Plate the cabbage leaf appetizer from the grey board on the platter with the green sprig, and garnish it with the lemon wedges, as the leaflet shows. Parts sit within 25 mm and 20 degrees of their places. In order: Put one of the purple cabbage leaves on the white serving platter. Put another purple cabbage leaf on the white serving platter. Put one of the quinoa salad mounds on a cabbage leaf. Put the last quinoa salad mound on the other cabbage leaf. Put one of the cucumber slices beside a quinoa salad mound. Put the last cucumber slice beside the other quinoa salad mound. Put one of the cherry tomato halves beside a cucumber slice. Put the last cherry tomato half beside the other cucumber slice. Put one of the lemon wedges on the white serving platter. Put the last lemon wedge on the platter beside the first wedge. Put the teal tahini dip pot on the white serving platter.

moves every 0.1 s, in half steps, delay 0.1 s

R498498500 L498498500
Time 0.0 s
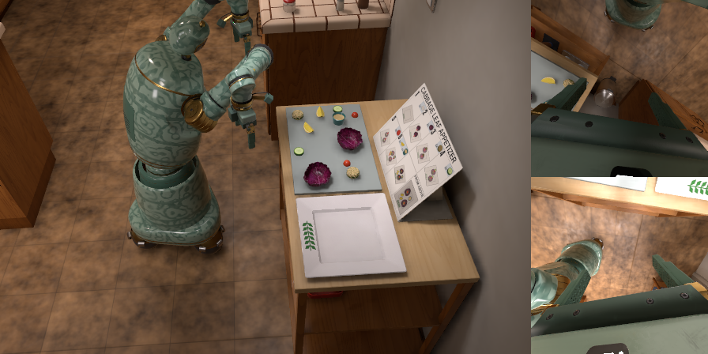C548 R477763532500600499541500409110e490732599 L470759653500600500459500591110e438731712

R496494500 L498494500
R496482498e496488496 L496480498e480470494
R494468497500500498500e495474493 L494464497500500498500e467446491
R492454497e488464495 L490450497e463436486
R494446497e482458496 L494446497e466438482
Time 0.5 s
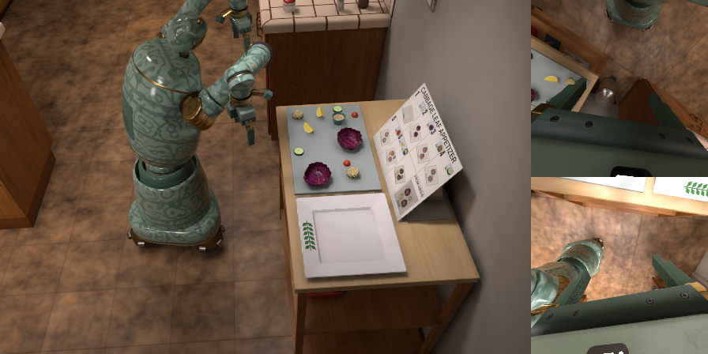C548 R477757532500600500541499409110e489729598 L469753652501600500459500591110e434724710

R500448500e482458498 L500450500e472444483
R500454500e484460498 L500454500e477450486
R498460500e486464499 L500458500e481454488
R500458500e486464499 L500458500e481454488
R502458502e488464499 L500460502e483456488
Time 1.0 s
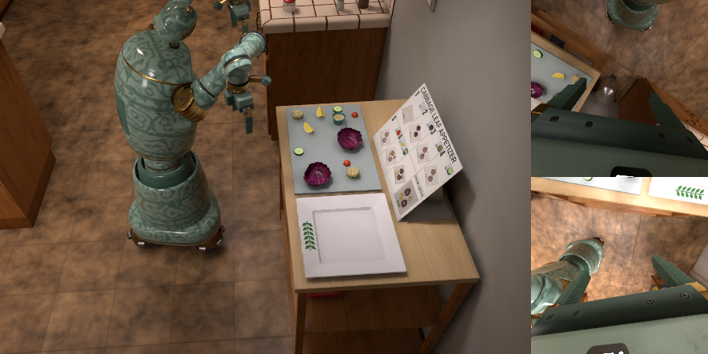C548 R476743531500600499541499409110e484716597 L469739652501600500459500591110e426707705

R502458502e488466499 L502460502e485458488
R502466502e492472501 L504468502e489462491
R502480500e498482502 L504482502500500500500e494472495
R504494500 Le500488500
R504500500500500502500 L502500500
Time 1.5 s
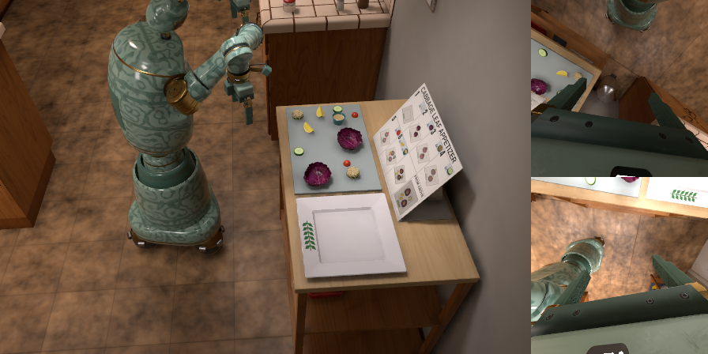C548 R477736532500600499541499409110e482711598 L470733652501600500459500591110e423699704

hold
hold
R496496500 L496496500
B500499499
B502494495
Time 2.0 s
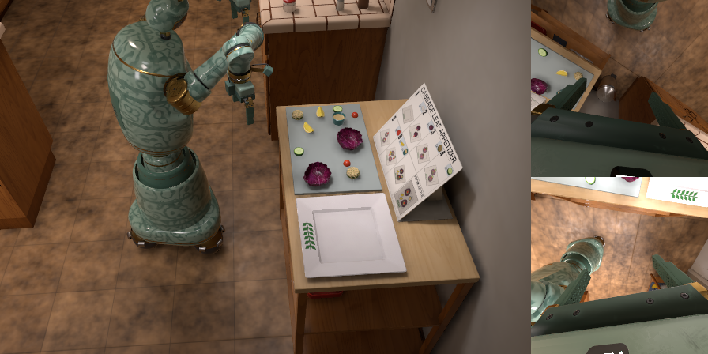C548 R477736532499600499541500409110e483711598 L470733653501600500459500591110e424699704

B504486489
B506478484
B508471478
B510464472
B512458467
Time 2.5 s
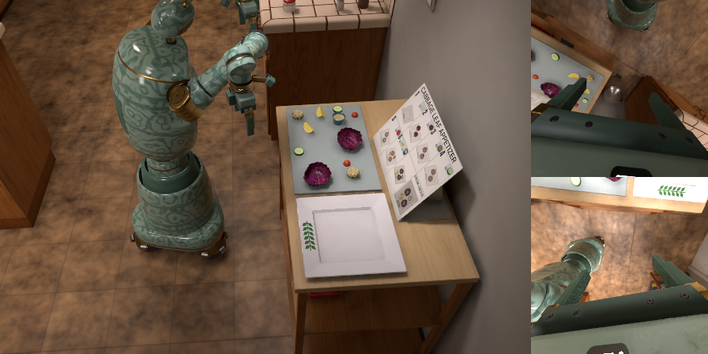C548 R479736517499600499536499407110e487711585 L479733638501600500464501593110e434699694

B513452463
B514446459
B515441455
B516438452
B517435450
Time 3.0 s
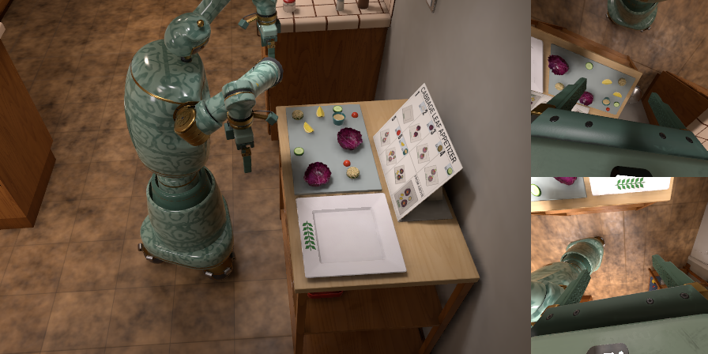C548 R480736474499600499519500402110e500711536 L501733593501600500481501598110e467699653

B518432449
B518431448
B517431447
B517432447
B517433449
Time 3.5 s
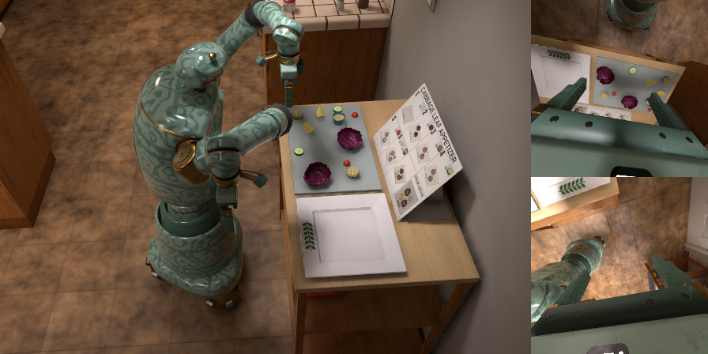C548 R471736424499600500499500400110e503711482 L515733537500600500500500600110e494699603

B517435451
B516439454
B515444457
L496498504500500500500 B513449460
L498498504 B512454464
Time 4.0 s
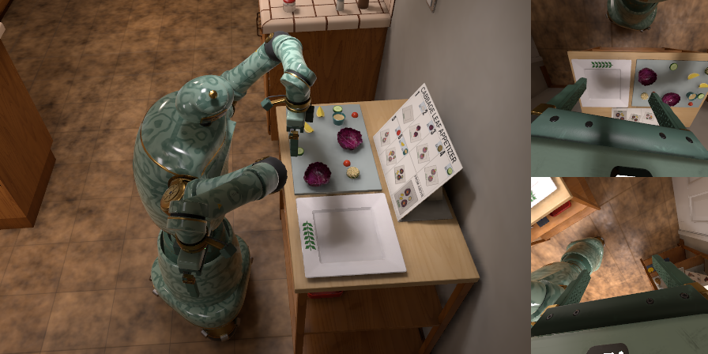C548 R458736386499600500484500401110e499711443 L519733491500600500516500599110e507699564

B511460470
B509467475
B507474480
B506482486
B503490492
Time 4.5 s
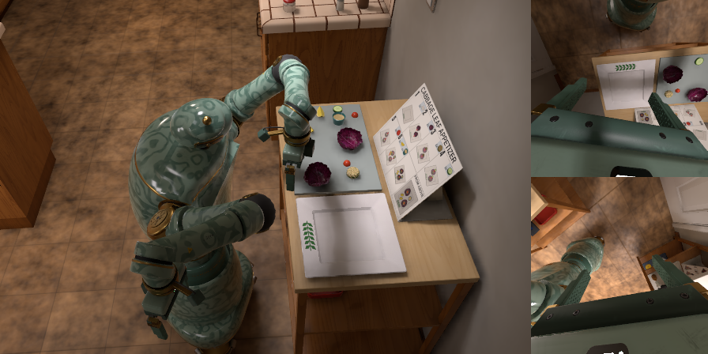C548 R446736364499600500474500403110e492711413 L517733462500600500526500597110e513699533

hold
hold
R498498504
hold
hold
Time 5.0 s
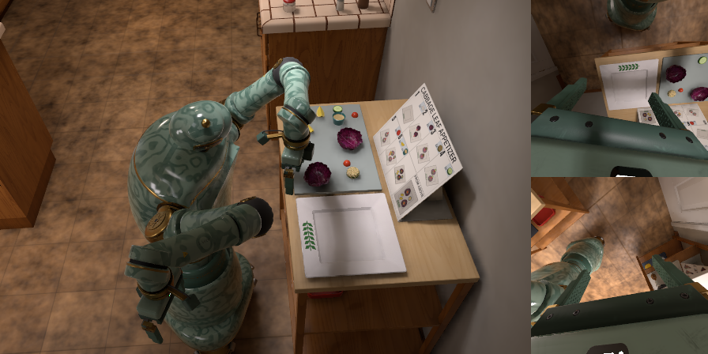C548 R445736363499600500473500404110e491711410 L517733460500600500527500596110e514699529

hold
hold
hold
hold
L505508515500494500500
L513518533500484500500
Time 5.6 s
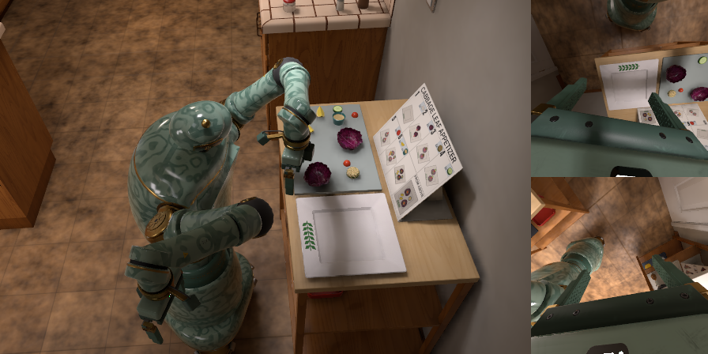C548 R445736363499600500473500404110e491711410 L517733460500600500527500596110e514699529

L525530553500474500500
L533540568500468500500
L535546576500464500500
L534544578500462500500
L535544576502462502500
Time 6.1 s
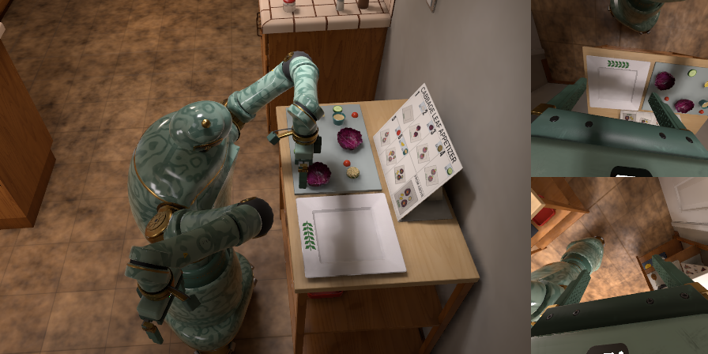C548 R445736363499600500473500404110e491711410 L524742474500600499502501600110e522704545

L535546576502464502500
L537546576502464500500
L536544578502464500500
L535544576500462500500
L535546576500462500500
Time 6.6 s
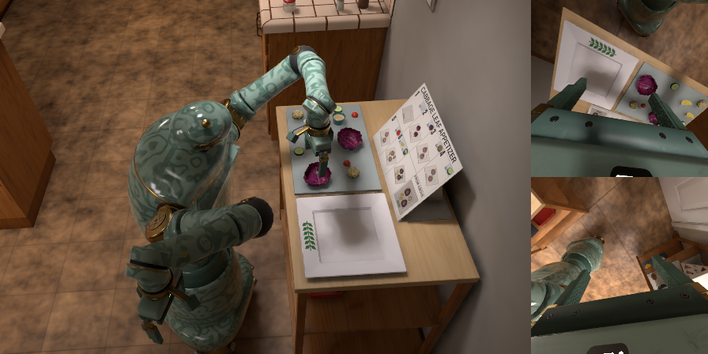C548 R445736363499600500473500404110e491711410 L534755495500600500467500595110e526713566

L537546576502464500500
L537544576502464500500
L535544576502464498500
L535546576502462498500
L535546576500462500500
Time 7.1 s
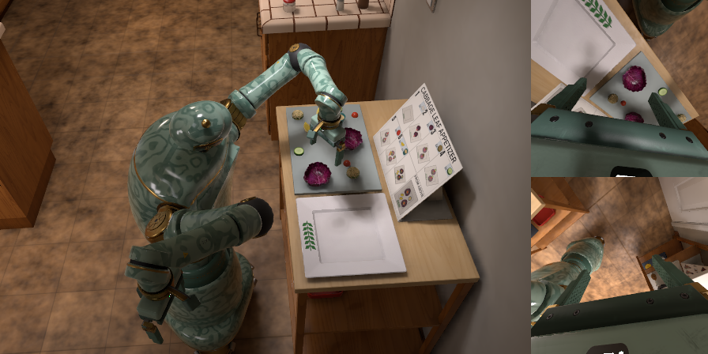C548 R445736363499600500473500404110e491711410 L545769518500600500434500575110e523726588

L537546576500464500500
L537546576502464500500
L535544576502464498500
L535544576502464498500
L535546576500462500500
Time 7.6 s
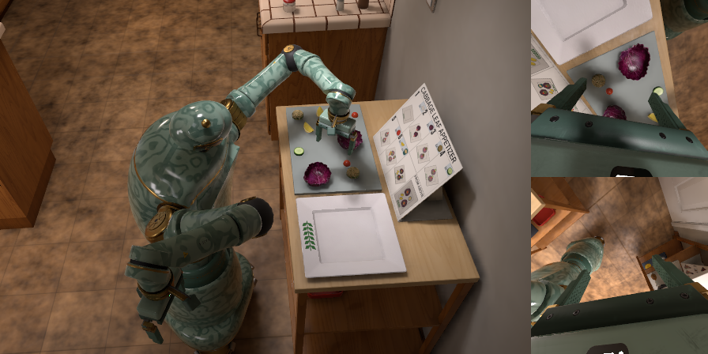C548 R445736363499600500473500404110e491711410 L554780537500600500414500551110e518734598

L537546576500462500500
L537546576502464498500
L537544576502464498500
L537544574500462498500
L537546576500462500500
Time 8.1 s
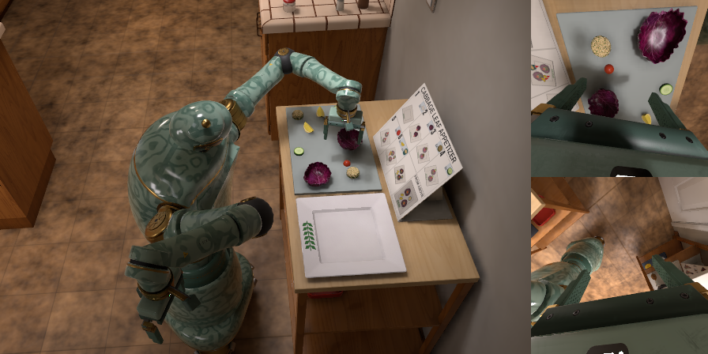C548 R445736363499600500473500404110e491711410 L564793557500600500402500518110e512743607

L537546576502464500500
L535544572502466498500
L532540565500468498500
L525530551500474498500
L517518534500484498500
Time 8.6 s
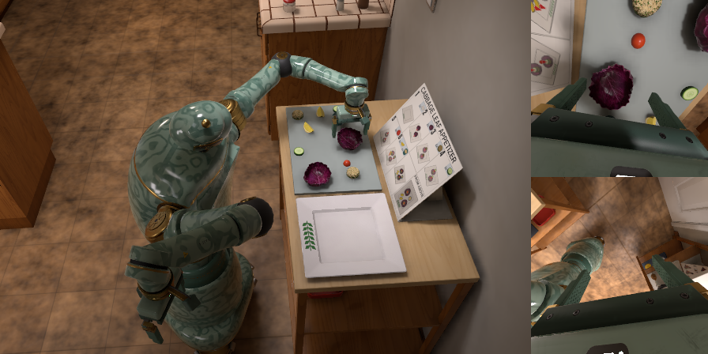C548 R445736363499600500473500404110e491711410 L574806577499600500401499484110e510749610

L509506515502492498500
hold
hold
hold
hold
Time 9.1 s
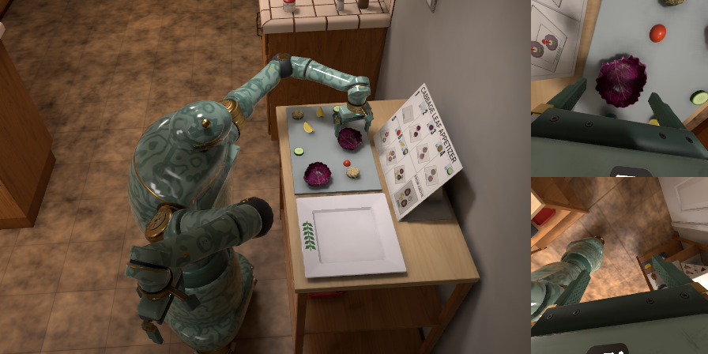C548 R445736363499600500473500404110e491711410 L576808582500600500403500476110e510750610

hold
hold
L498498500
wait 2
L498510498
L497522494498500500500
L498534496
L498540498e506502497
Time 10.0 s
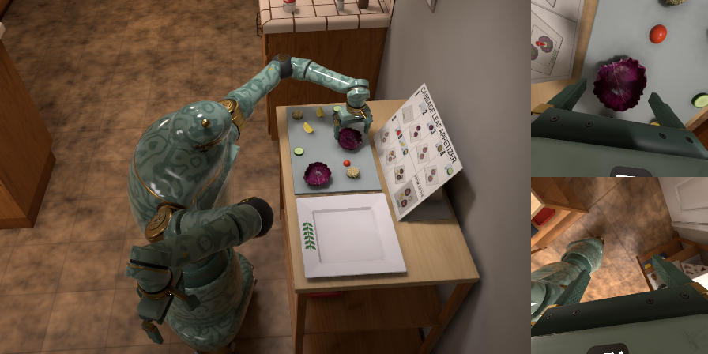C548 R445736363499600500473500404110e491711410 L576813581500600500403500476110e510751610

L498534500e502502498
L500520500
L498512502
L500504500
hold
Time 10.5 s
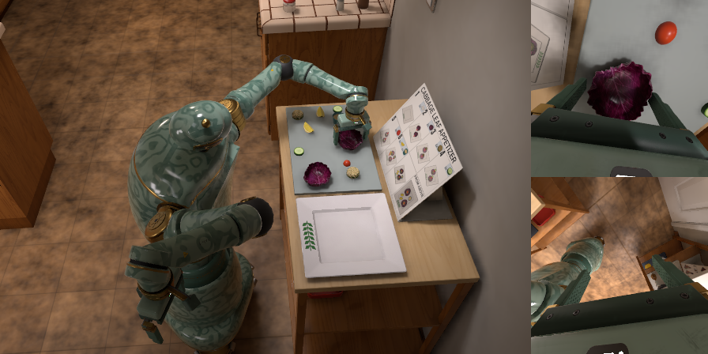C548 R445736363499600500473500404110e491711410 L576819581500600500403500476110e511751609

hold
L498500500500500500485
hold
hold
hold
L500498500500500500495
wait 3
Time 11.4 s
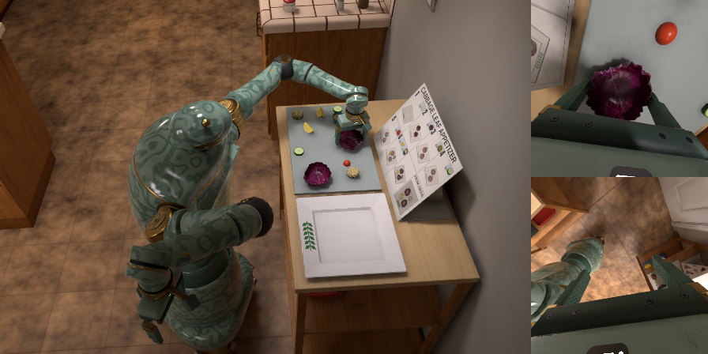C548 R445736363499600500473500404110e491711410 L576819581500600500403500476098e511752609

L498482500500506500500
L496462496500514500500
L496444483500526500500
L491440465500534500500
L489452447502536500500
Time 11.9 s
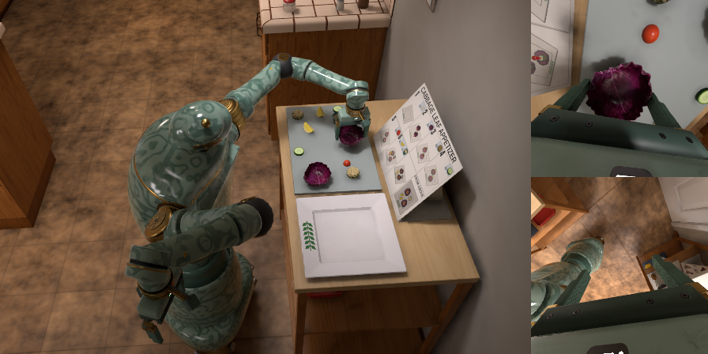C548 R445736363499600500473500404110e491711410 L575808577500600500400500494098e510749609

L486468434502538502500
L483482426500538502500
L481492424498536500500
L482498422498538500500
L484498422498538500500
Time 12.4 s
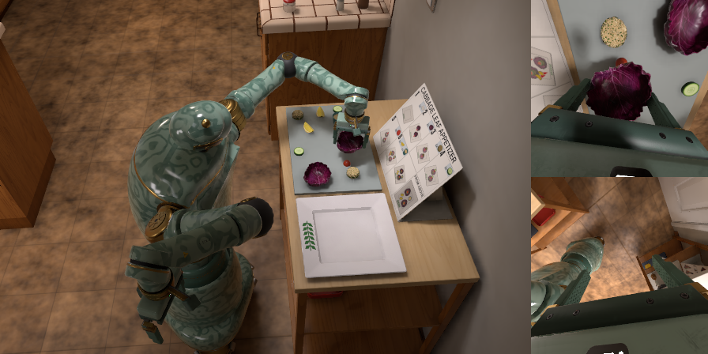C548 R445736363499600500473500404110e491711410 L571804559500600500403500525098e515746605

L484498422500536500500
L483498424500536500500e530482465
L483500424498538502500
L483500424498538502500
L484500422498538500500
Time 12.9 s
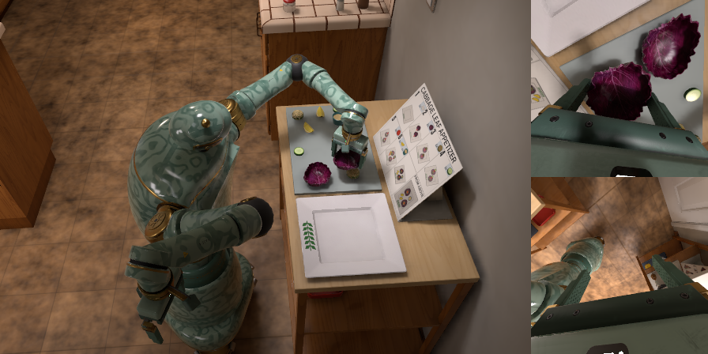C548 R445736363499600500473500404110e491711410 L567804538500600500418500558098e523742596

L482498422500538500500
L481498424500538500500
L483498424498536500500
L483498424498536500500
L483498424498538500500
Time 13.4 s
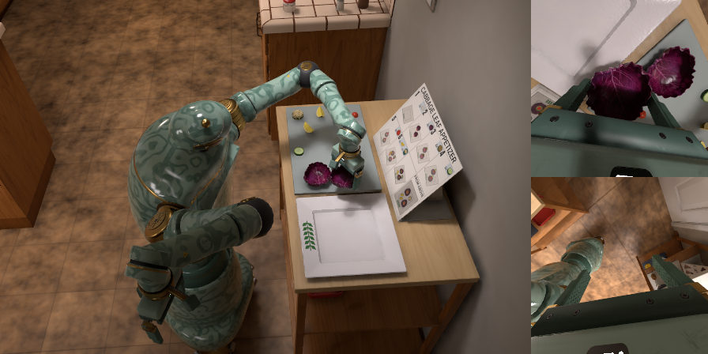C548 R445736363499600500473499404110e491711410 L562804515500600500447500585098e532740580

L484498422498538500500
L484500422500536500500
L483500424500536500500
L481498424498538500500
L483498424498538500500
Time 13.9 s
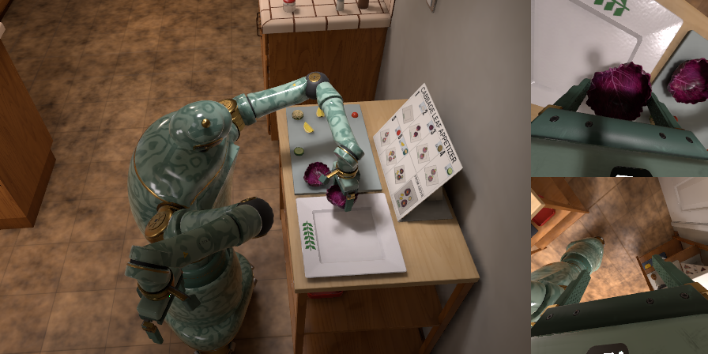C548 R445736363499600500473500404110e491711410 L558804496500600500476499597098e537739566

L483500424500538500500
L483500424500538500500
L483498424498536498500
L483502424498536498500
L483508424498538500500
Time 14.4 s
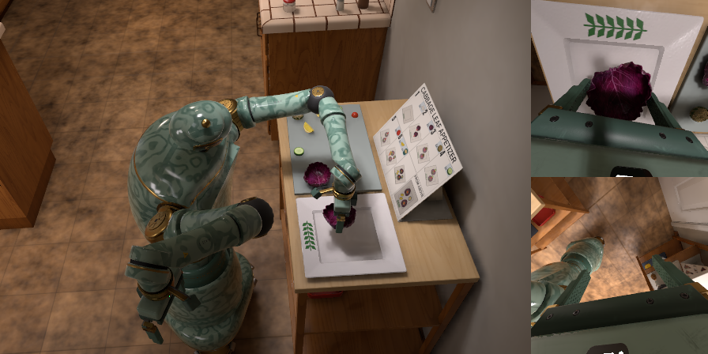C548 R445736363499600500473499404110e491711410 L554804475500600500512500599098e539738547

L485522430498538500500
L486534440498534500500
L492538463500528500500
L496532483500520500500
L498518496
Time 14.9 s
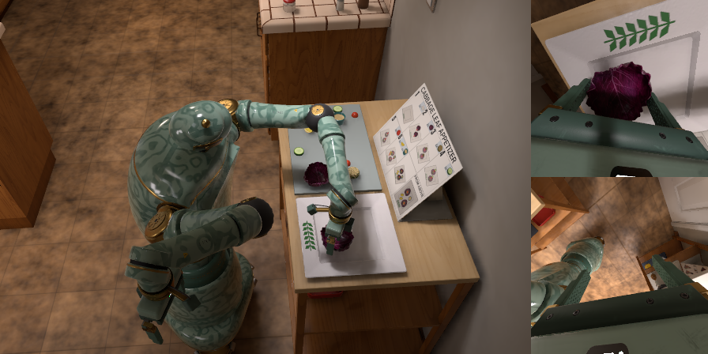C548 R445736362499600500473500404110e491711410 L551811460499600501542500591098e538742530

L498506500498502498500
hold
L500498502500500500500
hold
hold
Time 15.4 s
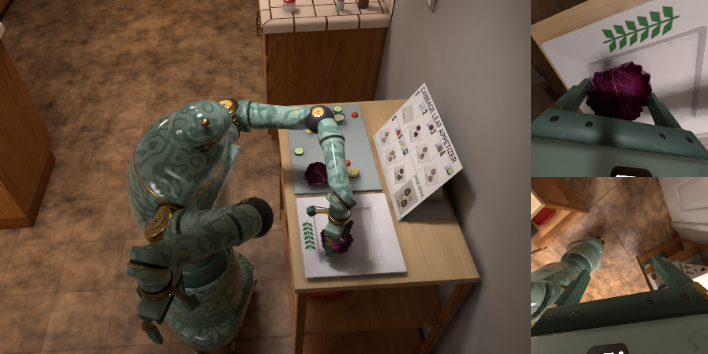C548 R445736363499600500473500404110e491711410 L551813459500600500544500590098e539744529

L500514502
L502530502
L502534500
L500528500
L498516500
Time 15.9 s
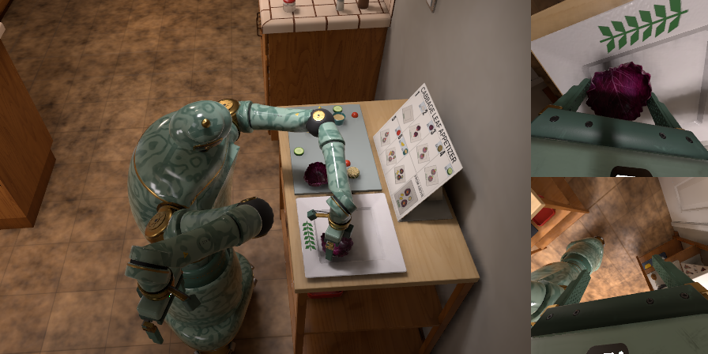C548 R445736363499600500473500404110e491711410 L551819460500600500544500590098e539747529

L498506500500500500512
hold
hold
hold
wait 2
L500482502
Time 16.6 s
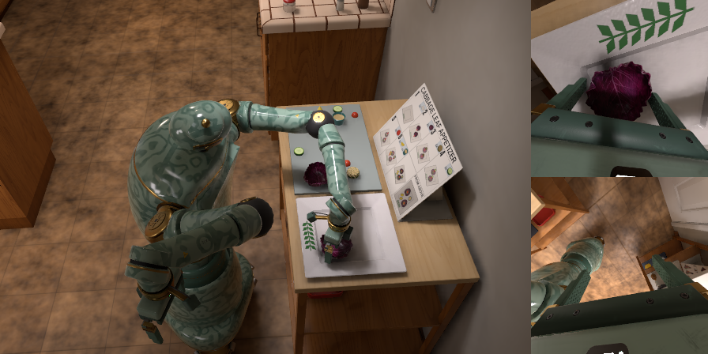C548 R445736363499600500473500404110e491711410 L551821460500600500544500590110e539748528

L500464502
L498456502500496500500
L498460504500488500500
L499470508500478500500
L499480514500468500500
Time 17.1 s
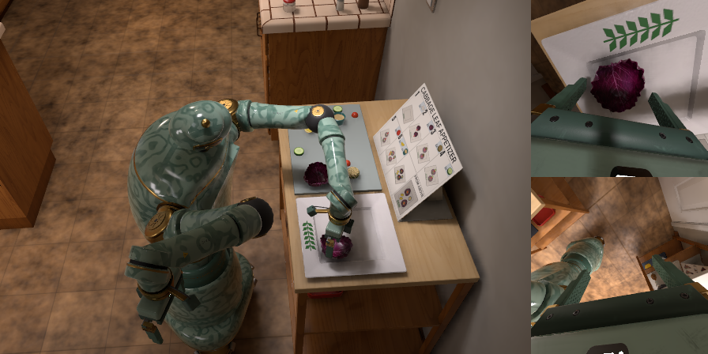C548 R445736363499600500473500404110e491711410 L551812460500600500538500592110e539743530

L496486516500462500500
L496488518500462500500
L496490520500462500500
L496490520500462500500
L496492520500462500500
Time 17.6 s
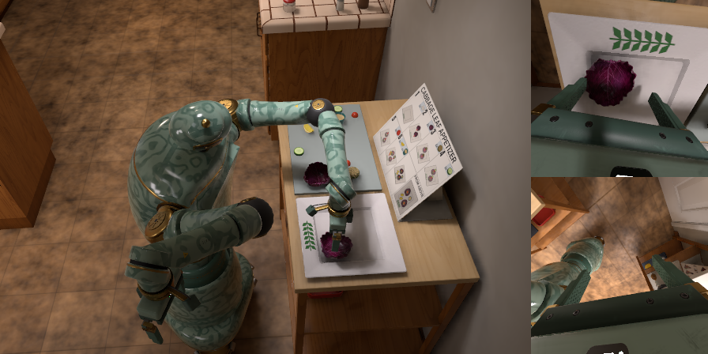C548 R445736363499600500473500404110e491711410 L550809465500600500504500600110e539741535

L498494522500462500500
L496496522500464500500
L496498522500464500500
L496498522500462500500
L496498522502462500500
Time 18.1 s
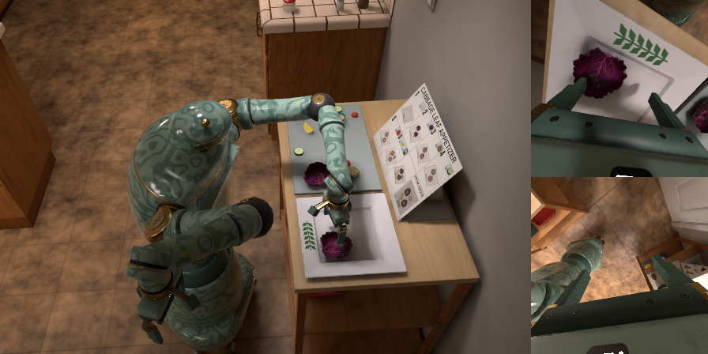C548 R445736363499600500473500404110e491711410 L550807471500600499469501595110e540741541

L496498522502464500500
L496498522500464500500
L496498522500462500500
L498498522500462500500
L496498520500462500500
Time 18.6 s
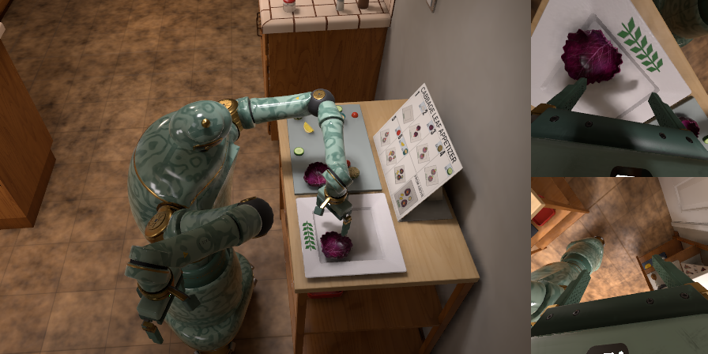C548 R445736363499600500473500404110e491711410 L549807476500600500437500578110e540741547

L496500520500462500500
L496500522500464500500
L496500522500464500500
L496500522500462500500
L496498522500462500500
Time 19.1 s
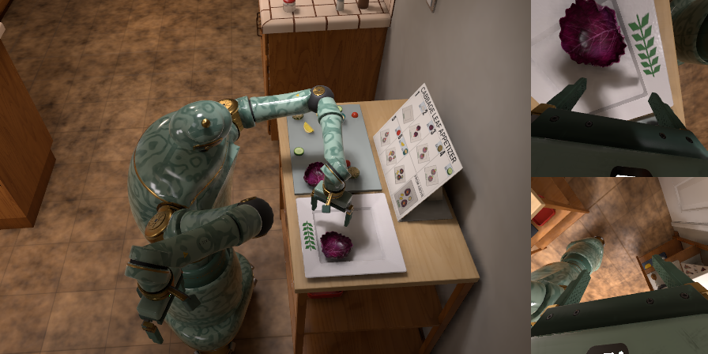C548 R445736363499600500473500404110e491711410 L548807482500600500414501551110e540743553

L496498522500464502500
L496500522500464502500
L496500522500462500500
L498500522500462500500
L496500522502464500500
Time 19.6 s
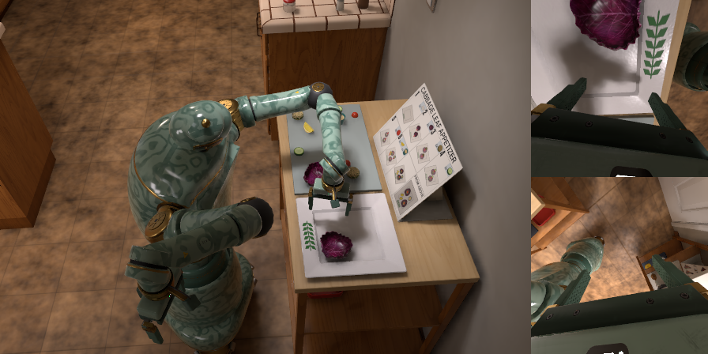C548 R445736363499600500473500404110e491711410 L547807488500600499401500513110e540744560

L496498522502462500500
L496498520500462500500
L496500520500464500500
L496500522500464500500
L496500522500462500500
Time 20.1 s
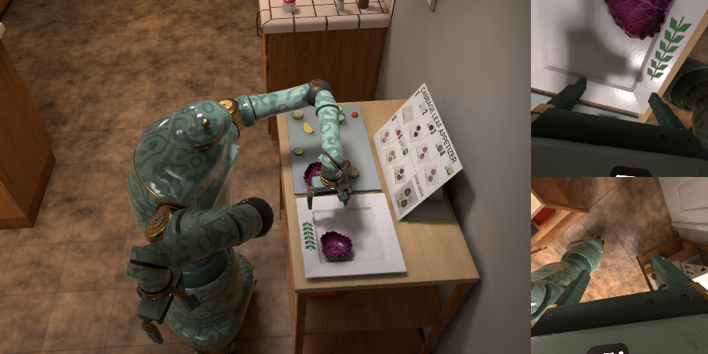C548 R445736363499600500473500404110e491711410 L547807493500600500402500482110e539746564

L496500522500462500500
L496498522500462500500
L496498522500464500500
L496500522502464500500
L496500520502462500500
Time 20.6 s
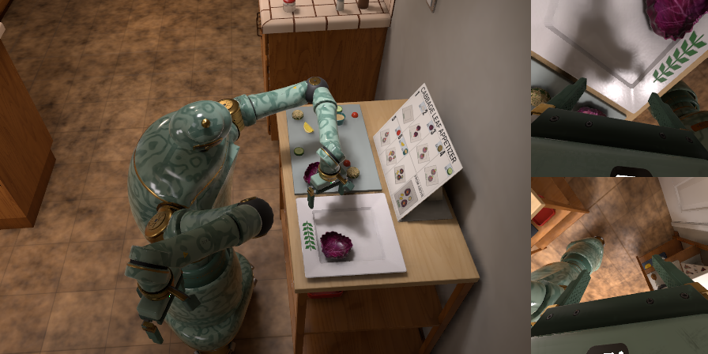C548 R445736363499600500473500404110e491711410 L546807499500600499414500448110e537747571

L498500520500462500500
L496500522500464500500
L496498522500462500500
L496498522500462500500
L496500522500464500500
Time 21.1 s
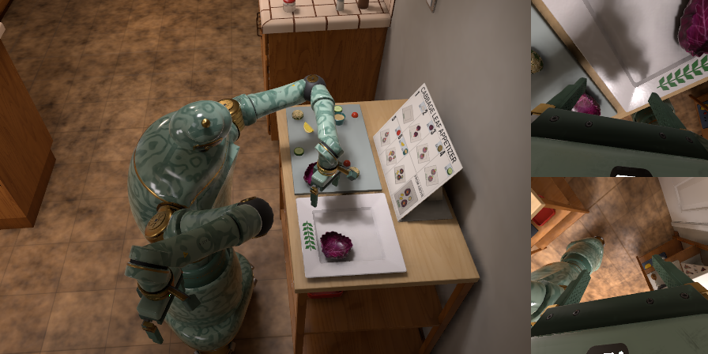C548 R445736363499600500473500404110e491711410 L545807505500600500439500421110e536749576

L496500522500464500500
L496500522502462500500
L496500520502462500500
L498498520500462500500
L496498522500464500500
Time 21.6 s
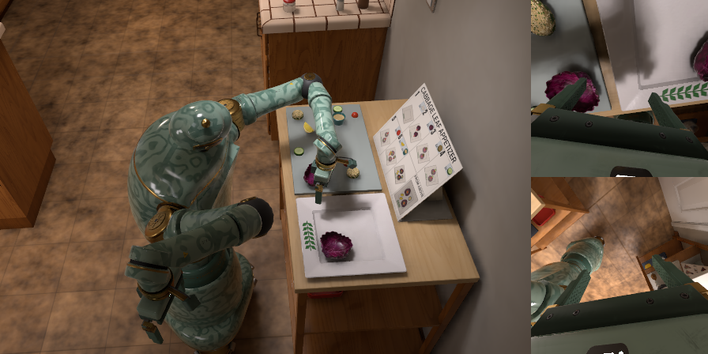C548 R445736363499600500473500404110e491711410 L544808511500600500470500405110e533751581

L496500522500464500500
L496500522500462500500
L496500522500462500500
L496500522500464500500
L498498522500464500500
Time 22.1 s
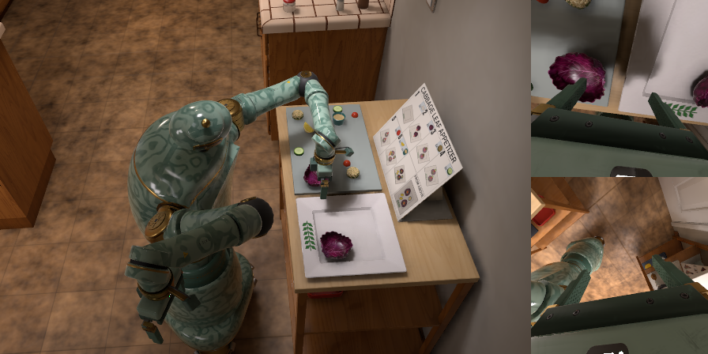C548 R445736363499600500473500404110e491711410 L543808516500600500505500400110e530753587

L496498520500462500500
L496500520502462500500
L496500522502462500500
L496500520500466500500
L497500512500480500500
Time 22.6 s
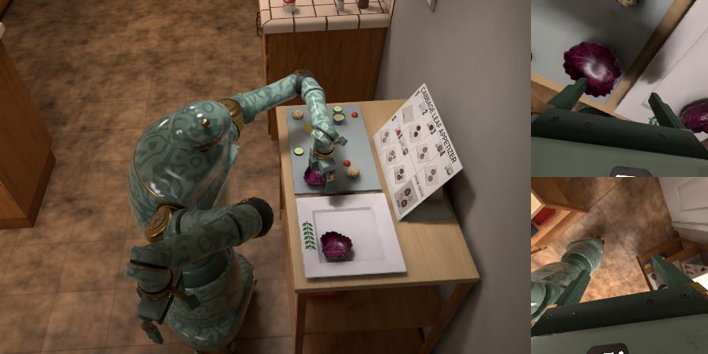C548 R445736363499600500473500404110e491711410 L543808523500600500543500410110e527755593

hold
hold
L499498510500484500500
L498498518500468500500
L496500522500462500500
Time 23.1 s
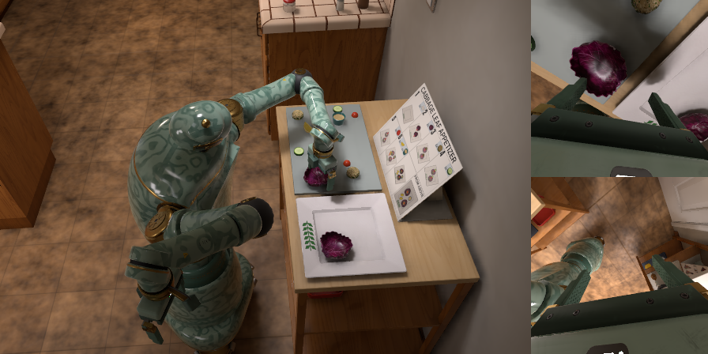C548 R445736363499600500473500404110e491711410 L542808525500600500556500417110e525756595

L496500522500462500500
L496498522500462500500
L496498522500462500500
L496500520500462500500
L496500520500464500500
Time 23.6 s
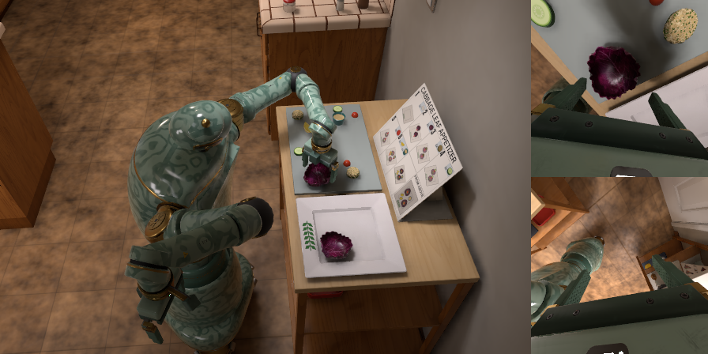C548 R445736363499600500473500404110e491711410 L542808530500600500580500439110e522757599

L498500520500466500500
L498500518500468500500
L497500512500480500500
hold
hold
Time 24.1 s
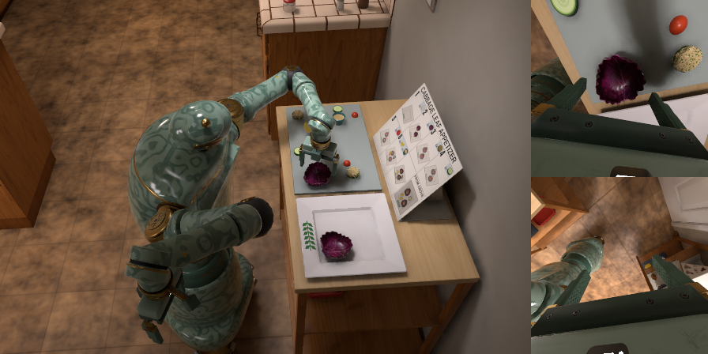C548 R445736363499600500473500404110e491711410 L541808535500600500593499462110e518758603

hold
L500510498
L502522498
L500536500
L500542500
L500536500
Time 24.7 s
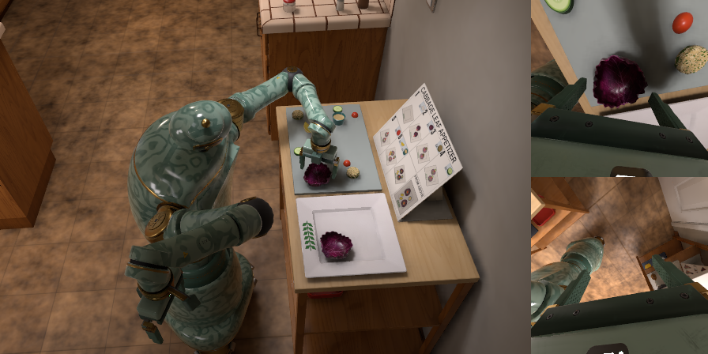C548 R445736363499600500473500404110e491711410 L541814534500600500592500462110e518761603

L498522500
L498510500500500500500
L500504500
L500502500
hold
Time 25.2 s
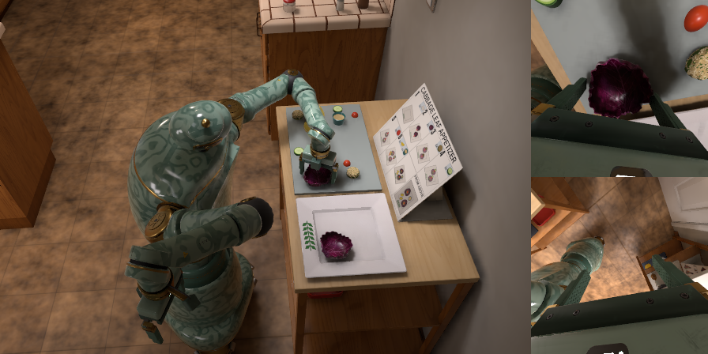C548 R445736363499600500473500404110e491711410 L541819534500600500592500462110e518763602

hold
L500498502500500500485
hold
hold
hold
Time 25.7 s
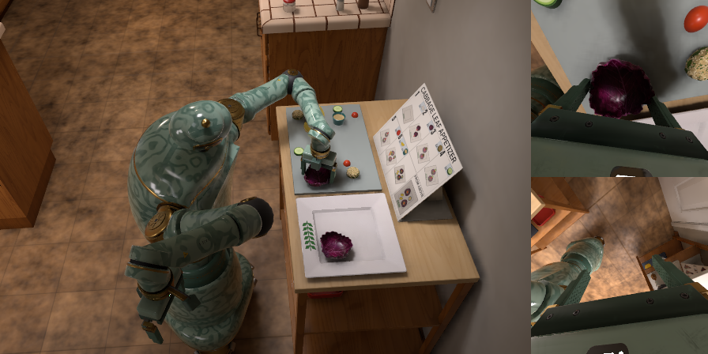C548 R445736363499600500473500404110e491711410 L541819534500600500592500462098e518763603

L498500500500500500495
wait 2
L500482498
L502464498500504500500
L505456492500516500500
L510456485500530500500
L517462474500536500500
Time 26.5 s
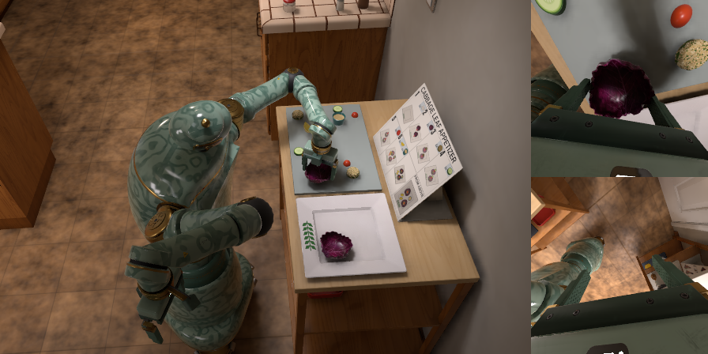C548 R445736363499600500473500404110e491711410 L542812533500600500589500454098e519760602

L521470466500536500500
L526480462500536500500
L528488461500538500500
L528492459500538498500
L528496457500536498500
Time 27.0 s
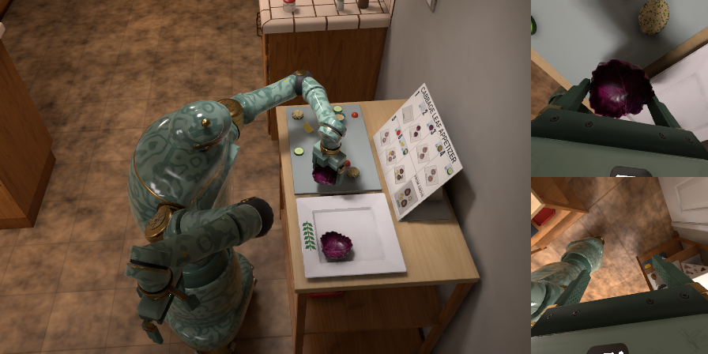C548 R445736363499600500473500404110e491711410 L549806523499600500567501426098e527756593

L530498457498536500500
L530498459498536500500
L528498459500536498500
L528498457500536498500
L528498457498536500500
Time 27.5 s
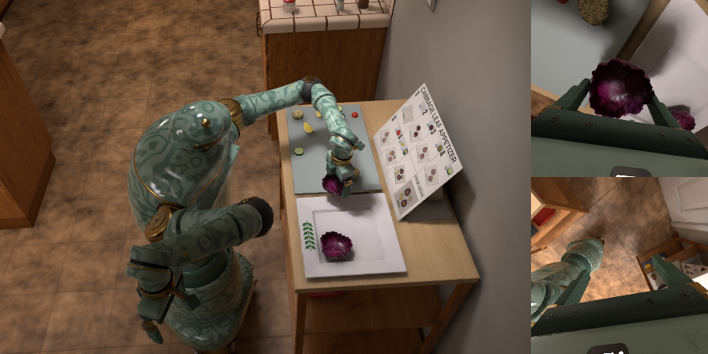C548 R445736363499600500473499404110e491711410 L557805512500600501538501407098e534754581

L528500459498536500500
L528500459500536498500
L528500459500536498500
L528500459498536498500
L528500459498536500500
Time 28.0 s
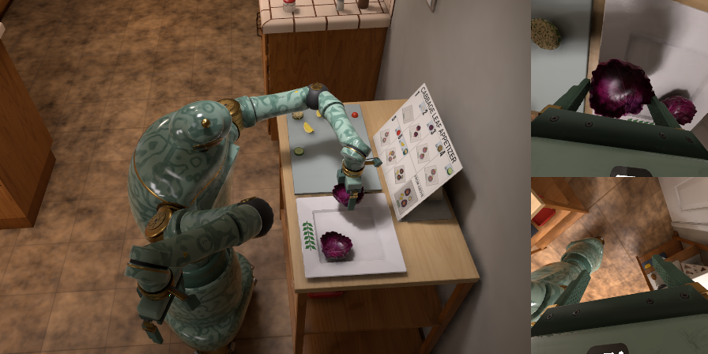C548 R445736363499600500473500404110e491711410 L565805500499600501504501400098e539752568

L528504459500536500500
L528510459500536498500
L526518460498536498500
L521524466498536500500
L514528479498530500500
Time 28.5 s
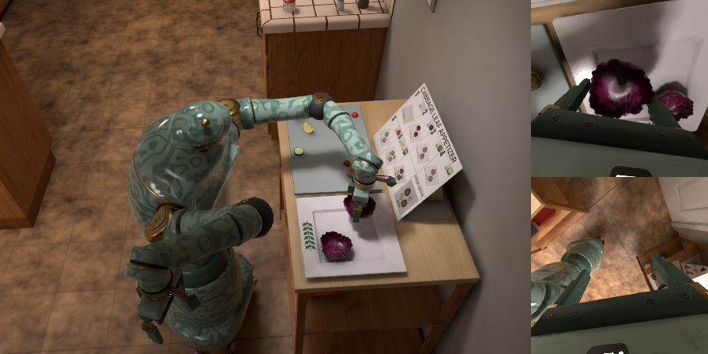C548 R445736363499600500473500404110e491711410 L573809489499600500470500405098e541752555

L507528489498524498500
L502516496500514498500
hold
hold
hold
hold
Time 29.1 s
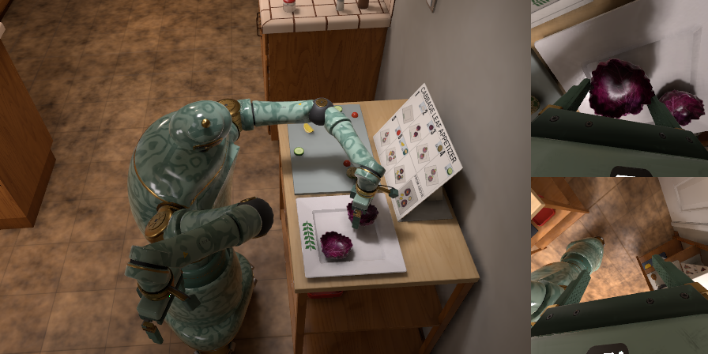C548 R445736363499600500473500404110e491711410 L575813487500600500456500410098e541754550

hold
L498500502
hold
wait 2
L500514500
L500530500
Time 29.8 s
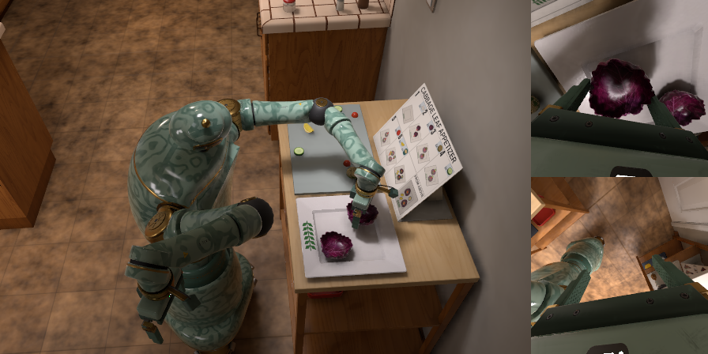C548 R445736363499600500473500404110e491711410 L575815487500600500456500410098e541755551

L498532500
L498526500
L498516500
L500506500498500500512
hold
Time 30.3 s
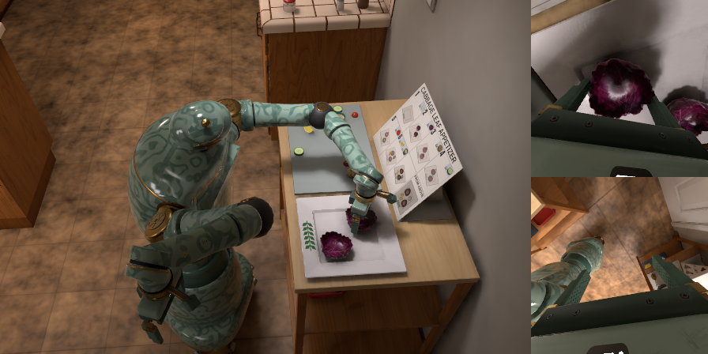C548 R445736363499600500473500404110e491711410 L575821487500600500456500410101e541758550

L498500502500500500500
hold
hold
L500498500
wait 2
L498482500
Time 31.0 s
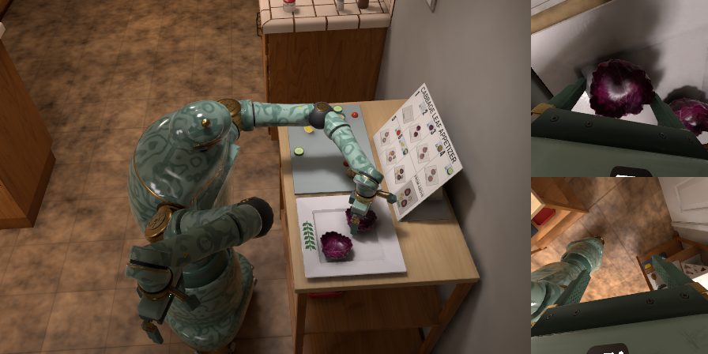C548 R445736363499600500473500404110e491711410 L575821487500600500456500410110e541758550

L500462504500498500500
L500444522500492500500
L499438546500484500500
L500454576500478500500
L500480597500474500460
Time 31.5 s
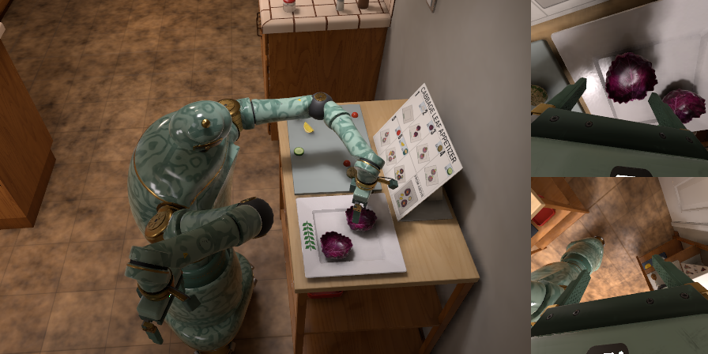C548 R445736363499600500473500404110e491711410 L575809493500600500464500407110e541752556

L501498607500472500460
L501502607502470500466
L499504606502470502500
L499504606500472502500
L500506600500474500500
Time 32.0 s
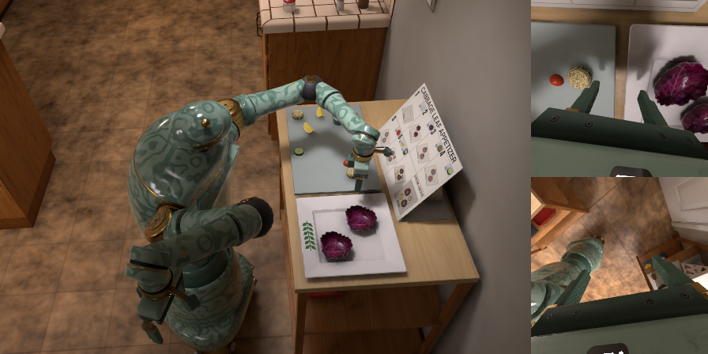C548 R445736363499600500473500404110e491711410 L575809525500600499492499400068e532752584

L499506588502476500500
L500508564502482500500
L500508538502488500500
L498506518
hold
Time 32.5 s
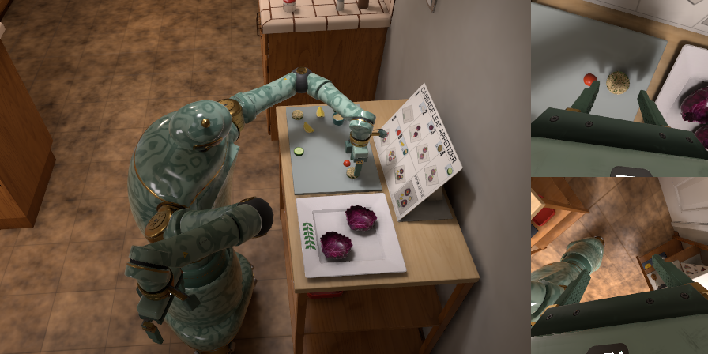C548 R445736363499600500473500404110e491711410 L575811540500600500507500400068e527753593

L500498500500500500500
L500498500
L498502500
L496516500
L494530497
L496534498
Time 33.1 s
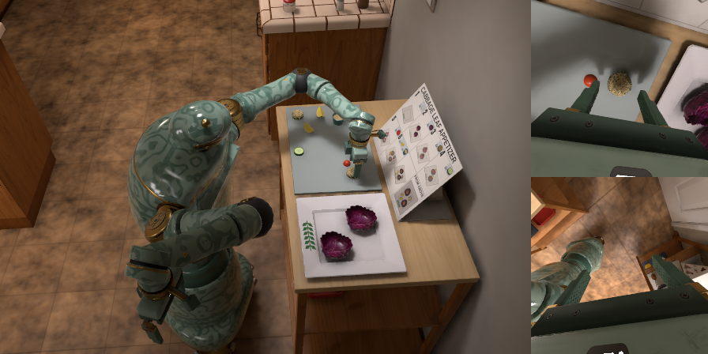C548 R445736363499600500473500404110e491711410 L575814540500600500507500400068e526755593

L496530500
L498518500
hold
L500500500
L500500500500500500471
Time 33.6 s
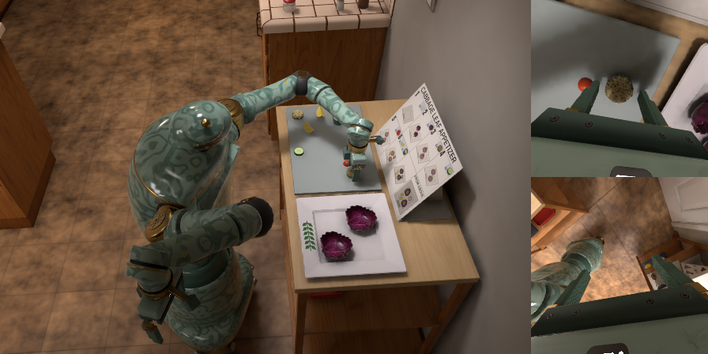C548 R445736363499600500473500404110e491711410 L574819539500600500507500400068e527757593

hold
hold
hold
hold
hold
L498482500500500500494
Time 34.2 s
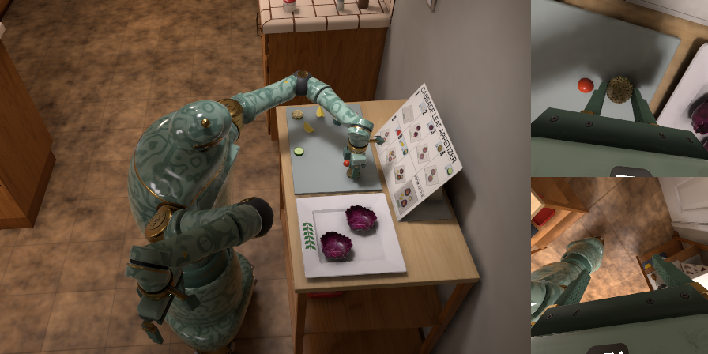C548 R445736363499600500473500404110e491711410 L574819539500600500507500400043e527757593

L498462498500498500500
L498444478500490500500
L501436450500480500500
L502452424500474500500
L499474405500474500500
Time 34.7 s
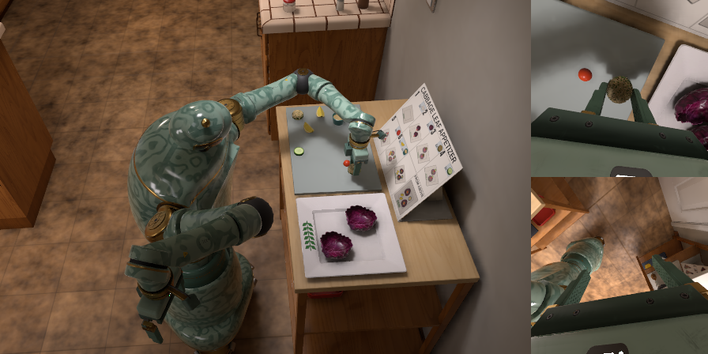C548 R445736363499600500473499404110e491711410 L574808534500600500515500401042e529753590

L500490398500474500500
L500496396500472500500
L500500396500472500500
L500500398498474500500
L500504403498474498500
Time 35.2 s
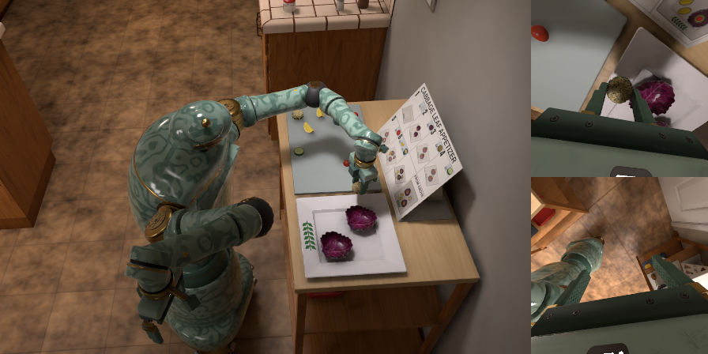C548 R445736363499600500473499404110e491711410 L575805504499600501542501409042e540753564

L500508416498476498500
L500514442498484498500
L501516468500490500500
L501510488
hold
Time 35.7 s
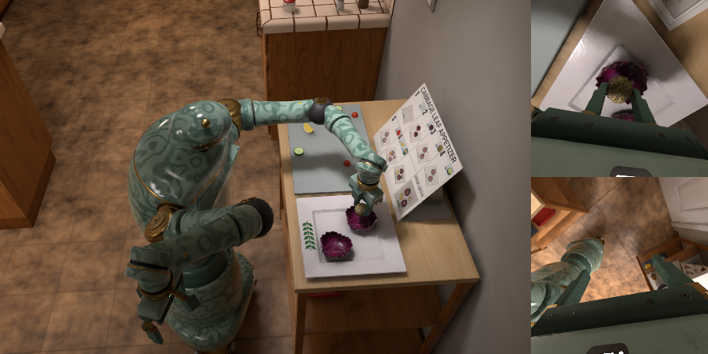C548 R445736363499600500473500404110e491711410 L575808488499600500556501417042e541755551

L498498500
hold
L498500500
L498510498
L496522498498500498500
L498536498
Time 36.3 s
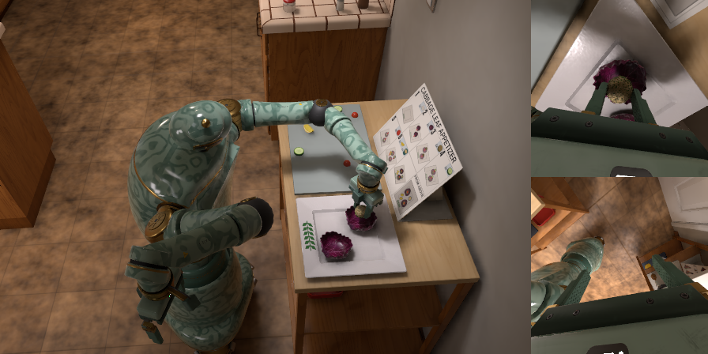C548 R445736363499600500473500404110e491711410 L575809487499600500556501417042e541756551

L500542500
L498536500
L498522500500500500500
L498512500
L500506500500500500510
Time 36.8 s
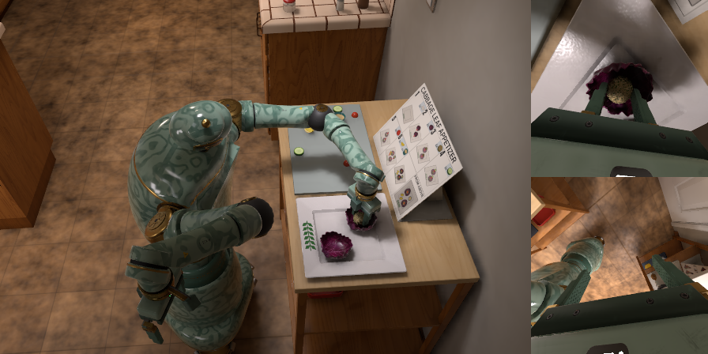C548 R445736363499600500473500404110e491711410 L575819487500600500556500417042e541762551

L500502500500500500508
hold
L498498502
hold
hold
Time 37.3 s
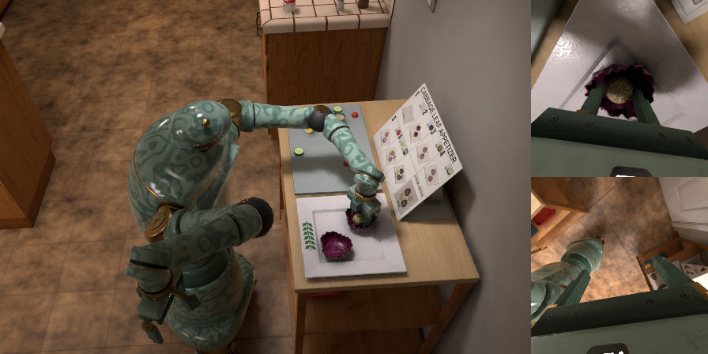C548 R445736363499600500473500404110e491711410 L575819487500600500556500417050e541762551

hold
L500480500
L498460504
L489444529
L478444558
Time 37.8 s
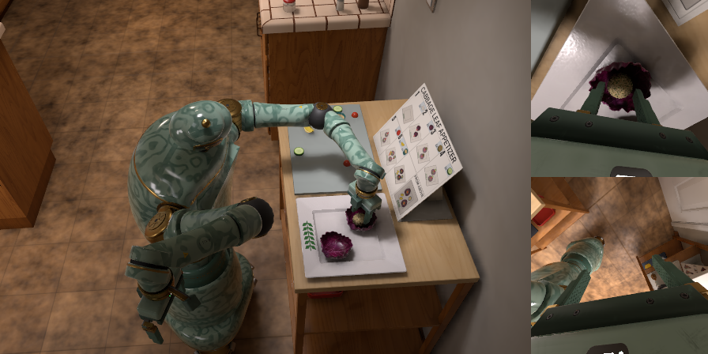C548 R445736363499600500473500404110e491711410 L574814488500600500556500417050e541760552

L470460583
L462484599500500500518
L459498604
L459500606502500502500
L459502606
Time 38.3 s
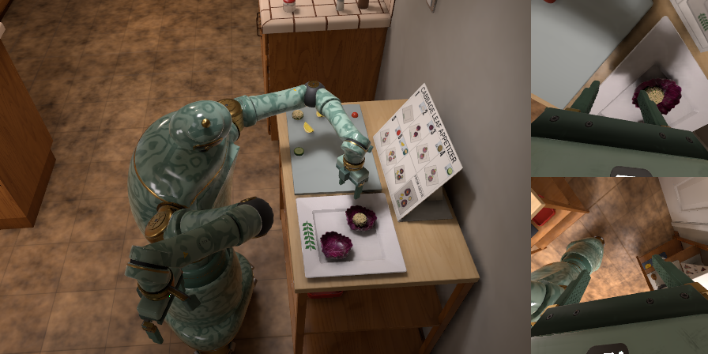C548 R445736363499600500473500404110e491711410 L565807515501600499556499417068e534755581

L459502606
L459502606
L459502606
L459502606
L459502606
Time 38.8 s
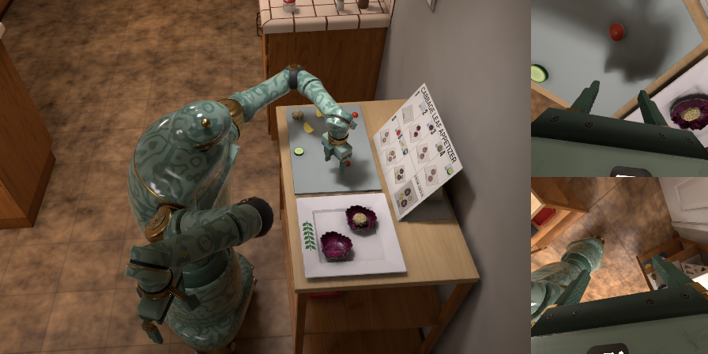C548 R445736363499600500473500404110e491711410 L554808543501600499556499417068e516755605

L459502606
L459502604
L459502604
L459502606
L459502606
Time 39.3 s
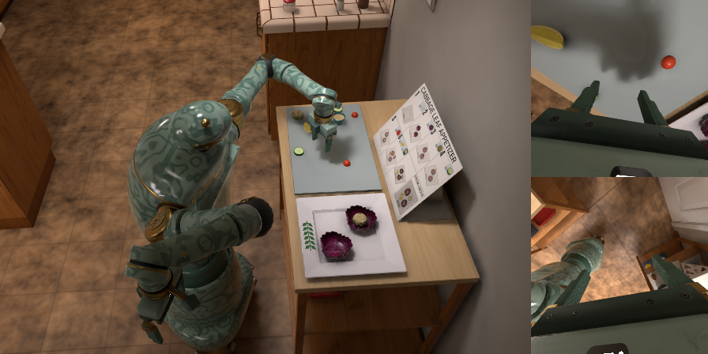C548 R445736363499600500473500404110e491711410 L545808568501600499556499417068e496756618

L459502606e403506528
L461502607e408510519
L461502605
L461502605
L461502605
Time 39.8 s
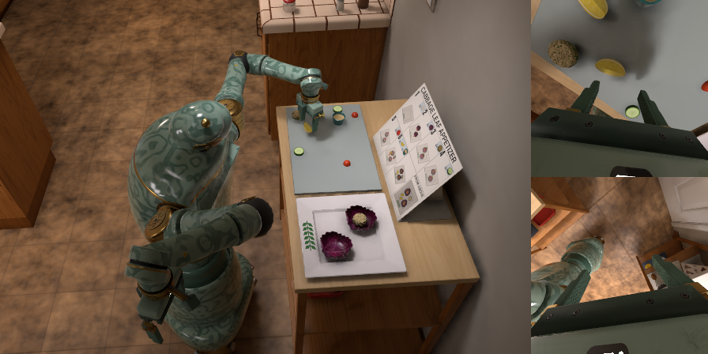C548 R445736363499600500473500404110e491711410 L534809597500600499556499417068e470757625

L462504601
L465504591
L475506568e466500497
L486508541
L494506520
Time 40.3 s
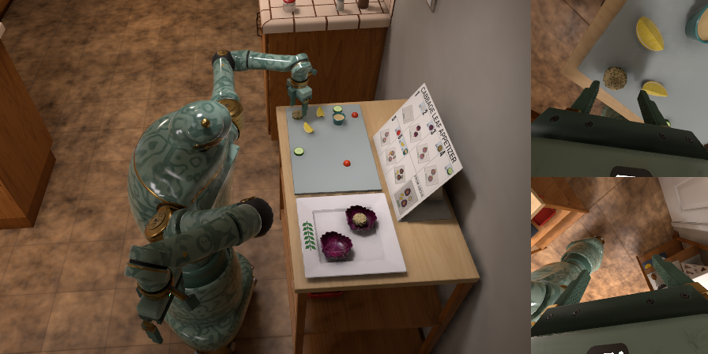C548 R445736363499600500473500404110e491711410 L526810619500600499556499417068e454755625

hold
hold
hold
hold
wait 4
L500516498
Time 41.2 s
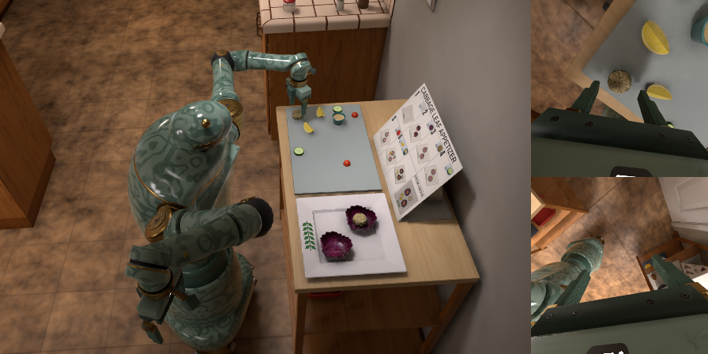C548 R445736363499600500473500404110e491711410 L525811621500600500556500417068e453756625

L500532498
L500536500
L500528500
L500518500
hold
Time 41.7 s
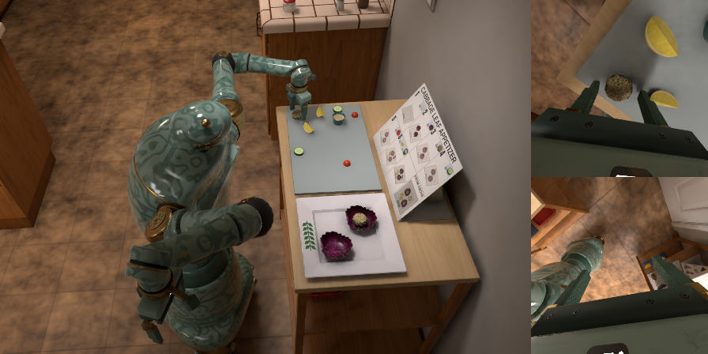C548 R445736363499600500473500404110e491711410 L526818621500600500556500417068e454757625

L498502500
L498500500500500500471
hold
hold
hold
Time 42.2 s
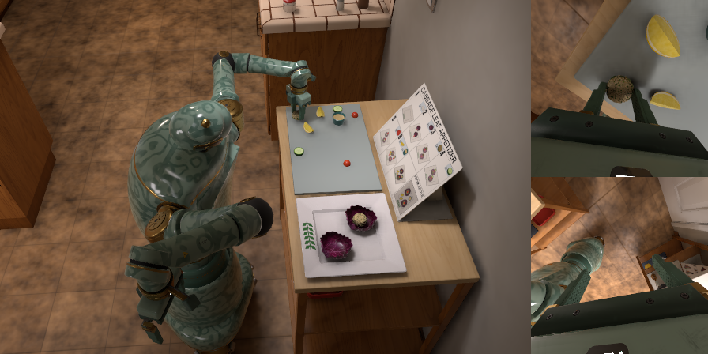C548 R445736363499600500473500404110e491711410 L526819621500600500556500417045e454757625

hold
hold
L500480500500500500494
L500460496e498496500
L502442476e504494500
L509436451e516492502
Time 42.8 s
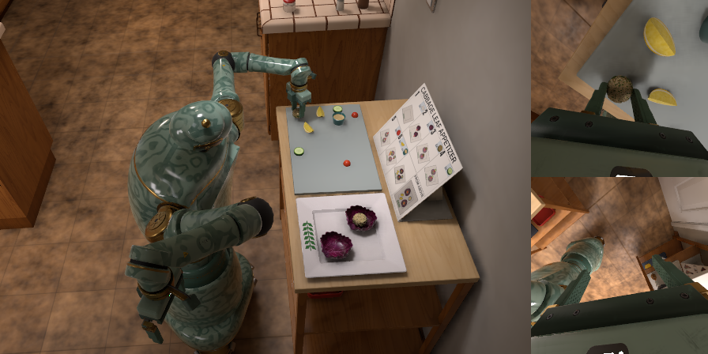C548 R445736363499600500473500404110e491711410 L526813620500600500556500417043e454756625

L512454421e530496503
L516476399e540500504
L517492393e554502501
L517498391e562504500
L517498391e573506497
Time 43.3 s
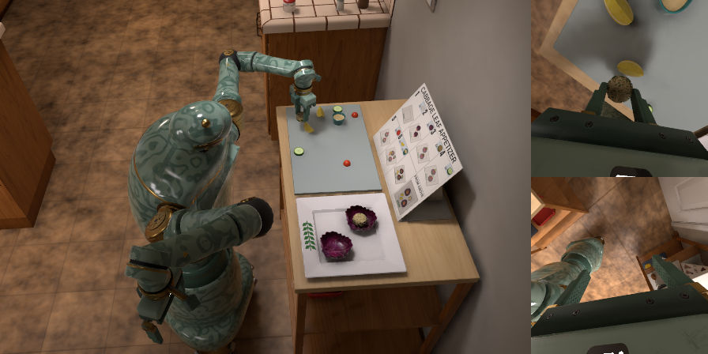C548 R445736363499600500473500404110e491711410 L530805596500600501556501417042e466756625

L517500391e579504494
L517500389
L517500389
L517498389
L517500391
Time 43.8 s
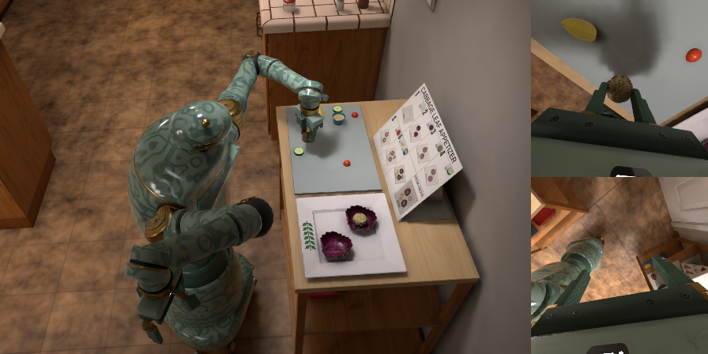C548 R445736363499600500473500404110e491711410 L534805570500600501556501417042e485756622

L517500391
L517500389
L517500389e600494430
L517500389e592492423
L517498391e585496414
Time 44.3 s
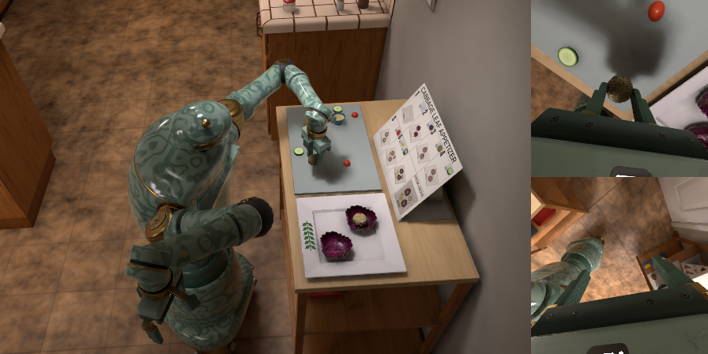C548 R445736363499600500473499404110e491711410 L539805537500600501556501417042e518754603

L517498389e577500409
L517500389e568502404
L517500389e558502403
L517500389
L517500389
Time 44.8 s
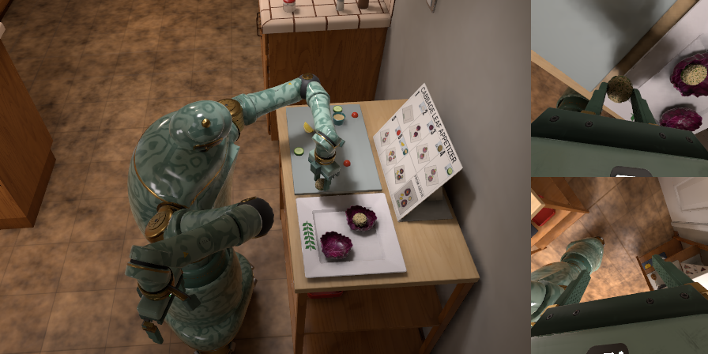C548 R445736363499600500473499404110e491711410 L544805511500600501556501417042e533754582

L517500391
L517500391
L519500391
L519500391
L517504395
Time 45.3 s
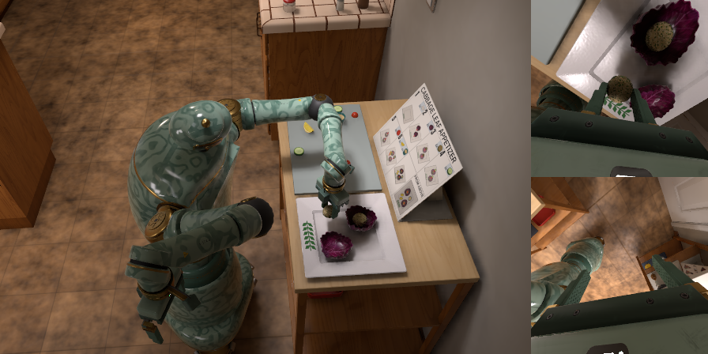C548 R445736363499600500473499404110e491711410 L549805479499600501556501417042e541754547

L513510407
L511516435
L506516462
L504510484
L500504496
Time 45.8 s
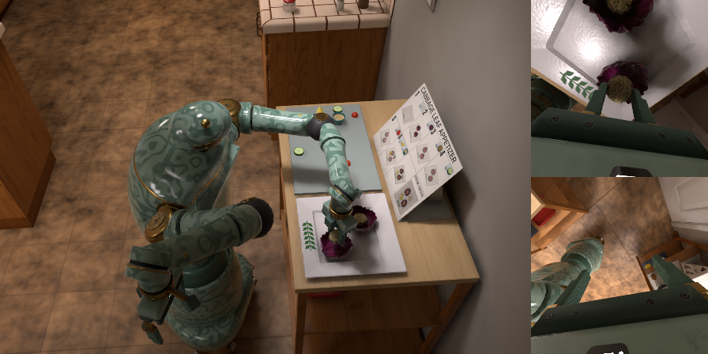C548 R445736363499600500473500404110e491711410 L551808461499600500556501417042e540755532

hold
hold
L498510498
L498524496
L498536498
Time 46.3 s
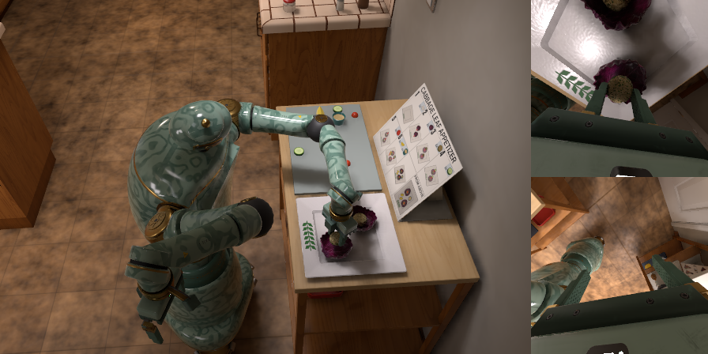C548 R445736363499600500473500404110e491711410 L551810460500600500556500417042e540757531

L500542500
L500536500
L498522500
L498512500
L500506502500500500510
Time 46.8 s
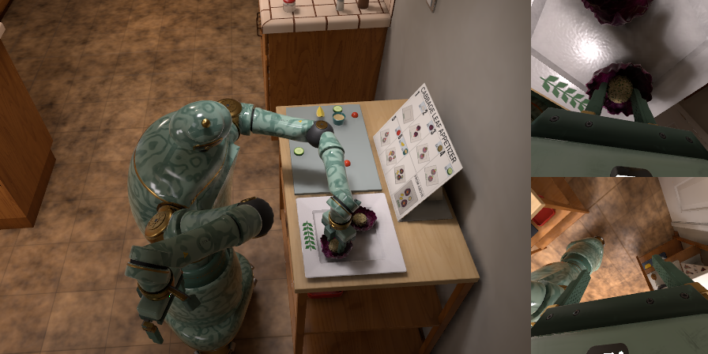C548 R445736363499600500473500404110e491711410 L551819460500600500556500417042e540762531

L500502502500500500508
hold
L498498500
hold
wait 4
L500480500
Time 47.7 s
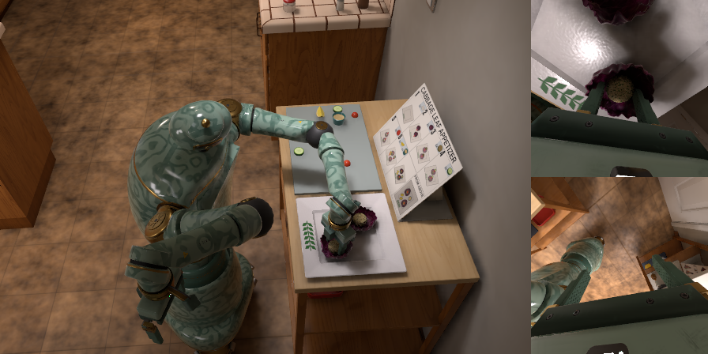C548 R445736363499600500473500404110e491711410 L552819460500600500556500417050e540762531

L499462506
L501446530
L504444559
L508460583
L510482601500500500510
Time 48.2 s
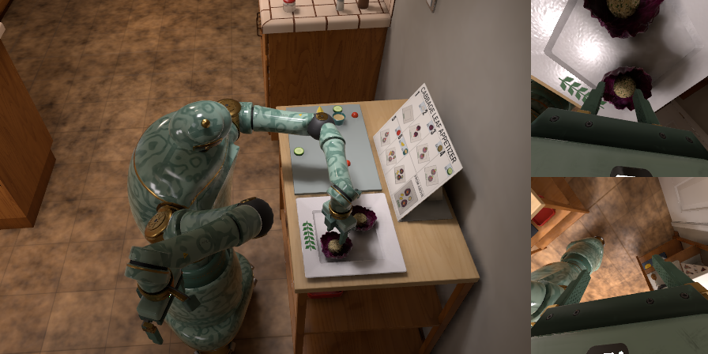C548 R445736363499600500473500404110e491711410 L552808468500600500556500417050e541755543

L509496609
L509500611
L509500609
L509500609
L511502610
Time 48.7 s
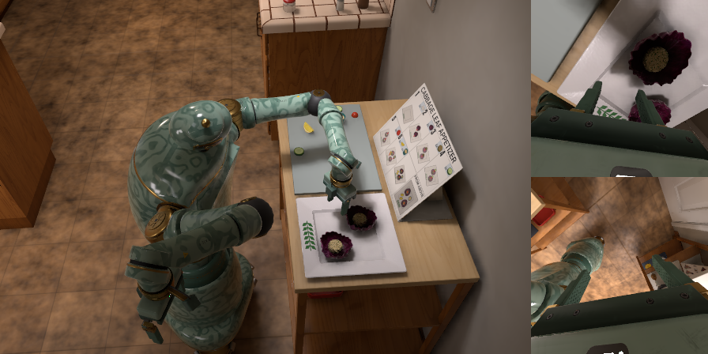C548 R445736363499600500473500404110e491711410 L555807494501600499556499417060e539755565

L511502612
L509500611
L509500609
L509502609
L509502609
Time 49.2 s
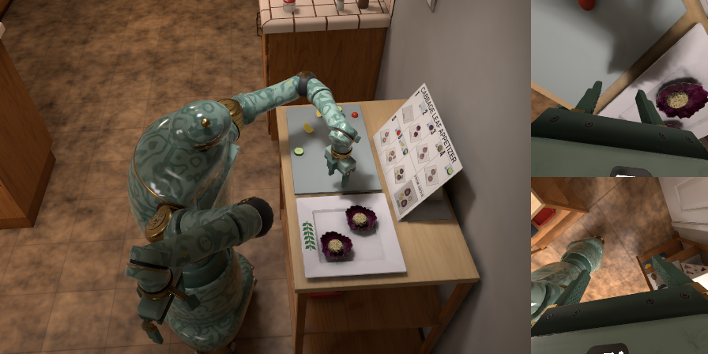C548 R445736363499600500473500404110e491711410 L558808524501600499556499417060e528754590

L509502609
L509500609
L509500609
L509500609
L511502610
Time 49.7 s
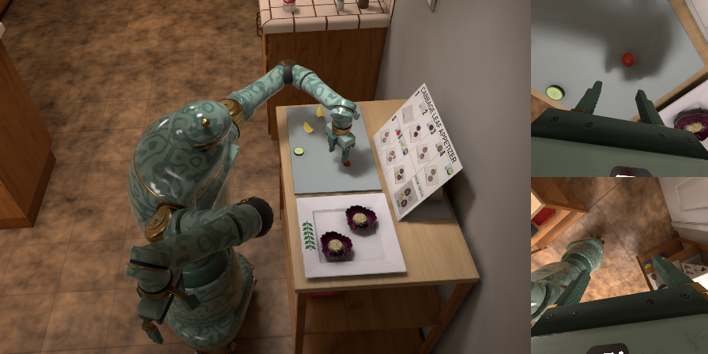C548 R445736363499600500473500404110e491711410 L561808553500600499556499417060e513754608

L511502608
L509500607
L509500607
L509500607
L511502608
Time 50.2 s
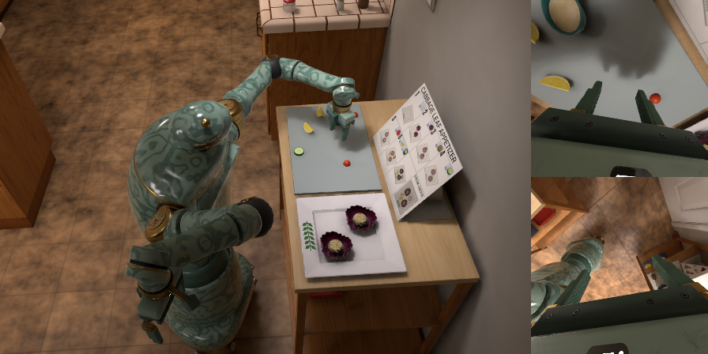C548 R445736363499600500473500404110e491711410 L564809583500600499556499417060e499755616

L511502608
L509500609
L509500607
L512504606
L510512600
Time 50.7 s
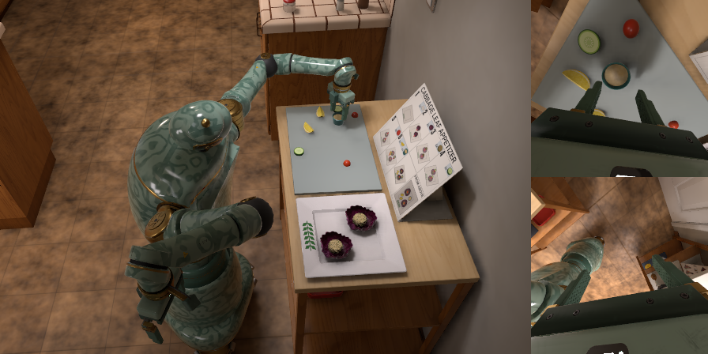C548 R445736363499600500473500404110e491711410 L566809612500600499556499417060e494756619

L509518587
L506524557
L503524528
L501514510
hold
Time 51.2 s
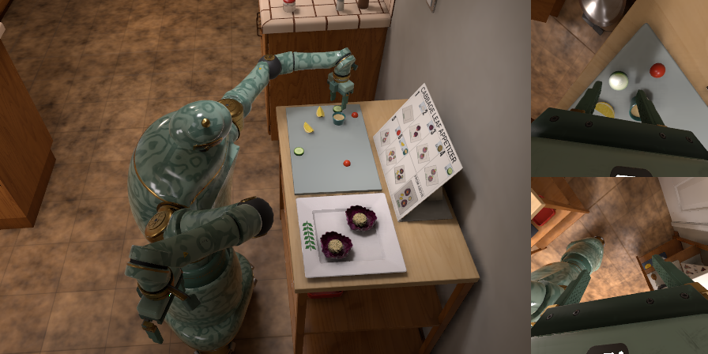C548 R445736363499600500473500404110e491711410 L568814632500600499556500417060e497757617

hold
hold
hold
L502514500
L502528500
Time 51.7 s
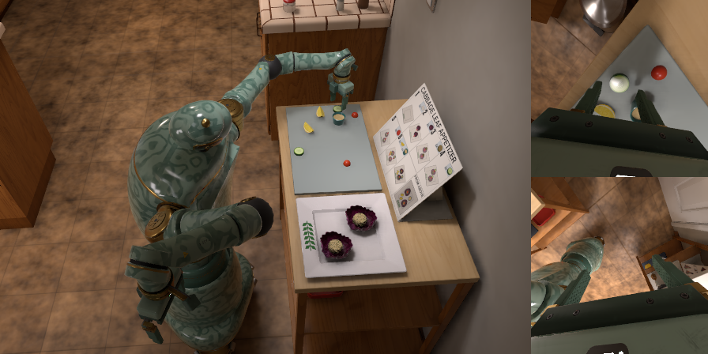C548 R445736363499600500473500404110e491711410 L568815632500600500556500417060e497757617

L502530500
L500524500
L498514500
L500506500
hold
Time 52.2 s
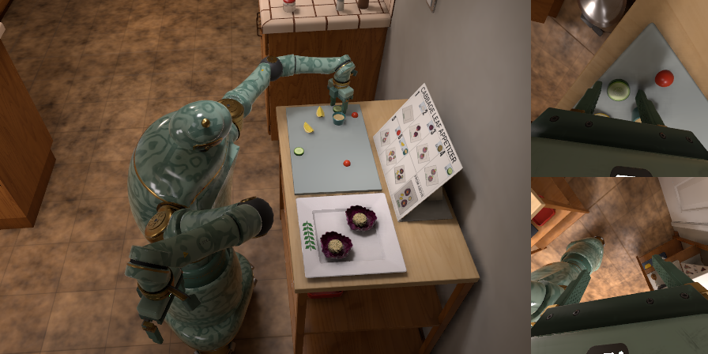C548 R445736363499600500473500404110e491711410 L569822632500600500556500417060e499758617

hold
L498498502500500500474
hold
hold
L500500500500500500492
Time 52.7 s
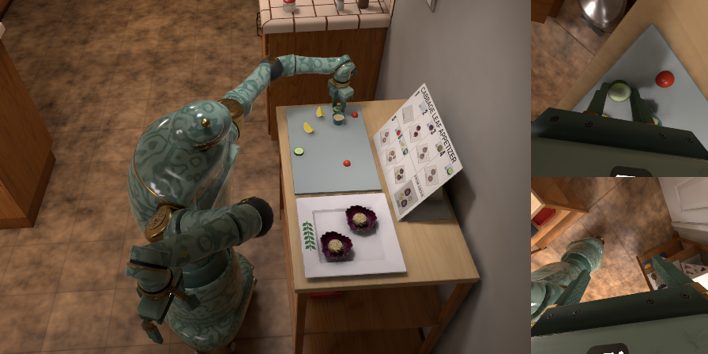C548 R445736363499600500473500404110e491711410 L569822632500600500556500417038e499758617

hold
L498498498
L498498498500500500496
hold
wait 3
L500482502
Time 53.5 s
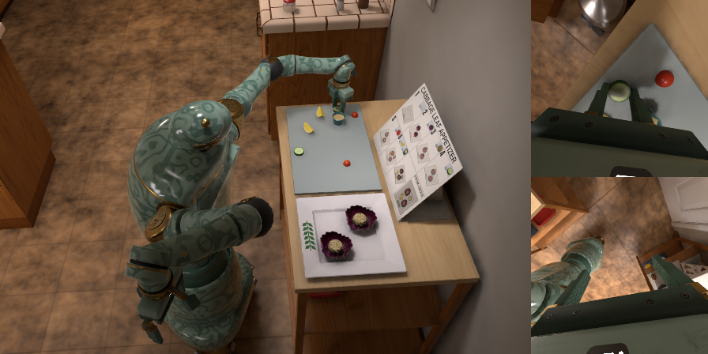C548 R445736363499600500473500404110e491711410 L569822632500600500556500417037e499758617

L498462498
L500440482500502500500
L500430462
L503448432500504500500
L503474406
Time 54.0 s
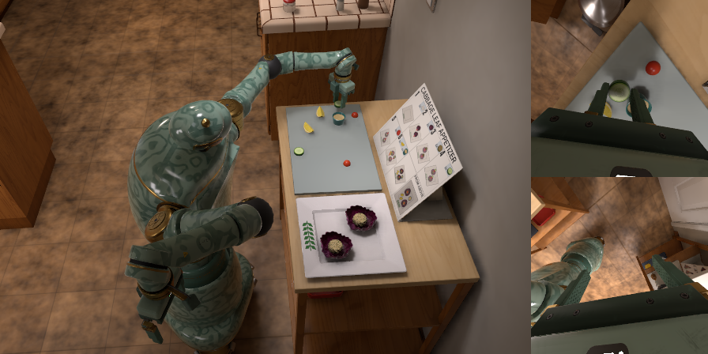C548 R445736363499600500473499404110e491711410 L569810628500600500556500417037e497756618

L505490394500504502500
L503498392
L503500392498504500500
L503500392498504500500
L503502390498504500500
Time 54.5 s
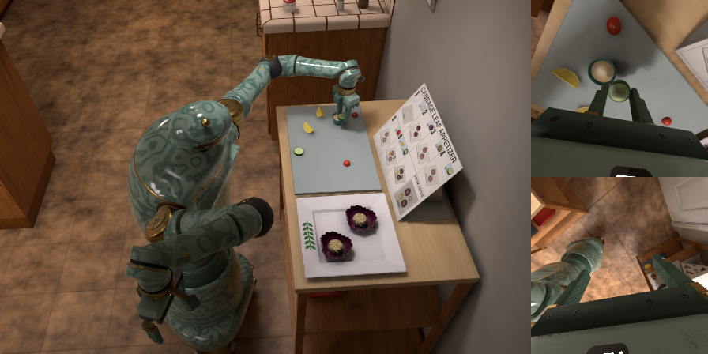C548 R445736363499600500473499404110e491711410 L570807601500600501553500415037e499756616

L503502390
L505500392500504500500e541496474
L505500394500504502500
L503500394498504502500
L503500394498504500500
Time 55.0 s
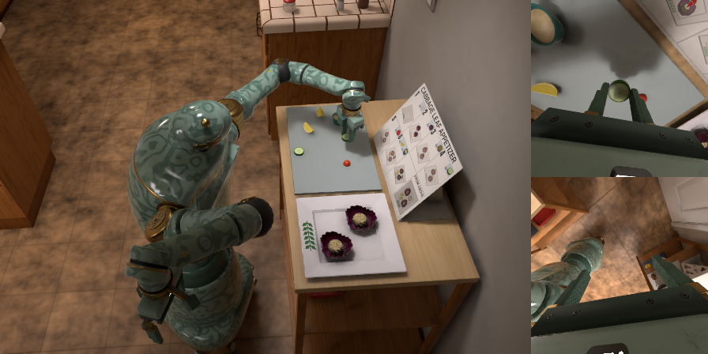C548 R445736363499600500473499404110e491711410 L571808569500600501550501413037e513756608

L503500394
L503500394500504500500
L505500394
L505500394498504500500
L503500394498504500500
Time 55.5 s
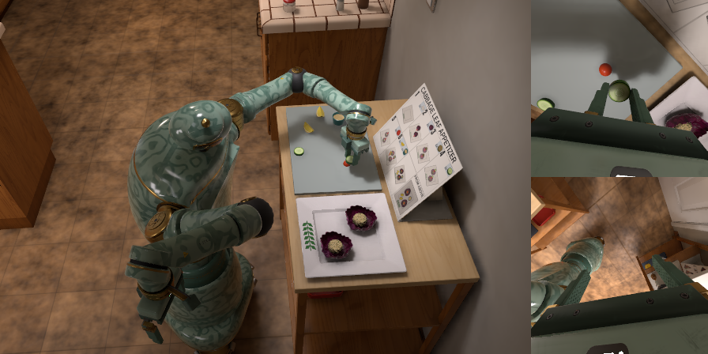C548 R445736363499600500473500404110e491711410 L572808543500600501547501412037e524757596

L502500396498504498500
L502500396500504498500
L503500394500504500500
L505500394498504500500
L504500396498504498500
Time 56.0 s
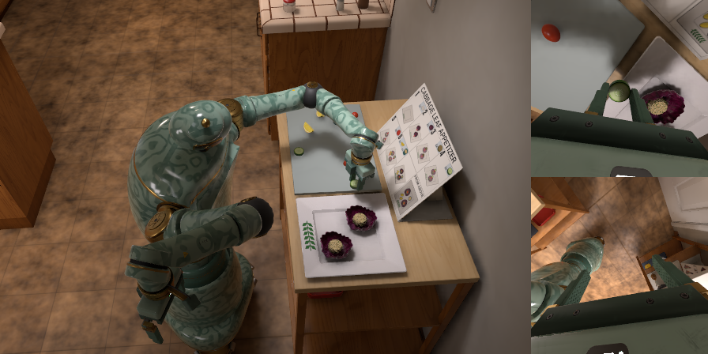C548 R445736363499600500473499404110e491711410 L573808513500600501544501410037e536758575

L504502402500504498500
L503502412
L502504436498502498500
L502506462
L501504486498502500500
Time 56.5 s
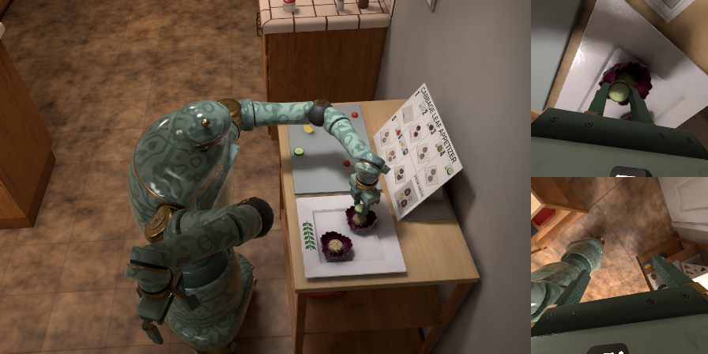C548 R445736362499600500473500404110e491711410 L574809489500600501541501409037e541758553

hold
L498500500
hold
L500500500
L500512500
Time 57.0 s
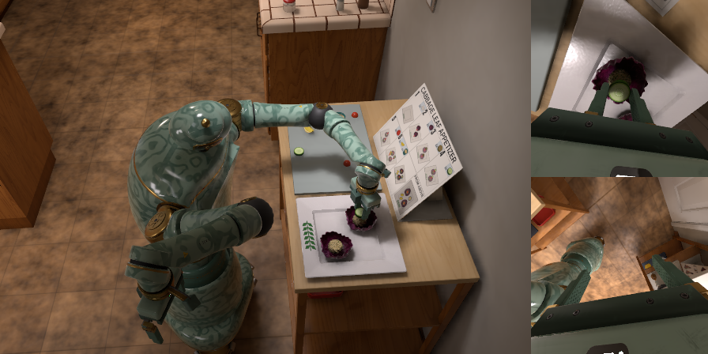C548 R445736363499600500473500404110e491711410 L575810487500600500540500409037e541759551

L498524500
L498526500
L498522500
L498514500
L498506500500500500512
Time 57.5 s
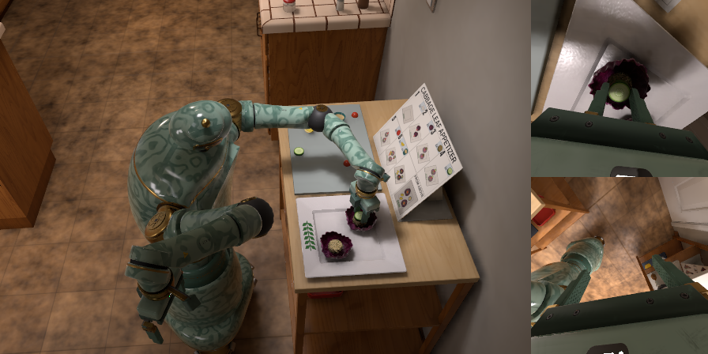C548 R445736363499600500473500404110e491711410 L574816487500600500540500408037e541762551

hold
hold
hold
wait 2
L500484502
L495468508
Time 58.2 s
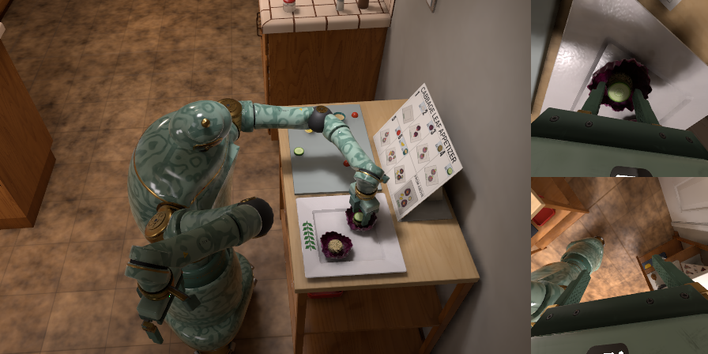C548 R445736363499600500473500404110e491711410 L574816487500600500540500408049e541763551

L481458532
L464460559
L454474578
L449490585500498500511
L447498589
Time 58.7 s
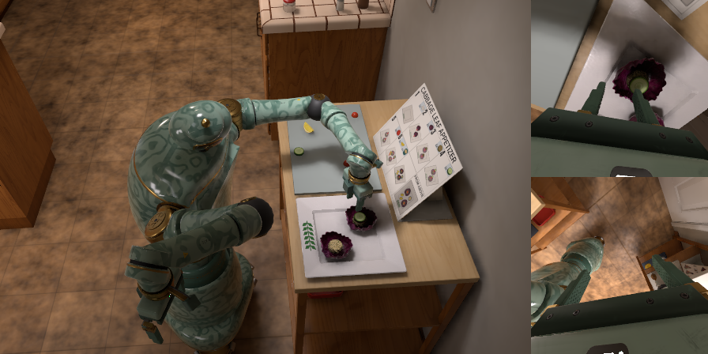C548 R445736363499600500473500404110e491711410 L568808498501600500540499409049e540758564

L445502589502500502500
L445502589
L447502589
L447502589
L445502589
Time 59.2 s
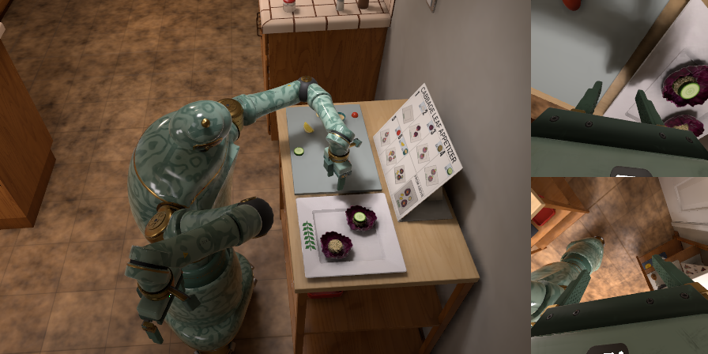C548 R445736363499600500473500404110e491711410 L554808521501600500541500409060e529759589

L445502589
L445502589500500502500
L447502589
L447502589
L445504589
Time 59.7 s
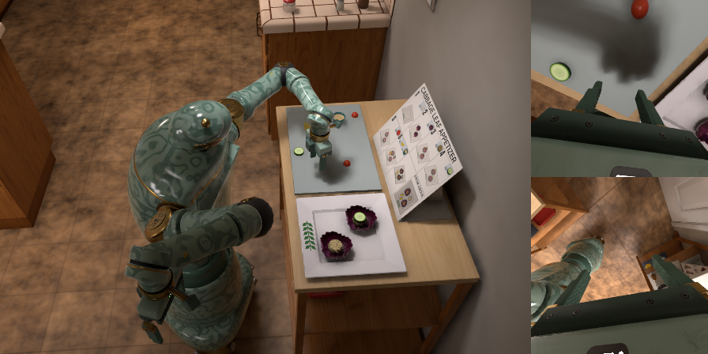C548 R445736363499600500473500404110e491711410 L540808545501600500541499409060e509758611

L447506589
L452512582
L459520568
L471524545
L486522523
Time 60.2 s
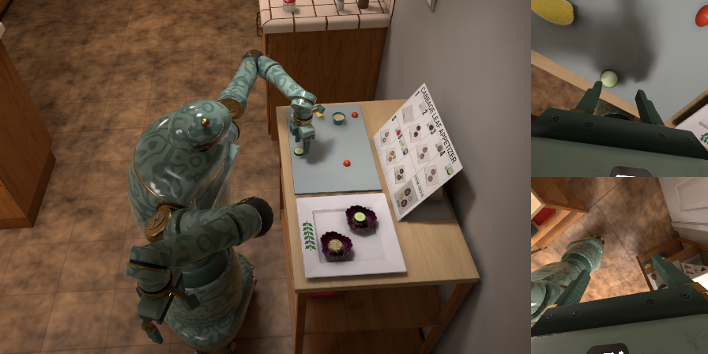C548 R445736363499600500473500404110e491711410 L527812567501600500541500409060e481754623

L495514508
L498504502
hold
hold
L502514500
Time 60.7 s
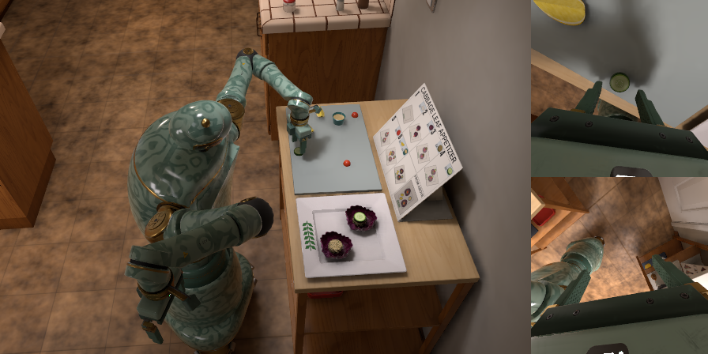C548 R445736363499600500473500404110e491711410 L525815570500600500541500409060e477753624

L502530500
L502532502
L500526502
L500516500
L500506500
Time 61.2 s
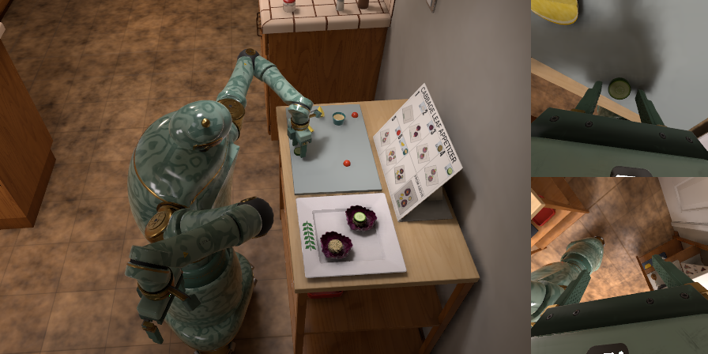C548 R445736363499600500473500404110e491711410 L525822570500600500541500409060e479754624

hold
hold
L500500500500500500474
hold
hold
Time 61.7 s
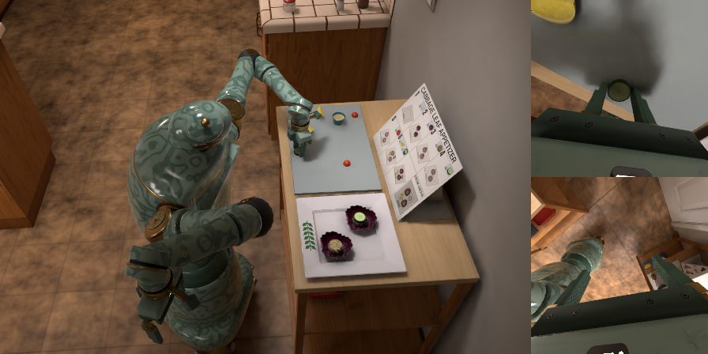C548 R445736363499600500473500404110e491711410 L526822570500600500541500409039e479754624

hold
hold
L498498500500500500495
hold
hold
hold
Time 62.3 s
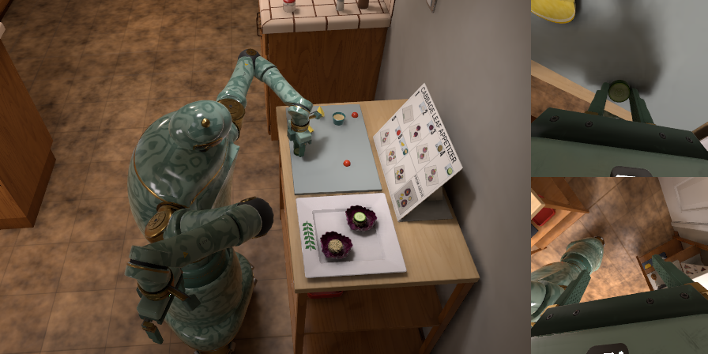C548 R445736363499600500473500404110e491711410 L525822570500600500541500409037e479754624

L500482500
L503462494
L507446473
L512440445
L518454419
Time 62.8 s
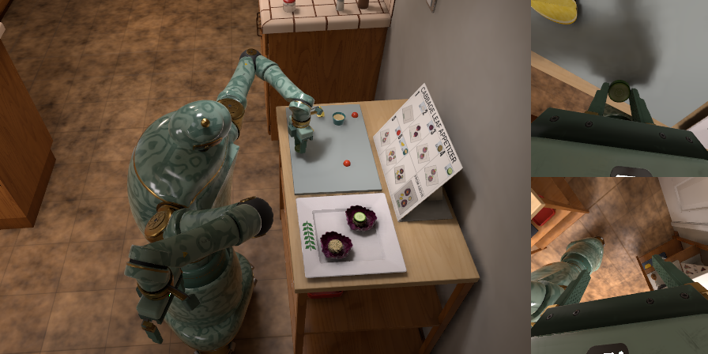C548 R445736363499600500473500404110e491711410 L527813566500600500541500409037e480754623

L522476404
L524490398e616514445
L522496396e611508433
L522498396
L522502396
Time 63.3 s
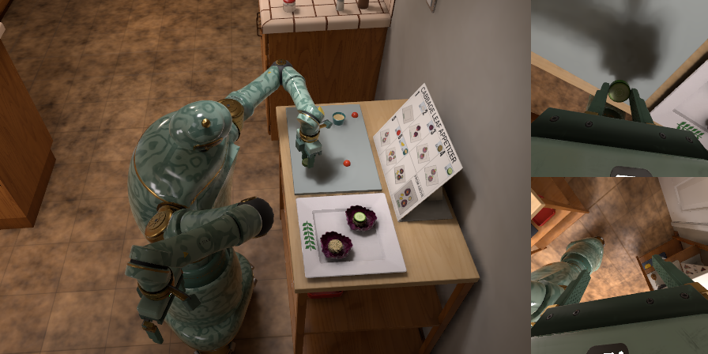C548 R445736363499600500473499404110e491711410 L533808540500600501541501409037e509757611

L524502396
L524500396
L524500396
L522500396
L524500396
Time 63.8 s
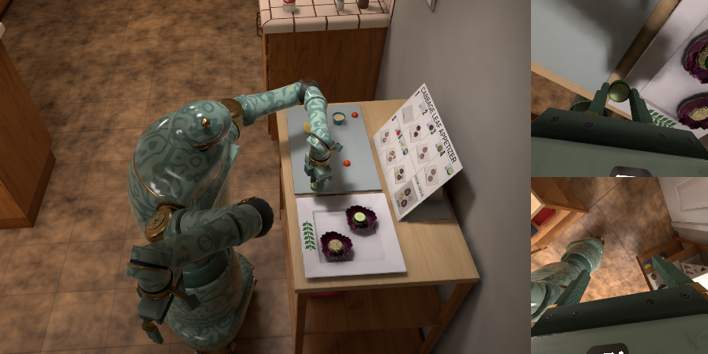C548 R445736363499600500473499404110e491711410 L539808512499600501541501409037e531760586

L524500396
L524500396
L524500396
L524500396
L524500398
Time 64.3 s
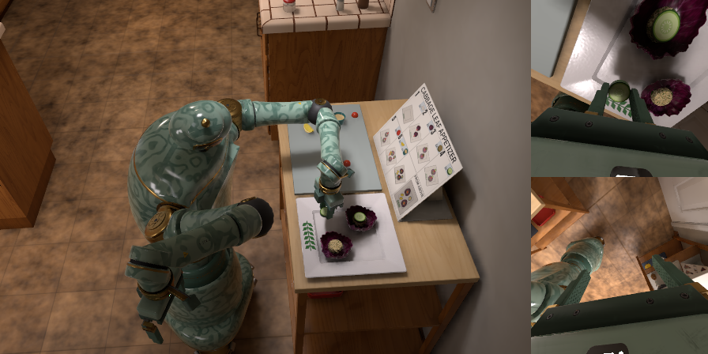C548 R445736363499600500473499404110e491711410 L546808483499600501541501409037e541760557

L524502404
L523504414
L516506437
L510508463
L506506484
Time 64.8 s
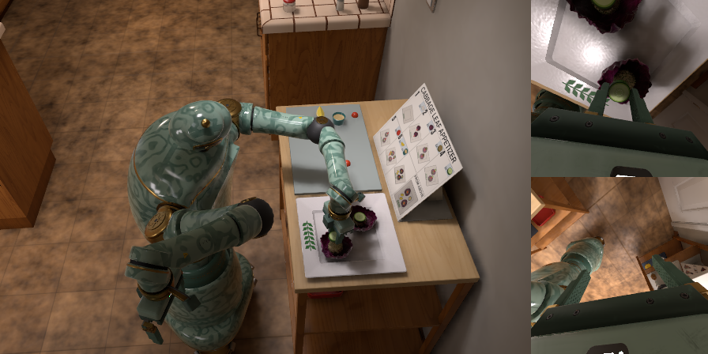C548 R445736362499600500473500404110e491711410 L551809461499600500541501409037e540759532

L502502496
hold
hold
L500512500
L500526500500500498500
L498528500
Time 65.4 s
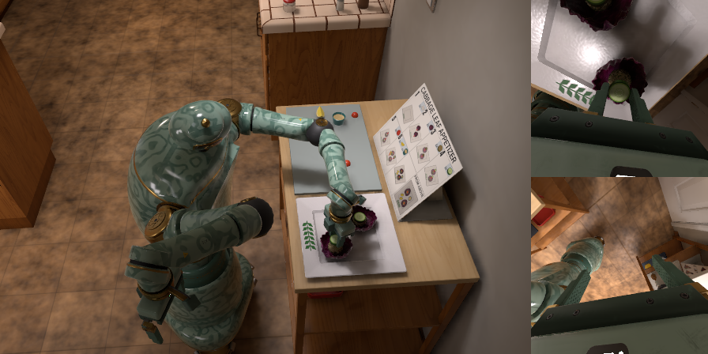C548 R445736363499600500473500404110e491711410 L552812460500600500541500409037e540761531

L498522500
L498514500
L500506500500500500512
hold
hold
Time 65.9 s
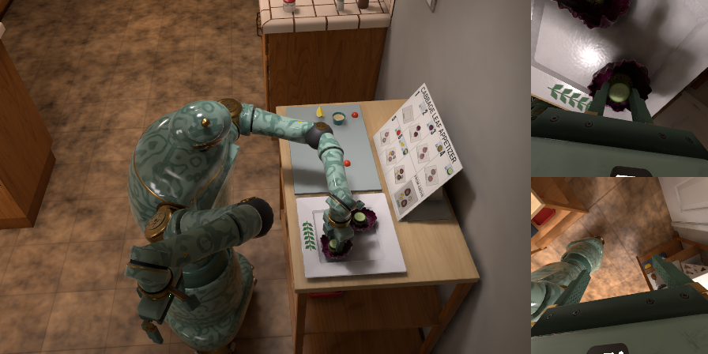C548 R445736363499600500473500404110e491711410 L552816460500600500541500409038e539763531

hold
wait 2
L500482504
L501464512
L508456541
L515462576
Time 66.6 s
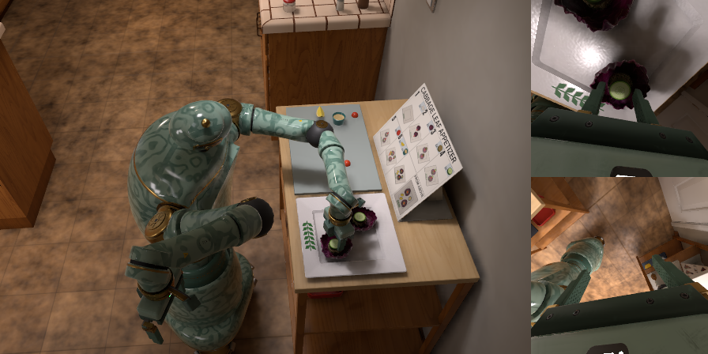C548 R445736363499600500473500404110e491711410 L552813461501600500541500409049e540761532

L520476599
L521490607
L521498609
L521502609
L521502611502500502500
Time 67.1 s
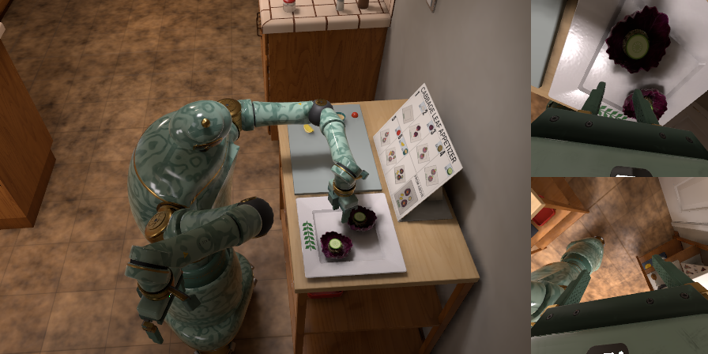C548 R445736363499600500473500404110e491711410 L557807486501600499541499409049e541758556

L521502611
L523500609
L523500609
L521502609
L521502609
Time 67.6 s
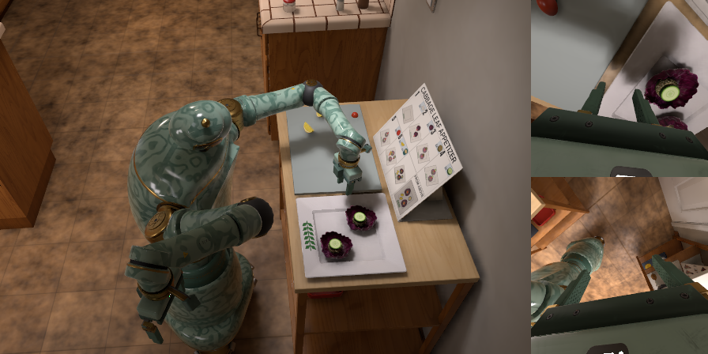C548 R445736363499600500473500404110e491711410 L563808515500600500541500409049e534757581

L521500607
L521500607
L521500607
L521500607
L521500607
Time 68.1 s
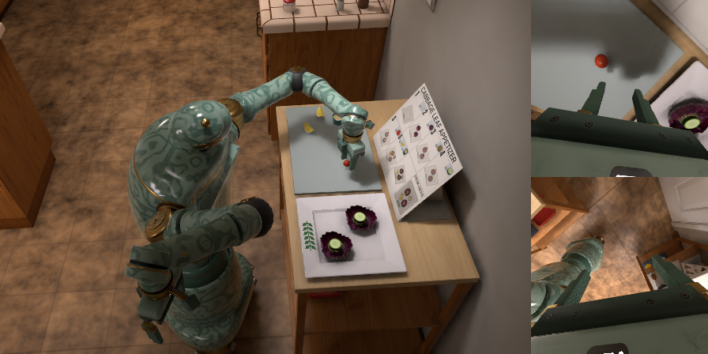C548 R445736363499600500473500404110e491711410 L569808544500600500541500409049e522756599

L523502607
L523502607
L521500607
L521500607
L521500607
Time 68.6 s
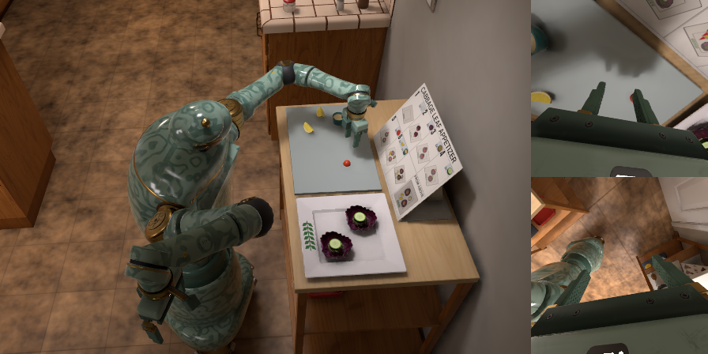C548 R445736363499600500473500404110e491711410 L576809573500600500541500409049e512755608

L521500609
L521500607
L523500607
L524502605
L522506601
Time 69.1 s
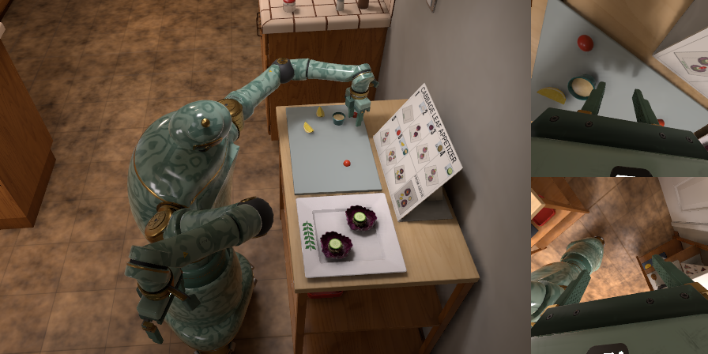C548 R445736363499600500473500404110e491711410 L582809603500600499541500409049e510755610

L519510588
L514514562
L509516535
L505510515
hold
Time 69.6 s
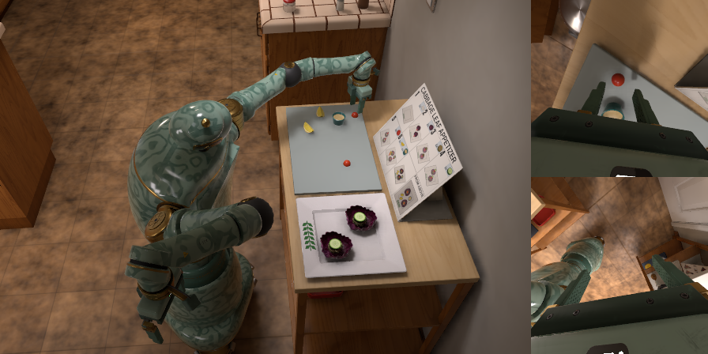C548 R445736363499600500473500404110e491711410 L586812623500600499541500409049e516756605

hold
hold
L500508500
L500520500
L498530498
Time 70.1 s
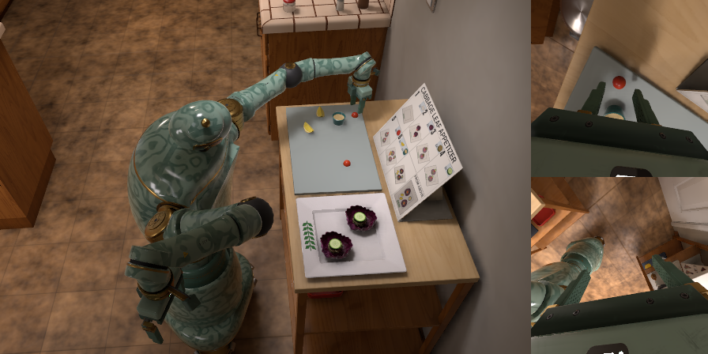C548 R445736363499600500473500404110e491711410 L586814623500600500541500409049e516757605

L498532498
L498526500
L498518500
L498510500
L500504502
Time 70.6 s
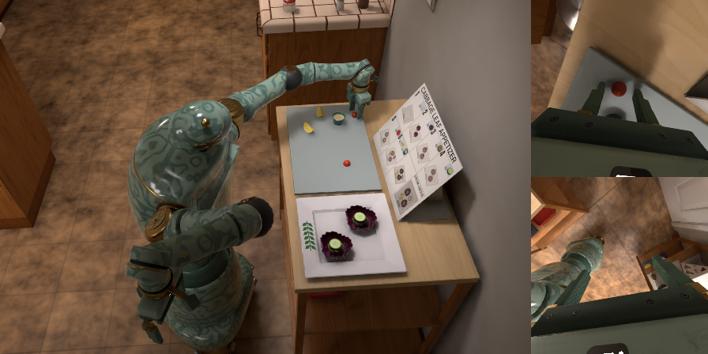C548 R445736363499600500473500404110e491711410 L586821623500600500541500409049e516760604

hold
hold
L498498500
L498498500500500500471
hold
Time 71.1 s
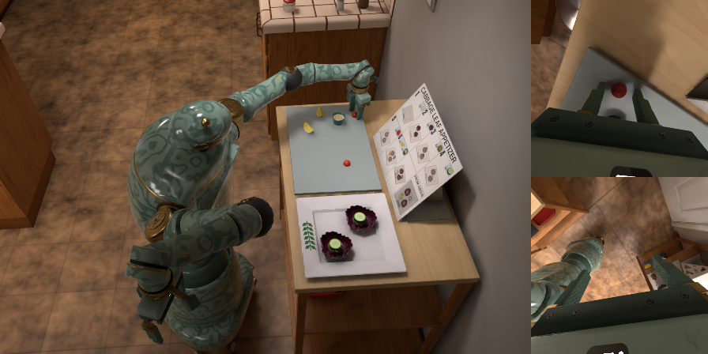C548 R445736363499600500473500404110e491711410 L586822623500600500541500409046e516760604

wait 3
L498500500500500500494
hold
hold
L500482500
L499462494
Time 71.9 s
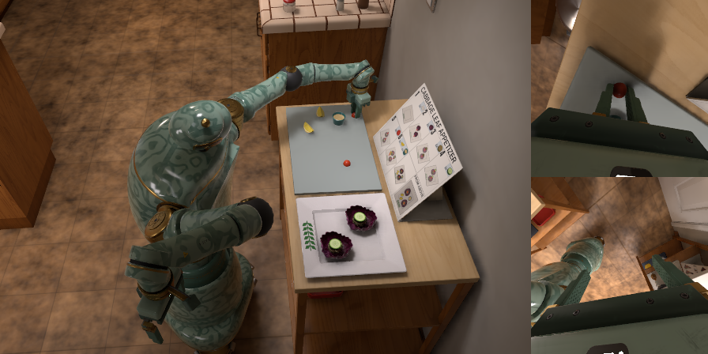C548 R445736363499600500473500404110e491711410 L586820623500600500541500409023e516760604

L497444470500502500500
L494438441500504500500
L490456417500504500500
L490478400498504500500
L490492395498504502500
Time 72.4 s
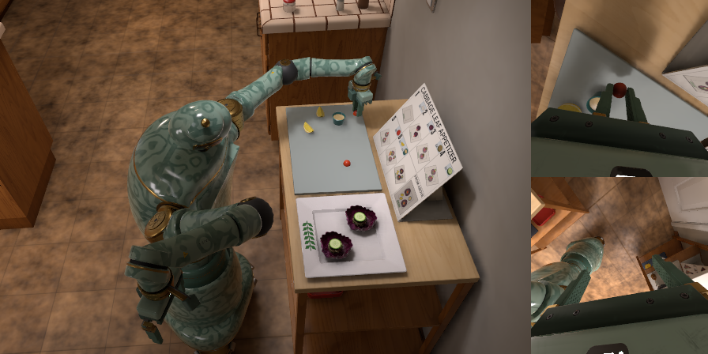C548 R445736363499600500473500404110e491711410 L585809609501600501538500408023e512755608

L491498393498504502500
L489500392498504502500
L489500390498504500500e515496487
L491500391498504500500
L491500393500504502500
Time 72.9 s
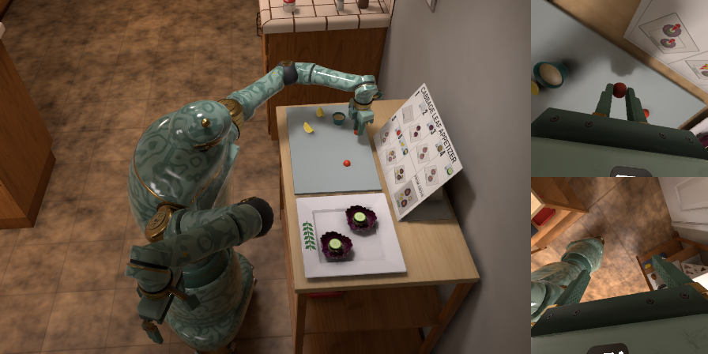C548 R445736363499600500473500404110e491711410 L582808580501600500535500406023e514755607

L489500392500504502500
L489500392498504500500
L491500393498504500500
L490500395
L490500395500504500500
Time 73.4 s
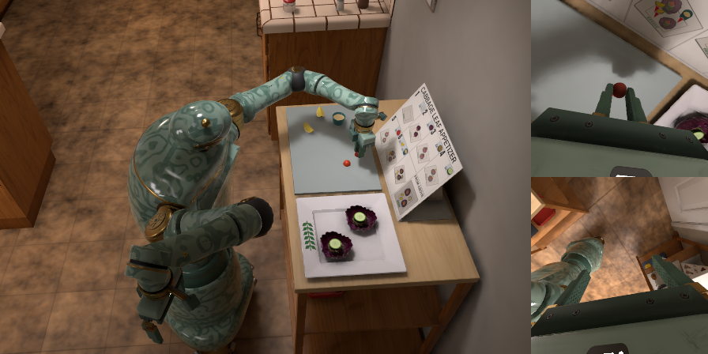C548 R445736363499600500473499404110e491711410 L580809548500600500532500405023e525756595

L490498395
L490498395498504500500
L490498395498504500500
L490498395500504500500
L490500395500504500500
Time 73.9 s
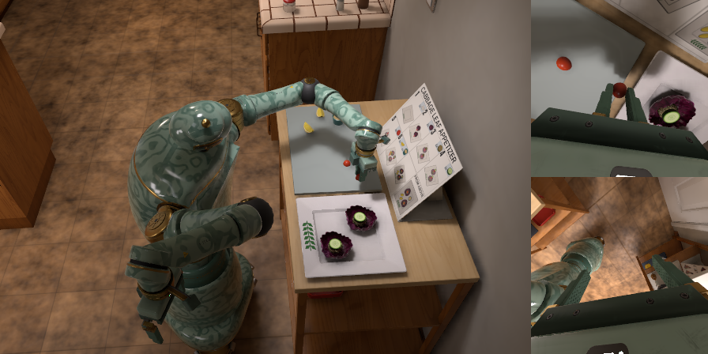C548 R445736363499600500473499404110e491711410 L578808522500600500529500404023e533757582

L490500395498504500500
L490500395498504498500
L490498400500504498500
L491498413
L494498437498502500500
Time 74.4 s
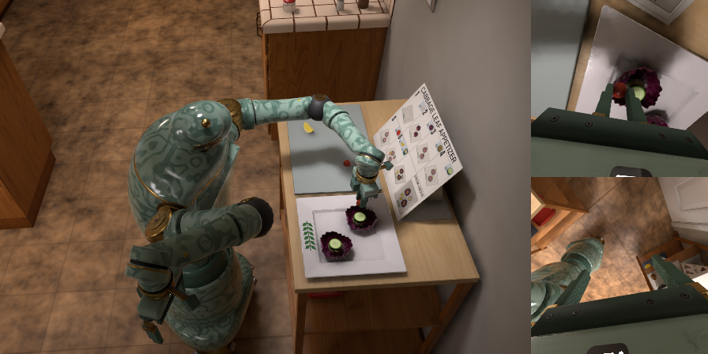C548 R445736363499600500473500404110e491711410 L575808494500600501525501403023e541757560

L496498459498502500500
L498500482
L498500496
hold
hold
hold
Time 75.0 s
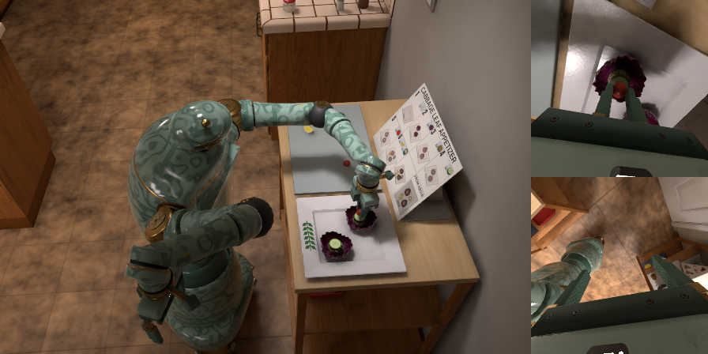C548 R445736363499600500473500404110e491711410 L575809487500600500524500403023e541757551

L498510500
L498520498
L498522498
L498518500
L498512500
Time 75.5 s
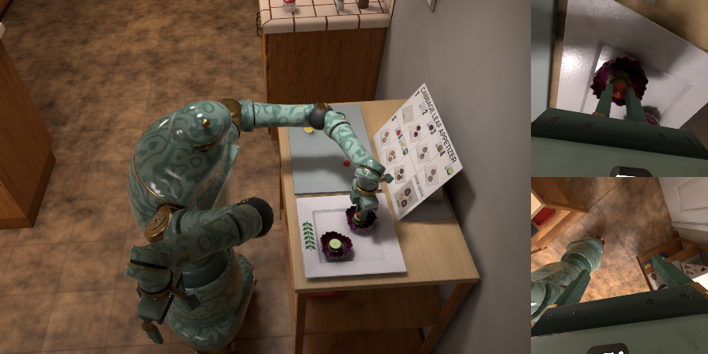C548 R445736363499600500473500404110e491711410 L574813486500600500524500403023e541759551

L498506500500500500516
hold
hold
hold
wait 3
L500482502
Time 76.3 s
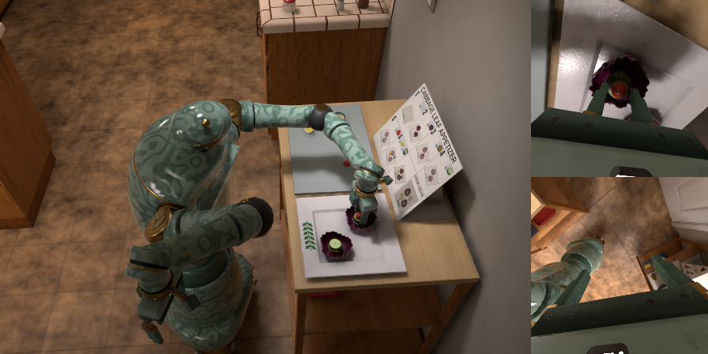C548 R445736363499600500473500404110e491711410 L574814486500600500524500403039e541760551

L499464510
L496458540500506500500
L495462572500512500500
L495478594500514500500
L494494604500516500510
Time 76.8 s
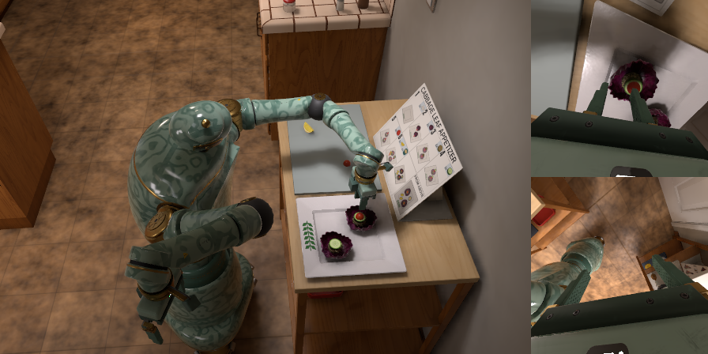C548 R445736363499600500473500404110e491711410 L574806497500600500519500402039e541755559

L493504606500516500500
L493506608500516502500
L493508608500514502500
L493508608502514500500
L493508606502516500500
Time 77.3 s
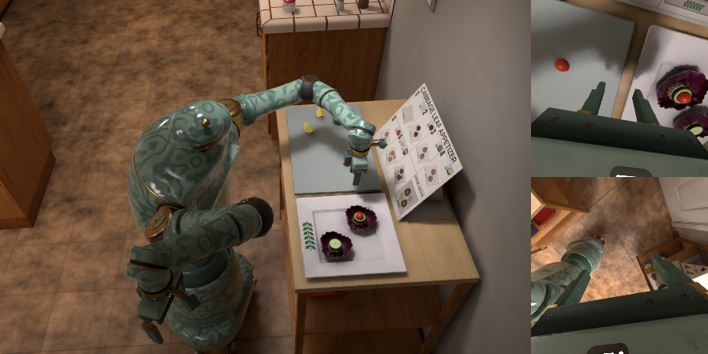C548 R445736363499600500473500404110e491711410 L572807526500600499504499400049e533755583

L494508604500516500500
L494512598500514500500
L493516588502512500500
L496518560502508502500
L499518534500506500500
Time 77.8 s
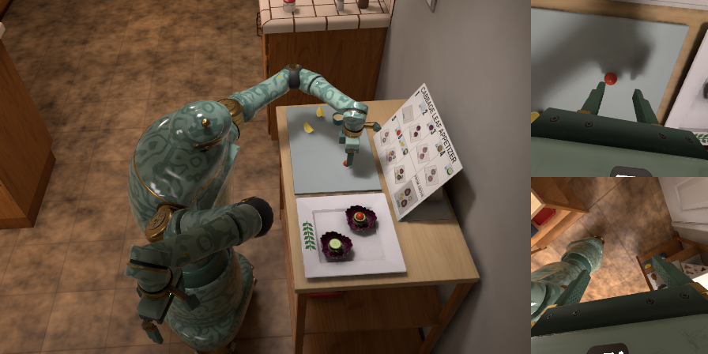C548 R445736363499600500473500404110e491711410 L571811552500600500491500400049e519756602

L499512514
hold
hold
L500508500
L500518502
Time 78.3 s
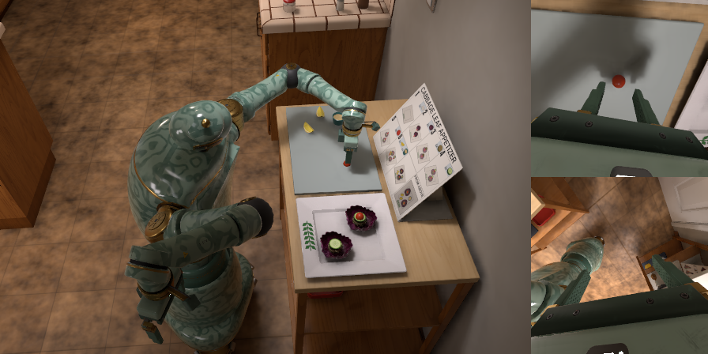C548 R445736363499600500473500404110e491711410 L571814554501600500489500401049e517757604

L500528502
L500532502
L500528500
L500518500
L500510500
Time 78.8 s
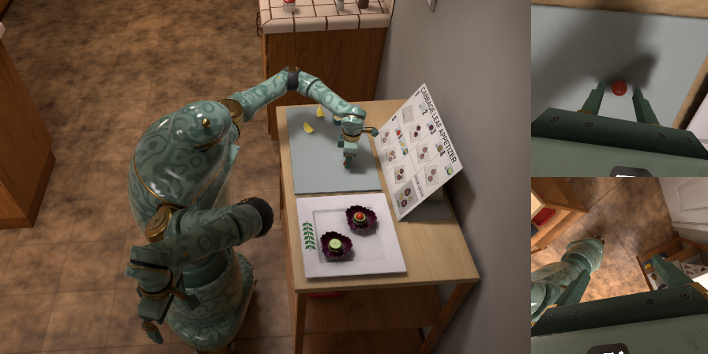C548 R445736363499600500473500404110e491711410 L571821554500600500489500401049e518759603

hold
L498500500
L498500500502500500471
hold
hold
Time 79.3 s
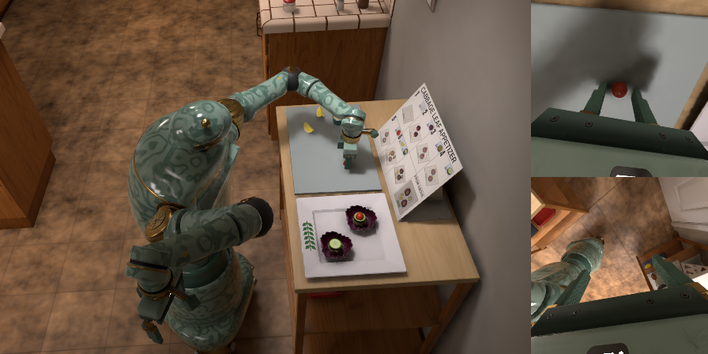C548 R445736363499600500473500404110e491711410 L571822554500600500489501401029e518759603

hold
L500498500500500500492
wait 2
L498482500498500500504
L496462496
L494440479
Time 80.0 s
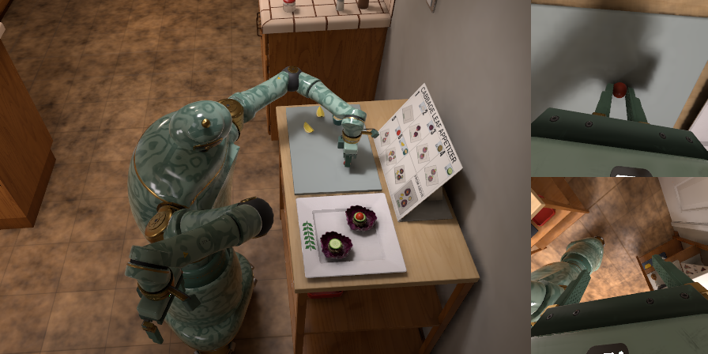C548 R445736363499600500473500404110e491711410 L571820554500600500489500401023e518759603

L490430459
L487442432
L483464412
L480484401
L478494397
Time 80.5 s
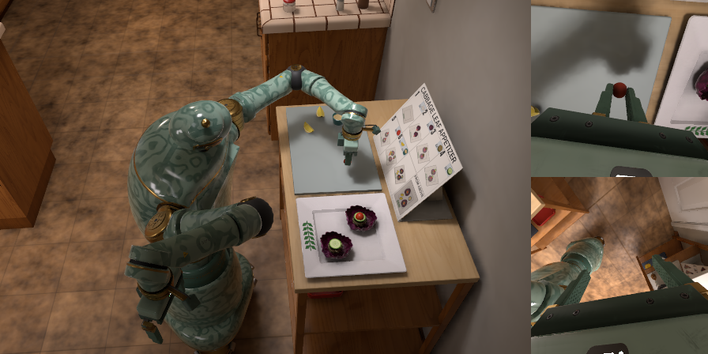C548 R445736363499600500473500404110e491711410 L568806538501600500489500401023e526754594

L476498397
L478500399
L478500399
L478498397
L478498397500500500500
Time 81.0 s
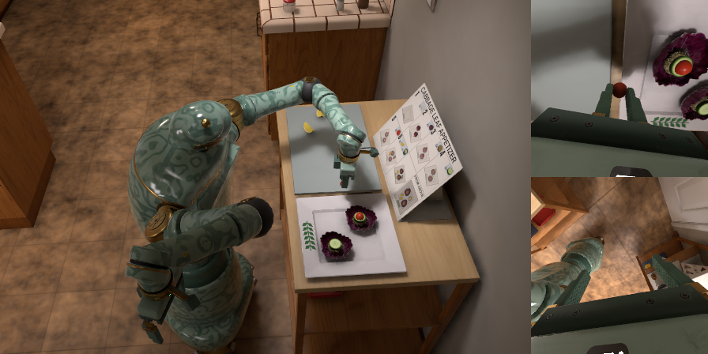C548 R445736363499600500473499404110e491711410 L562805510500600500489500401023e537755575

L478500399
L478500399
L478500399
L478500399
L480500400
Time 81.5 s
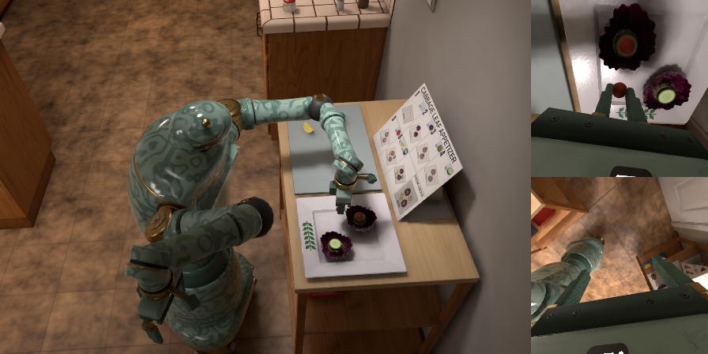C548 R445736363499600500473499404110e491711410 L557805485500600501490501401023e541755555

L481504406
L482508418
L488512442
L493512467
L497508488
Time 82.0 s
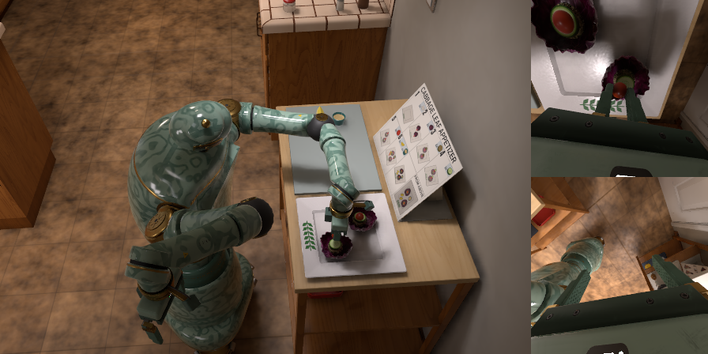C548 R445736362499600500473500404110e491711410 L552808461500600501490501401023e540757531

hold
hold
hold
hold
L498510500
L496522500
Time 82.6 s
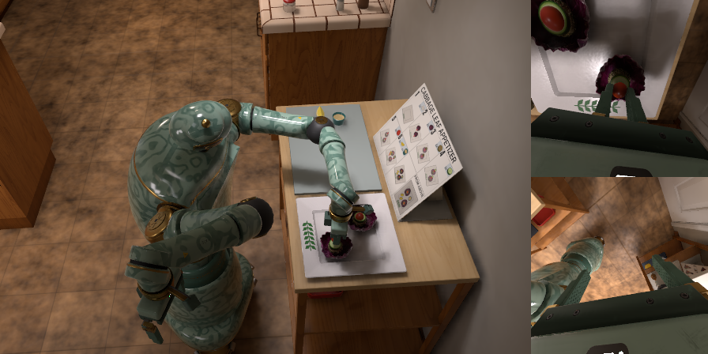C548 R445736363499600500473500404110e491711410 L552809460500600500490500401023e540758531

L496524500
L498518500
L500512500
L500506500500500500516
hold
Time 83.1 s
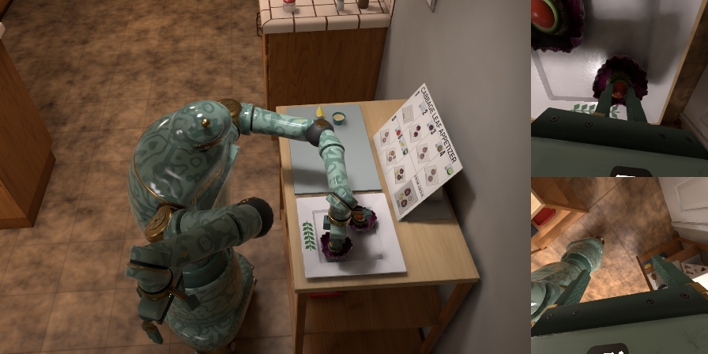C548 R445736363499600500473500404110e491711410 L551814460500600500490500401023e540760531

hold
hold
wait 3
L500482502
L499464508
L498454540498498500500
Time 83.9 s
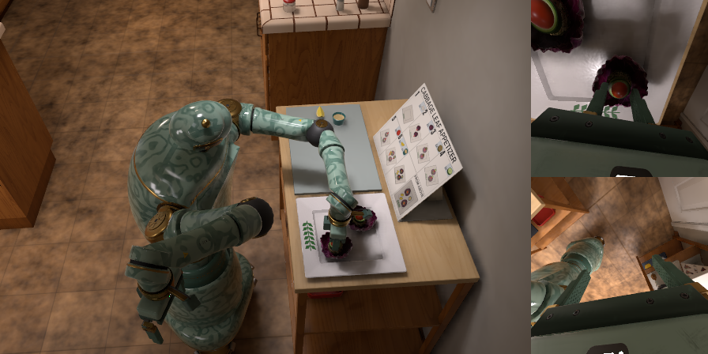C548 R445736363499600500473500404110e491711410 L551813460500600500490500401039e540760531

L499458574
L498474596500498500500
L498488604502498500540
L497498608502498502500
L499502610502496502500
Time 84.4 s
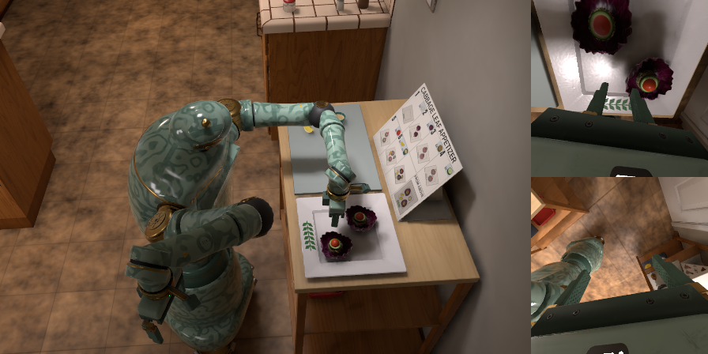C548 R445736363499600500473500404110e491711410 L551804482501600499491499400066e541755556

L499502610
L497502610
L497502610500498500500
L497502610
L497502610502498502500
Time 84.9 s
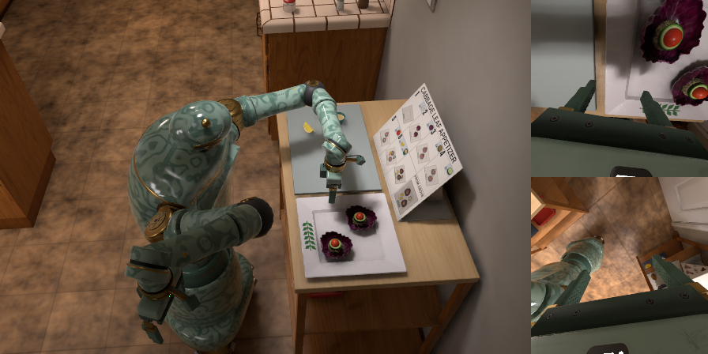C548 R445736363499600500473500404110e491711410 L551805508501600499494499400079e535755579

L497502610502496502500
L499502610
L499500610502498500500
L497500610502498500500
L497502610
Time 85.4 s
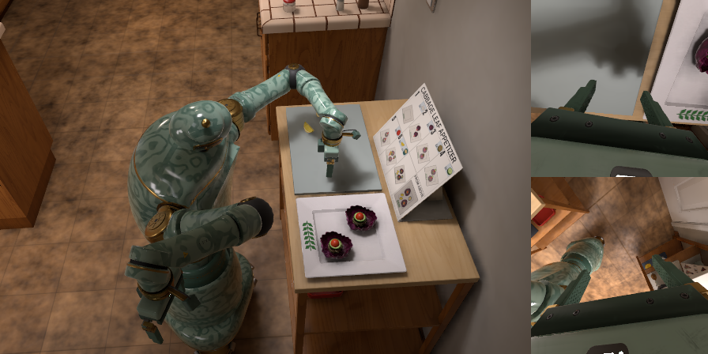C548 R445736363499600500473500404110e491711410 L551805538500600499496499400079e518755603

L499502610502496500500
L499502610
L499500610
L499500608502498500500
L499502608500496500500
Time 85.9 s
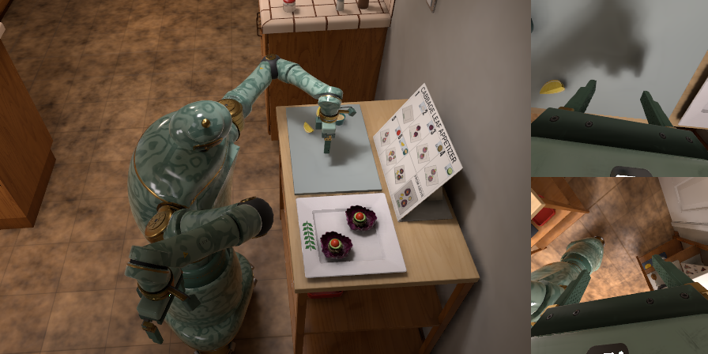C548 R445736363499600500473500404110e491711410 L550806567500600499498499400079e498755617

L497502608
L497500608502498500500
L499502608502498500500
L499502608502496500500
L499502606
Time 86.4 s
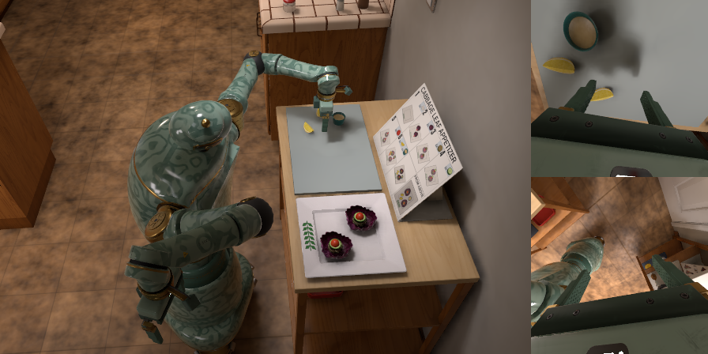C548 R445736363499600500473500404110e491711410 L550806597500600499500499400079e483755623

L498508600e479504506
L497514588502498500500e486506503
L500520560
L501522534
L501512514500498498500
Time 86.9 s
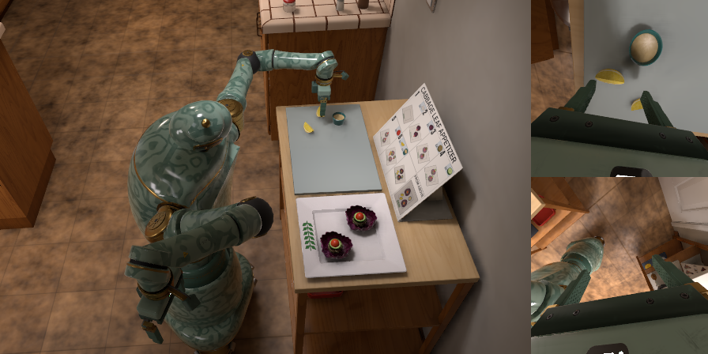C548 R445736363499600500473500404110e491711410 L550810621499600499502499400079e478756624

hold
hold
hold
L500508504
L499518508502498500500
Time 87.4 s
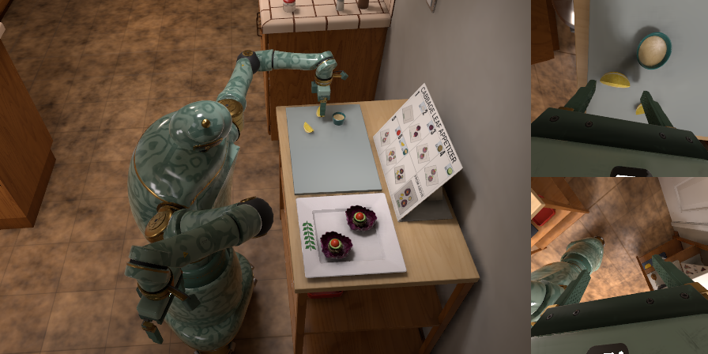C548 R445736363499600500473500404110e491711410 L550811623500600499503499400079e477756624

L499526510502494500500
L501530508500494500500
L499526506
L498518502
L498510500
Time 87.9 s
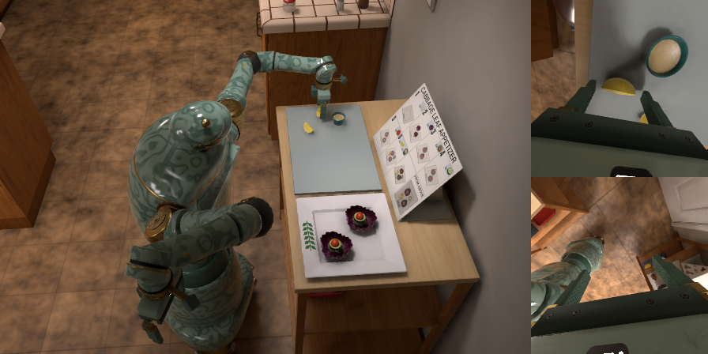C548 R445736363499600500473500404110e491711410 L550818625500600500506500400079e478756624

L500504500
hold
hold
L498500500500500500475
hold
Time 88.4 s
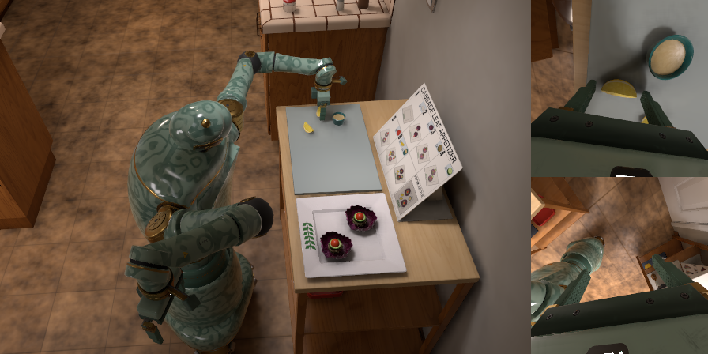C548 R445736363499600500473500404110e491711410 L550819625500600500506500400075e478756624

hold
L500498500
hold
L500498500500500500494
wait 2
L498480500
L498460496
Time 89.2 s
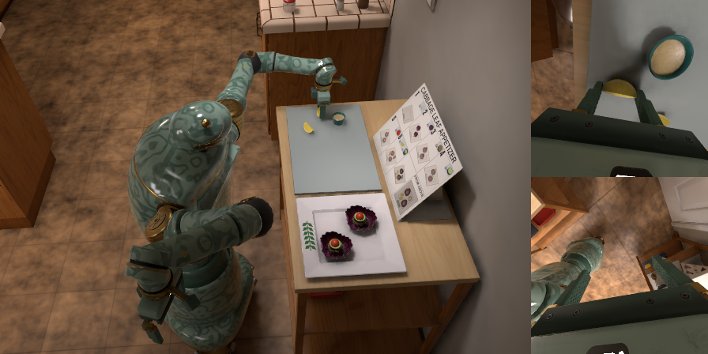C548 R445736363499600500473500404110e491711410 L550819625500600500506500400057e478756624

L500440482500496500500
L500430460500490500500
L501448430500486500500
L502474404500484502500
L501492392500484502500
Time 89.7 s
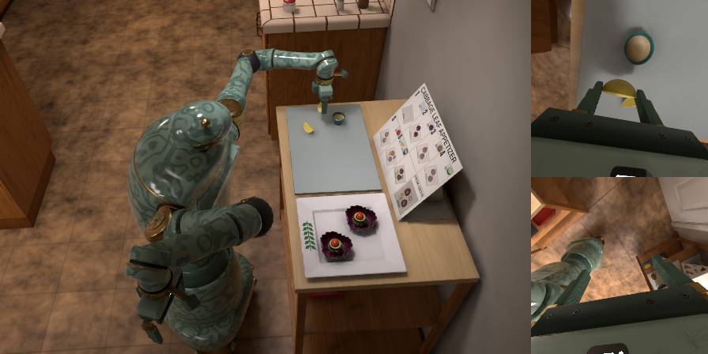C548 R445736363499600500473499404110e491711410 L550805613501600500514500401057e478755624

L501500390498482500500
L501500390498482500500
L501500390498482500500
L501502390498482500500
L501502390498482502500
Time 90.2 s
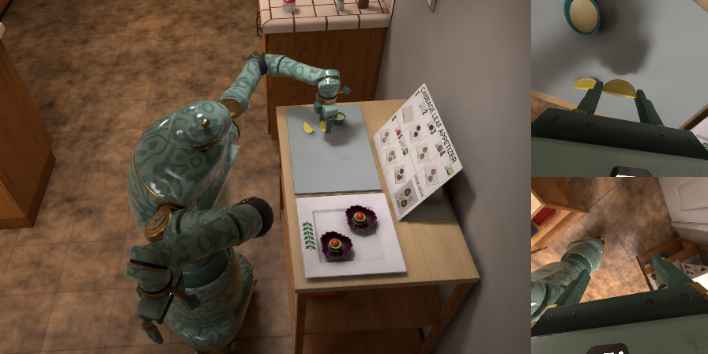C548 R445736363499600500473499404110e491711410 L551805584501600500531500405057e487755622

L499502389500482502500e569496473
L501502390500482500500e570494465
L501498392498482498500e570494459
L499502391498482500500
L501500392498482500500
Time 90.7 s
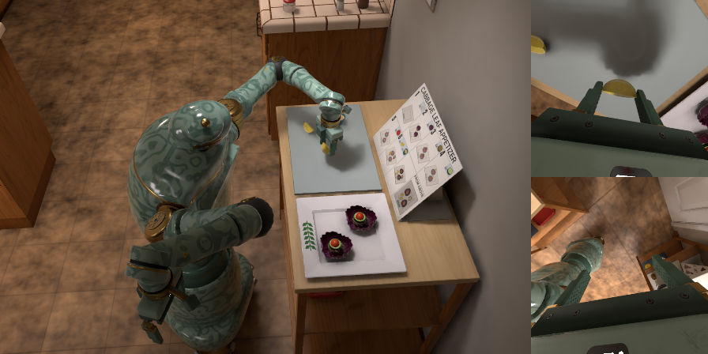C548 R445736363499600500473500404110e491711410 L551805554500600501547500412057e505755613

L501500392498482500500
L501500392498484500500
L501502392500484500500
L501502392500482500500
L501500392498482500500
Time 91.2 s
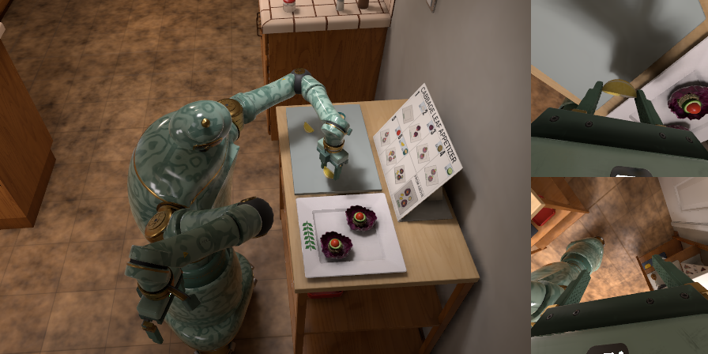C548 R445736363499600500473499404110e491711410 L552806522500600501562501422057e529756590

L501502392498482500500
L501504394498482500500
L500512400498484498500
L501518412498486498500
L501526446498490500500
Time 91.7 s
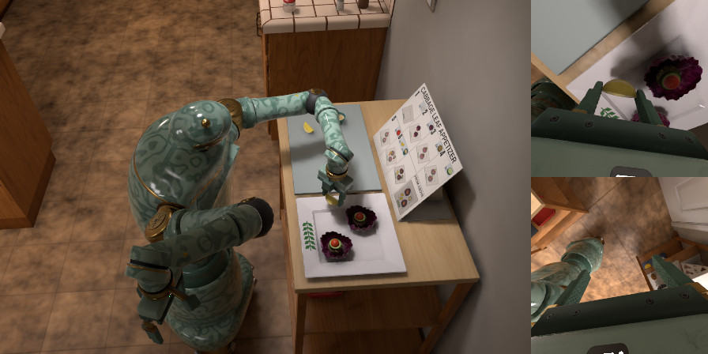C548 R445736363499600500473500404110e491711410 L552807497500600501573500432057e538759569

L500528478498494500500
L500518496
hold
hold
L500508500
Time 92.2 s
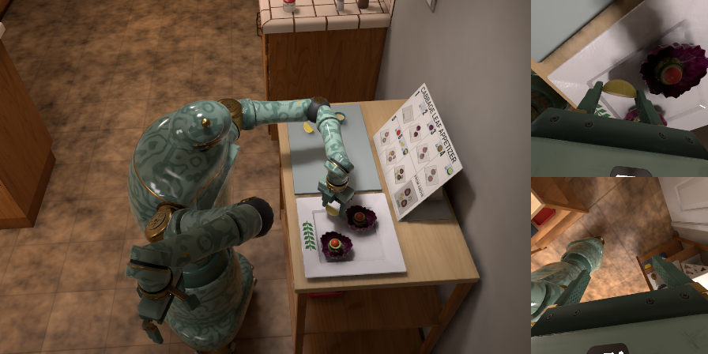C548 R445736363499600500473500404110e491711410 L552812491500600500576500434057e540762563

L500520500
L500532500
L498536500
L500530500
L500520502
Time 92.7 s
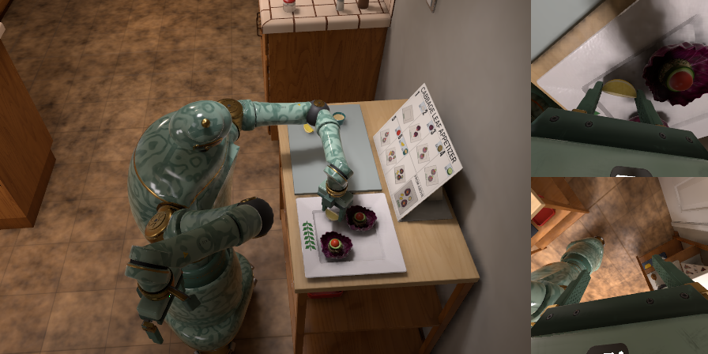C548 R445736363499600500473500404110e491711410 L552819491500600500576500434057e539766562

L500510502
L498504500500500500510
L498502500500500500509
hold
hold
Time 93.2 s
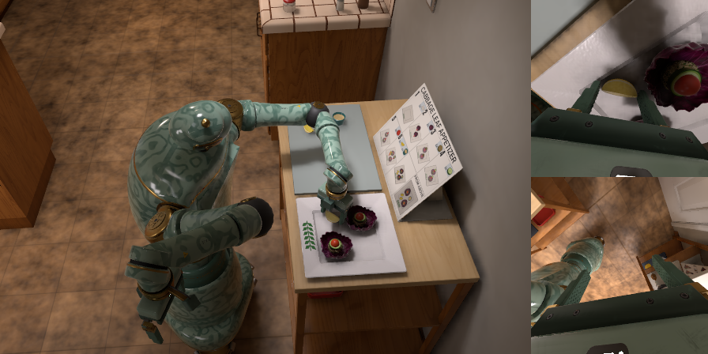C548 R445736363499600500473500404110e491711410 L552822491500600500576500434066e539768563

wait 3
L500480500
L500458502
L497434514502502500500
L495420530502504500500
L490440563500506500500
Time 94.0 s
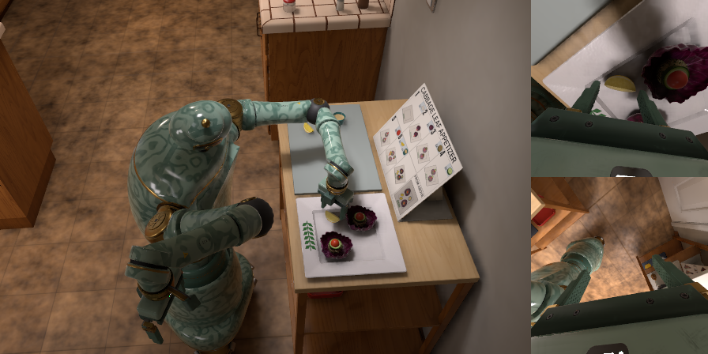C548 R445736363499600500473500404110e491711410 L552813493500600500575500434066e539763564

L487470593500508500514
L485492609500510502500
L485502611500510502500
L483506611502510500500
L483508611502510500500
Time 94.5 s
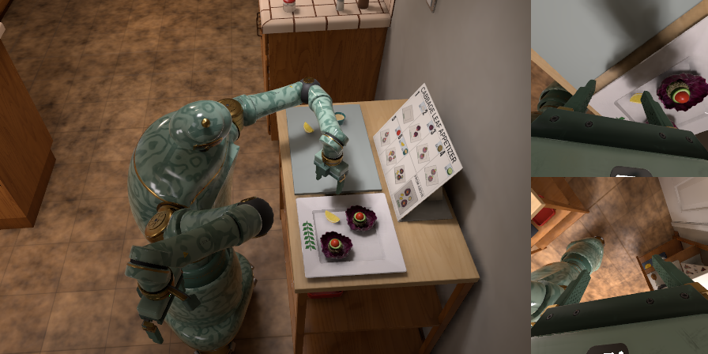C548 R445736363499600500473500404110e491711410 L548806519500600499569499428080e528758591

L483508613502510502500
L483506613500510502500
L483506611500508500500
L483506611502508500500
L483508611502510500500
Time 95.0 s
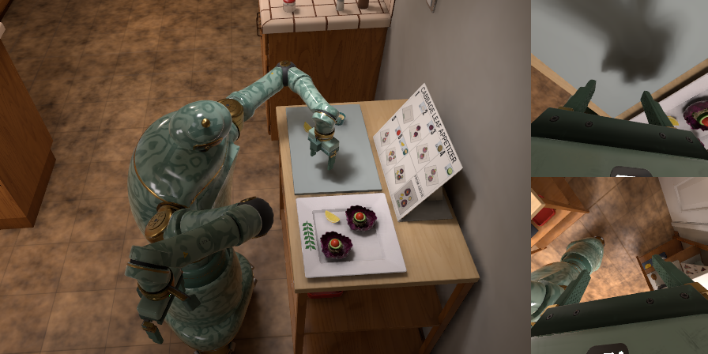C548 R445736363499600500473500404110e491711410 L545807546500600499563499422080e510757610

L483508611502510500500
L485506611502510500500
L485504611502510500500
L485506609500510500500e419498524
L483506609500508500500e426500515
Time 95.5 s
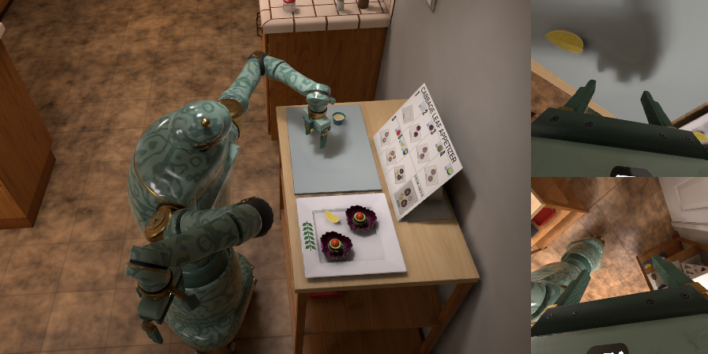C548 R445736363499600500473500404110e491711410 L540809576500600500555500417080e485755622

L484506603502508500500e433496511
L487504593502508500500e447496507
L491502569502506500500
L494502544
L496502522
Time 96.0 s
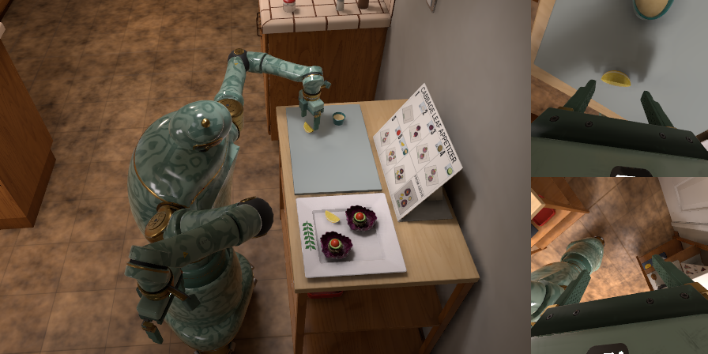C548 R445736363499600500473500404110e491711410 L537811602500600500548500413080e468754625

hold
L500498500
hold
L500500498500502500500
L500508496
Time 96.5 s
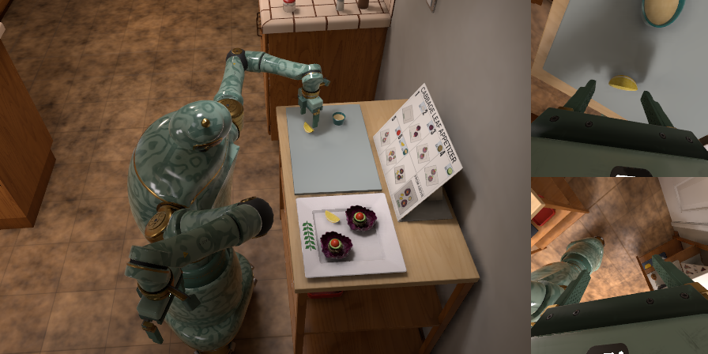C548 R445736363499600500473500404110e491711410 L536811604500600500548500412080e467754625

L501516492
L501526490
L501532490
L501526494
L500518498
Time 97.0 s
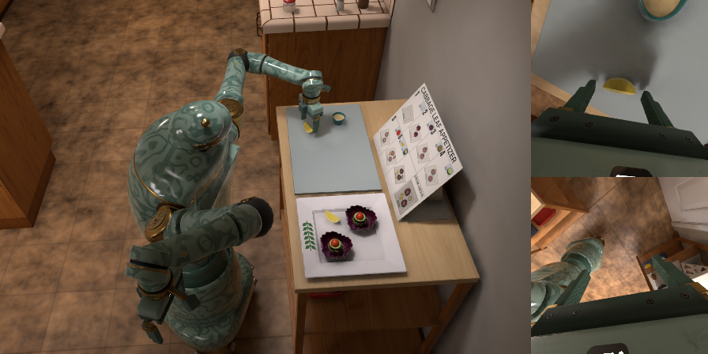C548 R445736363499600500473500404110e491711410 L537817602500600500548501412080e469755625

L500510500
hold
hold
L498500500500500500474
hold
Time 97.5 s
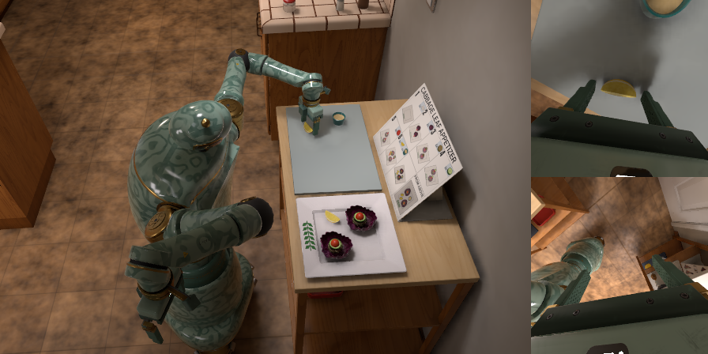C548 R445736363499600500473500404110e491711410 L537819602500600500548500412066e469755625

hold
hold
hold
L500498500500500500494
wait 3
L500484498
L501464494
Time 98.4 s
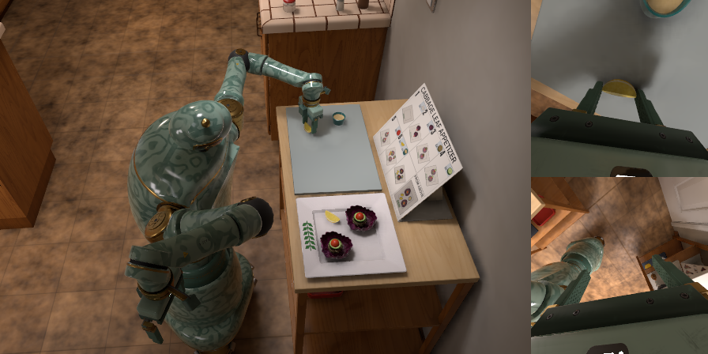C548 R445736363499600500473500404110e491711410 L537819602500600500548501412057e469755625

L501446472500496500500
L501440446500492500500
L504454420500492500500
L506474404498492500500
L506490398498492500500
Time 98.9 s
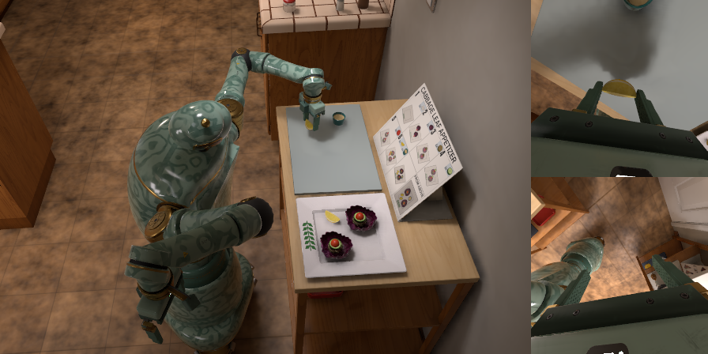C548 R445736363499600500473500404110e491711410 L538807591500600501552500414057e474754625

L506498396498492500500
L507500394500492502500
L507500394500492502500
L507500394498492500500
L504500396498492500500e587500452
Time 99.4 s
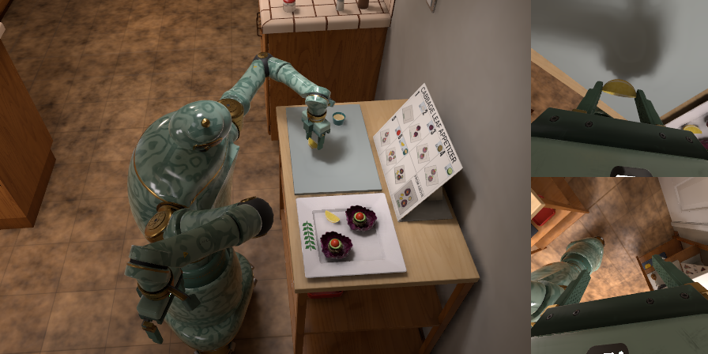C548 R445736363499600500473499404110e491711410 L540806560500600501559501419057e500756616

L506498396498492500500e588496442
L506498396498492500500
L507500394498492500500
L507500394500492500500
L506500396500492500500
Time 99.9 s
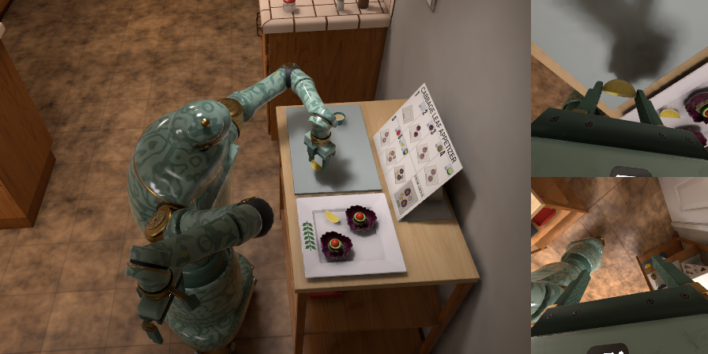C548 R445736363499600500473499404110e491711410 L541806534500600500564500424057e519757602

L506500396498490498500
L506500396498492498500
L507498394498492500500
L507500394498492500500
L508504396498492500500
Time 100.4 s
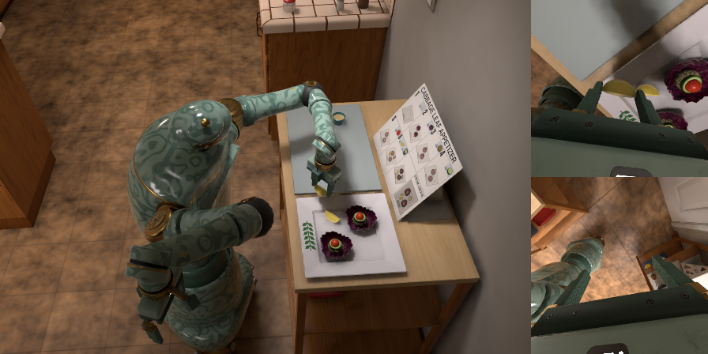C548 R445736363499600500473499404110e491711410 L543806506500600501570501429057e536759577

L507512406498492498500
L506518420498492498500
L505524450
L502526478
L500518496
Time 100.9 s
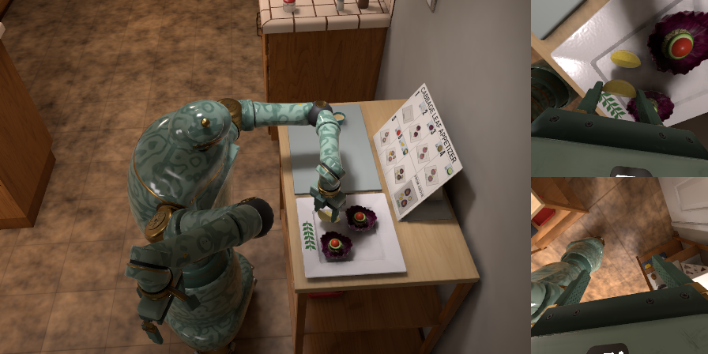C548 R445736362499600500473500404110e491711410 L545810482500600500575500434057e541762554

hold
hold
hold
L500510500
L500520500500498500500
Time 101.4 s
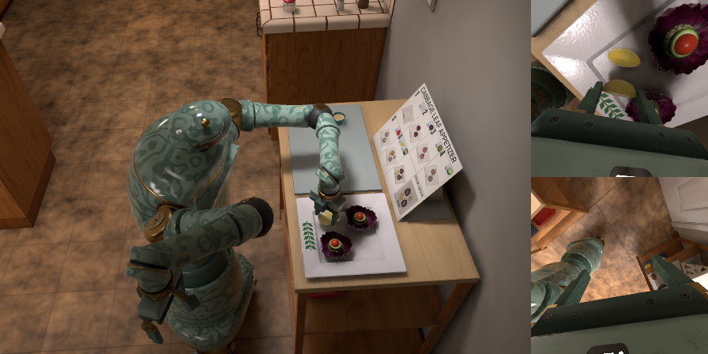C548 R445736363499600500473500404110e491711410 L545812482500600500575500434057e541763554

L500530500
L500536500500500500500
L500530502
L500520502
L500510500
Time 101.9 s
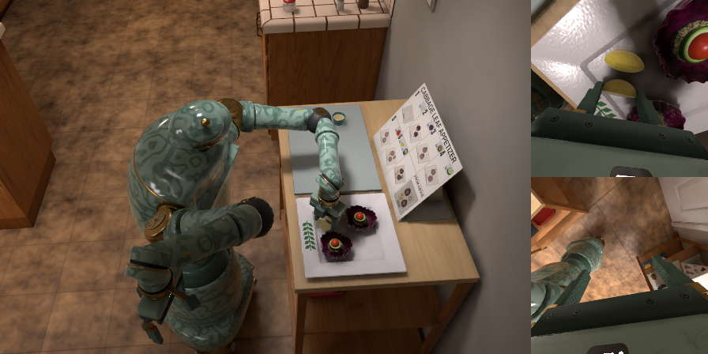C548 R445736363499600500473500404110e491711410 L545820482500600500575500434057e540768554

L500504500500500500510
L498502500500500500509
hold
hold
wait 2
L500480502
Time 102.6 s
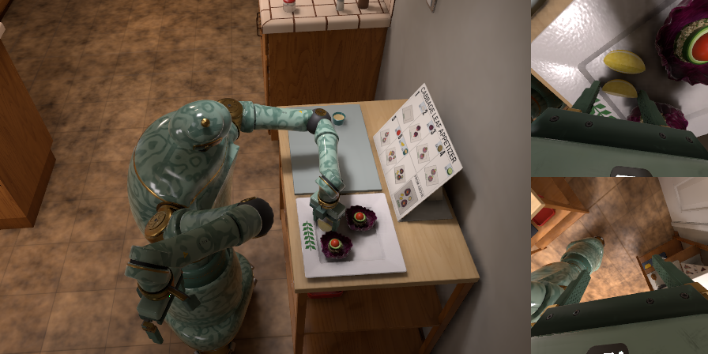C548 R445736363499600500473500404110e491711410 L545821482500600500575500434066e540769554

L500460504
L502442518500502500500
L508434541500504500500
L513450570500506500500
L515474592502506500510
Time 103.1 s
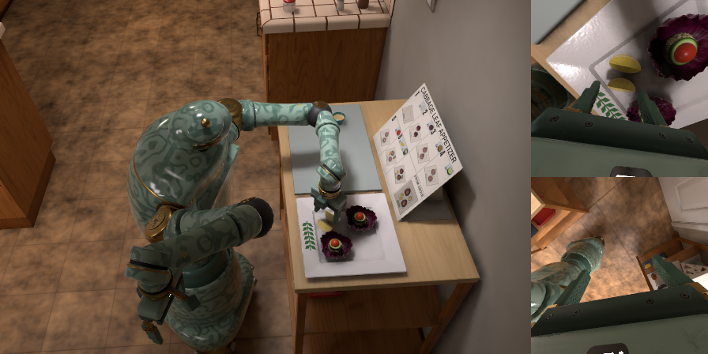C548 R445736362499600500473500404110e491711410 L546810487500600500574500433066e540762559

L516490602502508500500
L518498604500508502500
L518502606500508502500
L518502606502508500500
L518500606502508500500
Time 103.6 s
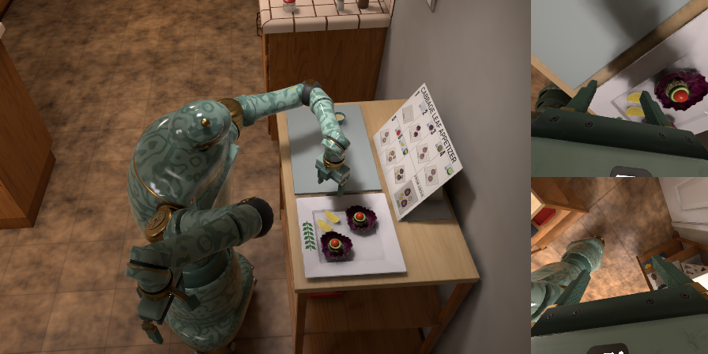C548 R445736363499600500473500404110e491711410 L551807513500600499569500428076e532758583

L518500604500508500500
L518502604500508500500
L518502604502506500500
L518500604502506500500
L518500604502508500500
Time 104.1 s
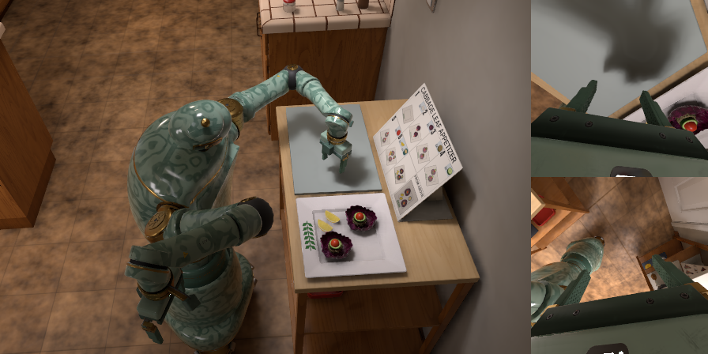C548 R445736363499600500473500404110e491711410 L556807542500600499564500423076e518757603

L518500604502508498500
L518500604500508498500
L518500604500508500500
L518502604502508500500
L518502604502506500500
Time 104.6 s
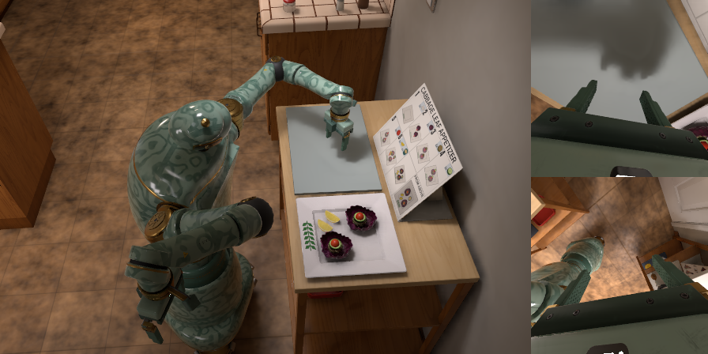C548 R445736363499600500473500404110e491711410 L561808571500600499558500418076e503756614

L518500604502506500500
L518500604500508498500
L518500602500508498500
L517500596502508500500
L516500586502506500500
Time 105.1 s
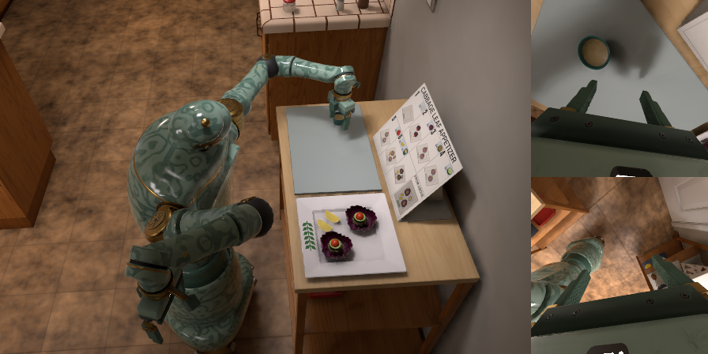C548 R445736363499600500473500404110e491711410 L566808599500600499552499415076e496756618

L512500563502504498500
L506500541
L504500519502502500500
hold
L500498500
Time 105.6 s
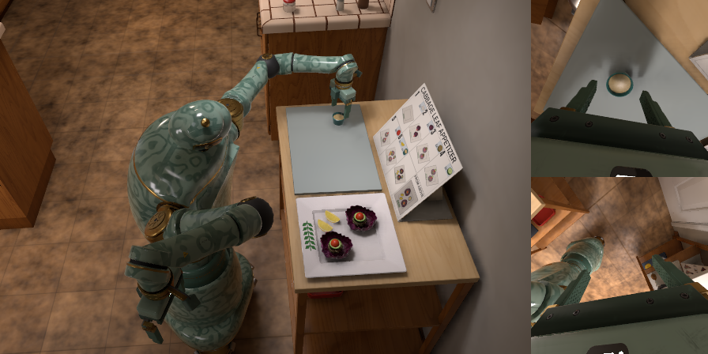C548 R445736363499600500473500404110e491711410 L568808614500600500549500413076e496756618

hold
L498500500
L498510498
L496522496
L494536495
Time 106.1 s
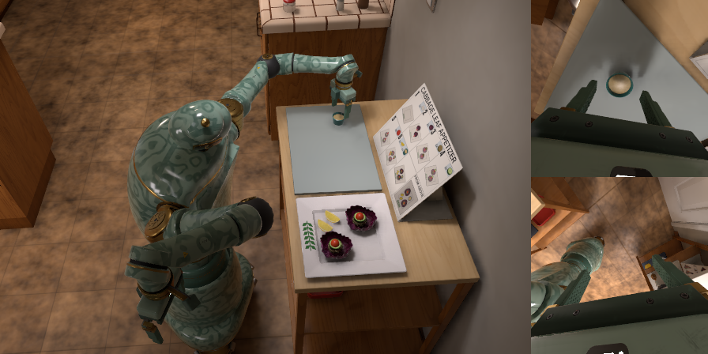C548 R445736363499600500473500404110e491711410 L568809614500600500548500412076e496756618

L496544498500500498500
L498534500
L498522500
L498512500
hold
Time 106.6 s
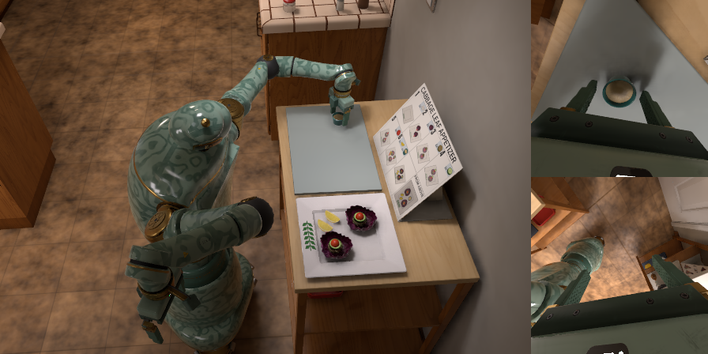C548 R445736363499600500473500404110e491711410 L567819613500600500548500413076e496757618

L500500500
L500500500500500500472
hold
hold
L500498500500500500492
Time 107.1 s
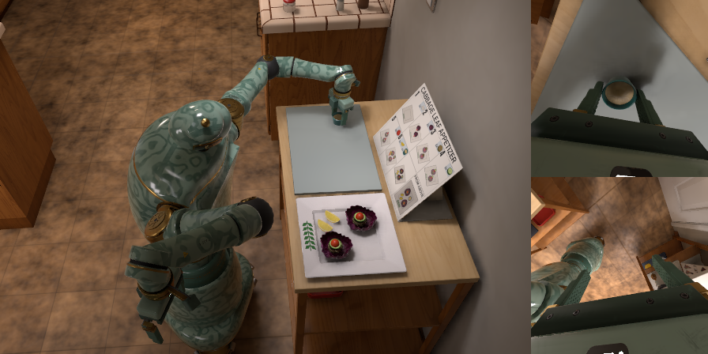C548 R445736363499600500473500404110e491711410 L568819613500600500548500413053e496757618

hold
hold
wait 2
L498482500
L498462496
L500438476498502500500
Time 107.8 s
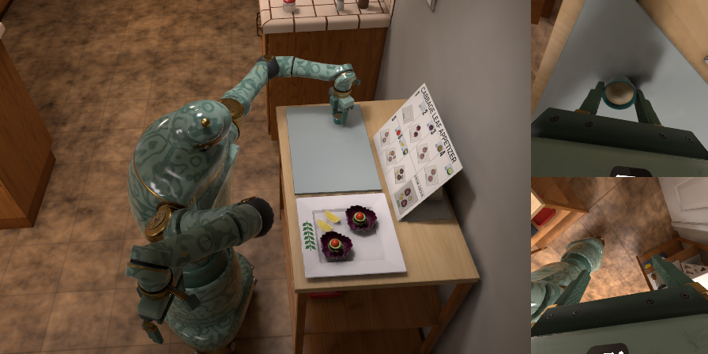C548 R445736363499600500473500404110e491711410 L568816613500600500549500413053e495757618

L503428454
L505440428500502500500
L505464406500504502500
L506484396500504502500
L507494394500504500500
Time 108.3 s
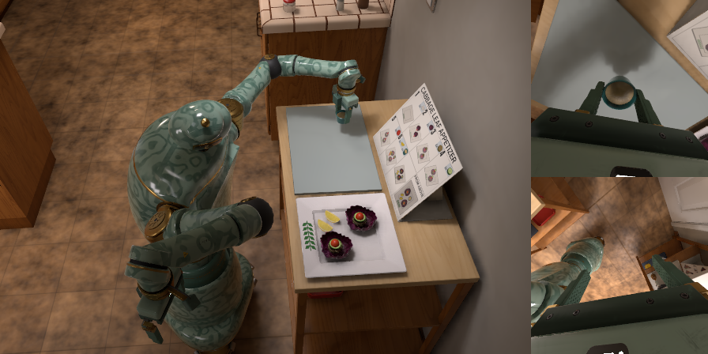C548 R445736363499600500473499404110e491711410 L569803596500600500546500411053e499756617

L507498394
L507498392498504500500
L507500394
L507500394500504500500
L507498394500504500500e553498455
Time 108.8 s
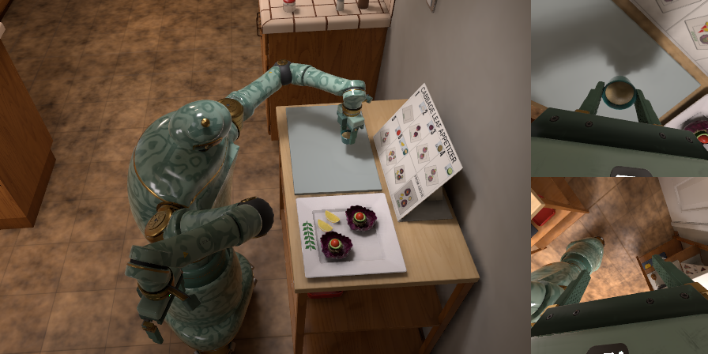C548 R445736363499600500473500404110e491711410 L571803567500600500544500410053e511757609

L507498394
L507498394498502500500
L507498394498504500500
L506498396500504500500
L506498396500504500500
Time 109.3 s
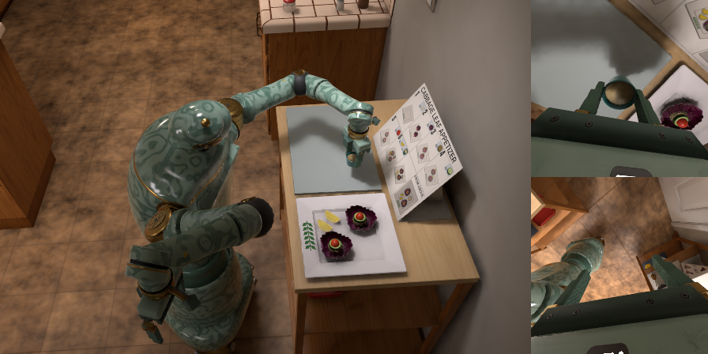C548 R445736363499600500473499404110e491711410 L573803535500600500540501409053e528757591

L507498394
L507498394498504498500
L507498394
L507498394498504498500
L508498396500504500500
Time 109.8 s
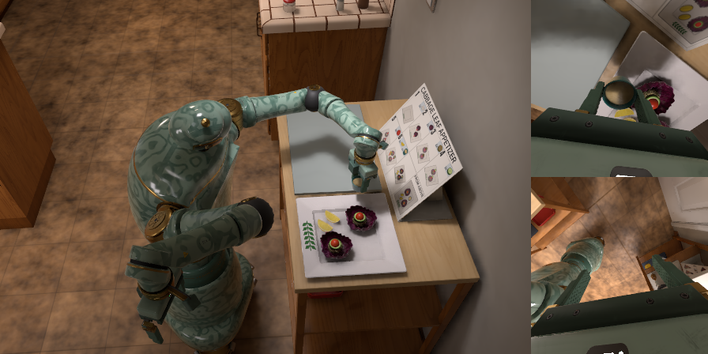C548 R445736363499600500473499404110e491711410 L575803506500600500538500407053e539758568

L508498396500504500500
L507498394
L507498394498504498500
L508500396
L508506398498504498500
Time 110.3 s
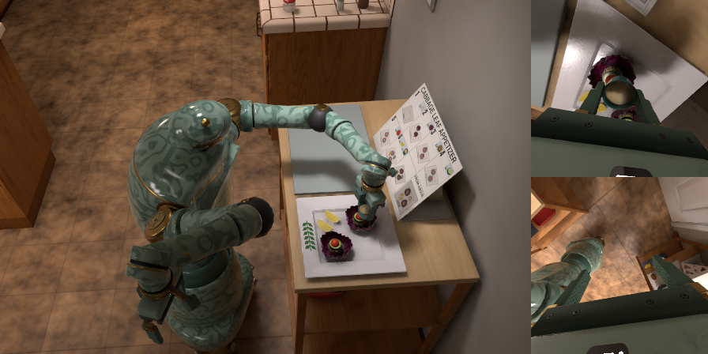C548 R445736363499600500473499404110e491711410 L577803480499600500535501406053e541756545

L507520408
L505532426500502498500
L504536456500502498500
L502532484
L502518500
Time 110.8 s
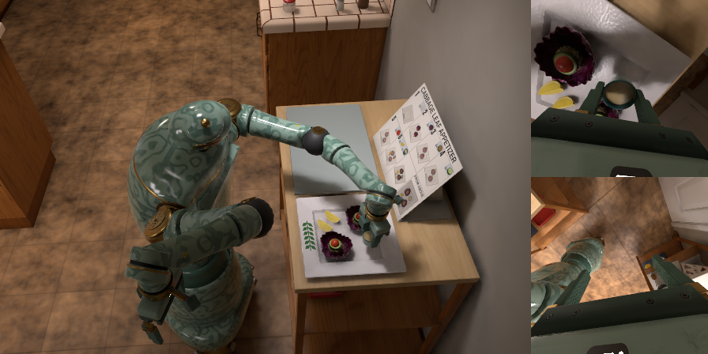C548 R445736362499600500473500404110e491711410 L578810461499600501533501406053e536758520

hold
hold
hold
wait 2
L498498504
hold
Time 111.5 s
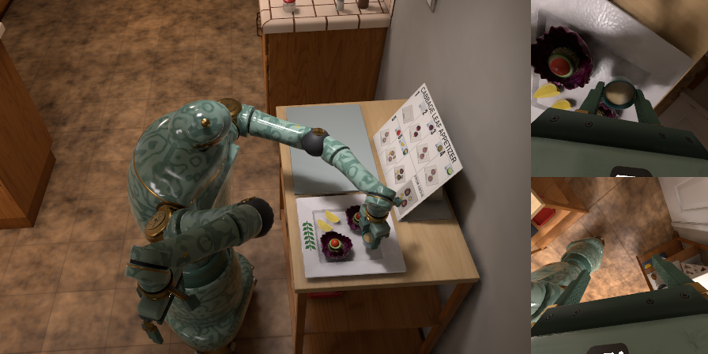C548 R445736363499600500473500404110e491711410 L579812461500600500533500406053e536759520

L500498502
hold
hold
L498508498
L496518498
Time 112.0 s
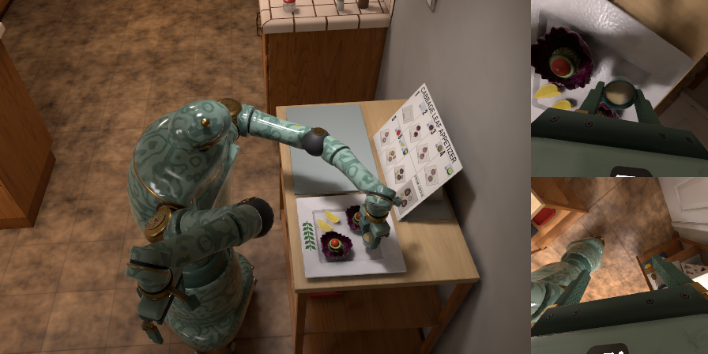C548 R445736363499600500473500404110e491711410 L579812461500600500533500406053e537759520

L496530498
L498534500
L498530500
L500518500
L498510500
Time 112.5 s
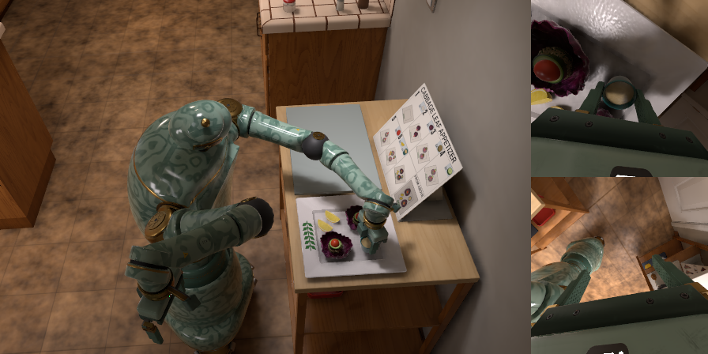C548 R445736363499600500473500404110e491711410 L578820461500600500533500406053e536764519

L498504502498500500512
hold
L500500500
hold
hold
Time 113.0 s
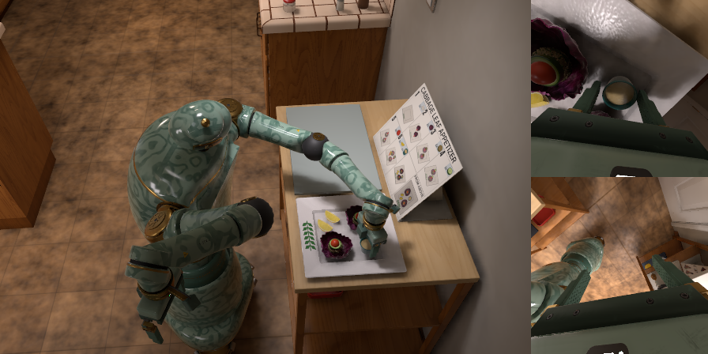C548 R445736363499600500473500404110e491711410 L578821461500600500533500406065e536765520

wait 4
L498498500
hold
hold
hold
L500484500
L500464500
L498438500
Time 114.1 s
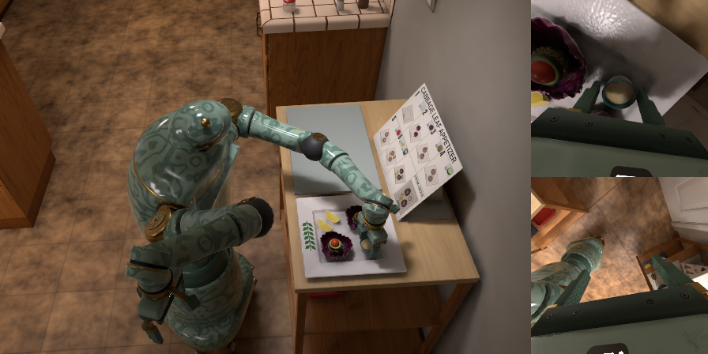C548 R445736363499600500473500404110e491711410 L578820461500600500533500406065e536764520

L498418502
L493406507502500500500
L483404512
L468410523e510458541
L454420534500500500540
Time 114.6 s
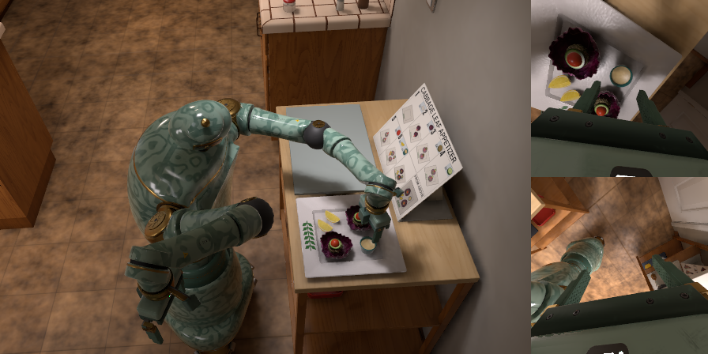C548 R445736363499600500473500404110e491711410 L576799462500600500533500406065e537751522

L450432537500500500540
L452442533500500502537
L463458524
L478474516
L489488509
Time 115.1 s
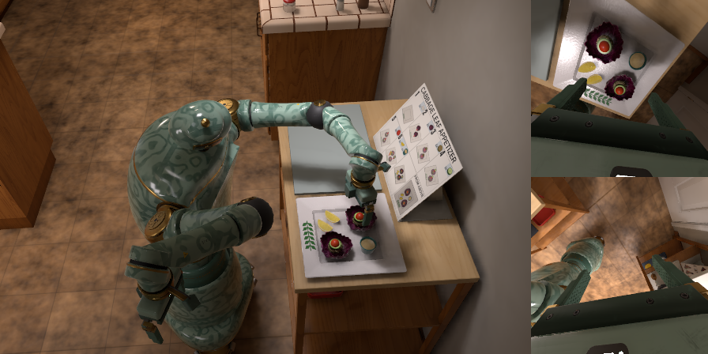C548 R445736363499600500473500404110e491711410 L565781470501600499533499406110e540743536

hold
hold
hold
hold
hold
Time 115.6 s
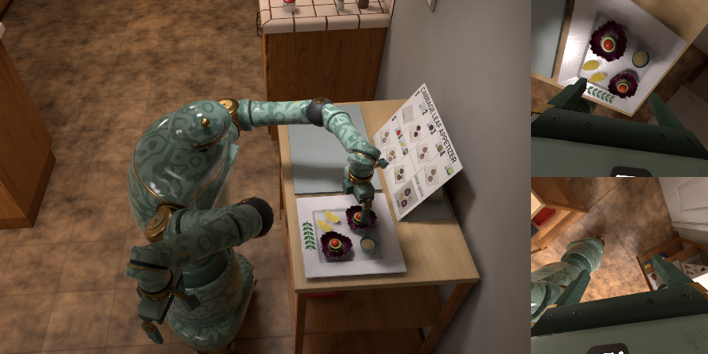C548 R445736363499600500473500404110e491711410 L564780471500600500533500406110e540743537

hold
hold
hold
hold
hold
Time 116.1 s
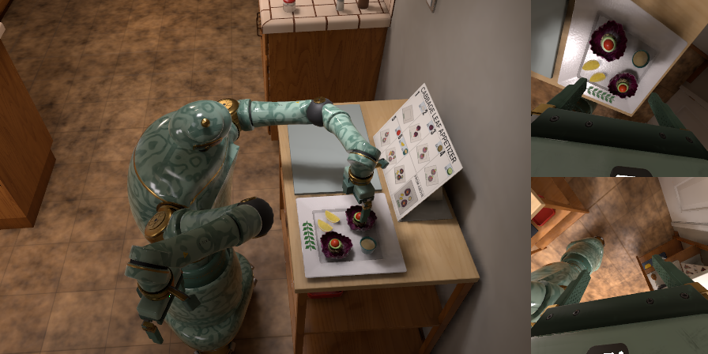C548 R445736363499600500473500404110e491711410 L564780471500600500533500406110e540743537

done
